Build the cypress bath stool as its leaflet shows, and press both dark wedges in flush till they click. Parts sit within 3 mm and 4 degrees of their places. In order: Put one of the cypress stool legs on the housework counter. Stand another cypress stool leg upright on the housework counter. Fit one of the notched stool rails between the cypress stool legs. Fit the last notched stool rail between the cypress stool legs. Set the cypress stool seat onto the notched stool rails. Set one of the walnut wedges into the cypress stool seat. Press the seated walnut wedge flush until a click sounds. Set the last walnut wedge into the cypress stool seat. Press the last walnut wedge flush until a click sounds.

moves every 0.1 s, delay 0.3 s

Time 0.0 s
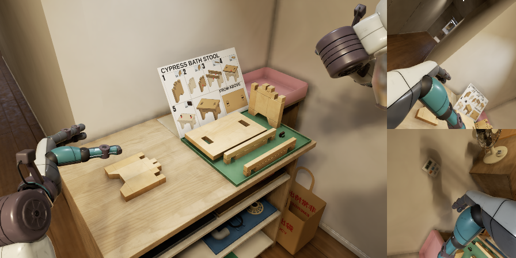C535 R606578445502532595589542484119t521486652i530630654m506630655e668493374 L441599384565517574576492435119t521513652i530370654m506370654e463672255

hold
R500503500e502506502 L500503500
R500509500e506518506 L500510500e495506494
R500518501e509531508 L500519500e491513490
R500524501e509537509 L500525501e491519489
R499528500500500499500e508539511 L500529501500500499500e494522490
R500526500e506535509 L500526500e494521492
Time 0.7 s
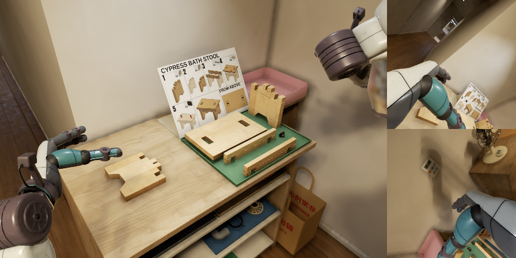C535 R606581445502532595589542484119t521486652i530630654m506630655e669496375 L441602384565518574576491435119t521513652i530370654m506370654e462674254

R500525500500500500500e505532506 L500524500e495521494
R500522500e504529503 L500521500e495520496
R500522500e505530504 L500522500e495520496
R500521501e509537507 L500521500e495519496
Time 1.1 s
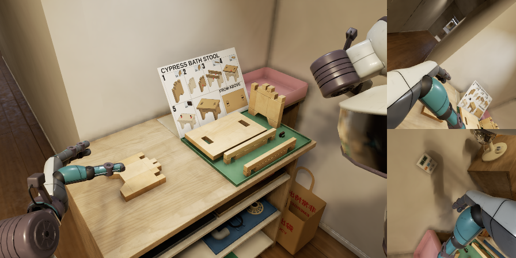C535 R605592446502533594590542484119t521486652i530630654m506630655e672511379 L441613384565517574576491435119t521513652i530370654m506370654e459682250

R500520502e512544510 L500520500e494518496
R499522502e508541510 L500518500e494518496
R499522502499500499500e501529507 L500517500e492517497
R499517501e498518502 L500512499500500501500e490515498
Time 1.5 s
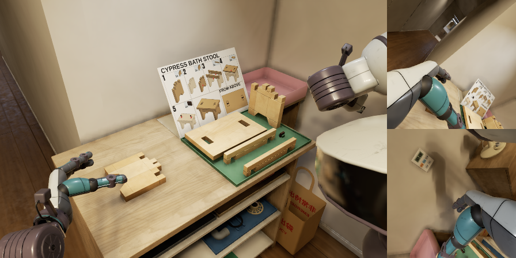C535 R605601446502533594589542484119t521486652i530630654m506630655e674524381 L441622384565517574576491435119t521513652i530370654m506370654e457690248

L500505499e491507498
Le495501499
R500499500
hold
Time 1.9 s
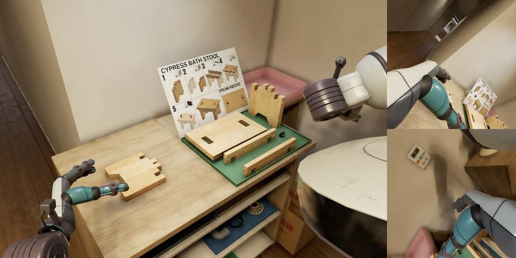C535 R605609446502534594590541483119t521486652i530630654m506630655e676537384 L441628384565518574576491435119t521513652i530370654m506370654e454697247

hold
hold
Li499500500m500508500
Li496500500m500532494
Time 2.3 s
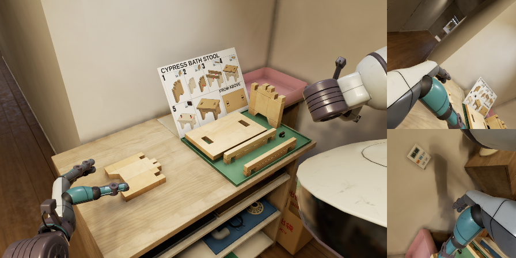C535 R605608446502534594590541483119t521486652i530630654m506630655e676538383 L441628384565518574576492435119t521513652i530370654m506370654e453697246

L500500500i493500499m501561471
Li493500499m502562446
Lm502537453
hold
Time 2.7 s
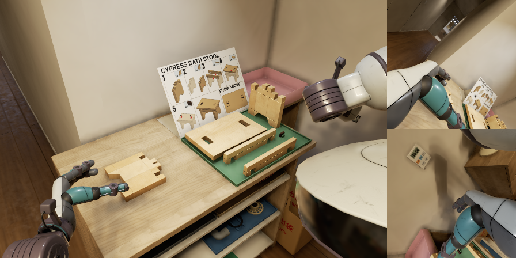C535 R605608446502534594590541483119t521486652i530630654m506630655e676538383 L441628384565518574576492435111t521514652i527371654m506394651e453697246

Lm501503491
Lm501501494
hold
hold
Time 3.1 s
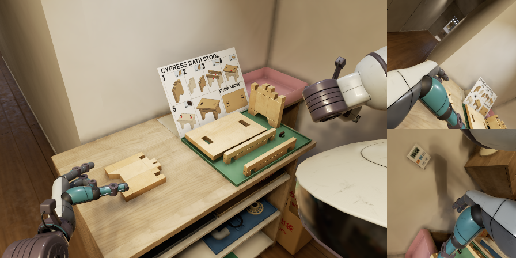C535 R605608446502534594590541483119t521486652i530630654m506630655e676538383 L441628384565518574576492435085t521514652i521371653m508445599e453697246

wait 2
R500501504500499499500t500501500i500499500m500499500e497494498 L501501502499500501500t500499500i500508502
R499502509499497498500t500504501i500496501m500495500e493486495 L502501506497501503500t500495501i500512502
R498503517498493496500t500508501i500493501m500492500e491479491 L503502511494501507500t500492501i500513501
R497505524497489495500t500510501i500491501m500490500e495484491 L504502515492501510500t500491501i500511500
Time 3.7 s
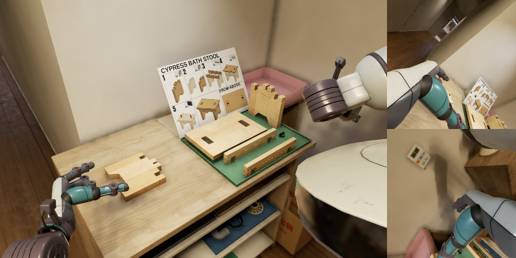C535 R605609446502534594590541483119t521486652i530630654m506630655e676538383 L441628384565518574576492435085t521514652i521371653m509446594e453697246

R496506531497486494500t500510500i500490500m500490500e500492492 L507503519489502512500t500490500i500510500
R496507535496484493500t500510500i500490500m500489500e505500494 L510503522487502514500t500490500i500510500
R496507538496483492500t500510500i500490500m500489500e510508497 L510504524487502515500t500490500i500506500
R495507538496482492500t500511500i500490500m500489500e510508497 L509504524487503515500t500490500i500505500
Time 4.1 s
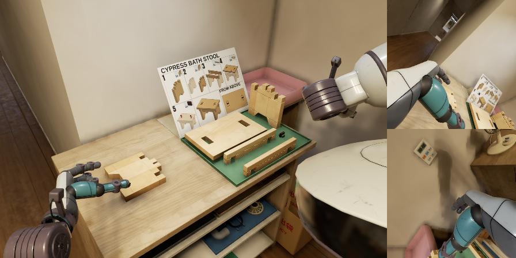C535 R604610453496536593593536490106t522495653i530621655m506622654e673532381 L442629388564528571576493435069t522506653i522386654m509446594e448693250

R495508538496482492500t500511500i500490500m500490500 L509505524486503515500t500489500i500504500
R495507538497482492500t500511500i500490500m500490500 L510504524486502515500t500497500i500505500m500500499
R495507539497482492500t500510500i500490500m500489500 L510504524487502515500t500489500i501514499m500500497
R495507539496483492500t500509500i500490500m500494500 L510504524487502515500t500499500i500501500m499500500
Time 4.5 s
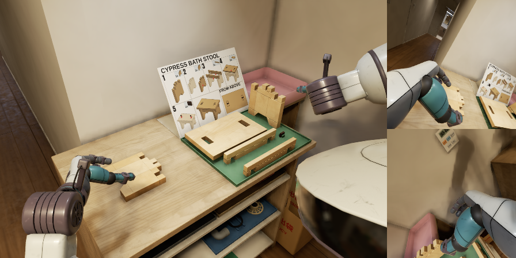C535 R601613468479543588596526510080t522508653i530608655m506608654e675533380 L446632397558552562574497433051t522493653i522396654m509446594e438683260

R495507539496483492500t500502500i500495500m500495500 L510505524487502515500t500497500i500500501
R494507539496482492500t500502500i500497500m500496500 L510505524487502515500t499501500i499493500m500500501
R494506539496482493500t500503500e495500505 L511505525487503515500
R495507538496483493500t500505499i500495499e493501508 L511505525487503515500i500498500
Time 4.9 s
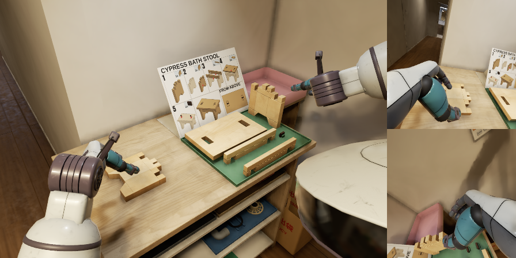C535 R598617483464550579593516532054t522521653i530595655m506595655e676534380 L450635406547574548572499431037t522483653i522406654m509446592e432671274

R495512534497485493500t499500500i500499500e494505512 L511506525487502515500
R496518529498487494500t500501500i500499500m500499500e494510515 L510506524487502515500t501500500
R497523521499491497500i500502500m499500500 L511506525487502515500
R498525513499494498500t500501500m500501500 L511506525487502515500
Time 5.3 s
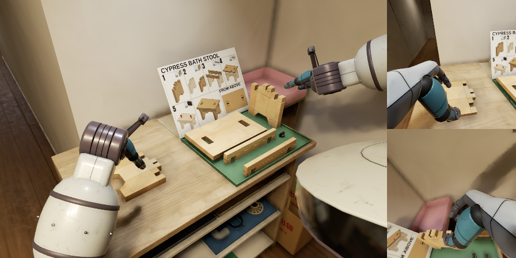C535 R595620498453559565585509553047t522524653i530591655m506592654e673534383 L453638415531590532570501428041t521484653i521400654m509446593e430659289

R499522505m500501500 L512506525487503515500
R500516501 L512506524487503515500e507462534
R500508500 L512507524487503515500e503451531
L511507524488502515500e504445531
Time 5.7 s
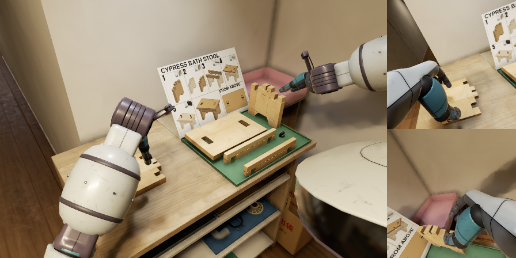C535 R594629507448564557577506564046t521525653i530591655m505591654e672539389 L456641424512598513567502426041t522484653i522400655m509446593e432647304

L511508524488502515500e513456532
L511508525488503515500e523469535
L512508525487503515500e530477536
L512510524488503514500e533480536
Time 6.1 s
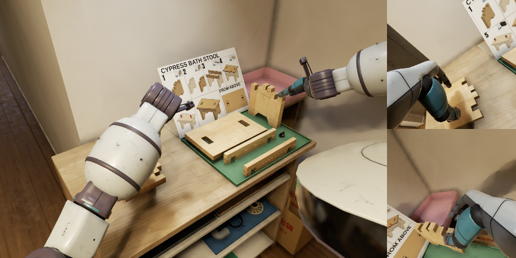C535 R594633508448564556576505564046t521525653i530592655m506592654e673543391 L460644434490599495564502423041t522484653i522400655m509446593e434629318

L511514522489502513500e532485530
R500500499 L509519519491502511500e527486524
L507525513494502508500e518487516
L504526508496502505500e511490510
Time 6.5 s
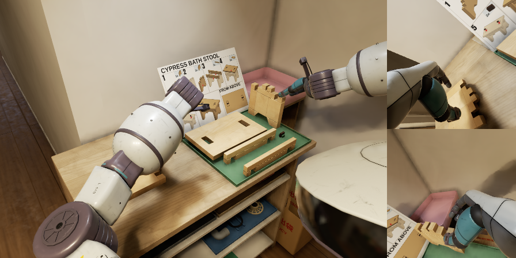C535 R594633508448564556577506564046t521525653i530592655m506592654e673543391 L464647443470593477561501421041t522484653i522400655m509446593e446618332

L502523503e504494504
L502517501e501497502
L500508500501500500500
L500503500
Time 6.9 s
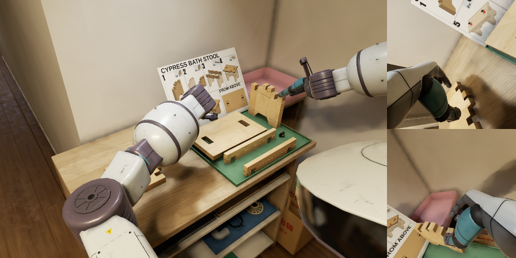C535 R594633508448564556577506564046t521525653i530592655m506592654e673543391 L466656448458585468560500420041t522484653i522400655m509446593e454612340

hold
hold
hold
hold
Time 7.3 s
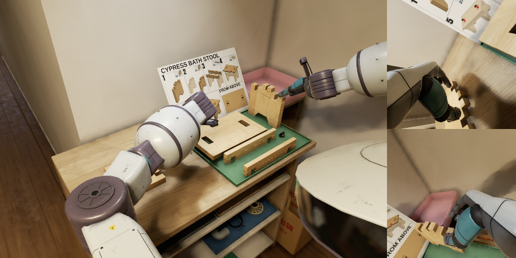C535 R594633507448564556576506564046t521525653i530592655m506592654e673543391 L466660448457585468559500419041t522484653i522400655m509446593e455611340

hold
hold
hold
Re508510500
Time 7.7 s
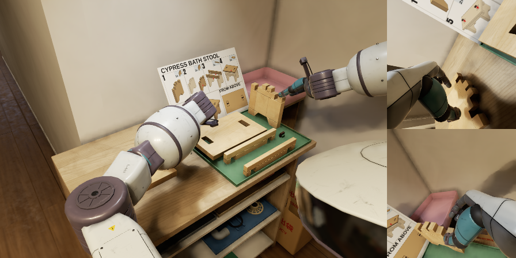C535 R594633507448564556576506564046t521525653i530592655m506592654e673543391 L466660448457585469559500419041t522484653i522400655m509446593e455612340

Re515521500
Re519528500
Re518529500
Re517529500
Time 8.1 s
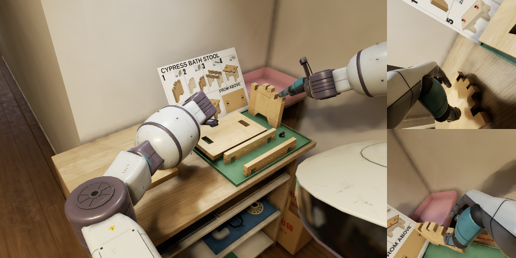C535 R594633507448564556576505564046t521525653i530592655m506592654e674544391 L466660448457585469559500419041t522484653i522400655m509446593e455612340

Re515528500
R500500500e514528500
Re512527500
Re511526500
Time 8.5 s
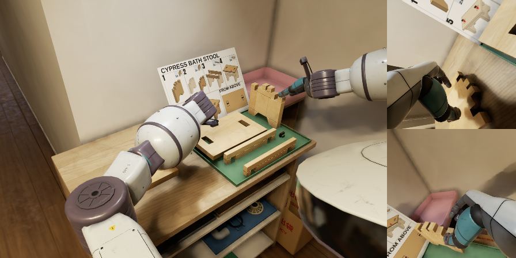C535 R594633507448565556576506564046t521525653i530592655m506592654e681555390 L466660449457585469559500419041t522484653i522400655m509446593e455612340

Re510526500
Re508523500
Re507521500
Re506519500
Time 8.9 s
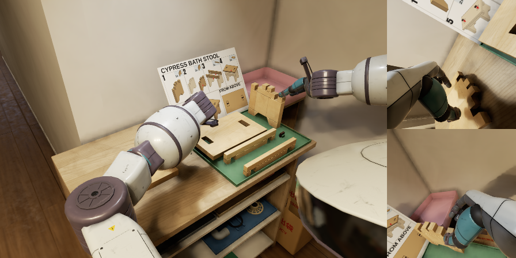C535 R594633507448565556576506564046t521525653i530592655m506592654e686566390 L466660448457585469559500419041t522484653i522400655m509446593e455612340

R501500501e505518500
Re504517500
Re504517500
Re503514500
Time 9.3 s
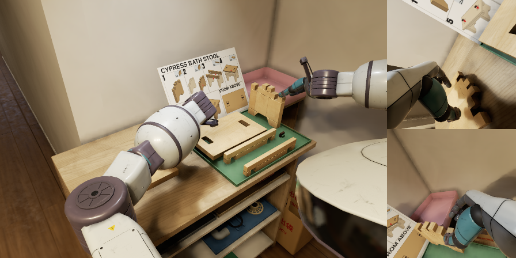C535 R594633507448564556576506564046t521525653i530592655m506592654e689574390 L466660449457585469559500419041t522484653i522400655m509446593e455611340

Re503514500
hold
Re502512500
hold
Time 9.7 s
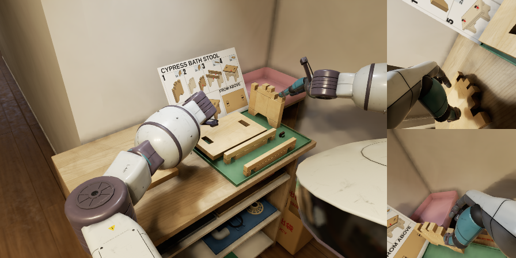C535 R594633508448564556576506564046t521525653i530592654m506592654e691581390 L466660449457585469559500419041t522484653i522400655m509446593e455611340

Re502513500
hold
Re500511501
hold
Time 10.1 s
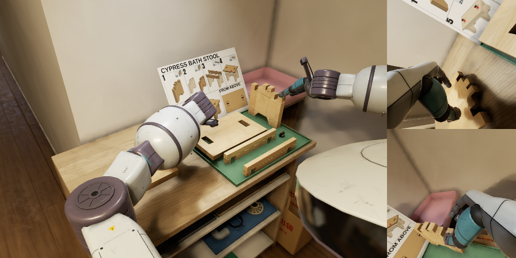C535 R594633508448564556576506564046t521525653i530592655m506592654e691585390 L466660448457585469559500419041t522484653i522400655m509446593e455612340

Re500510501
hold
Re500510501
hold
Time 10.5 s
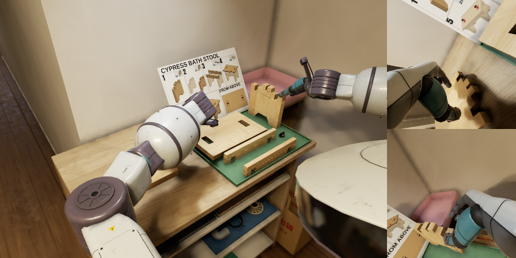C535 R594633508448564556576506564046t521525653i530592654m506592654e692589390 L466660448457585469559500419041t522484653i522400655m509446593e454612340

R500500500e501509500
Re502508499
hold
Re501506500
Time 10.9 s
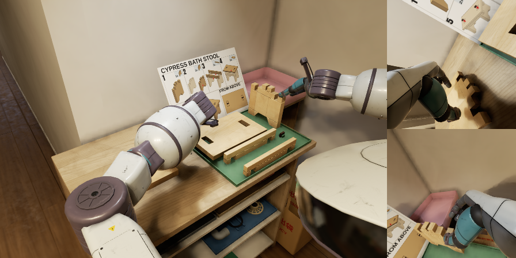C535 R594633508448564556576506564046t521525653i530592655m506592654e692593390 L466660448457585469559500419041t522484653i522400655m509446593e455612340

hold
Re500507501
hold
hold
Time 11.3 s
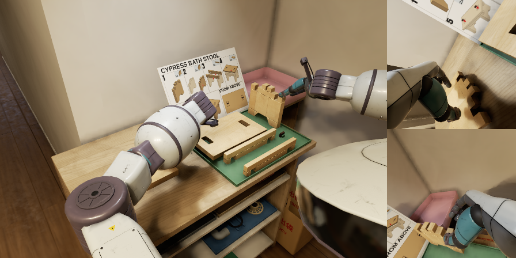C535 R594633508448564556576505564046t521525653i530592655m506592654e693595390 L466660448457585469559500419041t522484653i522400655m509446593e455612340

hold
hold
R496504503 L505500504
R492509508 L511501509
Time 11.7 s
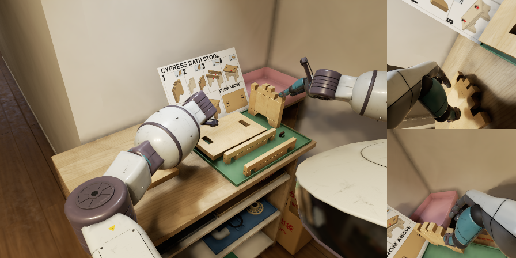C535 R594633508448564556576505564046t521525653i530592655m506592654e693597390 L466660448457585469559500419041t522484653i522400655m509446593e455612340

R486516513 L519502516500499501500
R483520517 L522504519
R482520518 L519510516
R484518516 L511518510500500501500e516505508
R487515512 L504522504
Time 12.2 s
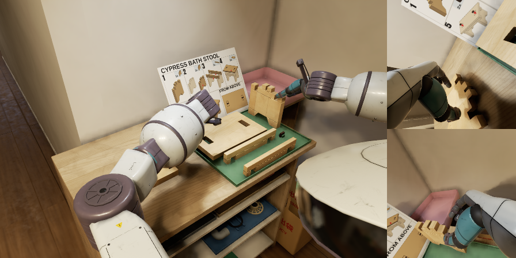C535 R591636510448564556576505564046t521525653i530592654m506592654e690598393 L470660452457585468560500420041t522484653i522400655m509446593e459612343

R490511509 L501521501
R494507507 L500516499
R495505505 L500510499
L500504500
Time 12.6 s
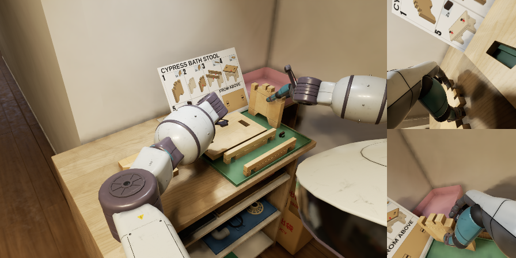C535 R584644517448565556576506565046t521525653i530592654m506592654e683600400 L475666457457584468560500420041t522484653i522400655m509446593e467614347

hold
hold
hold
Rt501513501i501493501m500493502
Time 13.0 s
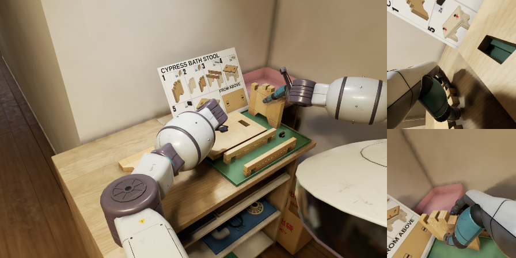C535 R582646519448564556576505565046t521525653i530592654m506592654e681601402 L475671456456584468560501420041t522484653i522400655m509446593e468617347

Rt501517499i501486497m500486495
Rt502518498i501486497m500486495
Rt503520496i500486496m500486494
Rt503520495i500486495m500487494
R500500500t502522494m501487494
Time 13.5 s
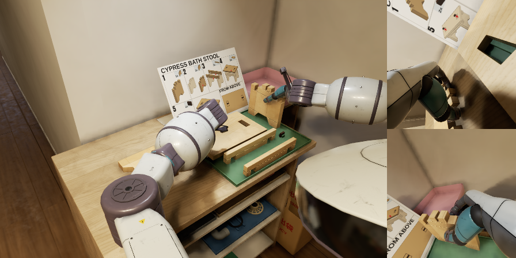C535 R582646519448564556576505564029t522535654i531584654m506585654e681601402 L475671456456584468560501420041t522484653i522400655m509446593e468617347

Rt501522494i499487495
Rt499523494
Rt498524493
hold
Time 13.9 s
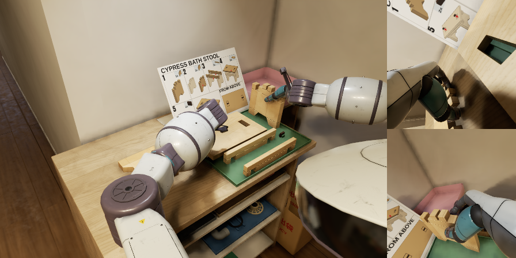C535 R582646519448564556576505565018t524539654i531578652m505576650e681601402 L475671456456584468560501420041t522484653i522400655m509446593e468617347

hold
Lt500496500i500503500
Lt500495500i500505500
Li500505500
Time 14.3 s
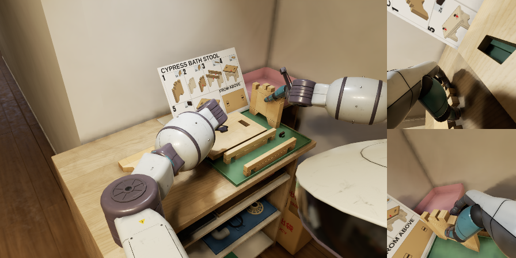C535 R582646519448564556576506565018t523539654i531578652m506576650e681601402 L475671456456584468560501420041t522484653i522400655m509446593e468617347

Lt500496500i500505500
Lt499496500i500505500
Lt500496500i501506500
Lt500496500i501506500
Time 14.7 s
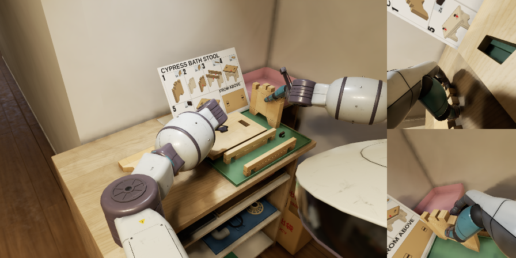C535 R582646519448564556576506564018t523539654i531578652m506576650e681601402 L475671456456584468560501420034t522480653i522405655m509446593e468617347

Lt500501500i500501500
Lt500491498i501510498m500500499
Lt501480496i502521495m500500496
Lt502471493i504528492
Lm500500496
Lt502472493i504528492m500500496
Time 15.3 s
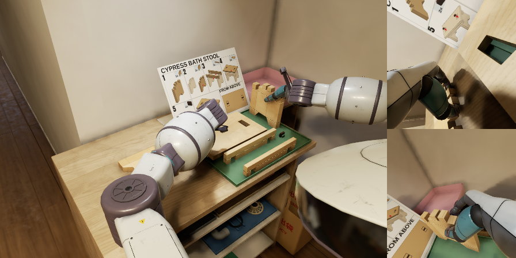C535 R582646519448564556576506564018t523539654i531578652m506576650e681601402 L475671456456584468560501420028t522477653i522410655m509446592e468617347

Lm500500496
Lm500500496
hold
Lm500500496
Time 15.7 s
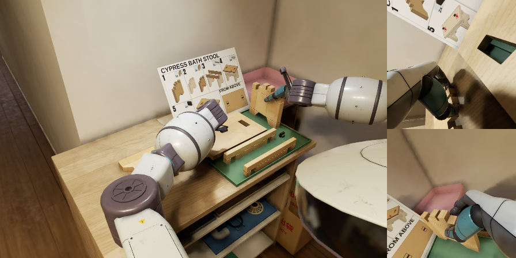C535 R582646519448564556576506564018t523539654i531578652m506576650e681601402 L475671456457584468560501420026t522475653i522411654m509446587e468617347

hold
Lm500499497
hold
R500497500
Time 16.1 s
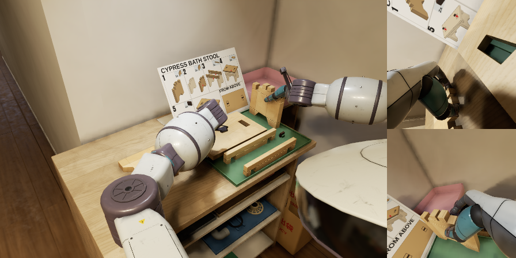C535 R582646519448564556576506564018t523539654i531578652m506576650e681601402 L475671456457584468560501420026t522475653i522411654m509446583e468617347

R500493500
R497485498 L500499500
R493477494 L500497499501500499500
R485470488 L498492498503500496500
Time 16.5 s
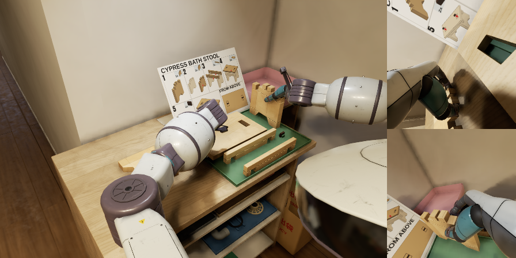C535 R582646519448564556576506564018t522538654i531578652m506576650e681601402 L475671456457584468560501420027t522475653i522411654m509445580e468617347

R478466482500499500500 L496486497505500493500
R470470476 L494480495508500490500e473491486
R464477473 L491475494510500487500e465486480
R459486470500499500500 L490472492511500485500e461486476
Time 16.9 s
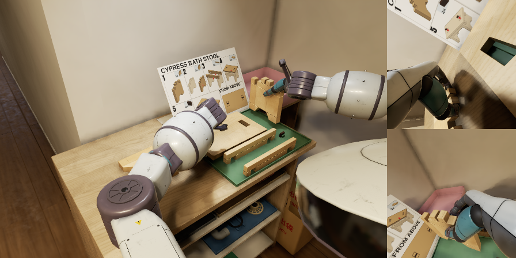C535 R578637516448564556576506564018t522538654i531577652m506576650e680600403 L475670456459586470560501420027t522475653i522411654m509445580e466617346

R456493467 L488472491511500484500e462495473
R454499465500499500500 L487473490512500484500e463502470
R454500465 L485474489512500483500e465507469
R454500465500499500500e471501520 L484475488512500483500e466510466
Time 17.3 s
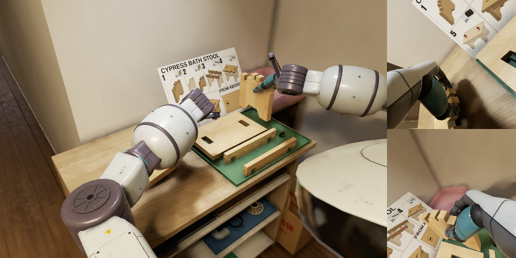C535 R564628505447565555575506565018t522538654i531577652m506576650e676600407 L473660454476595483560501420026t522475653i522411654m509445580e453612339

R454500465e468501520 L482477487512500484500e469513467
R453499466500498500500e465501520 L481478486512500484500e471515465
R453500465e462503520 L481480485512500484500e475522465
R454500465e459503520 L479482484512500484500e478527464
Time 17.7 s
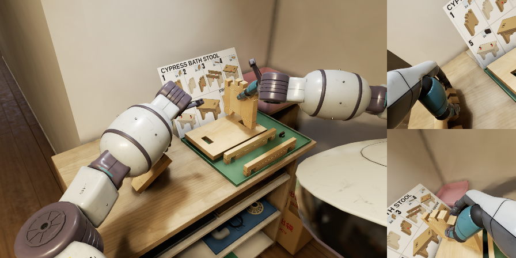C535 R546628491447564555575506566018t522538654i531577652m506576650e665601414 L468650451498600499560500420026t521475653i522411654m509445580e439614327

R454501465500499500500e458504519 L478484484512500484500
R455502466e455504518 L477486483512500484500
R455505466500499500500e453504517 L477487483512500484500
R455507466 L477490482512500484500
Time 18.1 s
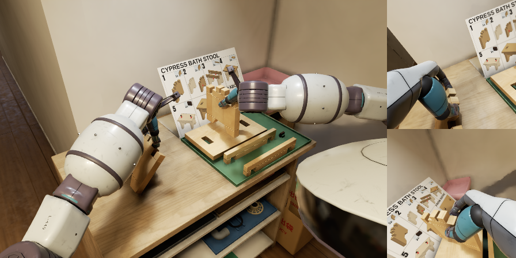C535 R527628477446564554574505567018t522538654i531577652m506576650e651602422 L461642446520597516560501420026t522475653i522411654m509445580e428623313

R456508466500499500500 L476491482512500484500
R456508466500499500500e450493511 L475493481512500484500
R456509466e448478509 L475494481512500484500
R456508466500499500500e445467506 L476494480512500485500
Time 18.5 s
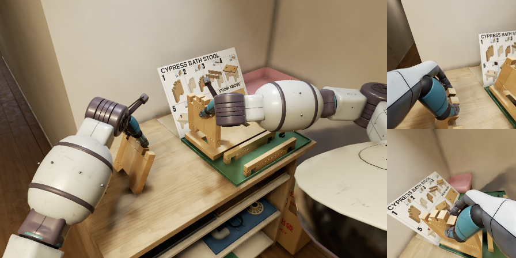C535 R509631463445564554573505568018t522538654i531577652m506576650e632604429 L453637439541586531560500420026t522475653i522411654m509445580e421633298

R457509466e444465503 L476495479511500486500
R461510469500499499500e447466500 L475497475510500487500
R465512473e451467497 L475497470508500489500
R474513479499499500500e461474495 L476497465506500492500
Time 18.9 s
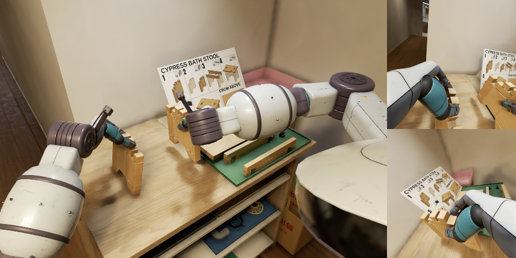C535 R491635449445564553572505569018t522538654i531577652m506576650e610598433 L443634432558569544560501420026t521475653i522411654m509445580e418643283

R484514486e473478495 L479497464504501495500
R493513493e485486497 L484499469
R497509498e491488497 L489498479501501499500
R500506500e496492498 L494500488
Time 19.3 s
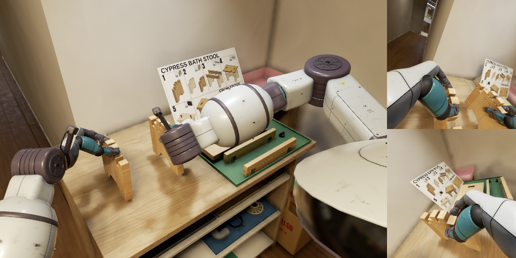C535 R477640439444564553572505570018t522538654i531577652m506576650e590585433 L434633420566556550560501420026t521475653i522411654m509445580e417650268

R501503500e498497499
hold
hold
hold
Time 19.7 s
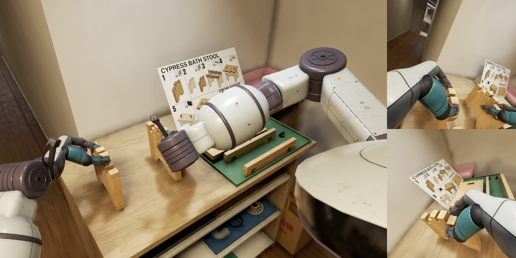C535 R476644438444564552572505570018t522538654i531577652m506576650e586580431 L430632412568554550559501419026t521475653i522411654m509445580e415651258

hold
hold
hold
L500498499
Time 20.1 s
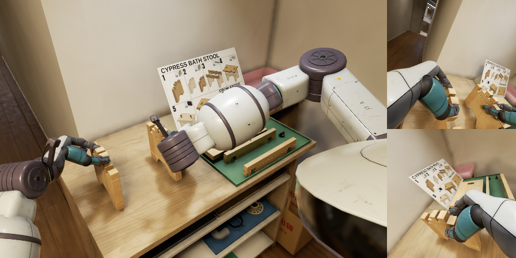C535 R476644438444565552572505570018t522538654i531577652m506576650e586580431 L430632412568554550559501419026t521475653i522411654m509445580e415651258

hold
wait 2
L500501500500500499500
L499503501
L498505501499500498500t504472494i504528493m500499499
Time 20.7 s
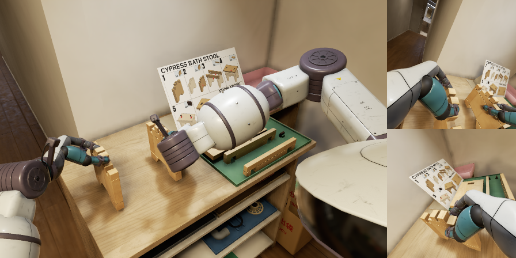C535 R476644438444565552571505570018t522538654i531577652m506576650e586580431 L430632412568554550559501419026t521475653i522411654m509445580e415651258

L497506501499500498500
L497507501
L498506501499500499500
hold
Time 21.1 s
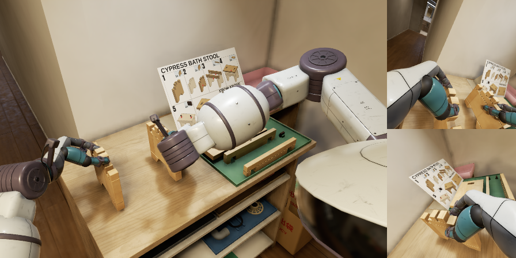C535 R476644438444565552571505570018t522538654i531577652m506576650e586580431 L429633413568553550559499419027t521475653i522411654m509444579e416651258

L500501500
hold
hold
hold
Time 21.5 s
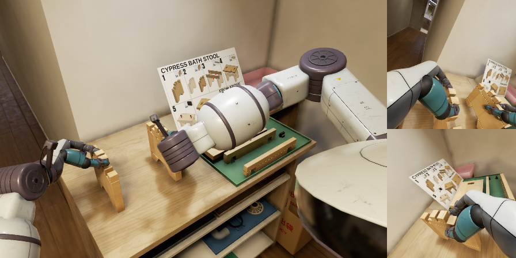C535 R476644438444565552571505570018t522538654i531577652m506576650e586580431 L428636413569553549559497419027t521475653i522411655m509444579e416652258

R500499500 L500501500t502485497i502514497
Lt500499500i500500501
Lt500501500i500499500
hold
Lt500501500i500500499
Li499499500
Lt500504500i499495500m500500501
Lt500507500i499490500m500501506
Lt501507500i499487500m500500507
Lt501504500i499488500m500500507
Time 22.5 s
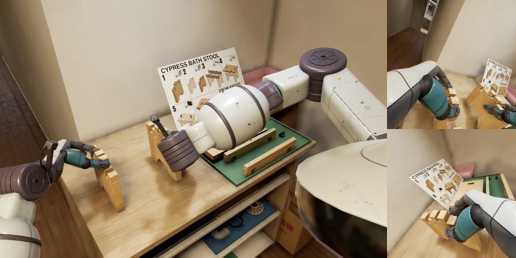C535 R476644438444565552571505570018t522538654i531577652m506576650e586580431 L428636413569553549559497419031t521478653i522409655m509444579e416652258

Lt500501500m500500507
Li500498500m500501506
Li500503500m500501504
Li500504500m500501502
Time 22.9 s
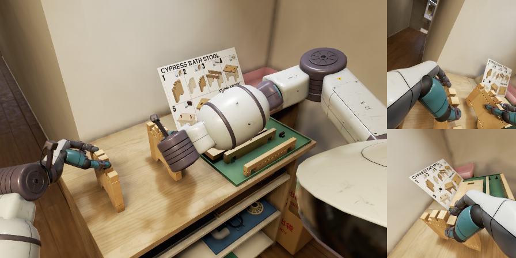C535 R476644438444565552571505570018t522538654i531577652m506576650e586580431 L428636413569553549559497419044t522485653i521396655m509444587e416652258

Lt501492499i501506500
L500499500t501483498i502514499m500500496
L499498499t500501500i500501500m500500501
L499495498t500506501
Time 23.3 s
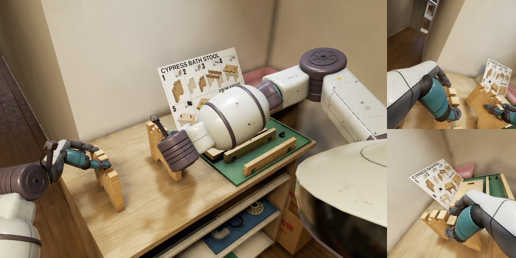C535 R476644438444565552571505570018t522538654i531577652m506576650e586580431 L428636413569553549559497419042t521485653i521398655m509446592e416652258

L495490496t500509501
L491484494t500504500
L487480491t500501500
L486478489e493486494
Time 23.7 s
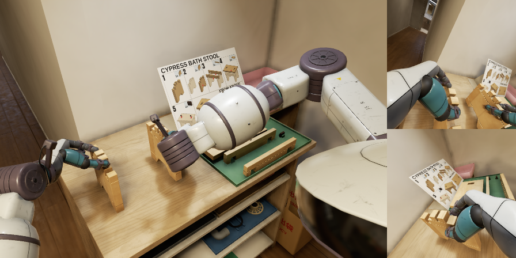C535 R476644438444565552571505570018t522538654i531577652m506576650e586580431 L428635413569553549559497419039t522483653i522401655m509446593e416652258

L487481490
L491485493
L494492496
L497496498
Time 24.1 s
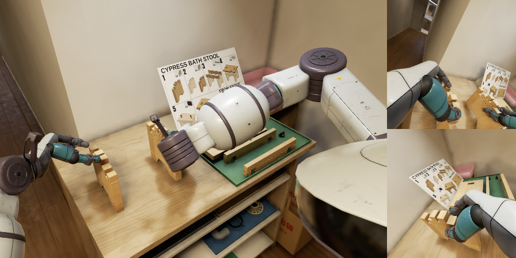C535 R476644438444565552571505570018t522538654i531577652m506576650e586580431 L423627409569553549559497419042t522485654i522400655m509446593e414648257

hold
hold
hold
hold
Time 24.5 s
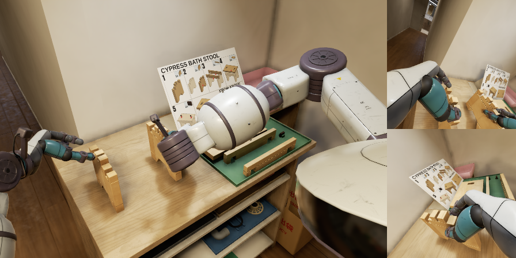C535 R476644438444565552571505570018t522538654i531577652m506576650e586580431 L421624407569553549559497419042t522485654i521400655m509446593e413646256

hold
L500501500
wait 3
R499500498501500501500e497497499
R498502497501501502500e493495498
R497504496501501503500e493493498
R497506497500501503500e491493497 L500500500
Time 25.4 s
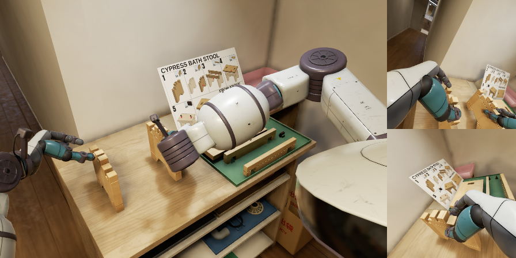C535 R476644438444565552571505570018t522538654i531577652m506576650e586580431 L421624407569553549559497419042t522485654i521400655m509446593e413646256

R498505498
R499503499
hold
hold
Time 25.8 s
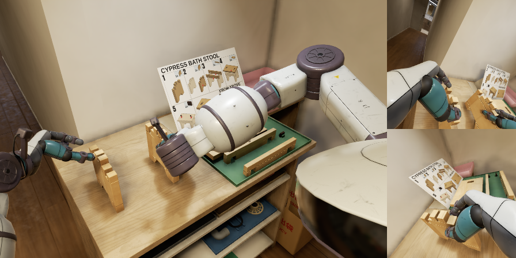C535 R475646437443562553572507569018t522538654i531577652m506576650e583578431 L421624407569553549559497419042t522485654i521400655m509446593e413646256

hold
R501500499
hold
R501502500
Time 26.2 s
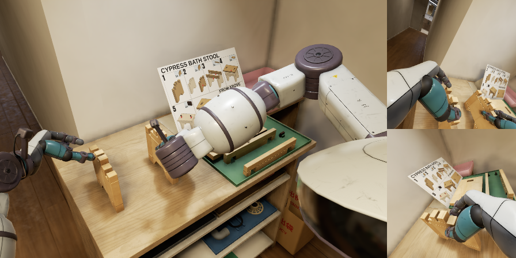C535 R475647437443562553572508569018t522538654i531577652m506576650e582578430 L421624408569553549559497419042t522485654i521400655m509446593e413645256

R500502500
R500502500
R500501500
hold
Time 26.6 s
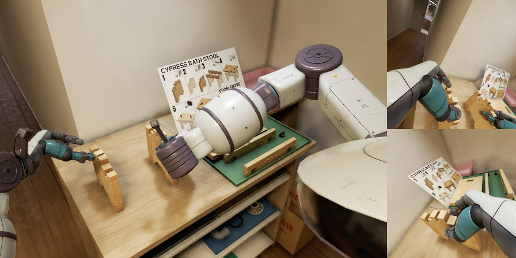C535 R475647437443562553572508569018t522538654i531577652m506576650e583578431 L421624407569553549559497419042t522485654i521400655m509446593e413645256

hold
Li500498500
Lt500506500i501491501m499499513
Lt500517501i504481501m498487538
Lt500522500i506480500m497452556
Lt500521498i507482498m498429544
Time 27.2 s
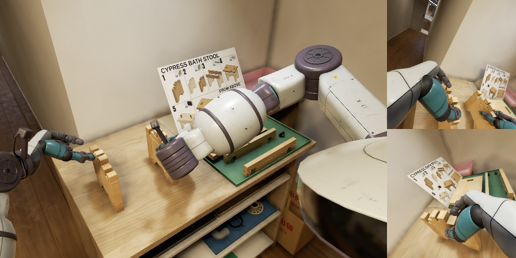C535 R475648437442562553572508569018t522538654i531577652m506576650e582578431 L421624407569553549559497419042t522485654i521399655m509446593e413645256

Li505489498m499440519
Lt500506498m500471502
Lm500490499
hold
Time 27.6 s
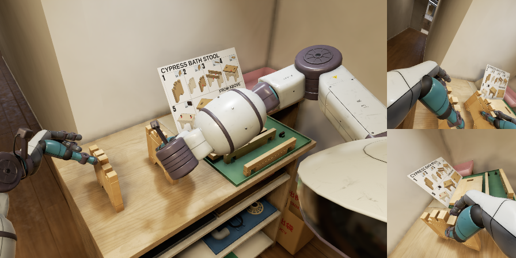C535 R475648437442562553572508569018t522538654i531577652m506576650e582578431 L421624407569553549559497419099t522508654i528376655m506401653e413645256

hold
hold
hold
hold
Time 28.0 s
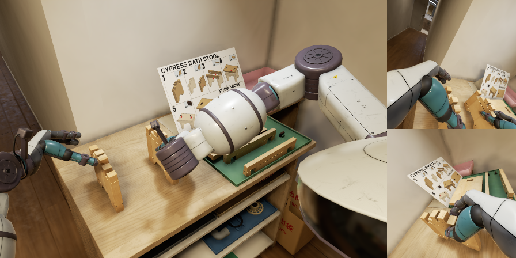C535 R475648437442562553572508569018t522538654i531577652m506576650e582578431 L421624407569553549559497419119t522514652i530372654m505370655e413645256

R500501500t499512497i500494498m500495498 L500499500
Rt501500500i500499500m500499500 L500498500
Rt500499500i500501500m500501500 L500496500
L500495500
Rt499500500i500501500m500501500 L500494500
Ri500501500m500501500 L500494500
Rt499496499i500506500m500506500 L500493500
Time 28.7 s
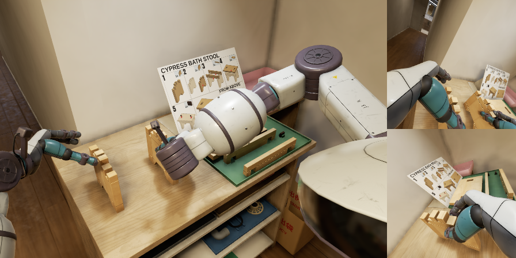C535 R475648437442562553572508569021t523536655i531578652m506577650e582578431 L421623407569553549559497419119t522514652i530372654m505370655e413645256

Rt499490499i500513502m500514503 L500493500
R501498498t499487498i499516502m500516503 L500493500
R504495496t500488499i499516502m500515503 L501493500
R509490492t500489500i499514501m500513502 L505492502499499499500
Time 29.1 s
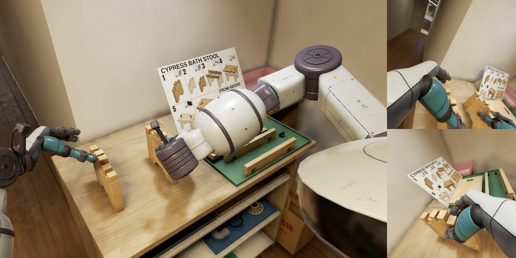C535 R475648437442562553572508569025t522535655i531581652m506580650e582578431 L421621407569553549559497419119t522514652i530372654m505370655e412644256

R514486488t500490500i500513500m500512501 L512492504498497498500
R520480482t500489500i500512500m500512500e511486498 L524493508496495497500
R525474480t500489500i500511500m500512500e515470495 L535495511494493495500
R531469485498500500500t500489500i500511500m500511500e528468495 L545495515493491493500
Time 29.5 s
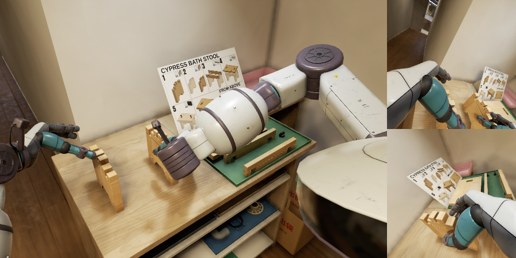C535 R477646435442562553572508569060t521520653i530601655m506599654e584578431 L421618408569553549559497420119t522514652i530372654m505370655e412642257

R535466493495499500500t500489500i500510500m500511500e544475496 L551495517492490492500
R539467506491498499500t500489500i500509500m500511500e562489498 L555496519490489492500
R541468518488498499500t500489500i500509499m500511500e573500497 L557497520490489491500
R542470527486497499500t500490499m500508500 L557498519490489491500
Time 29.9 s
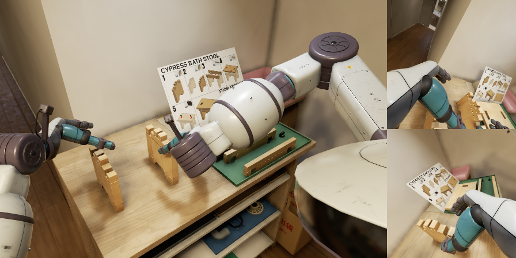C535 R486636428442562553572508569089t521506653i530617655m506615654e591568429 L434615412568551552566486426119t521514652i530372654m505370655e412641262

R543473530485496499500t500491498 L556499519490489491500
R544479531485496499500 L555498519490489492500e514489547
R546487531485496499500e567530486 L555497519490488492500e517487549
R547495533485496499500e560537486 L556497519490488492500e520487551
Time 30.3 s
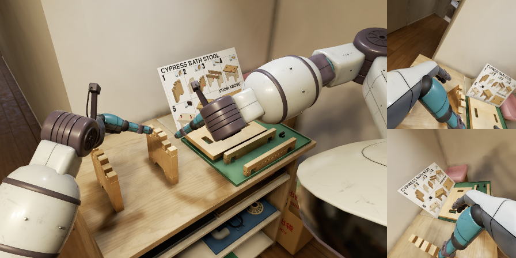C535 R502624433441570541570518569117t521492653i530629654m506628654e619567428 L456614420566550556574468440119t521514652i530372654m505370655e415639277

R549502535484496499500e555532483 L556498519490489491500e525489553
R548504535484496499500 L556498520490489491500e528488553
R548504534484496499500 L556497519490489491500e532487552
R548504534484496499500 L556498518490489492500e535486551
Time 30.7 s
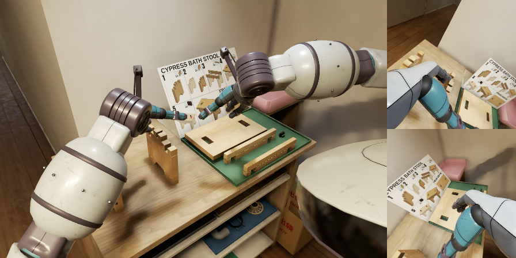C535 R521618445441578522567532568119t521486652i530630654m506630654e646577422 L479613427562550560578452459119t521514652i530372654m505370655e422635296

R548505534484496499500 L555499518490489492500
R548507534484496499500 L553505519490489492500
R547510534484496499500 L551510518491490492500
R545514533485497499500 L548519516492491492500e531493529
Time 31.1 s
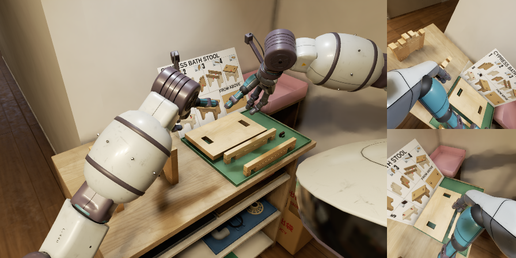C535 R540620458441581500563546562119t521486652i530630654m506630654e664586414 L502612435559550563576438479119t521514652i530372654m505370655e434630317

R543519531486497499500 L544526515492491493500e517480520
R540525528487497498500 L534534512494493494500e504472511
R536530526488497498500 L525540508495495496500e500483504
R528532521491498499500 L513543504497497497500e500503499
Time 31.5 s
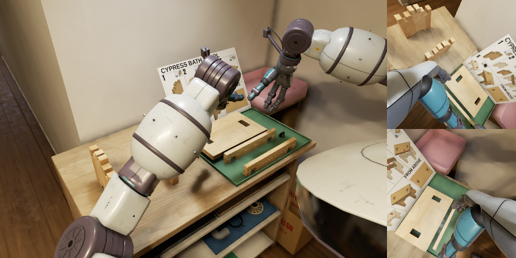C535 R560624471443579478560559553119t521486652i530630654m506630654e671590410 L523616442555552565570428498119t521514652i530372654m505370655e450629333

R519531515494499499500 L506541502e500516496
R510524507497499499500 L501532501e500519495
R504515503 L500520500e504520497
R501507500 L500510499e504515498
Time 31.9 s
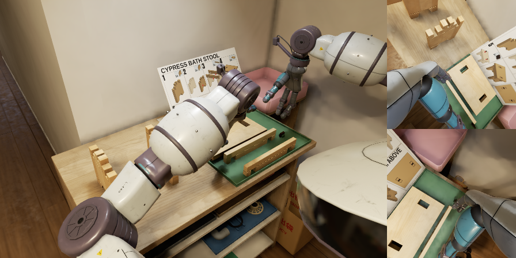C535 R575635481445574462559567545119t521486652i530630654m506630654e672592410 L534631446553553566565424509119t521514652i530372654m505370655e452623336

Le502507499
hold
hold
hold
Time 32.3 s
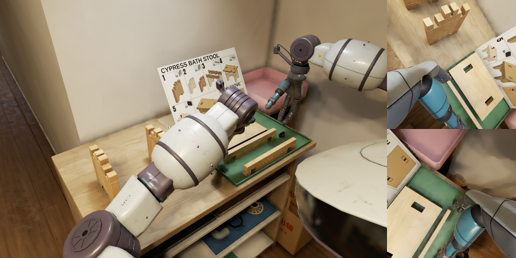C535 R578642482446573459559568543119t521486652i530630654m506630654e671594410 L534641446553553566564424509119t521514652i530372654m505370655e453630334

hold
Rt499500500m500491500
Rm500485501
Rm499485501
Rm498488501
Rm500485499
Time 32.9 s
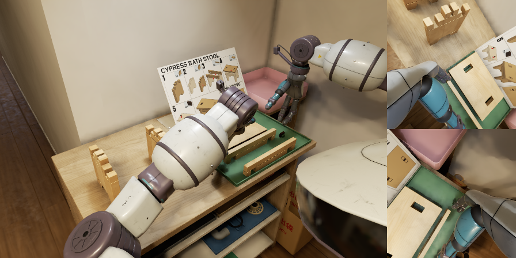C535 R578642482446574459559568544119t521486651i530630654m506628654e672594410 L534641446553553566564424509119t521514652i530372654m505370655e453630334

Rm501485498
Rm501486498
Rm501486497
Rm501486496
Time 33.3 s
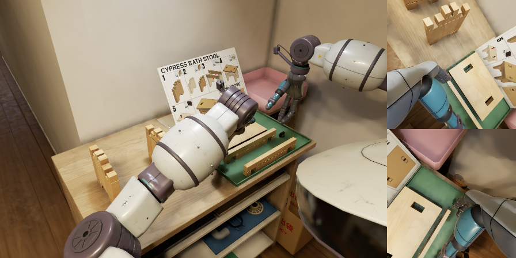C535 R578642482446574459559568544112t520486651i530630654m504608655e672594410 L534641446553553566564424509119t521514652i530372654m505370655e453630334

Rm501486496
Rm500487495
Rm500487494
Rm500488494
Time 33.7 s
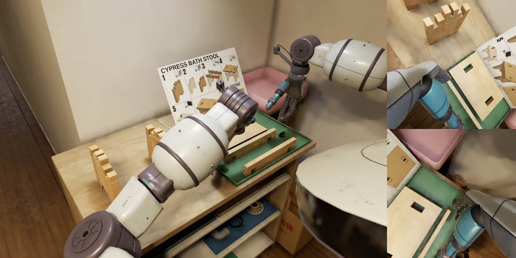C535 R578642482446574459559568544103t520486651i530630654m506588651e672594410 L534641446553553566564424509119t521514652i530372654m505370655e453630334

Rm501488493
Rm501489493 Lt499500500m500508500
Rm500489492 Lm500515501
Rm500490492 Lm499515501
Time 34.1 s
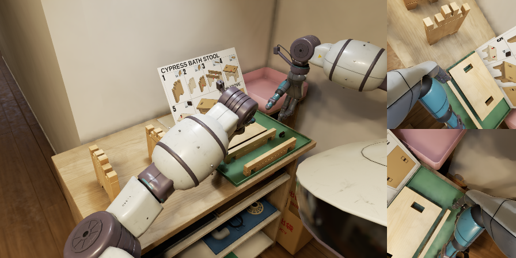C535 R578642482446574459559568544094t520486651i530630654m506571644e672594410 L534641446553553566564424509119t521514652i530372654m505370655e453630334

Rm501490491 Lm498511502
Rm501491491 Lm500515499
Rm500492490 Lm501515498
Rm500492490 Lm502515498
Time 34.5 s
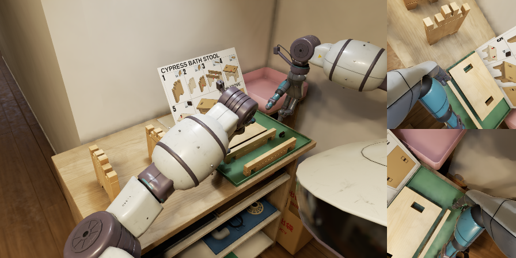C535 R578642482446574459559568544087t520486652i530630654m507557634e672594410 L534641446553553566564424509116t521514652i530372654m505383655e453630334

Rm500493490 Lm501514497
Rm500494490 Lm501514496
Rm500495491 Lm500514496
Rm500497492 Lm500513495
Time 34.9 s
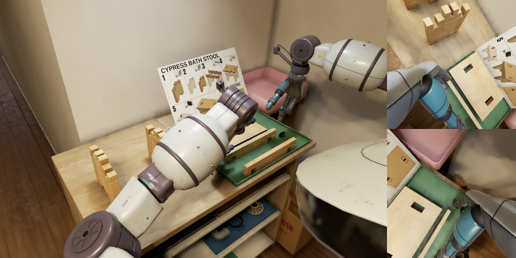C535 R578642482446574459559568544081t520486652i530630654m508546621e672594410 L534641446553553566564424509107t521514652i530372654m505401654e453630334

Rm500499494 Lm500513494
Rm500501495 Lm501512494
R500502500m500501496 L500501500m501512493
R499508499m500501496 L500508499m500511492
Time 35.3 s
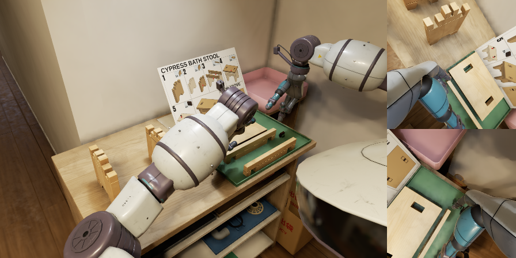C535 R578642482446574459559568544077t520486652i530630654m508539609e672594410 L534641446553553566564424509098t521514652i530372654m506419649e453630334

R497516498m500501496 L501516498m500511492
R496523498m500502496 L502524498500500501500m500510492
R496526498m500502496 L503526498m501510491
R498521498m500502496 L502522499m500509491
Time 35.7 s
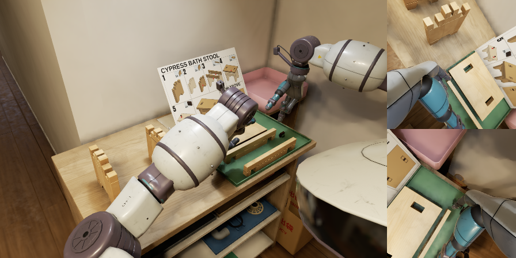C535 R577643482446574459559568544078t520486652i530630654m508540603e672594410 L534642446553553566564424509090t521514652i530372654m507435640e453631334

R499512499m500502496 L501513499m500508490e499505498
R500504500 L500505499m500508490
Lm500507490
R500500500 Lm501506490
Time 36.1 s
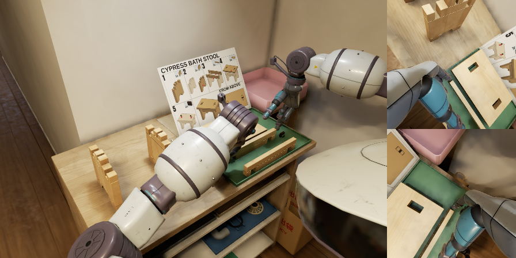C535 R576653481446574459559568543079t520486652i530630654m508542597e672595410 L535652445553554566565425509083t520513652i530372654m507449628e453637332

Lm501505490
R500500500499500500500 Lm500503492
R499500499 L501500501m500501493
R497500498 L503500502m500500495
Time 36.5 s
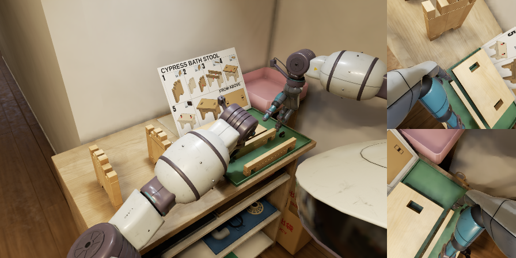C535 R576654481446574459559568544080t520486652i530630654m508543595e672596410 L535653445553554566565425509078t520513652i530372654m507458615e453637332

R496500497 L505500504m500499495e502494504
R495500496 L506500505m500499496e501488505
R494500495 L506499505m500499496e501486506
R493500495 L507500504m500498496e501485506
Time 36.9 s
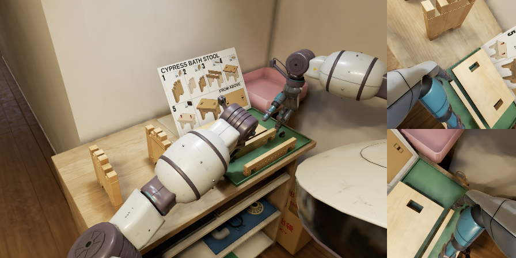C535 R575654481446573459559568543080t520486652i530630654m508543595e672596410 L536653445553554566565425509077t520513652i530372654m508460605e453637332

R493500495 L507501504m500498496e500487505
R494501496 L507501504m500498496e500489504
R495501497 Le501495502
L504501503
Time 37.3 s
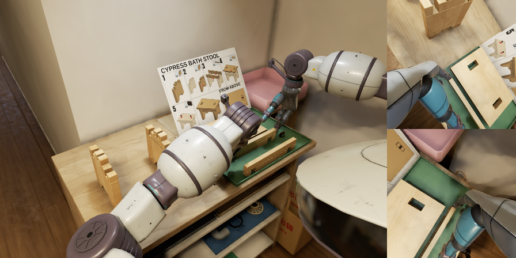C535 R574654479446574459560567543082t520486652i530634652m508543595e671595410 L537653447552554566565425510079t520513652i530368653m508459599e453632335

hold
L504502502501501498500
hold
L504501502
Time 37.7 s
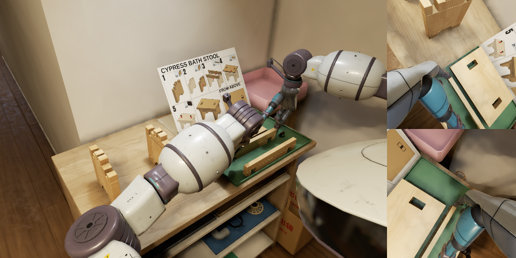C535 R573653479447574460560567543084t520486652i530637650m508543595e671595410 L538653447551555566566426511082t520513652i530365652m508457595e453627336

R497499498 L503499502
R497495498 L503495502
R496487498 L503487502
R495479498 L502479501e498488502
R494469497 L500469500e496480503
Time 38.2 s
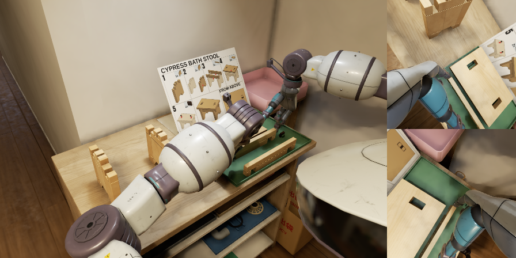C535 R573653479447574460560567543084t520486652i530638650m508543595e671595410 L538652448551555566566426511082t520513652i530365651m508457595e453627336

R492462496e495490503 L497461500e494474502
R487455495 L493455498e493474500
R481451494 L487451497e490473497
R474452492 L480451495
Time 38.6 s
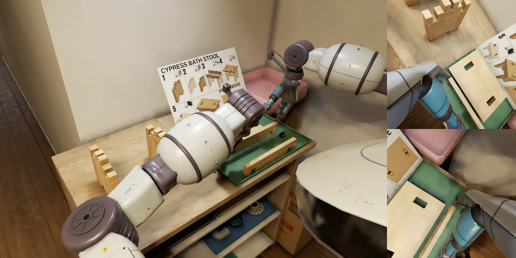C535 R572643479446574460560567543084t520486652i530638650m508543595e670594411 L537643448551555566566425511082t520513652i530364651m508457595e453622337

R469454490 L475454494
R464456489 L470457493e482478487
R461459488 L467459492e478473483
R457466487 L463466491501502499500e476478479
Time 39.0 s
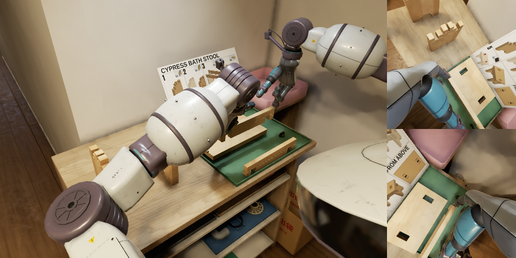C535 R565625477446574460560567543084t520486652i530638650m508543595e666589413 L530624445551555566566425511082t520513652i530364651m508457595e449611336

R453474486 L459474489e476489478
R449484485e468483512 L455484489e475499475
R446493485e467485512 L451493488e473505471
R444497484e465486511 L449497488e474510469
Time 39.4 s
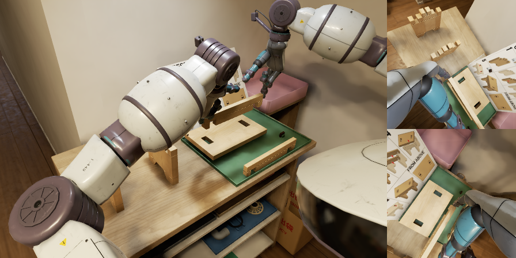C535 R550609473446574460560567543084t520486652i530638650m508543595e656581419 L516609442551555566566426511083t520514652i530364651m508457595e441601329

R443499483e463489511 L448500487e477518471
R443500483499500502500e462490510 L448501487e478518470
R442500483e460490509 L448501487e479512469
R442500483e459490508 L448500487e480508469
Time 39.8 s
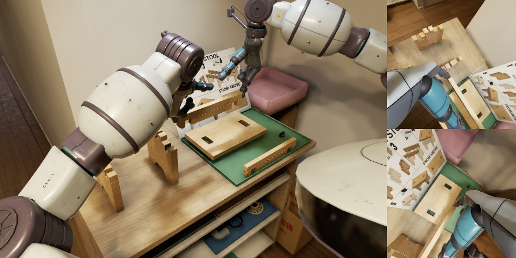C535 R530606467447574460560567543084t520486652i530638650m508543595e642575423 L495605436552555566566426511083t520514652i530364651m508457595e430600318

R443499483499500502500e457491507 L448500487e481508469
R443500483e456492506 L448500487501502499500e483506471
R443501483e455493504 L449501487e485506472
R443500483e454493503 L449501487e486506472
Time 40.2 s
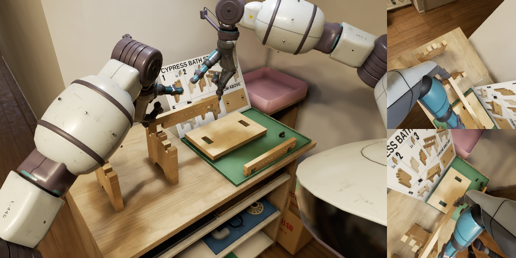C535 R508606462446574460561567543084t520486652i530638650m508543595e626570427 L473606431552555566566425511083t520514652i530364651m508457595e421605306

R444501484e454494501 L450501487e487505472
R448503484e456496500 L453503488
R453507485e462499499 L459506490
R460510488 L466511492
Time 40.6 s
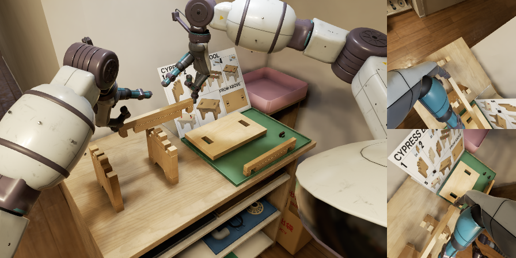C535 R486606456446574460561567543084t520486652i530638650m508543595e608567429 L451606425552555565566426510083t520514652i530364651m508457595e415606295

R467513490499500502500 L473513494
R473514491 L479515495
R478513493 L484513497
R484509494 L490510498
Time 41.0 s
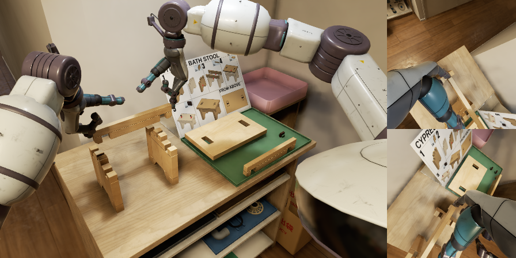C535 R469609451446574460561567543084t520486652i530638650m508543595e592565429 L434608420552555565566425510083t520514652i530364651m508457595e411607286

R489506496 L495506499
L500503500
R496502497
L503501502
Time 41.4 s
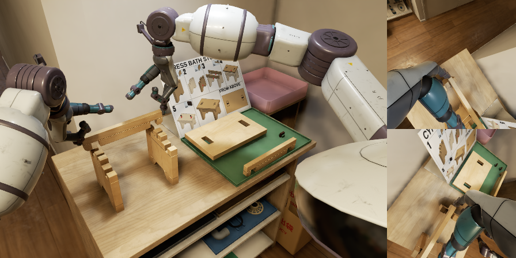C535 R462614449446574460561567542084t520486652i530638650m508543595e585567428 L427613419552555565566425510083t520514652i530364651m508457595e410611282

hold
hold
R498503497 L504502502501502499500
R499505497499500502500 L504504502
R498506498 L504505502
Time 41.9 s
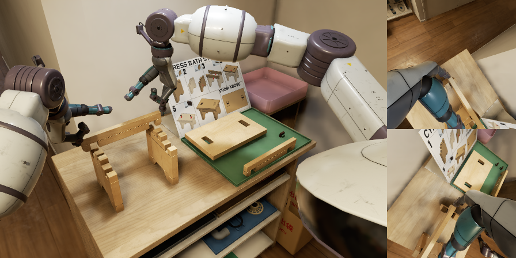C535 R461614449446574460561567542084t520486652i530638650m508543595e584567428 L426614418552555565566426510083t520514652i530364651m508457595e410611281

R498505498 L504505502
L503503502
L503502502
hold
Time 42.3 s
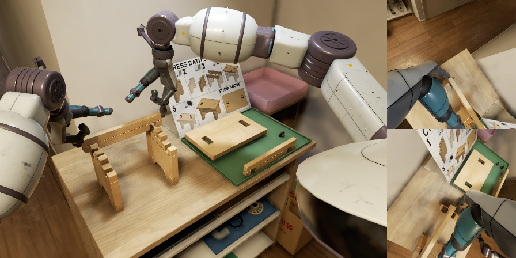C535 R462616449445574460560568542084t520486652i530638650m508543595e585568429 L426615419552555565566426510083t520514652i530364651m508457595e410612281

hold
R497501498
R497503498 L504503501
R497506498 L504507501
R497509497 L503510502
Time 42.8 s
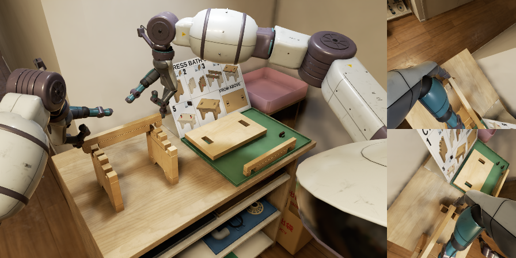C535 R462616449445574460560568542084t520486652i530638650m508543595e585569429 L426615419552555565566426510083t520514652i530364651m508457595e410612281

R497512497 L503512502
R498514498 L503514502
R498513498 L504513502
R497511498 L504511502
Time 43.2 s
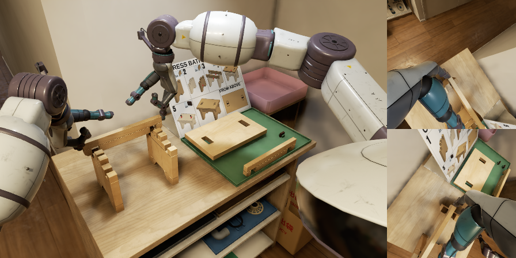C535 R462619449445574460560568542084t520486652i530638650m508543595e585570429 L426618418552555565566426510083t520514652i530364651m508457595e410613281

R497508498 L503508501
R497506497e500500500 L503506501e500503499
Le500502499
L504501502
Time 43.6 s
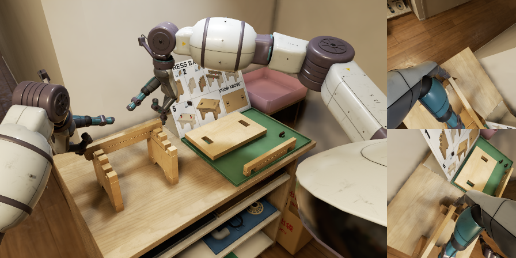C535 R462624449445574460560568542084t520486652i530638650m508543595e585572430 L427623419552555565566426510083t520514652i530364651m508457595e410616280

R498500498 L504501502
hold
hold
R497503498 L504503502
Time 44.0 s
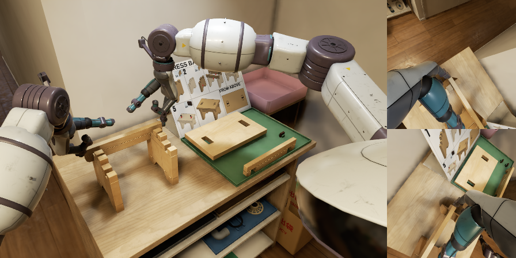C535 R462625449445574460560568542084t520486652i530638650m508543595e585571430 L426624418552555565566426510083t520514652i530364651m508457595e410617279

R497506498 L504506501
R497509498 L504510502
R497511498 L503511502
R498510498 L504511502
R498508498 L504508502
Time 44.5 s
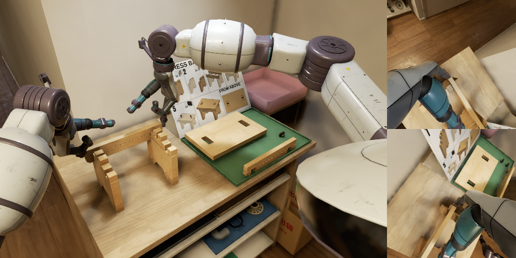C535 R462626449445574460560568542084t520486652i530638650m508543595e585572430 L427625418552555565566426510083t520514652i530364651m508457595e410617279

L504505502
R497502497
hold
hold
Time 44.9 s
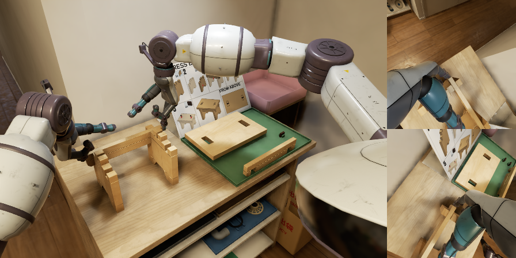C535 R462629449445574460560568542084t520486652i530638650m508543595e586574430 L426629419552555565566426510082t520514652i530364651m508457595e410619278

R499502499 L501502500
R502502502 L498502498
R507501505 L494501495
R510498507 L491498493e497498491
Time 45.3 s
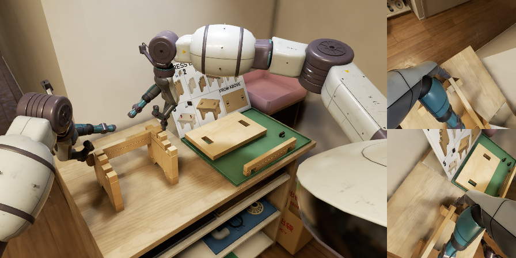C535 R462630449445574460561567542084t520486652i530638650m508543595e586574430 L426629418552556565567426510082t520514652i531365651m508457595e410619278

R512490508 L489490491e496493491
R511481508 L489481491
R508472505 L492472493
R505468503 L495468496
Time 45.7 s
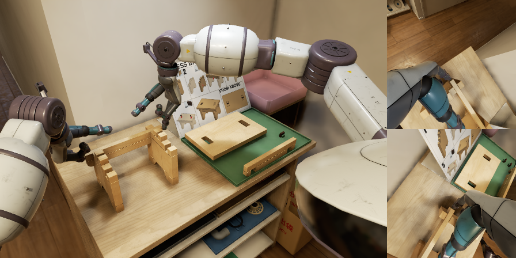C535 R465629452445573459560569542080t520486652i530630653m508543595e588574431 L424628416553555565566425509079t520514652i530372654m508457595e409620276

R502471502 L498471499
R501479501e497488497 L499479500
R499489500 L500490501
R499496500
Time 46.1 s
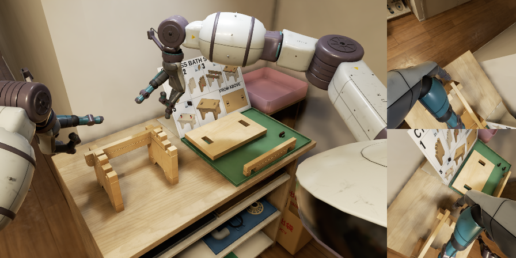C535 R468618454444572459559569542080t520486652i530630654m508543595e591571430 L421617414554554565565425508079t521513652i530372654m508457595e408615275

R500501500 L500500500
hold
hold
hold
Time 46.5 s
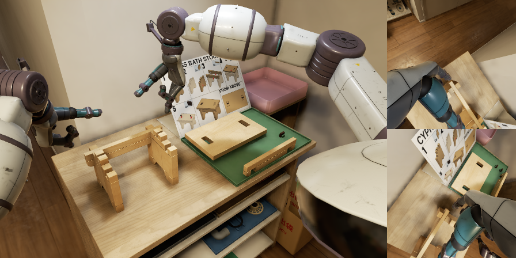C535 R468614454445573459559569542080t520486652i530630654m508543595e590568429 L421613414554554565565425509079t521513652i530372654m508457595e408612277

R505499503 L505497501500501501500t501491502i500503501m499480545
R512497508 L511494503501502501500t501488501i500507500m498460559
R523494515 L523492507502504503500t501486501i500510500
R533492521 L534492509503506505500t500489500i500509499m499476516e502496508
R542490526 L546494512505509506500t500490500i500509500e503498511
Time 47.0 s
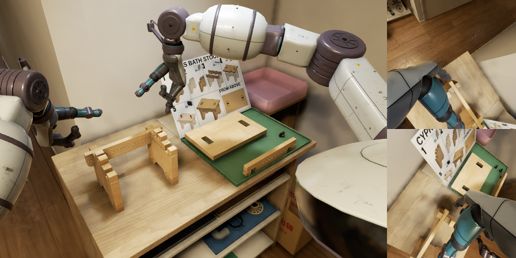C535 R469614454445573459559569542080t520486652i530630654m508543595e591568429 L422612414554554564566425508076t521509653i530374655m507450625e408612277

R547489529 L552498514505510507500t500489500i500509500e505501514
R548489530 L555502515505511507500t500489500i500510500e507504518
R548489530499500500500 L555503515506511508500t500489500i500510500e507504517
R547490530 L556506515506511507500t500489500i500511500e508505519
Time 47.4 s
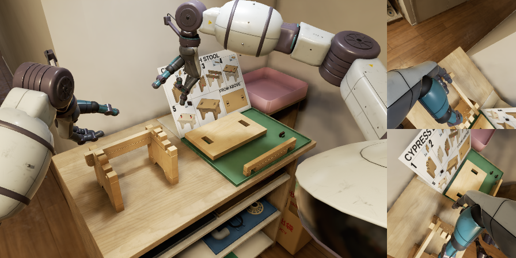C535 R483610463444572459559569542080t520486652i530630654m508543595e600569430 L437610418556555562571430497071t522493653i530387655m506417654e409610280

R548489530500499501500 L556505514506510507500t500489500i500511500
R548491530 L557505514505511507500t500489500i500511500
R549494530e524501497 L557504515506511508500t500490500i500511500
R548496531e522501496 L556504516506511507500t500497500i500510500
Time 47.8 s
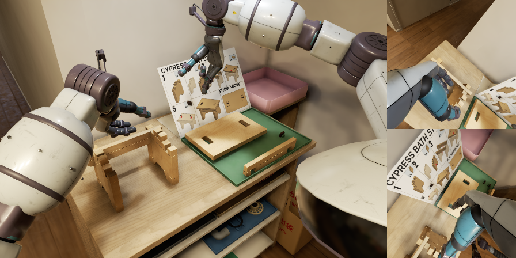C535 R502605476444572459559570541080t520486652i530630654m508543595e613569429 L459611424559557557577439481050t522479653i530401655m506416655e412612288

R548497531500500500500e519502497 L555505515506510507500t500497500i500505500
R548498531e518505497 L556505515506510507500i500501500m500501500
R549499531e516503497 L556505515506511507500t500491498i500504499m500503499
R549499531500500500500e513501497 L556507514505511507500t499498500i500502500m500499500
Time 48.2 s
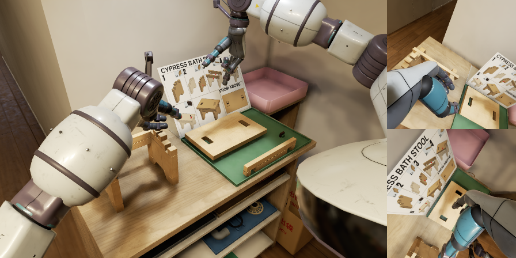C535 R523603488444571458558570542080t520486652i530630654m508543595e623570428 L483613430561559553579450465034t522470653i530415655m506416655e417613298

R549499531 L554511514505510507500i500501500m500499500e519501527
R548498530500500500500 L553515514506510507500e520503526
R548498530500500500500 L551520514506510507500t500501500e521507525
R549499531500500500500 L550525513505509507500e521510524
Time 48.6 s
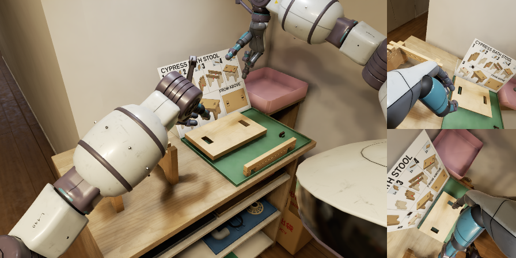C535 R543602501443571458557571541080t520486652i530630654m508543595e630572427 L506616435562562548577461450028t521466653i530417654m506417654e424614310

R548499531 L549527513505509506500e522511523
R544499528500500500500 L549527513505509506500e523512522
R538498524 L549528512505509506500e525512522
R527499518 L550527512505509506500e527512523
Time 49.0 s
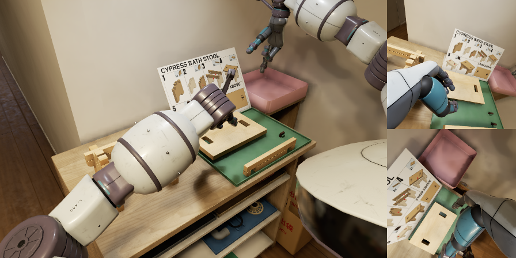C535 R563601513443570457557571541080t520486652i530630654m508543595e631572426 L527625441562565544573473437030t521467653i530417654m506417654e433615320

R517500511 L549528513505509506500e527510522
R507500505 L547529513505509506500
R502500502 L545529511505508506500e526501520
L537529509504507505500e520492517
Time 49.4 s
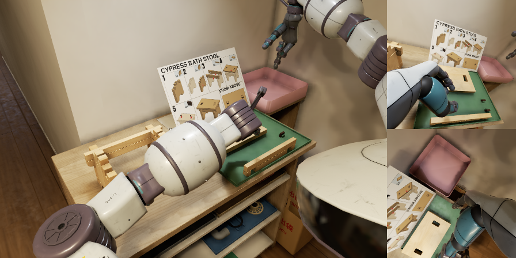C535 R577601522442569457556572541080t520486652i530630654m508543595e626571427 L547636446562568540565484426030t521467653i530417654m506417654e443620330

L527526507503505504500e515495512
L514523504502503502500e509505505
L506516501e504508501
L500508500
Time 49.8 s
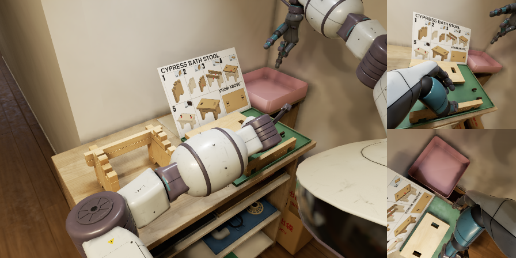C535 R578601523443570457557572541080t520486652i530630654m508543595e625570427 L564648450560571537557494418030t521467653i530417654m506417654e454620338

hold
hold
hold
L501508502
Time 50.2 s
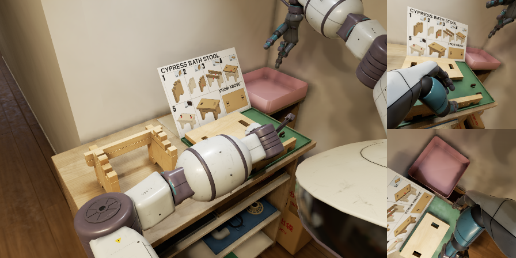C535 R578601523443570457557571541080t520486652i530630654m508543595e625571427 L567654451560571537556495417030t521467653i530417654m506417654e456622339

L503517504
L505525505e507514501
L506526505501499500500e507513501
L504521503e506511501
L502514500e503508500
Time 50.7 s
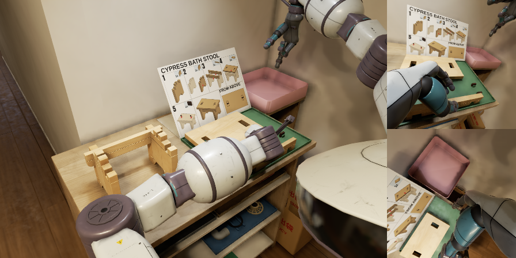C535 R578601523443570457557571541080t520486652i530630654m508543595e625571427 L567657451560571537556495417030t521467653i530417654m506417654e457624339

L500505500e501504499
Le501502500
hold
hold
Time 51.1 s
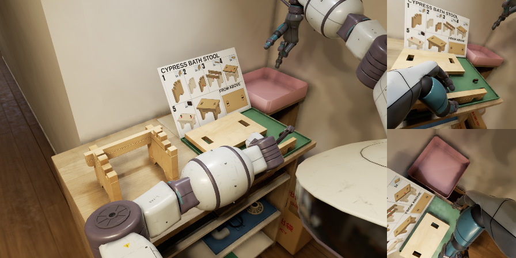C535 R578601523443570457557571541080t520486652i530630654m508543595e625571427 L569665453560571538557496418030t521467653i530417654m506417654e460629340

Lt500495500i500503500m500503500
Lt500492499i501507498m500507497
Lt501492499i501507498
Lt501492499i500507498m500506497
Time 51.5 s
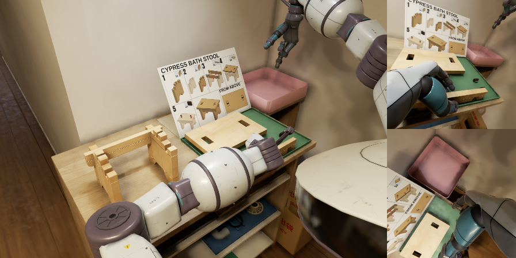C535 R578601523443570457557571541080t520486652i530630654m508543595e625571427 L569666453560571538557496418030t521467653i530417654m506417654e460629340

Lt501493499i500507498m500506497
Lt501492499i500507498m500506497
Lt500491498m500506497
Lt500489497m500506497
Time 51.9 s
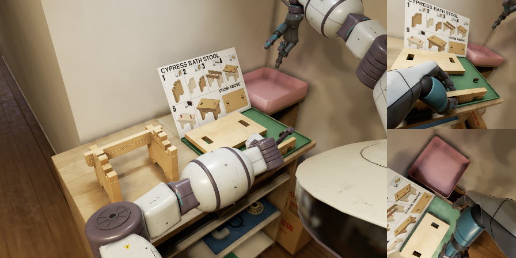C535 R578601523443570457557571541080t520486652i530630654m508543595e625571427 L569666453560571538557496418013t522459652i531425653m506425651e460629340

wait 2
L500497500t500489497
L499493500
L498485499
L496477498
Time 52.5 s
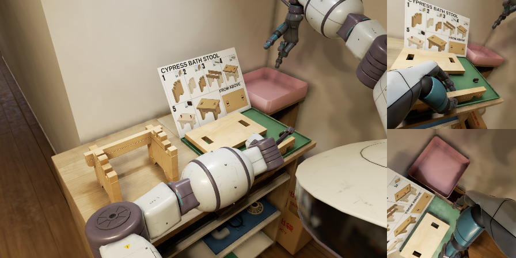C535 R578601523443570457557571541080t520486652i530630654m508543595e625571427 L569666453560571538557496418011t522458653i531426652m505427650e460629340

L493467497e492478500
L488461496500501501500e488472499
L482455495e483470495
L478453493e481471492
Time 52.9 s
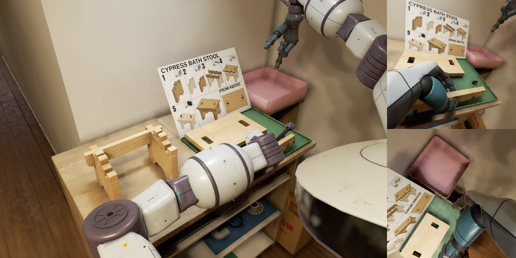C535 R578601523443570457557571541080t520486652i530630654m508543595e625571427 L568660452560571538557496418011t522458653i531426652m505427650e459627340

L474451492e479470489
L472453491e478471487
L470456491e478473485
L468459490e475476481
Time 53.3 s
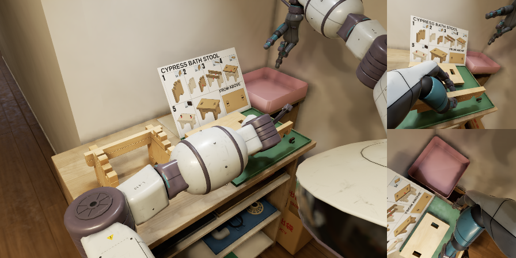C535 R578601523443570457557571541080t520486652i530630654m508543595e625570427 L561643450559571538556497417011t522458653i531426652m505427650e452616338

L463468488e473481477
L458477487e471488473
L453487485500501500500e469495468
L449495484e468500464
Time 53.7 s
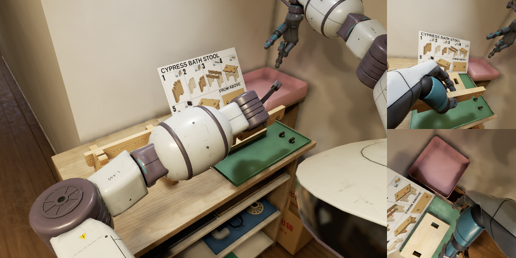C535 R578601523443570457557571541080t520486652i530630654m508543595e625570427 L550625446559571538556497417011t522458653i531426652m505427650e443605332

L447500483e468503461
L446501483e470503460
L447501483499501500500e471503458
L446500483e474502459
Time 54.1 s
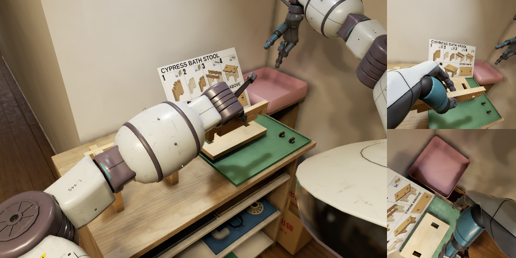C535 R578601523443570457557571541080t520486652i530630654m508543595e625571427 L531618440560571537556497417011t522458653i531426652m505427649e431602319

L446500483500501500500e476501458
L446501483e478501458
L447500483e480501458
L447501483e484502462
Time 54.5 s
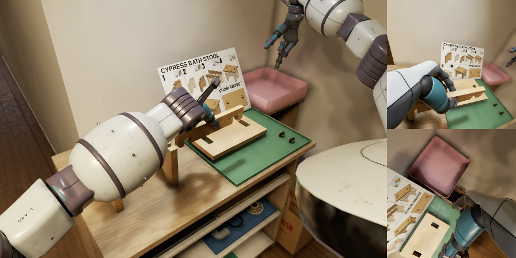C535 R578601523443570457557571541080t520486652i530630654m508543595e625570427 L509619434560571537555496417011t522458653i531426652m505427649e419603303

L450501484e486502464
L453503485e488503466
R500500500 L459506487499501500500e491504472
L465508489e493504475
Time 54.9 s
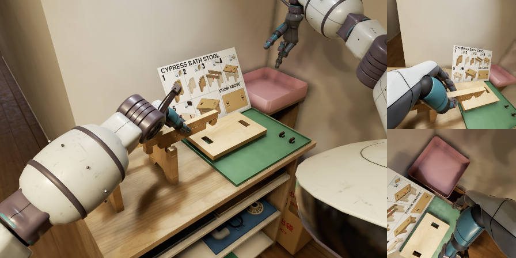C535 R578601523443570457557571541080t520486652i530630654m508543595e625571427 L487619427560571537555497417011t522458653i531426652m505427649e411604286

L470510490e495505480
L473511491500500500500e496506482
L476509493e496505483
L479508494
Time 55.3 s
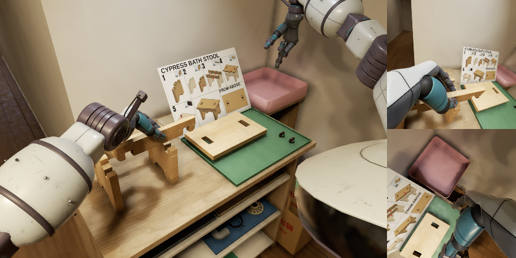C535 R578601523443570457557571541080t520486652i530630654m508543595e625570427 L470621421560571536554496416011t522458653i531426652m505427649e407605274

L485507495
L491504497
L496501499
hold
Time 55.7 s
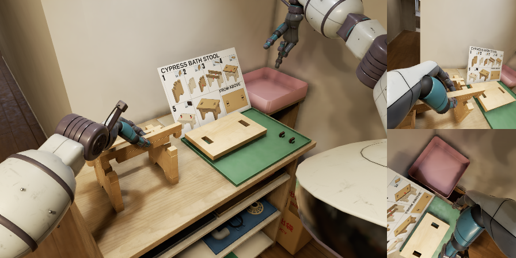C535 R578601523443570457557571541080t520486652i530630654m508543595e625571427 L460625418561571536554496416011t522458653i531426652m505427649e405607267

hold
L500501500500502499500
L500502500500503498500
L500504500500504497500
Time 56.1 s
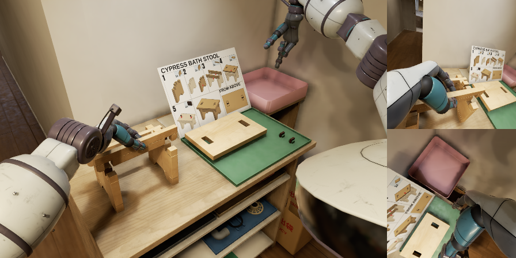C535 R578601523443570457557571541080t520486652i530630654m508543595e625570427 L457626417561571536554496416011t522458653i531426652m505427649e405608266

L500505500500504498500
L500505500
L501503500500501499500
hold
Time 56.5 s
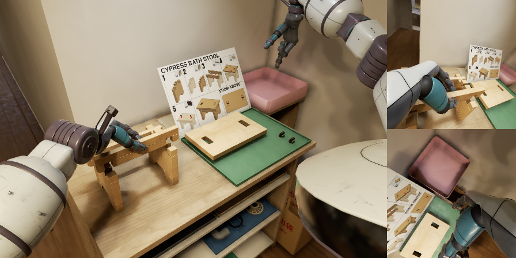C535 R578601523443570457557571541080t520486652i530630654m508543595e625570427 L457627417564569533550495414011t522458653i531426652m505427649e405609266

L500501500
hold
hold
L500500500
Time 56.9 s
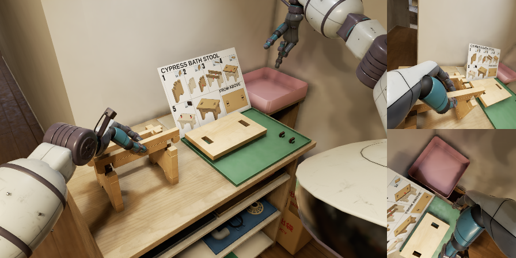C535 R578601523443570457557571541080t520486652i530630654m508543595e625570427 L458628417565569532549494413011t522458653i531426652m505427649e405611266

L500502500
L500505500
L500509500
L500512501
L500514500
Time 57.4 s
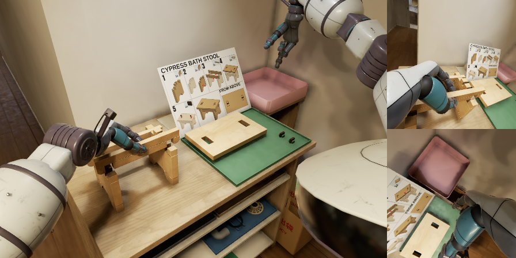C535 R578601523443570457557571541080t520486652i530630654m508543595e625570427 L458629417565569532549494413011t522458653i531426652m505427649e405611266

L500513500e500502499
L500511500e500501499
L500507500
L500506500
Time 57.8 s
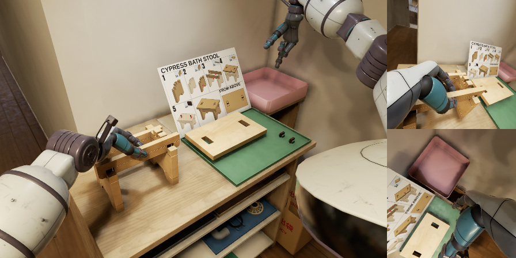C535 R578601523443570457557571541080t520486652i530630654m508543595e625570427 L458634417565569532549494413011t522458653i531426652m505427649e406614266

hold
hold
hold
L500502500
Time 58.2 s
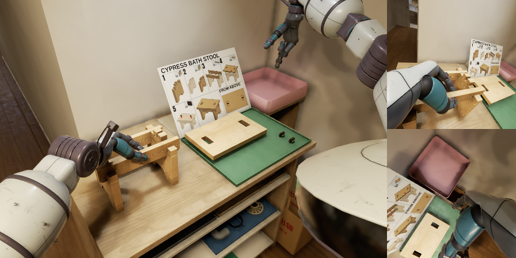C535 R578601523443570457557571541080t520486652i530630654m508543595e625570427 L458637417565569532549494413011t522458653i531426652m505427649e406614265

L500505500
L500509500
L500511500
L500510500
L500507500
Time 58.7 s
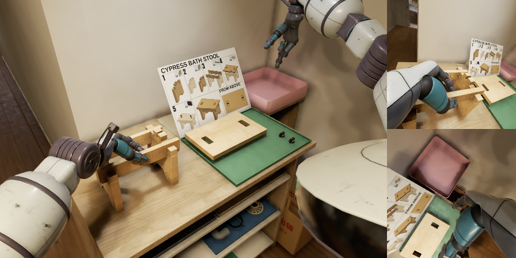C535 R578601523443570457557571541080t520486652i530630654m508543595e625570427 L458639417565569532549494413011t522458653i531426652m505427649e406615265

L500504500
hold
L500502500
hold
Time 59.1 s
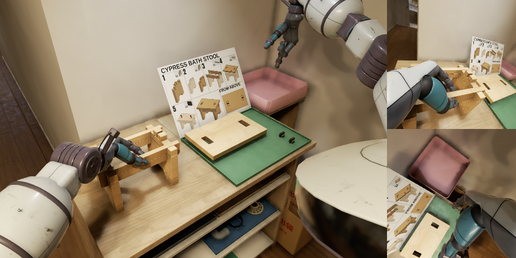C535 R578601523443570457557571541080t520486652i530630654m508543595e625570427 L458642417565569532549494413011t522458653i531426652m505427649e406617265

Rt501513502i500490501m500508523 Lt500492498i500504499m500504498
R498502499t501509502i500494501m498555557 Lt500497499i500501499m500501499
R496505497t501502501i500498500m498579553 Lt500501500i500499500m500499500
R493510495t500493499i500504500m499568528
R490514493t500492498i500505499m500530504 Lt500501500i500499500m500499500
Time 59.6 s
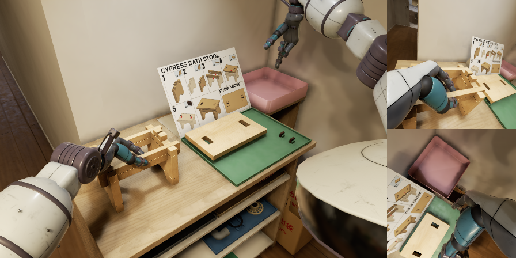C535 R578601523443570457557571541075t520489652i530626655m508544601e625570427 L458642417565569532549494413011t522458653i531426652m505427649e406617265

R486518490i500505499m500515500 Lt500501500i500499500m500499500
R484521489500500501500 Lt500503500i500497500m500497500
R484522488 Lt500509500i500492501m500491502
R484522488 L500499500t500512500i499486502m500486504
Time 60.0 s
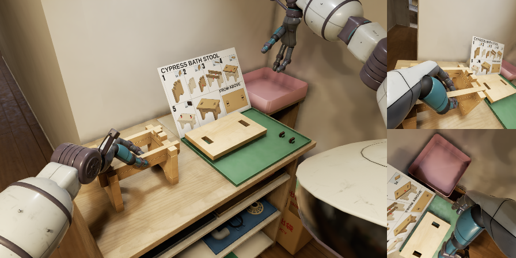C535 R575604521443570457557571541115t521489653i530627654m506622655e629573427 L458642417565569532549494413015t522460653i531425652m505426649e406617265

R484521488 L500496500t500513500i499484502m500483504
R483521489 L500492500t500512500i499485501m500484502
R483521488 L500484501499499500500t500512500i499487500m501486501
R484522488 L501477501t500512500i500488500m501488501
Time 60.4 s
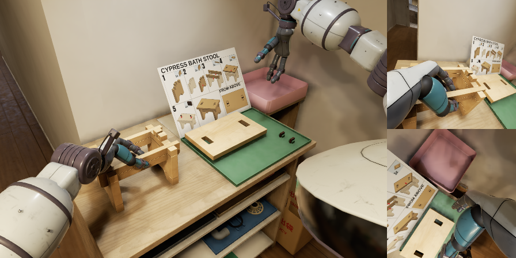C535 R569613516443570457557571541119t521486652i530629654m506630655e635577426 L458642417565569532549494413032t522468653i531416653m505417652e406617265

R485522489 L503467503498498500500t500512500i500488500m500488501e499480507
R485523490 L506462506497497499500t500511500i500489500m500489500e500476512
R488524491 L509462510495494497500t500511500i500489500m500489500e502474518
R491525494 L512470513493492496500t500511500i500489500m500489500e504476522
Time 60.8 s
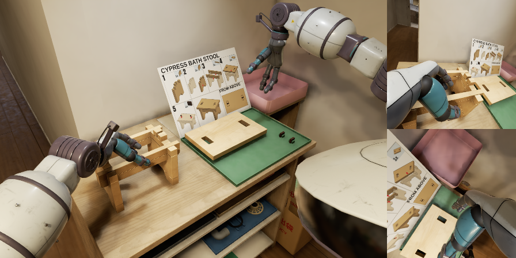C535 R562622511443570457557571541119t521486652i530629654m506630655e638581426 L458636417565569532549493413066t522484653i530398654m506397654e406615266

R495527497 L516480518492489495500t500511500i500492500m500489500e506478527
R498527499 L519490521490487494500t500511500i500490500m500489500
R500526500 L521497523489486494500t500510499i500492499m500491500
R500522500 L521497523489486494500t500508499i500494499
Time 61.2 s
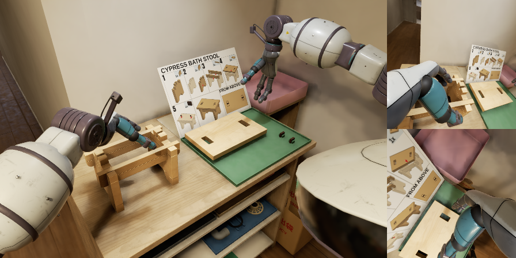C535 R557632507443570457557572541119t521486652i530629654m506630655e640584426 L461622421565569532556486418095t521498653i530382655m506382655e407605272

R500516500 L521499523488486494500
R500510500 L520499523488486494500e518482539
L521499523489486494500e519481537
L521498523489485494500
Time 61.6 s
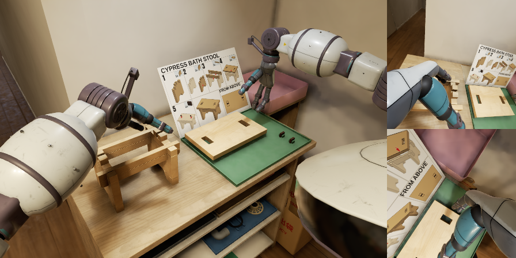C535 R556642507443570457556572541119t521486652i530629654m506630655e641588426 L469619430565568535568469433118t521511653i530374655m506370655e411598286

L522499523488485494500
L521499523488485494500
L521499523489486494500
L521499523489486494500e528487535
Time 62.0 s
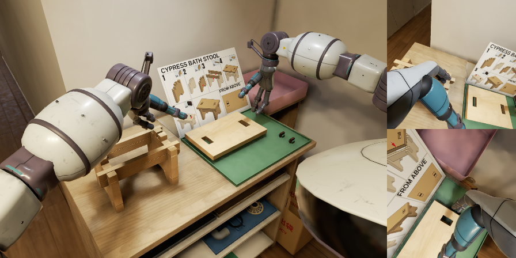C535 R556645507443570457556572541119t521486652i530629654m506630655e641589426 L477619439564567537576453454119t521513652i530371654m506370655e419592301

L521498523489486494500e531485536
L521498523488485494500
L521499523488485494500
L521500523489486493500
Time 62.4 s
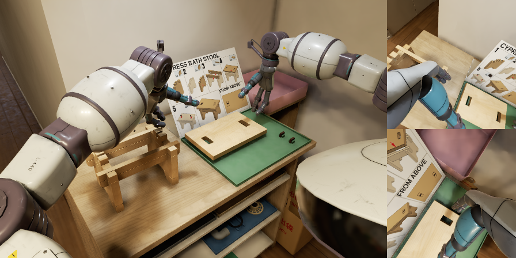C535 R556645507443570457556572541119t521486652i530629654m506630655e641589426 L486618449563567539577440479119t521513652i530371654m506370655e429587317

L521504523489486494500
L521509523489486494500e541489532
L522516523489486494500e542487529
L520522522490486494500
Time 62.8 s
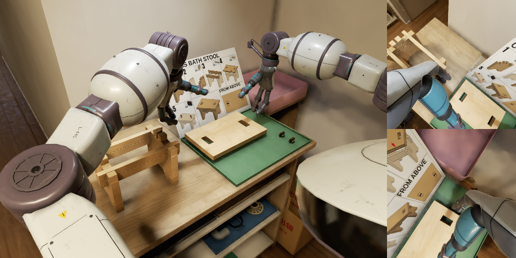C535 R556645507443570457556572541119t521486652i530629654m506630655e641589426 L494618458561568541573432505119t521513652i530371654m506370655e443583331

L517533518491488495500
L512539515493491496500
L507540510496494498500
L504537505498497499500e507516505
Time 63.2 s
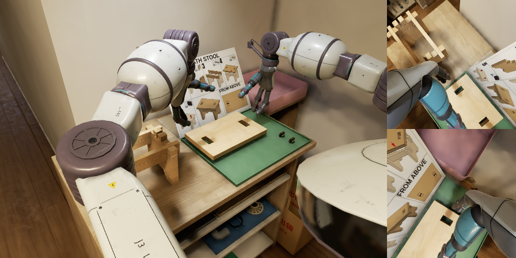C535 R556645507443570457556572541119t521486652i530629654m506630655e641589426 L503623467559569542563428530119t521513652i530371654m506370655e460581343

L502528501e501511502
L500519499
hold
L500503500500499500500
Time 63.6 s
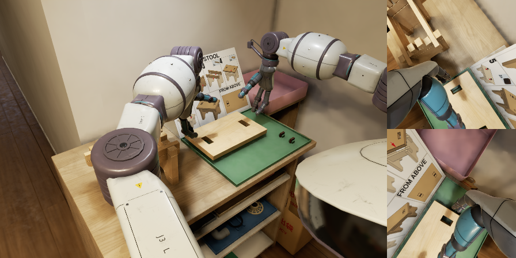C535 R556645507443570457556572541119t521486652i530629654m506630655e641589426 L506639472558570542556428541119t521513652i530371654m506370655e468589348

hold
hold
hold
hold
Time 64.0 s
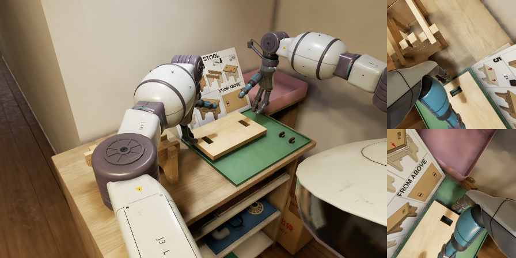C535 R556645507443570457556572541119t521486652i530629654m506630655e641589426 L507644472558570543556428541119t521513652i530371654m506370655e468592348

Lt499500500
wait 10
Rt499500501
hold
hold
hold
hold
hold
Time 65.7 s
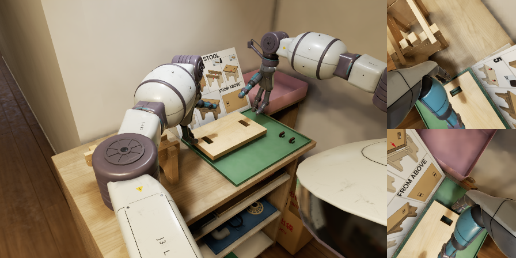C535 R556645507443570457556572541119t521486652i530629654m506630655e641589426 L507644472557570543556428541119t521513652i530371654m506370655e468592348

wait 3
R499508499 L501507500
R498517498 L502515501
R498525497 L503524502500501500500
R498526498e502505500 L503525502500501501500
R498521498 L502520501
R499512499 L501512500
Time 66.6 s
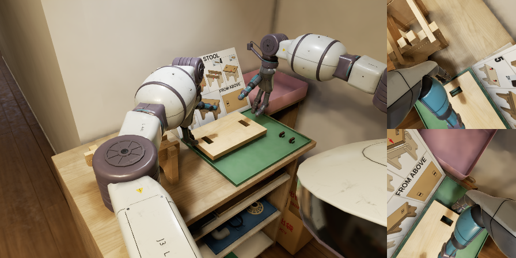C535 R556648507443570457556572541119t520486652i530629654m506630655e641590426 L507647472558570543556428541119t521513652i530371654m506370655e468593348

R500504499 L500504500
hold
hold
hold
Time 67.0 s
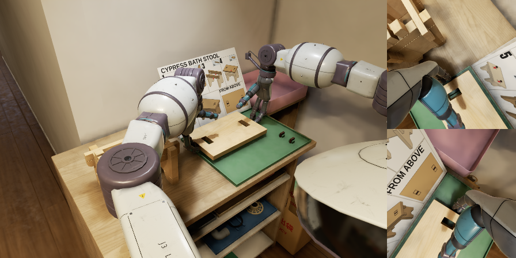C535 R555656506443570457556572541119t520486652i530629654m506630655e642592426 L508655472557570542557429541119t520513652i530371654m506370655e468598349

R498501499 L501500501
R496500498 L503500502
R494500496 L506500504
R494500495 L507501505
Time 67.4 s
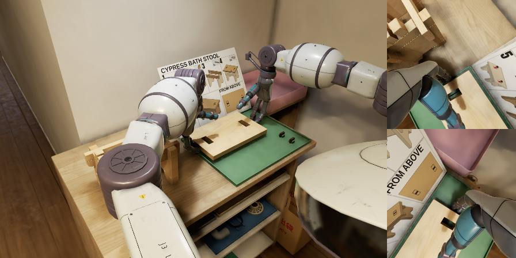C535 R555657506443570457556572541119t520486652i530629654m506630655e642592426 L508655472557570542557429541119t520513652i530371654m506370655e468598349

R493500495 L508501505
R492500494m500498500 L509501506e510497504
R491501494i500498501 L510501506501499499500i500502501
R491502494 L510501506m500504501
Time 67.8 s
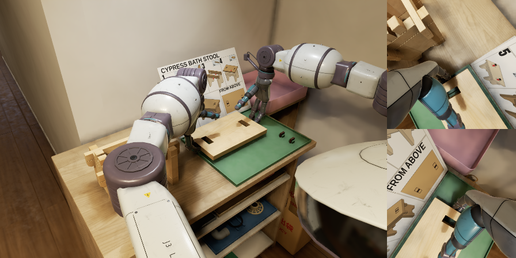C535 R553657505443570457557571541119t520486652i530631653m506632654e642592426 L510655474557571542557429541119t520513652i530369653m506368654e471598350

hold
hold
hold
R494499497 L507500503m500508502
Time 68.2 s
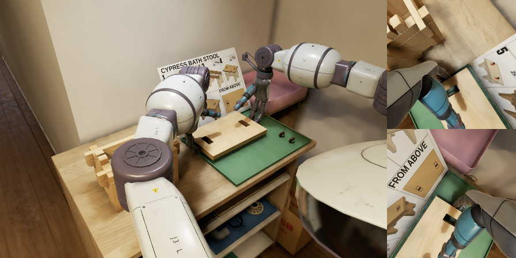C535 R552656503444572458558570542119t520486652i530636651m506637653e642591426 L511655475555572542558431543119t520513652i530364651m506363653e474597352

R494496497 L507497503
R494489496m500492502 L506490503
R494481496 L506481502
R493470495 L505470500
R492461494 L504462499
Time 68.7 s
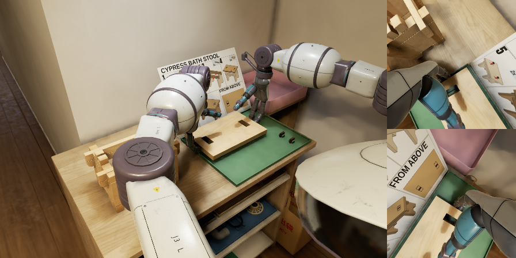C535 R552656504444572458558570542119t520486652i530637651m506638652e641591426 L511655475555572542558431543119t520513652i530364651m506362653e475597352

R490454493e496485500 L502455499e499478499
R489449492e495482500 L501450499e499474496
R489446492 L500446499502501497500e501472497
R488445491 L499446497m500510502
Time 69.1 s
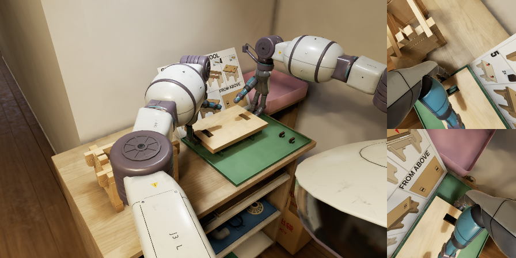C535 R551646503444571458558570542119t520486652i530637651m506639652e642589426 L511644475555572542558431543119t520513652i530364651m506362653e474592351

R485450489 L496451495
R479457485 L491458491
R470468478499499502500 L482471484e473479481
R462478472m500490502 L474481478503501497500e459482473
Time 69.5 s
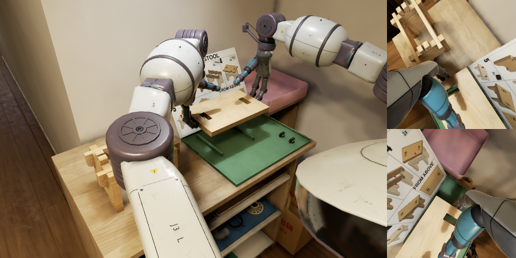C535 R549625502444572459558570542119t520486652i530637651m506639652e639581426 L508624473556572542558430542119t520513652i530363651m506362652e475580350

R455486465500499502500 L466490472504501496500e449491469
R451493462500499501500 L462498468e446503464
R449494462500499501500 L460499468503500496500e448504463
R450497462500500501500 L460500468503501496500i500507503e452506462
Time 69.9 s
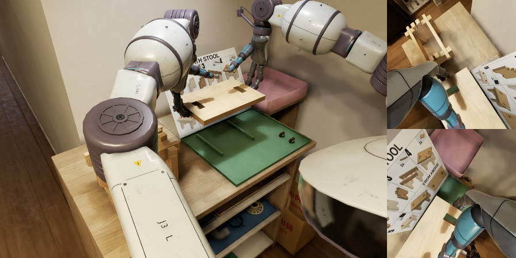C535 R541612495444572459558569542119t520486652i530637651m506639652e636576426 L500610467556571543558430542119t520513652i530363651m506361652e466571344

R450497461 L461499468503501496500e456506461
R451497461500500502500e479492503 L461499467503501497500
R450496461e476491503 L461500467503501497500
R450495461500499502500e474491503 L460499468503501496500
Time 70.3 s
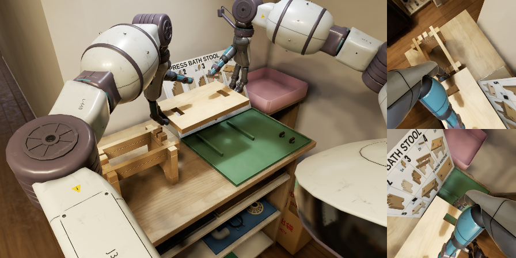C535 R523610482446574461560567544119t520486652i530637651m506639652e630574427 L482610453557569544557428540119t520513652i530363651m506361652e445571330

R450496461500500502500e471491503 L460500468503501496500
R450497461500500502500e470491502 L460500468503501497500
R450496461500500502500e468490501 L461500468503501497500e471519462
R451497461 L462500468503501497500e475519463
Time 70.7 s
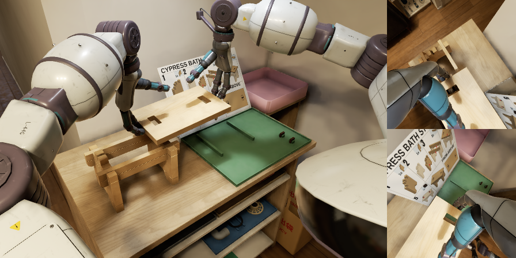C535 R505609468446575463560566546119t520486652i530637650m506639652e621570428 L464610439558567546556426538119t520513652i530363651m506362652e430573314

R454498464500499502500i499492503 L465502471503501496500
R459501467500499501500 L469503475
R465503472 L476506479503501497500
R471505476499500502500i500492503 L481506484
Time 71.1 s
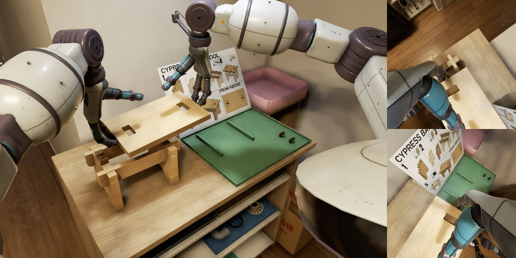C535 R487608454446577465561564547119t520486652i530637651m506639652e608566429 L446611426559566547556425536119t520513652i530363651m506362652e419578299

R476506481 L487507488
R481506484 L491506491502500497500e494505487
R485505488 L496505495m500511503
R489503491499500503500 L499502498
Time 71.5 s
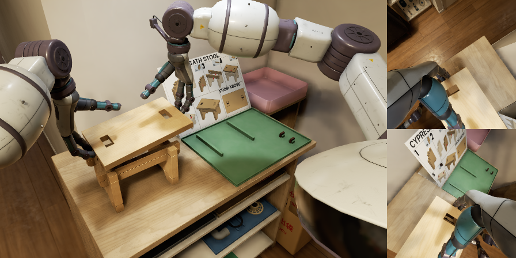C535 R474609444448578466562562548119t520486652i530637650m506639652e597564428 L433613416560564547555424534119t520513652i530363651m506362652e413582287

hold
L505500503m500511502
hold
hold
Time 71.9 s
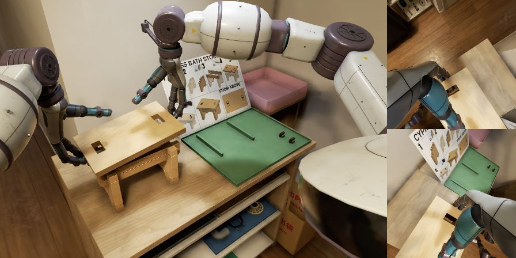C535 R469611440448578466562562548119t520486652i530638650m506639652e593563428 L428615412560564548554423534119t520513652i530363651m506362652e411583283

hold
R495501495 L505500503
R495503495498500502500 L505502504502501497500
R495505496 L505504504
R496506496498500502500 L506504504501501497500
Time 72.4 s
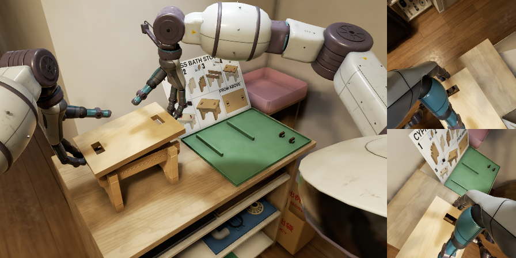C535 R469611440447578466562562548119t520487652i530638650m506639652e593563428 L428615412560564548554423534119t520513652i530364651m506362652e411583283

R496505496498500502500 L506503504i500506502
R496503497 L507502504
R496501498 L507500505502501498500
R496501498m500489503 L507499505
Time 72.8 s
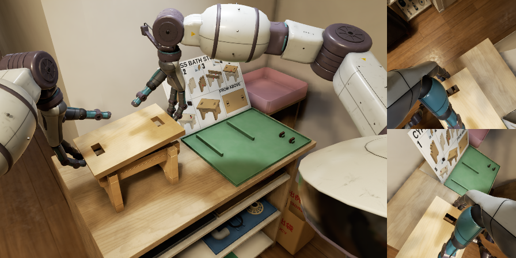C535 R469613440448578466563562547119t520487652i530638650m506639652e592564428 L427617412561564547554423534119t520513652i530364651m506362652e411584283

R496500498 L507499506
R496501498 Lm500510502
R496502498498500503500 L507500505i500504502
R496504497497500503500 L507500505501501498500
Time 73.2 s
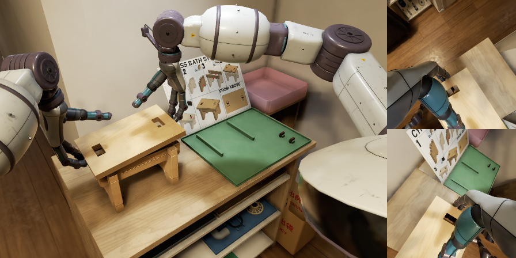C535 R469614441448578466563562547119t520487652i530638650m506639652e592564429 L428618413561564547554423534119t520513652i530365651m506363653e411584284

R496504497i500492503 L507501505500501498500
R496505497497499504500 L507501504500501498500
R496505497496500504500 L506502504500500498500
R496506497496500503500 L506502504500500498500
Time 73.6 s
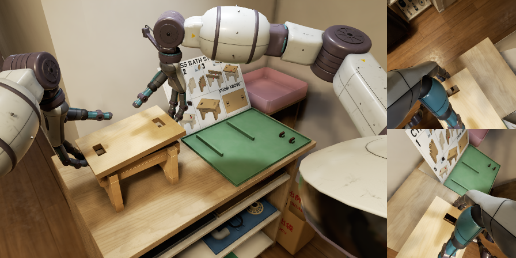C535 R469615441448578466563563546119t520487652i530638650m506639652e593565429 L428618413561565546554424535119t520513652i530364651m506363652e412584285

R495505496 L506502504500501498500
R495504496497500503500 L506501503500501498500
hold
hold
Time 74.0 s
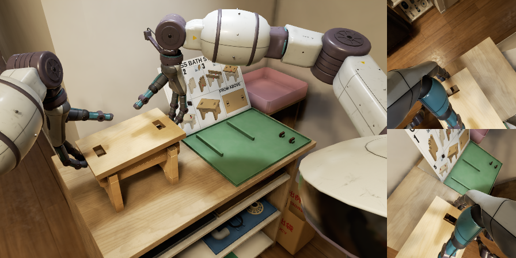C535 R469617442447576463562565544119t520487652i530638650m506639652e593567429 L428619414560566544555425537119t520513652i530364651m506362652e412584287

hold
R496500495499499503500 L507501502503500498500
R496501494500499503500 L508502501
R497502494 L508503501503500498500
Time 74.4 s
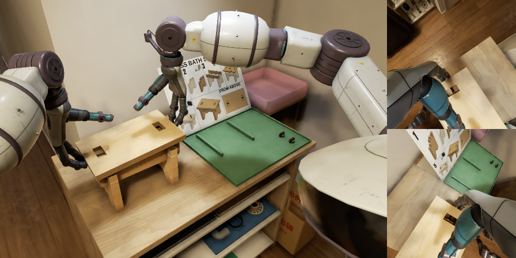C535 R469618442447576462562565543119t520487652i530638650m506639652e593568430 L428620414560567543555426538119t520513652i530364651m506362652e413583288

R497502494500500503500i500492503 L508502501503500497500
R497502496 L507502503
R496501498 L507500504
R496500499m500488502 L507500505
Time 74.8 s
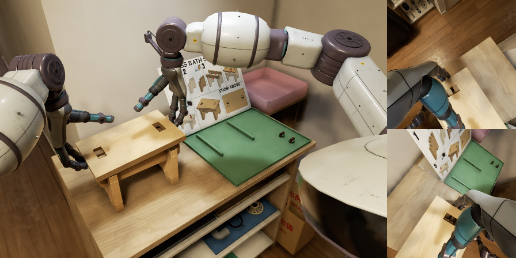C535 R469618441447576463562565545119t520487652i530638650m506639652e594568430 L428621413560567544556426537119t520513652i530364651m506362652e412584286

R497500499 L508500506
R497502498497500503500 L507499506500501498500
R496504498495500504500i500493503 L507498506499501499500
R496505498495500504500 L507499505498500499500
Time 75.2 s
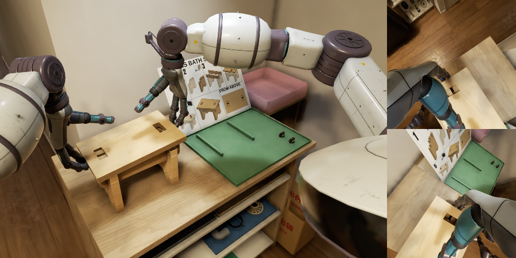C535 R470619441446576464562565545119t520487652i530638650m506639652e594568430 L428621413560566545555425537119t520513652i530364651m506362652e412585286

R495504498495500503500 L507499505499500498500
hold
L506499503501501498500
R495499495
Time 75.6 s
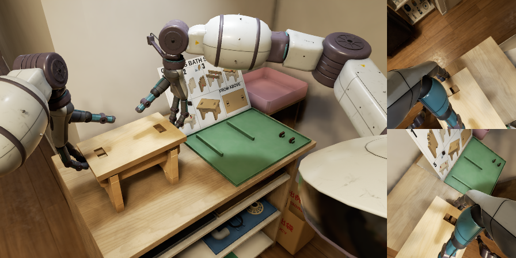C535 R470620442445574461561567543119t520487652i530637650m505639652e595570430 L429621414559569542556427539119t520513652i530364651m506363652e413584289

hold
hold
R496501496 L506500503
R496503496499500504500 L506502503502500498500
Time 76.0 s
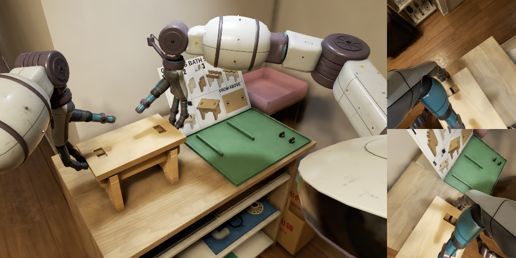C535 R470621442446574460561568541119t520487652i530637651m505639652e595570430 L429621414559570541557428541119t520513652i530364651m506362652e414583290

R496505495499500505500 L507503503503500499500m500511502
R497506495499500505500 L508504503503500500500
R497506495498500505500m501489503 L508503503502501500500
R496504496 L508502503502501500500
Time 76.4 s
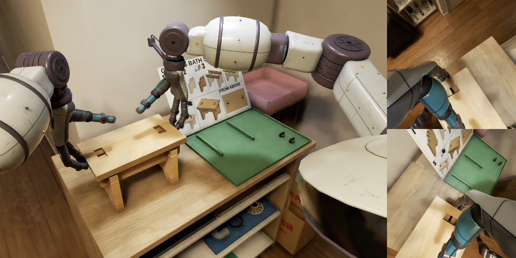C535 R470622442445573460561568541119t520487652i530637651m505638652e595571430 L429622414559570541557429541119t520513652i530364651m506362652e414583290

L507501503
hold
hold
R499501498 L502501501
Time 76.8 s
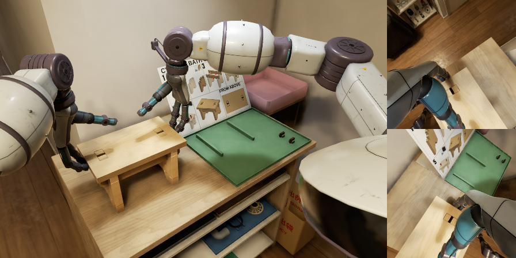C535 R471624442443572460559570541119t520487652i530637651m506638652e598573431 L429623414556572541560430540119t520513652i530364651m506363652e414583290

R503500502e510501500 L498501498e497502492
R509499506m500490502e513501500 L492499493e496500490
R514496510e515500500 L487496489
R517491512m500499501 L483492487i500501501m500500501
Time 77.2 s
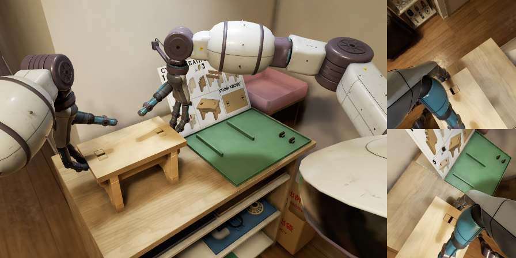C535 R471624442443572460559570541119t520487652i530635652m506636653e598573431 L429623414556572541560430540119t520513652i530365652m506365653e413583289

R516488512500500501500m500502500 L484489488
R510491507 L490491492
L496497497
hold
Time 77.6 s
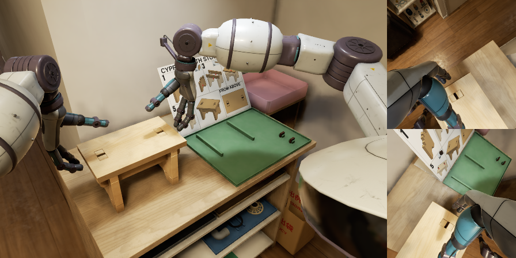C535 R477622446441570459557571541119t520487652i530630653m506630655e603573431 L423621410558570542559429538119t520513652i530370654m506371655e412583285

hold
hold
hold
Rm500498500
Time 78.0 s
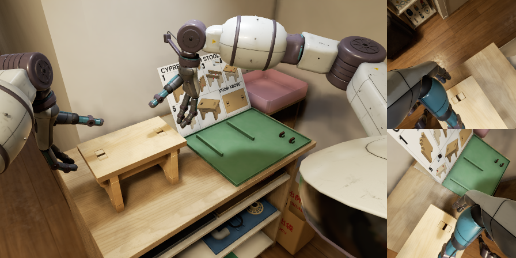C535 R478620448441570459557572541119t520486652i530630653m506630654e606572431 L422619408558570542558428538119t520513652i530370653m506370655e411583283

Ri497499500m499482500
Rt501500500i495499500m500444481
Ri493500499m502435457
Rm503451444
Rm502480460
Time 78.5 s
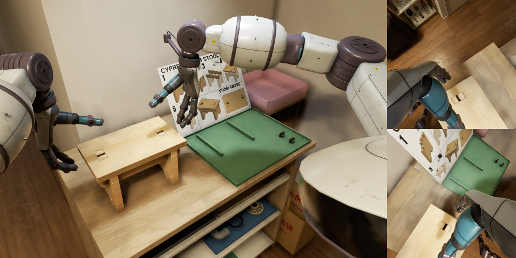C535 R478620448441570459557571541119t520486652i529630653m506625655e606572431 L422619408558570542558428538119t520513652i530370653m506370655e411582283

Ri499503499
Rm500499494
hold
hold
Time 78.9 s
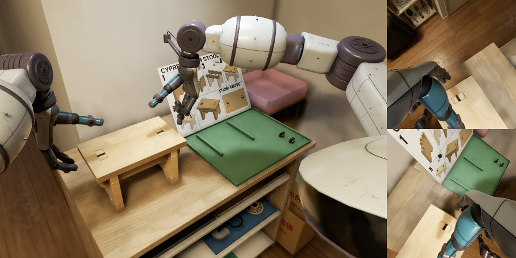C535 R478620448441570459557571541083t521487652i522626654m508555599e606572431 L422619408558570542558428538119t520513652i530370653m506370655e411582283

hold
R506501502501500500500t500508501i499497501 L495498498
R513503503503501500500t500512502i499493502 L489496497
R525506506506502499500t500513501i500490502 L480492494
R535508508508502498500t500512500i500490501 L473488491
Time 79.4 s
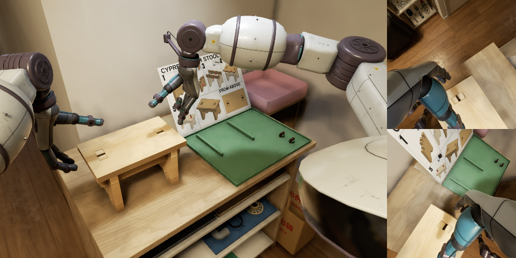C535 R478620448441570459557571541085t521487652i522630653m508554593e606572431 L422619409558570542558428538119t520513652i530370653m506370655e411582283

R545511511510503497500t500511500i500490500 L463484488e499490492
R550512512512503497500t500510500i500491500 L458482487
R553513512513503497500t500510500i500490500 L455481486
R553515512512503497500t500510500i500490500 L456484486
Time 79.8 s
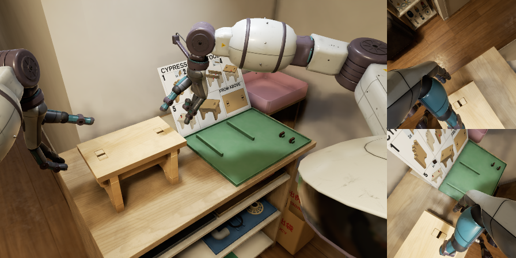C535 R487623450441573466559568545064t522502653i522618655m508554593e614573430 L414616406558570542558428538119t520513652i530370653m506370655e411582282

R552514512512504497500t500510500i500490500 L459485488
R552514512512504497500t500509500i500490500 L466487490
R553514512513504497500t500508500i500490500 L476491493
R553514512513503497500t500508500i501490500 L485493495
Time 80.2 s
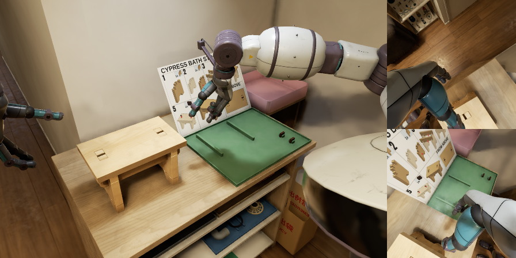C535 R509628456443580482563557553045t521515653i521605655m508554593e634576427 L397609401558569542558428538119t520513652i530370653m506370655e411578280

R552514512513503497500t500507500i500494500 L493497498
R552515512512504497500t500502500i501494500
R552515512512504497500t500503500i500495500
R552515513512504496500t501505499i501491499m500500499
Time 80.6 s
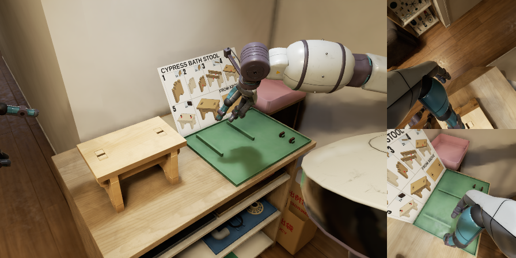C535 R530634461445584500568544559028t521525653i522593655m508554593e653583421 L386605397558570542558428538119t520513652i530370653m506370655e411576281

R552515512513504496500t500501500i500498500m500500501
R552515512513504497500t499500500m500500501
R553515512513503498500t500499500e539522468
R553515513513503497500e537522465 Le500497499
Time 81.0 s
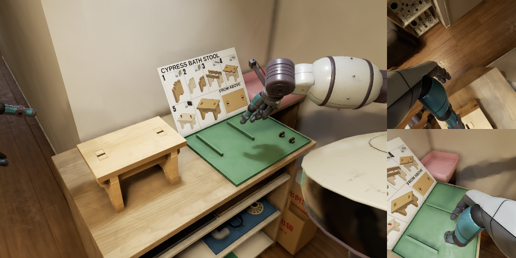C535 R552640467449585517572531562019t522530653i523585655m508554592e670591411 L385605397558570542558428538119t520513652i530370653m506370655e411576281

R553515512513504497500e534522465
R551514512513504498500e531518464
R549519510512504498500e528516465
R543522508511503498500e524512468
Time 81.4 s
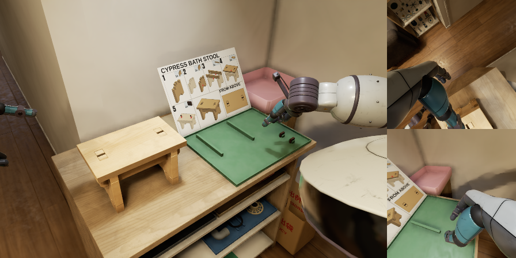C535 R574646473454582534576516563019t521531653i523586655m508554593e685599398 L385605397558570542558428539119t520513652i530370653m506370655e411576281

R534526503508502498500e517509475
R524527500505502499500e512507482
R513523498
R506517497
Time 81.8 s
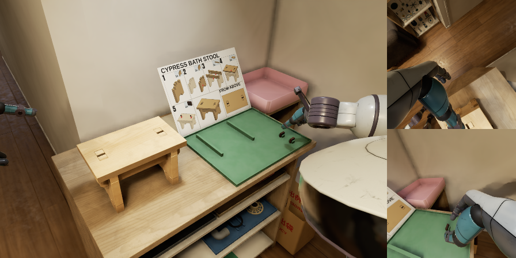C535 R594652478459577549579503561019t522531653i523586655m508554593e697606384 L385604397558570542558428538119t520513652i530370653m506370655e411575281

R502509497
hold
R500500500
hold
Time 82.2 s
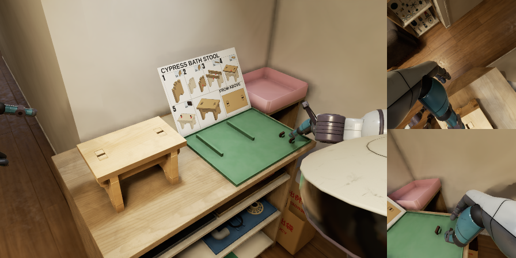C535 R601662478460575553580500560019t522531653i523586655m508554593e700607379 L385605397558570542558428538119t520513652i530370653m506370655e412575281

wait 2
R499504502
R498509504
R496515506
R496518506
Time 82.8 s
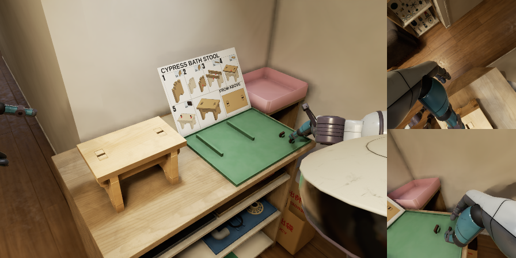C535 R601662477460575553580500560019t522531653i523586655m508554593e700607379 L385605397558570542558428538119t520513652i530370653m506370655e412575281

R498516504500500499500
R499510502
hold
hold
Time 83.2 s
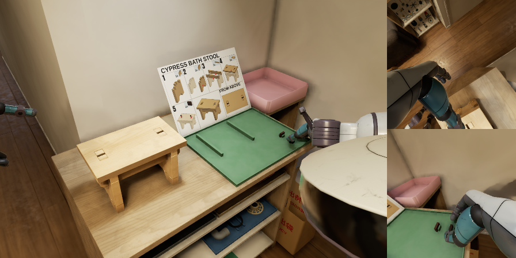C535 R599668479460575553580500560019t522531653i523586655m508554593e698606382 L385605397558570542558428539119t520513652i530370653m506370655e412575281

hold
Rt500503500i501495500
Rt500504500i501493500
Rt500504500
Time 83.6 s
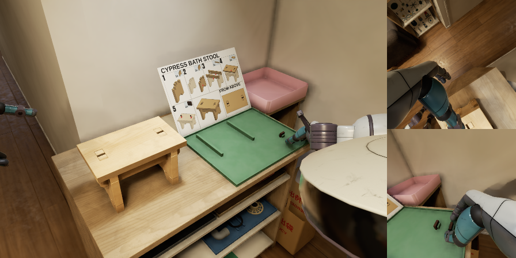C535 R599670480461575553580499560019t522531653i523586655m508554593e697605384 L385605397558570542558428538119t520513652i530370653m506370655e412575281

Rt499504500i500493499
Ri500494500
Rt500503500i501495500
Rt500501499i500498499m500500499
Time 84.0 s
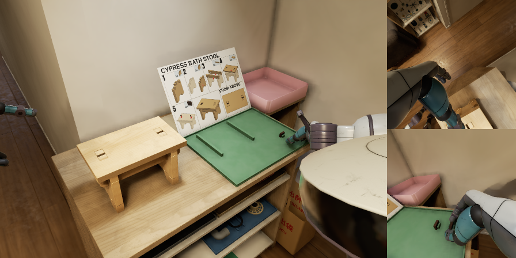C535 R599670480461575553580499560011t522535653i524579655m508554593e697605384 L385605397558570542558428538119t520513652i530370653m506370655e412575281

Rt501505499i501495498m500500496
hold
Rt501506499i501495499m500500496
Rm500500496
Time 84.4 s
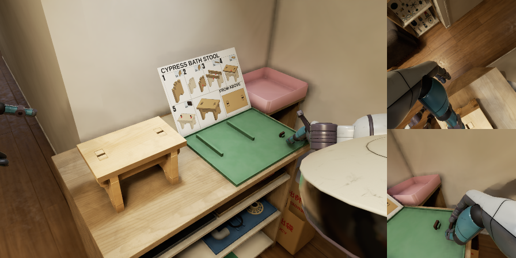C535 R599670480461575553580499560009t521535653i524576655m508554593e697605383 L385605397558570542558428538119t520513652i530370653m506370655e412575281

Rm500500496
Rm500500496
R500499500
R500498500m500500496
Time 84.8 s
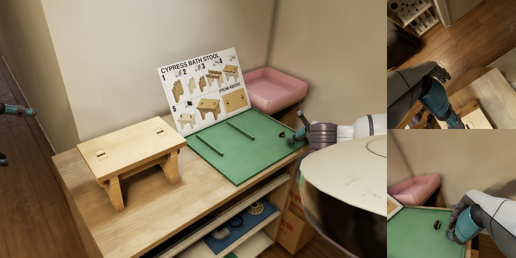C535 R599670480461575553580499560008t521536653i524576655m508554587e697605384 L385605397558570542558428538119t520513652i530370653m506370655e411575281

R498493499
R493487497
R485479494500500501500e496501505
R475474490e493499511
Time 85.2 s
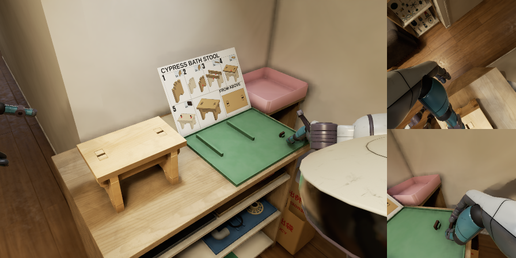C535 R599670480461575553580499560008t521536653i524576655m509555582e697605383 L385605397558570542558428538119t520513652i530370653m506370655e411575281

R467469487499500501500e485497519
R461466485499500501500
R458464484499500501500
R457464483499500501500
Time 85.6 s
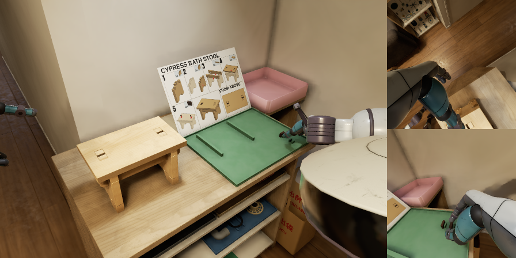C535 R592661477460575553580500560008t521536653i524576655m509554581e696605385 L385605397558570542558428538119t520513652i530370653m506370655e412575281

R457464483499500501500
R456464483499500501500
R456464483499500501500
R456464483499500501500
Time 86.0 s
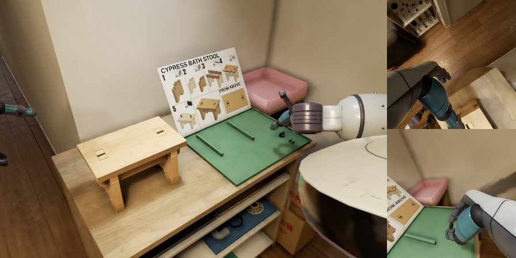C535 R575646470459574553580502560008t521536653i524576655m509554581e687601396 L385605397558570542558428539119t520513652i530370653m506370655e411575281

R456467483498500501500e459473529 Le501500500
R454472482
R452478481499500501500
R449487480499500501500
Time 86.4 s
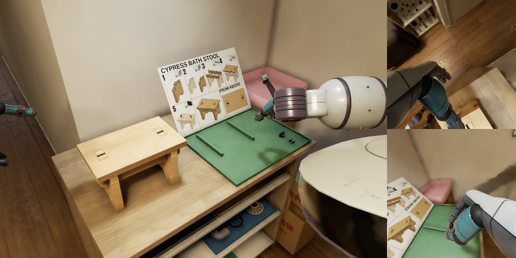C535 R558632463458574552580504559008t521536653i524576655m509554581e673594409 L385605397558570542558428539119t520513652i530370653m506370655e412575281

R447494480498501502500e443476524
R446498479
R446499478499500501500
R446499478499500502500
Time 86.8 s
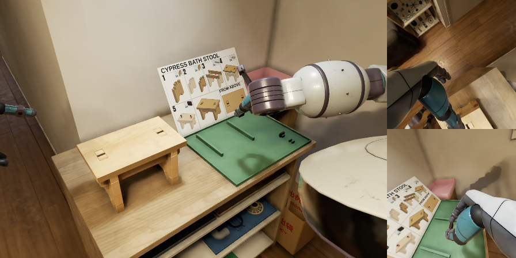C535 R538624455456574551580507559008t521536653i524576655m509554581e654583420 L385604397558570542558428539119t520513652i530370653m506370655e412575281

R446499478498500502500e439486512
R446499479e439483508
R446499478499499502500e440475502
R446500478499500502500e440478499
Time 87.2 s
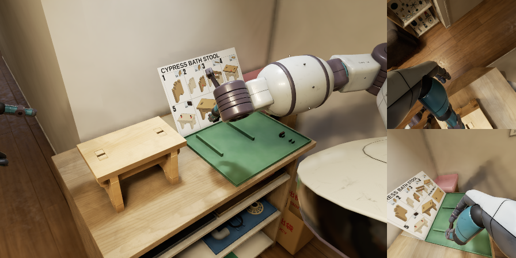C535 R516624446455574550581510558008t521536653i524576655m509554581e629576428 L385605397558570542558428539119t520513652i530370653m506370655e412575281

R446498478498500502500e440475494
R446499478e441476491
R447497478499500502500e443481489
R447499478499500502500e444491489
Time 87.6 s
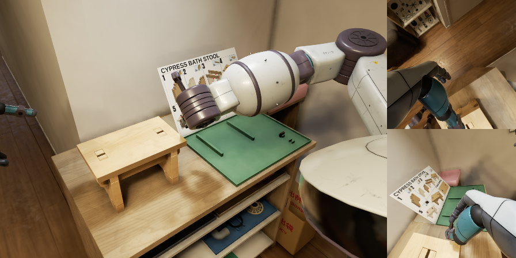C535 R494623438454574549581512558008t521536653i524576655m509554581e604567429 L385605397558570542558428539119t520513652i530370653m506370655e412575281

R447499479498500502500e447495488
R446500478t502506499m500501499e445486481
R446499478499499502500e447485478
R446497477499499502500e449492478
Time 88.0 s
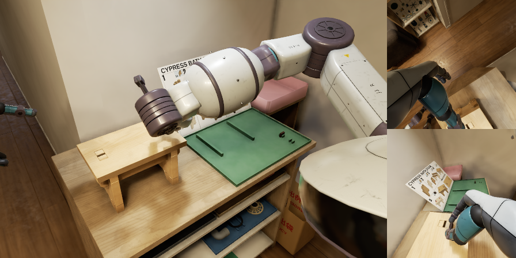C535 R472623429452574548581515557008t521536653i524576655m509554581e580560426 L385604397558570542558428538119t520513652i530370653m506370655e412575281

R449499479499500502500e452501480
R450501480499500502500
R457504483
R467506487499499502500
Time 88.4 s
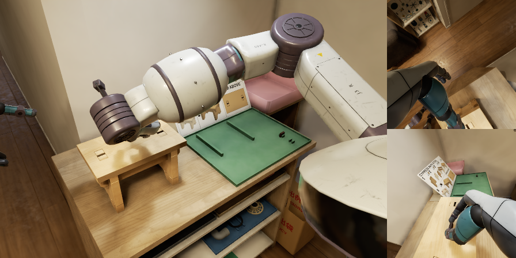C535 R449623420451574546580518557008t522537653i524576655m509555580e557556417 L385605397558570542558428539119t520513652i530370653m506370655e412575281

R480508492
R491507497
R498505499
hold
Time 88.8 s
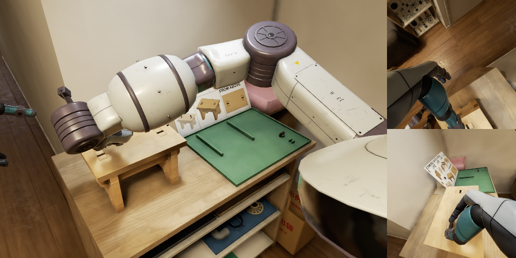C535 R433625413450574545580520556008t523537653i524576655m509555580e541558410 L385605397558570542558428539119t520513652i530370653m506370655e412575281

hold
hold
R500504500500502500500
R501508500500504500500
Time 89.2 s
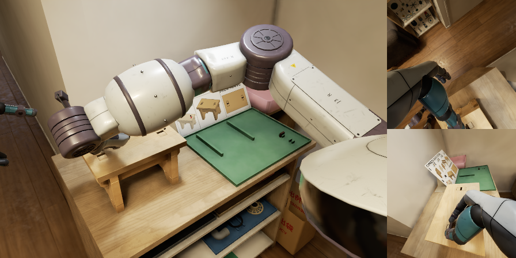C535 R432626413449573545580520557008t523537653i524576655m509555580e539560409 L385605397558570542558428538119t520513652i530370653m506370655e412575281

R500510500
R500507500
R500505500
R501503500501500499500
R502501501
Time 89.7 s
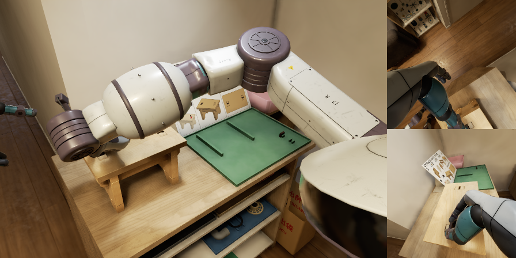C535 R432629413451573547582520554008t523537653i524576655m509555580e537561409 L385605397558570542558428538119t520513652i530370653m506370655e412575281

R501500501501500498500
R500501501503500496500
R498502499505500493500
R497502498506500492500
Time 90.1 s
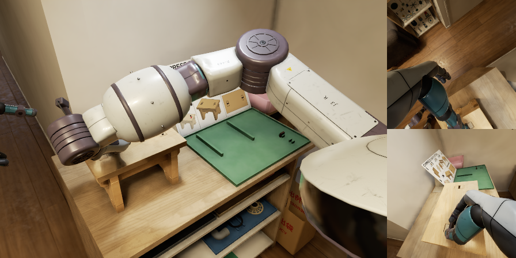C535 R432630413451573548582519554008t523537653i524576655m509555580e537562409 L385605397558570542558428538119t520513652i530370653m506370655e412575281

R497502498505500492500
R498501499503500495500
hold
R500500500501500500500t499505499
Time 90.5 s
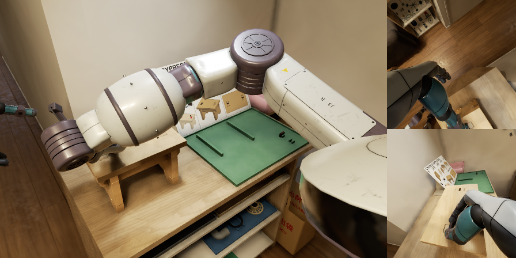C535 R432631413457574552583509555009t523536653i524576655m509555580e533561406 L385605397558570542558428538119t520513652i530370653m506370655e412575281

hold
Rt500504499i500496499
Rt501501500i500499500
Rt501500500i500501500
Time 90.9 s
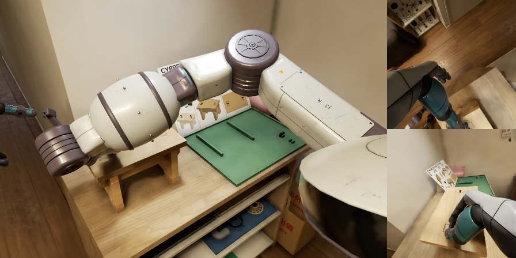C535 R432631413460574554583504555009t522536653i524576655m509555580e530561404 L385605397558570542558428538119t520513652i530370653m506370655e412575281

Rt501499500
Ri500501500
Rt500499500i500501500
Rt500497500i500503500
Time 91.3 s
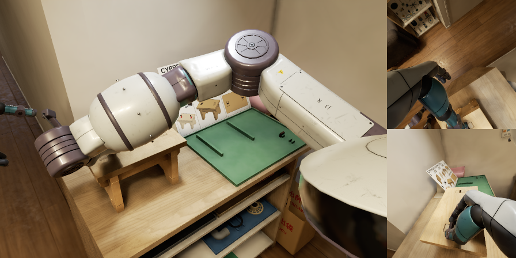C535 R432631413460574554583504555010t522536653i524577655m509555580e530561404 L385605397558570542558428538119t520513652i530370653m506370655e412575281

Rt500495500i499508499m500500502
Rm500501505
Rt499498500i499504500m500499508
Rt499501500m500499509
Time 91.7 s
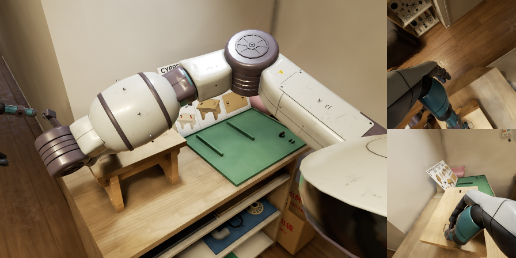C535 R432631413460574554583504555012t522534653i524578655m509555580e530561404 L385605397558570542558428538119t520513652i530370653m506370655e412575281

Rm500498505
Rm500500503
Ri499501500m500500502
hold
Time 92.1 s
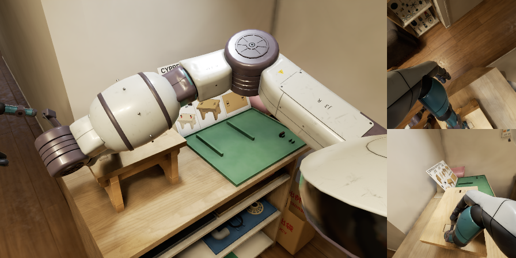C535 R432631413460574554583504555018t522530653i523584655m509554589e530561404 L385605397558570542558428538119t520513652i530370653m506370655e412575281

hold
R501499500
R502498501
R505496503500500499500
R509496505500499498500
R512498507501499498500
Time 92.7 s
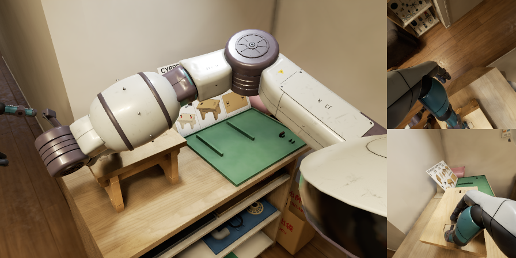C535 R432630413460574554583504556017t522531653i523585655m509554592e530561404 L385605397558570542558428538119t520513652i530370653m506370655e412575281

R513500508501498497500i500499500
R509503506
R505505503 L500500500
R501506501
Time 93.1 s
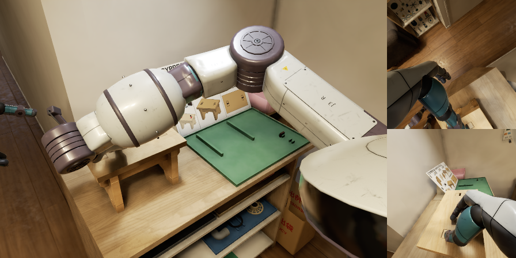C535 R436629415461575554583502556017t522531653i522585655m509554592e533560406 L385605397558570542558428538119t520513652i530370653m506370655e412575281

R500506501
R500507501
R500507501
Rt498500500
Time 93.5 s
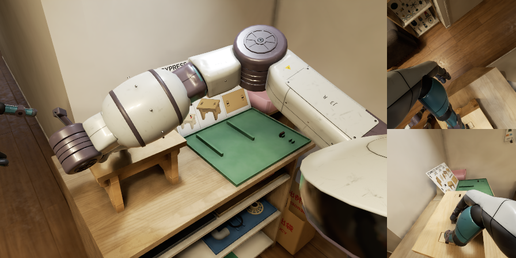C535 R438631416462575554582500558017t522532653i523584655m509554592e535560407 L385604397558570542558428538119t520513652i530370653m506370655e411575281

Rt497500500i499501500
hold
Rt496500500
R499506502t496499500i499502500
R499503502
R500499502t495498500i499503500
R506494504i499503500e505492500
R514489507i500501500e512479499
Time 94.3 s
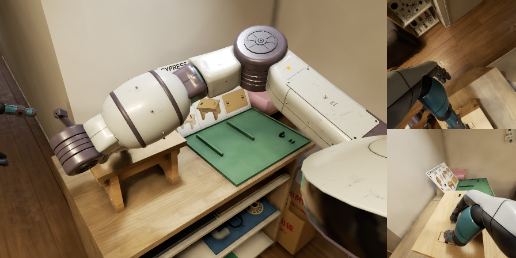C535 R438631416461575554582501558017t523532653i523584655m509554592e535560407 L385604397558570542558428538119t520513652i530370653m506370655e411575281

R526488511i500499500e522472502
R536490515t502500500e532477509
R546496520
R550499523
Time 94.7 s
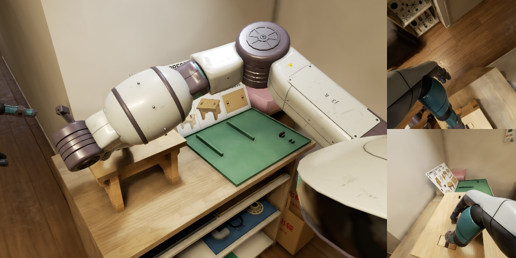C535 R440629417462575554582500557020t519530653i522587655m509554592e538556407 L385605397558570542558428539119t520513652i530370653m506370655e411575281

R552501524500500499500
R552501523t501500500
R551500522
R552500523500500500500
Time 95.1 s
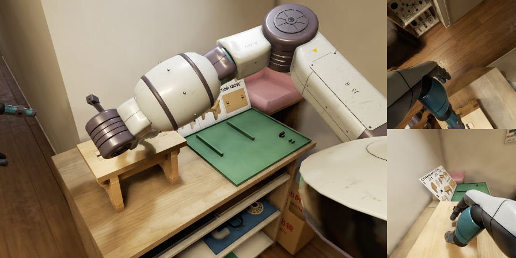C535 R457626425462575554582500558019t520530653i522586655m509554592e554550413 L385604397558570542558428538119t520513652i530370653m506370655e411575281

R552501523
R552501524
R552501523
R552501523
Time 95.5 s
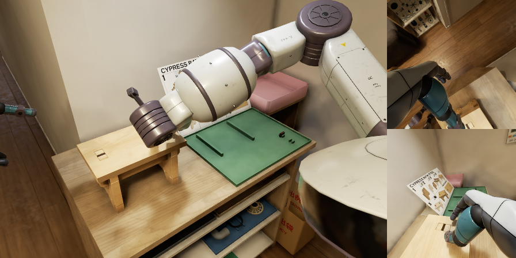C535 R478627434461575554581500558019t521530653i522586655m509554592e576549421 L385604397558570542558428538119t520513652i530370653m506370655e411575281

R552500522e562519507
R552501522500500500500e567534508
R552502523e566537504
R552502524e566537499
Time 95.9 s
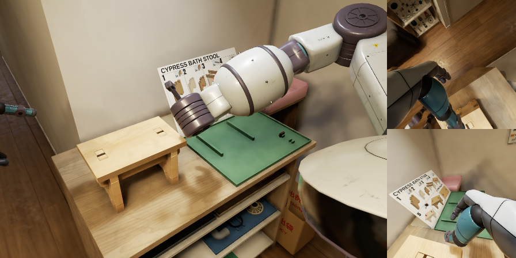C535 R500627443461575554581500558019t521530653i522586655m509554592e600552425 L385605397558570542558428538119t520513652i530370653m506370655e411575281

R551501524501500500500e564533493
R551502523e563536489
R551505522e561536485
R551510522e559532481
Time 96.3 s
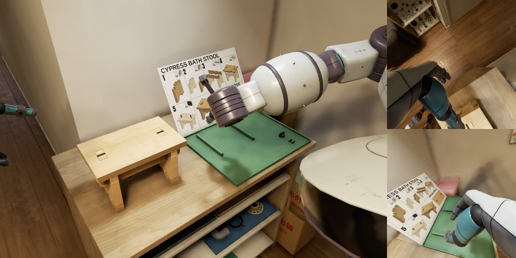C535 R521627453461575553581500559019t521530653i522586655m509554592e628566426 L385604397558570542558428538119t520513652i530370653m506370655e411575281

R549516522501500500500e553533479
R547520521e552534476
R548523520
R548524520500500500500
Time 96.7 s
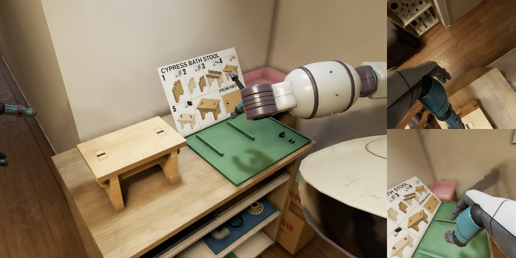C535 R542629462461575553581500559019t521530653i522586655m509554592e653580420 L385604397558570542558428538119t520513652i530370653m506370655e411575281

R547523521
R547524521
R547524521501499500500
R547524520
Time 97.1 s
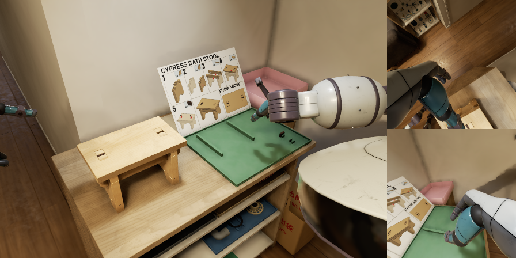C535 R561638470461575553581500559019t521530653i522586655m509554592e672593409 L385605397558570542558428538119t520513652i530370653m506370655e411575281

R545525519
R541526518
R532527514
R523527510e510508486
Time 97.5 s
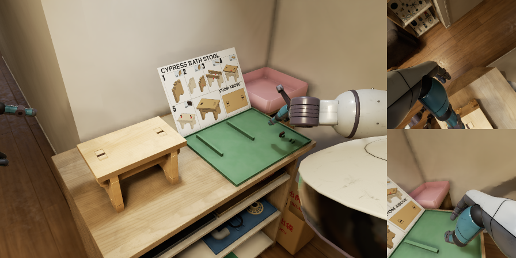C535 R581648479461575553580499560019t521530653i522586655m509554592e687602396 L385605397558570542558428538119t520513652i530370653m506370655e411575281

R512522505e505507493
R504515503e502503498
R501509500e499500501
hold
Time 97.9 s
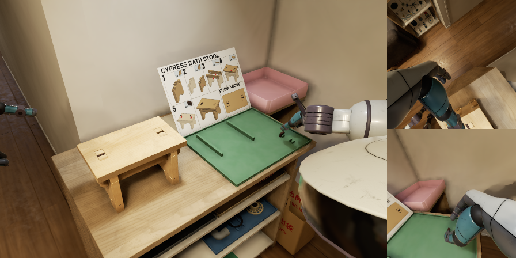C535 R594658484461575553580499560019t521530653i522586655m509554592e695606387 L385604397558570542558428538119t520513652i530370653m506370655e412575281

hold
hold
R497504504
R494509507
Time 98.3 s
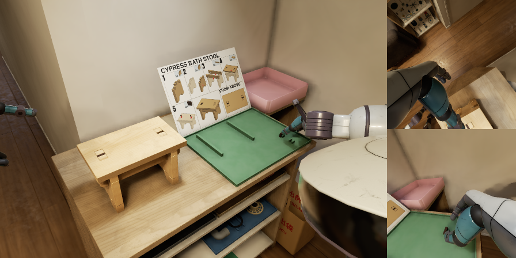C535 R596662485460575553580499560019t521530653i522586655m509554592e695606387 L385605397558570542558428538119t520513652i530370653m506370655e411575281

R491514511
R490516511
R493515508
R497510503
R500504501500500501500
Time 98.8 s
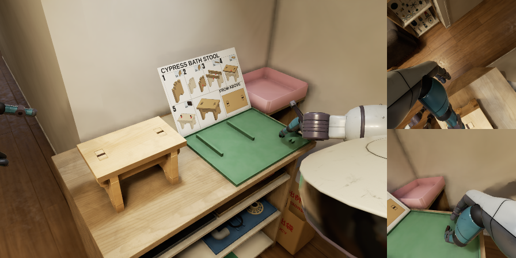C535 R594666488460575553580499560019t521530653i522586655m509554592e692605390 L385605397558570542558428538119t520513652i530370653m506370655e412575281

hold
hold
hold
Rt500502500i500499500
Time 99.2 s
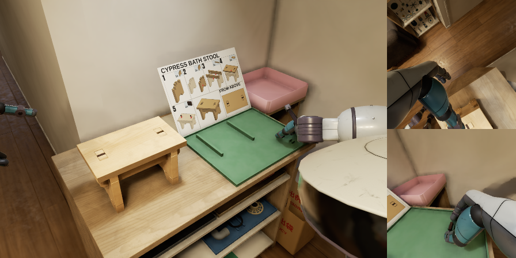C535 R592670490460575553580500560019t521530653i522586655m509554592e690604393 L385605397558570542558428539119t520513652i530370653m506370655e411575281

Rt500505500i500495500
Rt500505500
Rt500505500i501495500
Rt500504500i501495500
Rt500504500i501495500
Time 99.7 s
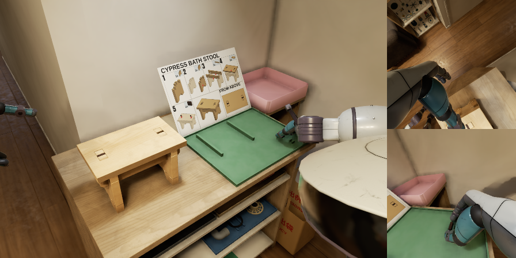C535 R592670490460575553580500560015t521533653i523583655m509554592e690604393 L385605397558570542558428538119t520513652i530370653m506370655e412575281

Rt500504500i500495500
Rt500502499i500498499
Rt500505498i500495498m500500498
Ri501495498m500499496
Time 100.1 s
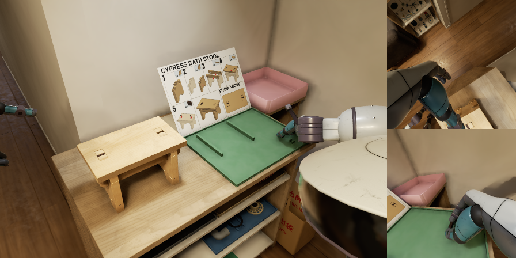C535 R592670490460575553580500560008t522537654i524578655m509554592e690604393 L385605397558570542558428538119t520513652i530370653m506370655e412575281

Rt501506499i501495499
Rm500500496
Rm500500496
Rm500500496
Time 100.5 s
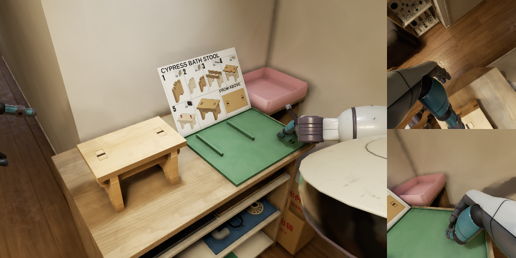C535 R592670490460575553580500560007t521538653i524577654m509554590e690604393 L385605397558570542558428538119t520513652i530370653m506370655e412575281

Rm500500496
hold
R500498500m500501497
R499495500
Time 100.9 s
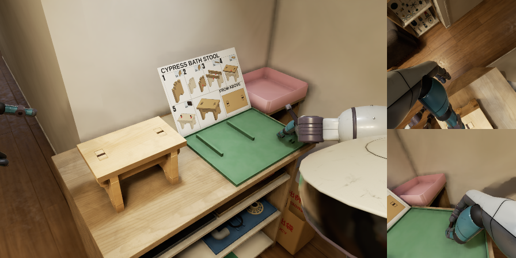C535 R592670490460575553580500560007t522538653i524578655m509554585e690604393 L385605397558570542558428538119t520513652i530370653m506370655e412575281

R496490498
R490485496
R481479492499500500500
R472473489499500501500
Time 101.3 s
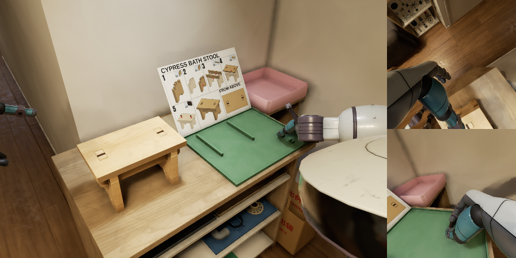C535 R592669490460574553580500560007t522538653i524578655m509555581e690604393 L385605397558570542558428538119t520513652i530370653m506370655e412575281

R464469486499500501500
R460468484499500502500
R457467482498500502500
R457466482
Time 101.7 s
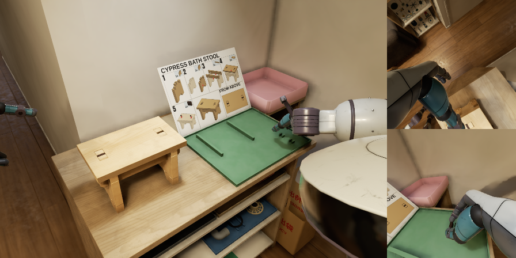C535 R583659486459574553580501560007t522538653i524578655m509555581e687602396 L385604397558570542558428538119t520513652i530370653m506370655e412575281

R456466482498500501500
R457466483498500502500
R457466483
R457466483499501501500e463476523
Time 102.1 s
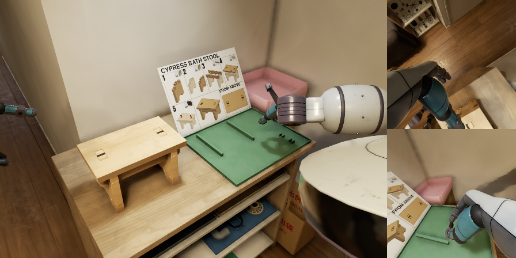C535 R566646479457574552580504560007t522538653i524578655m509555581e678597405 L385605397558570542558428539119t520513652i530370653m506370655e412575281

R456469483498501501500
R455471482498500502500
R454479481498500502500
R452485481498500502500
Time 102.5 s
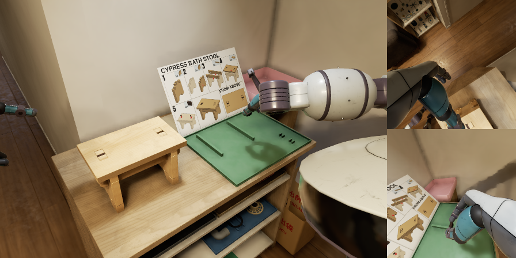C535 R549632472456574551580507559007t522538653i524578655m509555581e664589415 L385605397558570542558428539119t520513652i530370653m506370655e412575281

R450492480498500502500e449482518
R448496479498500502500e448483516
R448498479499500502500e444483513
R449500479498501502500e445487511
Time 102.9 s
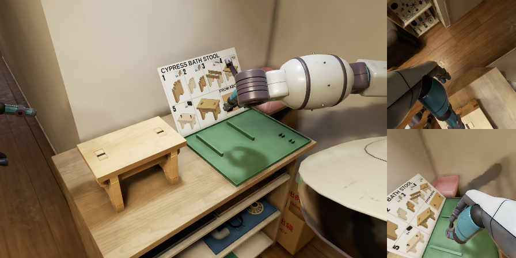C535 R529624464454574549580511558007t522538653i524578655m509555581e647581423 L385604397558570542558428539119t520513652i530370653m506370655e411575281

R448498479e445489509
R448498479498500502500e445490506
R448498479498500502500
R449498479498500502500
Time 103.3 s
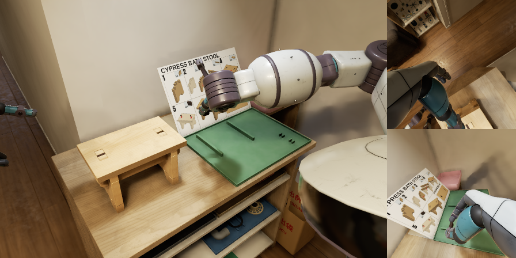C535 R508623456452574548581515557007t522538653i524578655m509555581e625574429 L385605397558570542558428539119t520513652i530370653m506370655e412575281

R451500480499500502500
R455502481499500503500
R464505485e464497497
R475507490e473491495
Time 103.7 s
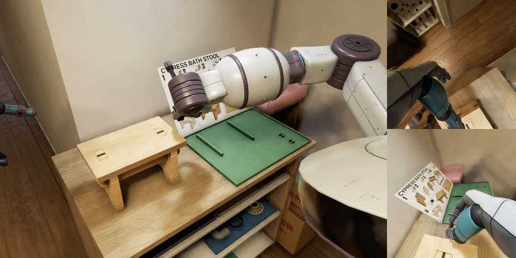C535 R487623447451574546581518557007t522538653i524578655m509555581e602571431 L385605397558570542558428539119t520513652i530370653m506370655e412575281

R487506495e485487495
R495506497499500501500e495491497
hold
hold
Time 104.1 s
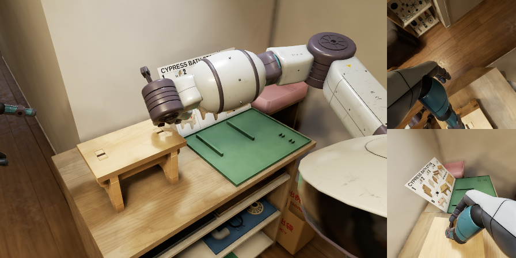C535 R473625441450573546580520556007t522538653i524578655m509555581e586569429 L385605397558570542558428538119t520513652i530370653m506370655e412575281

hold
hold
R500505499501500500500
R500509499502500500500
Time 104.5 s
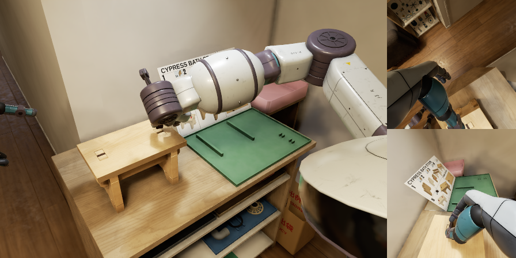C535 R473626441449573545580521556007t522538653i524578655m509555581e584567428 L385605397558570542558428538119t520513652i530370653m506370655e412575281

R500510499
R500506500
R500504500
R501503501
R501502501501501500500
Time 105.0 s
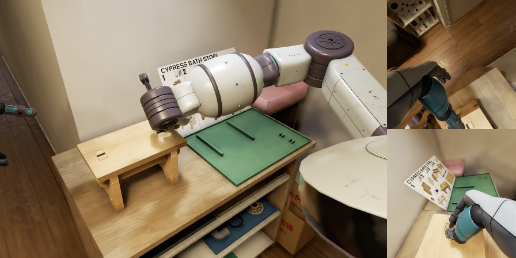C535 R473629441449572547580520556007t522538653i524578655m509555581e584568429 L385605397558570542558428539119t520513652i530370653m506370655e412575281

R502501501502501498500
R500501500503500495500
R498501499504500493500
R497502498505500492500e482489494
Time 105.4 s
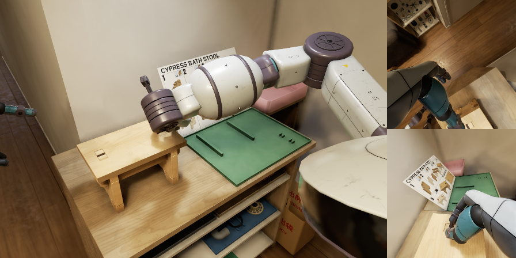C535 R473630441449572547580520556007t522538653i524578655m509555581e584569429 L385604397558570542558428538119t520513652i530370653m506370655e412575281

R497502498506500493500e481485492
R498500499504500495500
hold
hold
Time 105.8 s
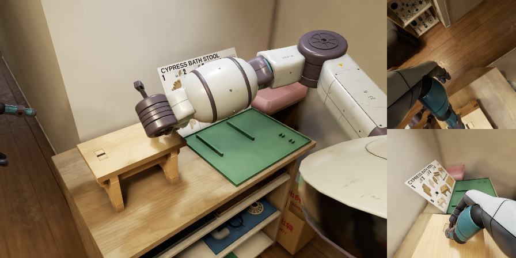C535 R473631441455574551582510557007t522538653i524578655m509555581e579567428 L385605397558570542558428539119t520513652i530370653m506370655e411575281

hold
Rt500504499i500496499
Rt500501500i500499500
Rt500499500i500501500
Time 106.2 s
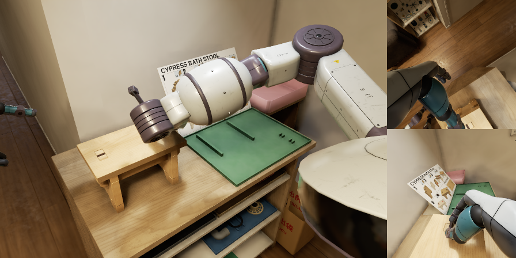C535 R472631441459574554582504557007t522538653i524578655m509555581e576564426 L385605397558570542558428538119t520513652i530370653m506370655e411575281

hold
Rt500499500i500501500
Rt500499500i500501500
Rt500497500i499503500
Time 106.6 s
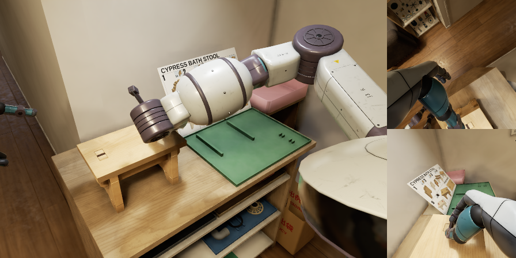C535 R472631441459574554582505557009t522537653i524579655m509555581e576564426 L385605397558570542558428538119t520513652i530370653m506370655e412575281

Rt500495500i499505500m500500503
Rm500500506
Rm500500505
hold
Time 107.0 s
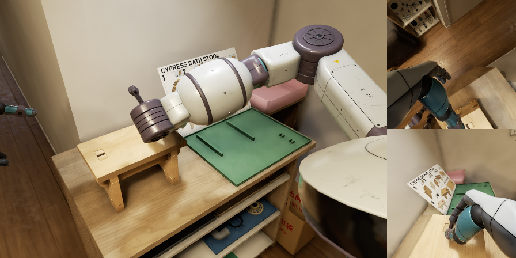C535 R472631441459574554582505557011t522536653i523580655m509555581e576564426 L385605397558570542558428538119t520513652i530370653m506370655e411575281

Ri500501500m500500503
hold
Rm500500503
Rm500500503
hold
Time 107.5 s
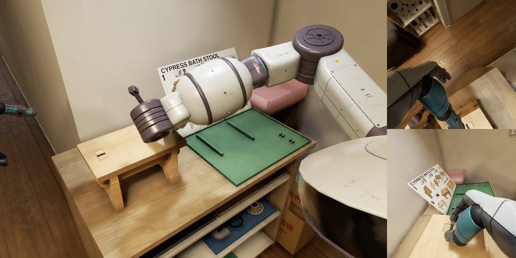C535 R472631441459574554582505557017t521532653i523585655m509554588e576564426 L385605397558570542558428538119t520513652i530370653m506370655e412575281

Rm500500503
hold
R500499500
R501497501i499500500
R505497503501500499500
R510497506501500498500
R513499508501499497500
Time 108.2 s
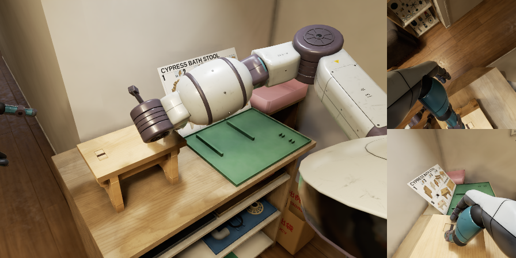C535 R472630441459574554582505557017t521532653i523585655m509554593e576564426 L385605397558570542558428538119t520513652i530370653m506370655e412575281

R513500509501499497500i500499500
R509503506
R505505504
R502507501
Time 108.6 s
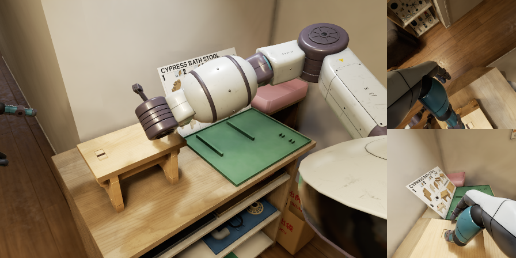C535 R477629443460574554582501558017t521532653i522585655m509554593e579563426 L385605397558570542558428538119t520513652i530370653m506370655e411575281

R500507500
R500507500
R499507501t497500500
Rt496499500
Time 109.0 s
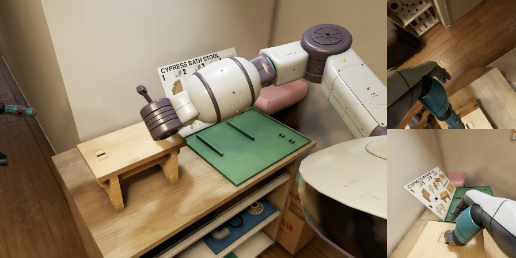C535 R479631445461574555581500558017t523532653i523584655m509554593e581564427 L385604397558570542558428538119t520513652i530370653m506370655e412575281

R499506502
Rt495499500
Rt494499500
Rt493497500i500501500
R499503502t493493500i500505500
R500499502t492488500i499508500
R503493501t492483499i499510499
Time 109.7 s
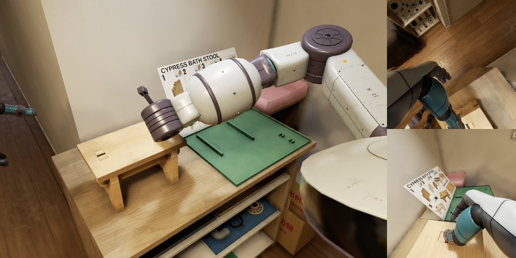C535 R479631444460574554581501558016t524532653i523584655m509554593e581565427 L385604397558570542558428538119t520513652i530370653m506370655e412575281

R509487499t493480499i499510500
R518480498t499484499i500511500
R527477498t504492500i500511500e527486499
R536477499t505497501i500508500
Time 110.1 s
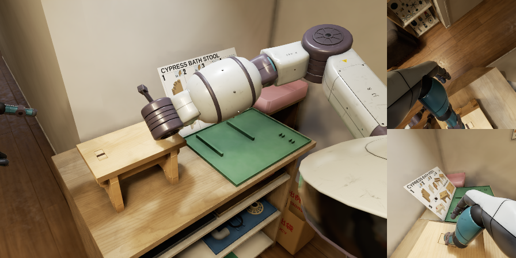C535 R479630445461574554582501558030t519523653i522592655m509554593e582564427 L385605397558570542558428539119t520513652i530370653m506370655e411575281

R542478499t503500501
R545480498
R544480498
R540483498
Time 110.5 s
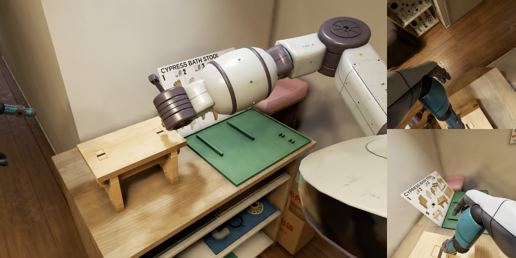C535 R489621444461574555581500558052t520508653i522606655m509554593e593559427 L385604397558570542558428538119t520513652i530370653m506370655e412575281

R533485498
R523489499
R514494500
R507497500
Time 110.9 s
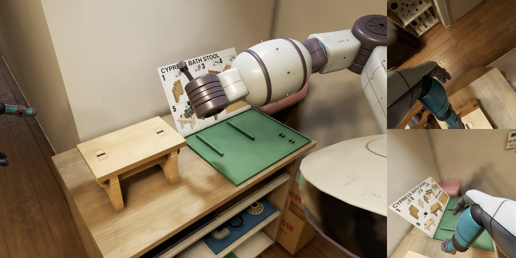C535 R507613443461574554581500558052t521508653i522607655m509554593e612559426 L385604397558570542558428538119t520513652i530370653m506370655e412575281

R502499500
Re498495498
hold
hold
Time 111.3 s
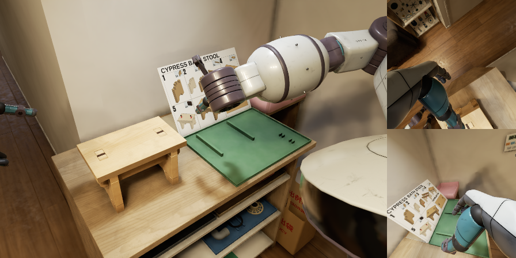C535 R514610443461574554581500558052t521508653i522607655m509554593e620559425 L385604397558570542558428538119t520513652i530370653m506370655e411575281

hold
hold
hold
hold
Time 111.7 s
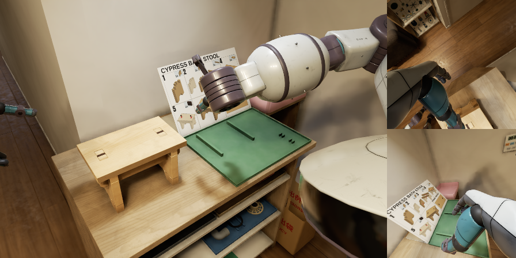C535 R514610443461574555582500558052t521508653i522607655m509554593e619558425 L385605397558570542558428538119t520513652i530370653m506370655e411575281

hold
hold
hold
hold
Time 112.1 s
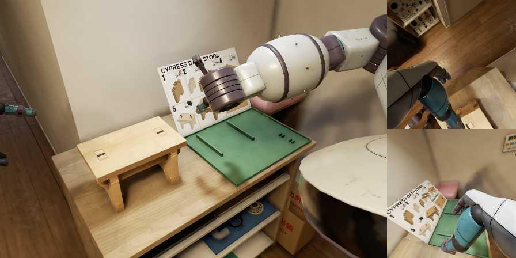C535 R514610443461574555582500558052t521508653i522607655m509554593e619558425 L385605397558570542558428538119t520513652i530370653m506370655e412575281

hold
hold
hold
hold
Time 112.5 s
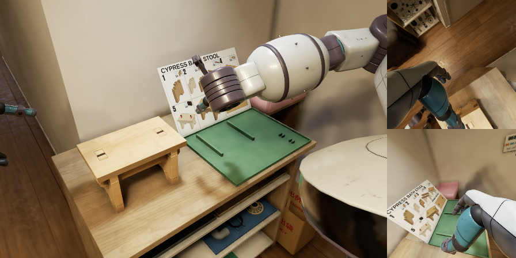C535 R514610443461574555582500558052t521508653i522607655m509554593e619558425 L385605397558570542558428538119t520513652i530370653m506370655e411575281

done
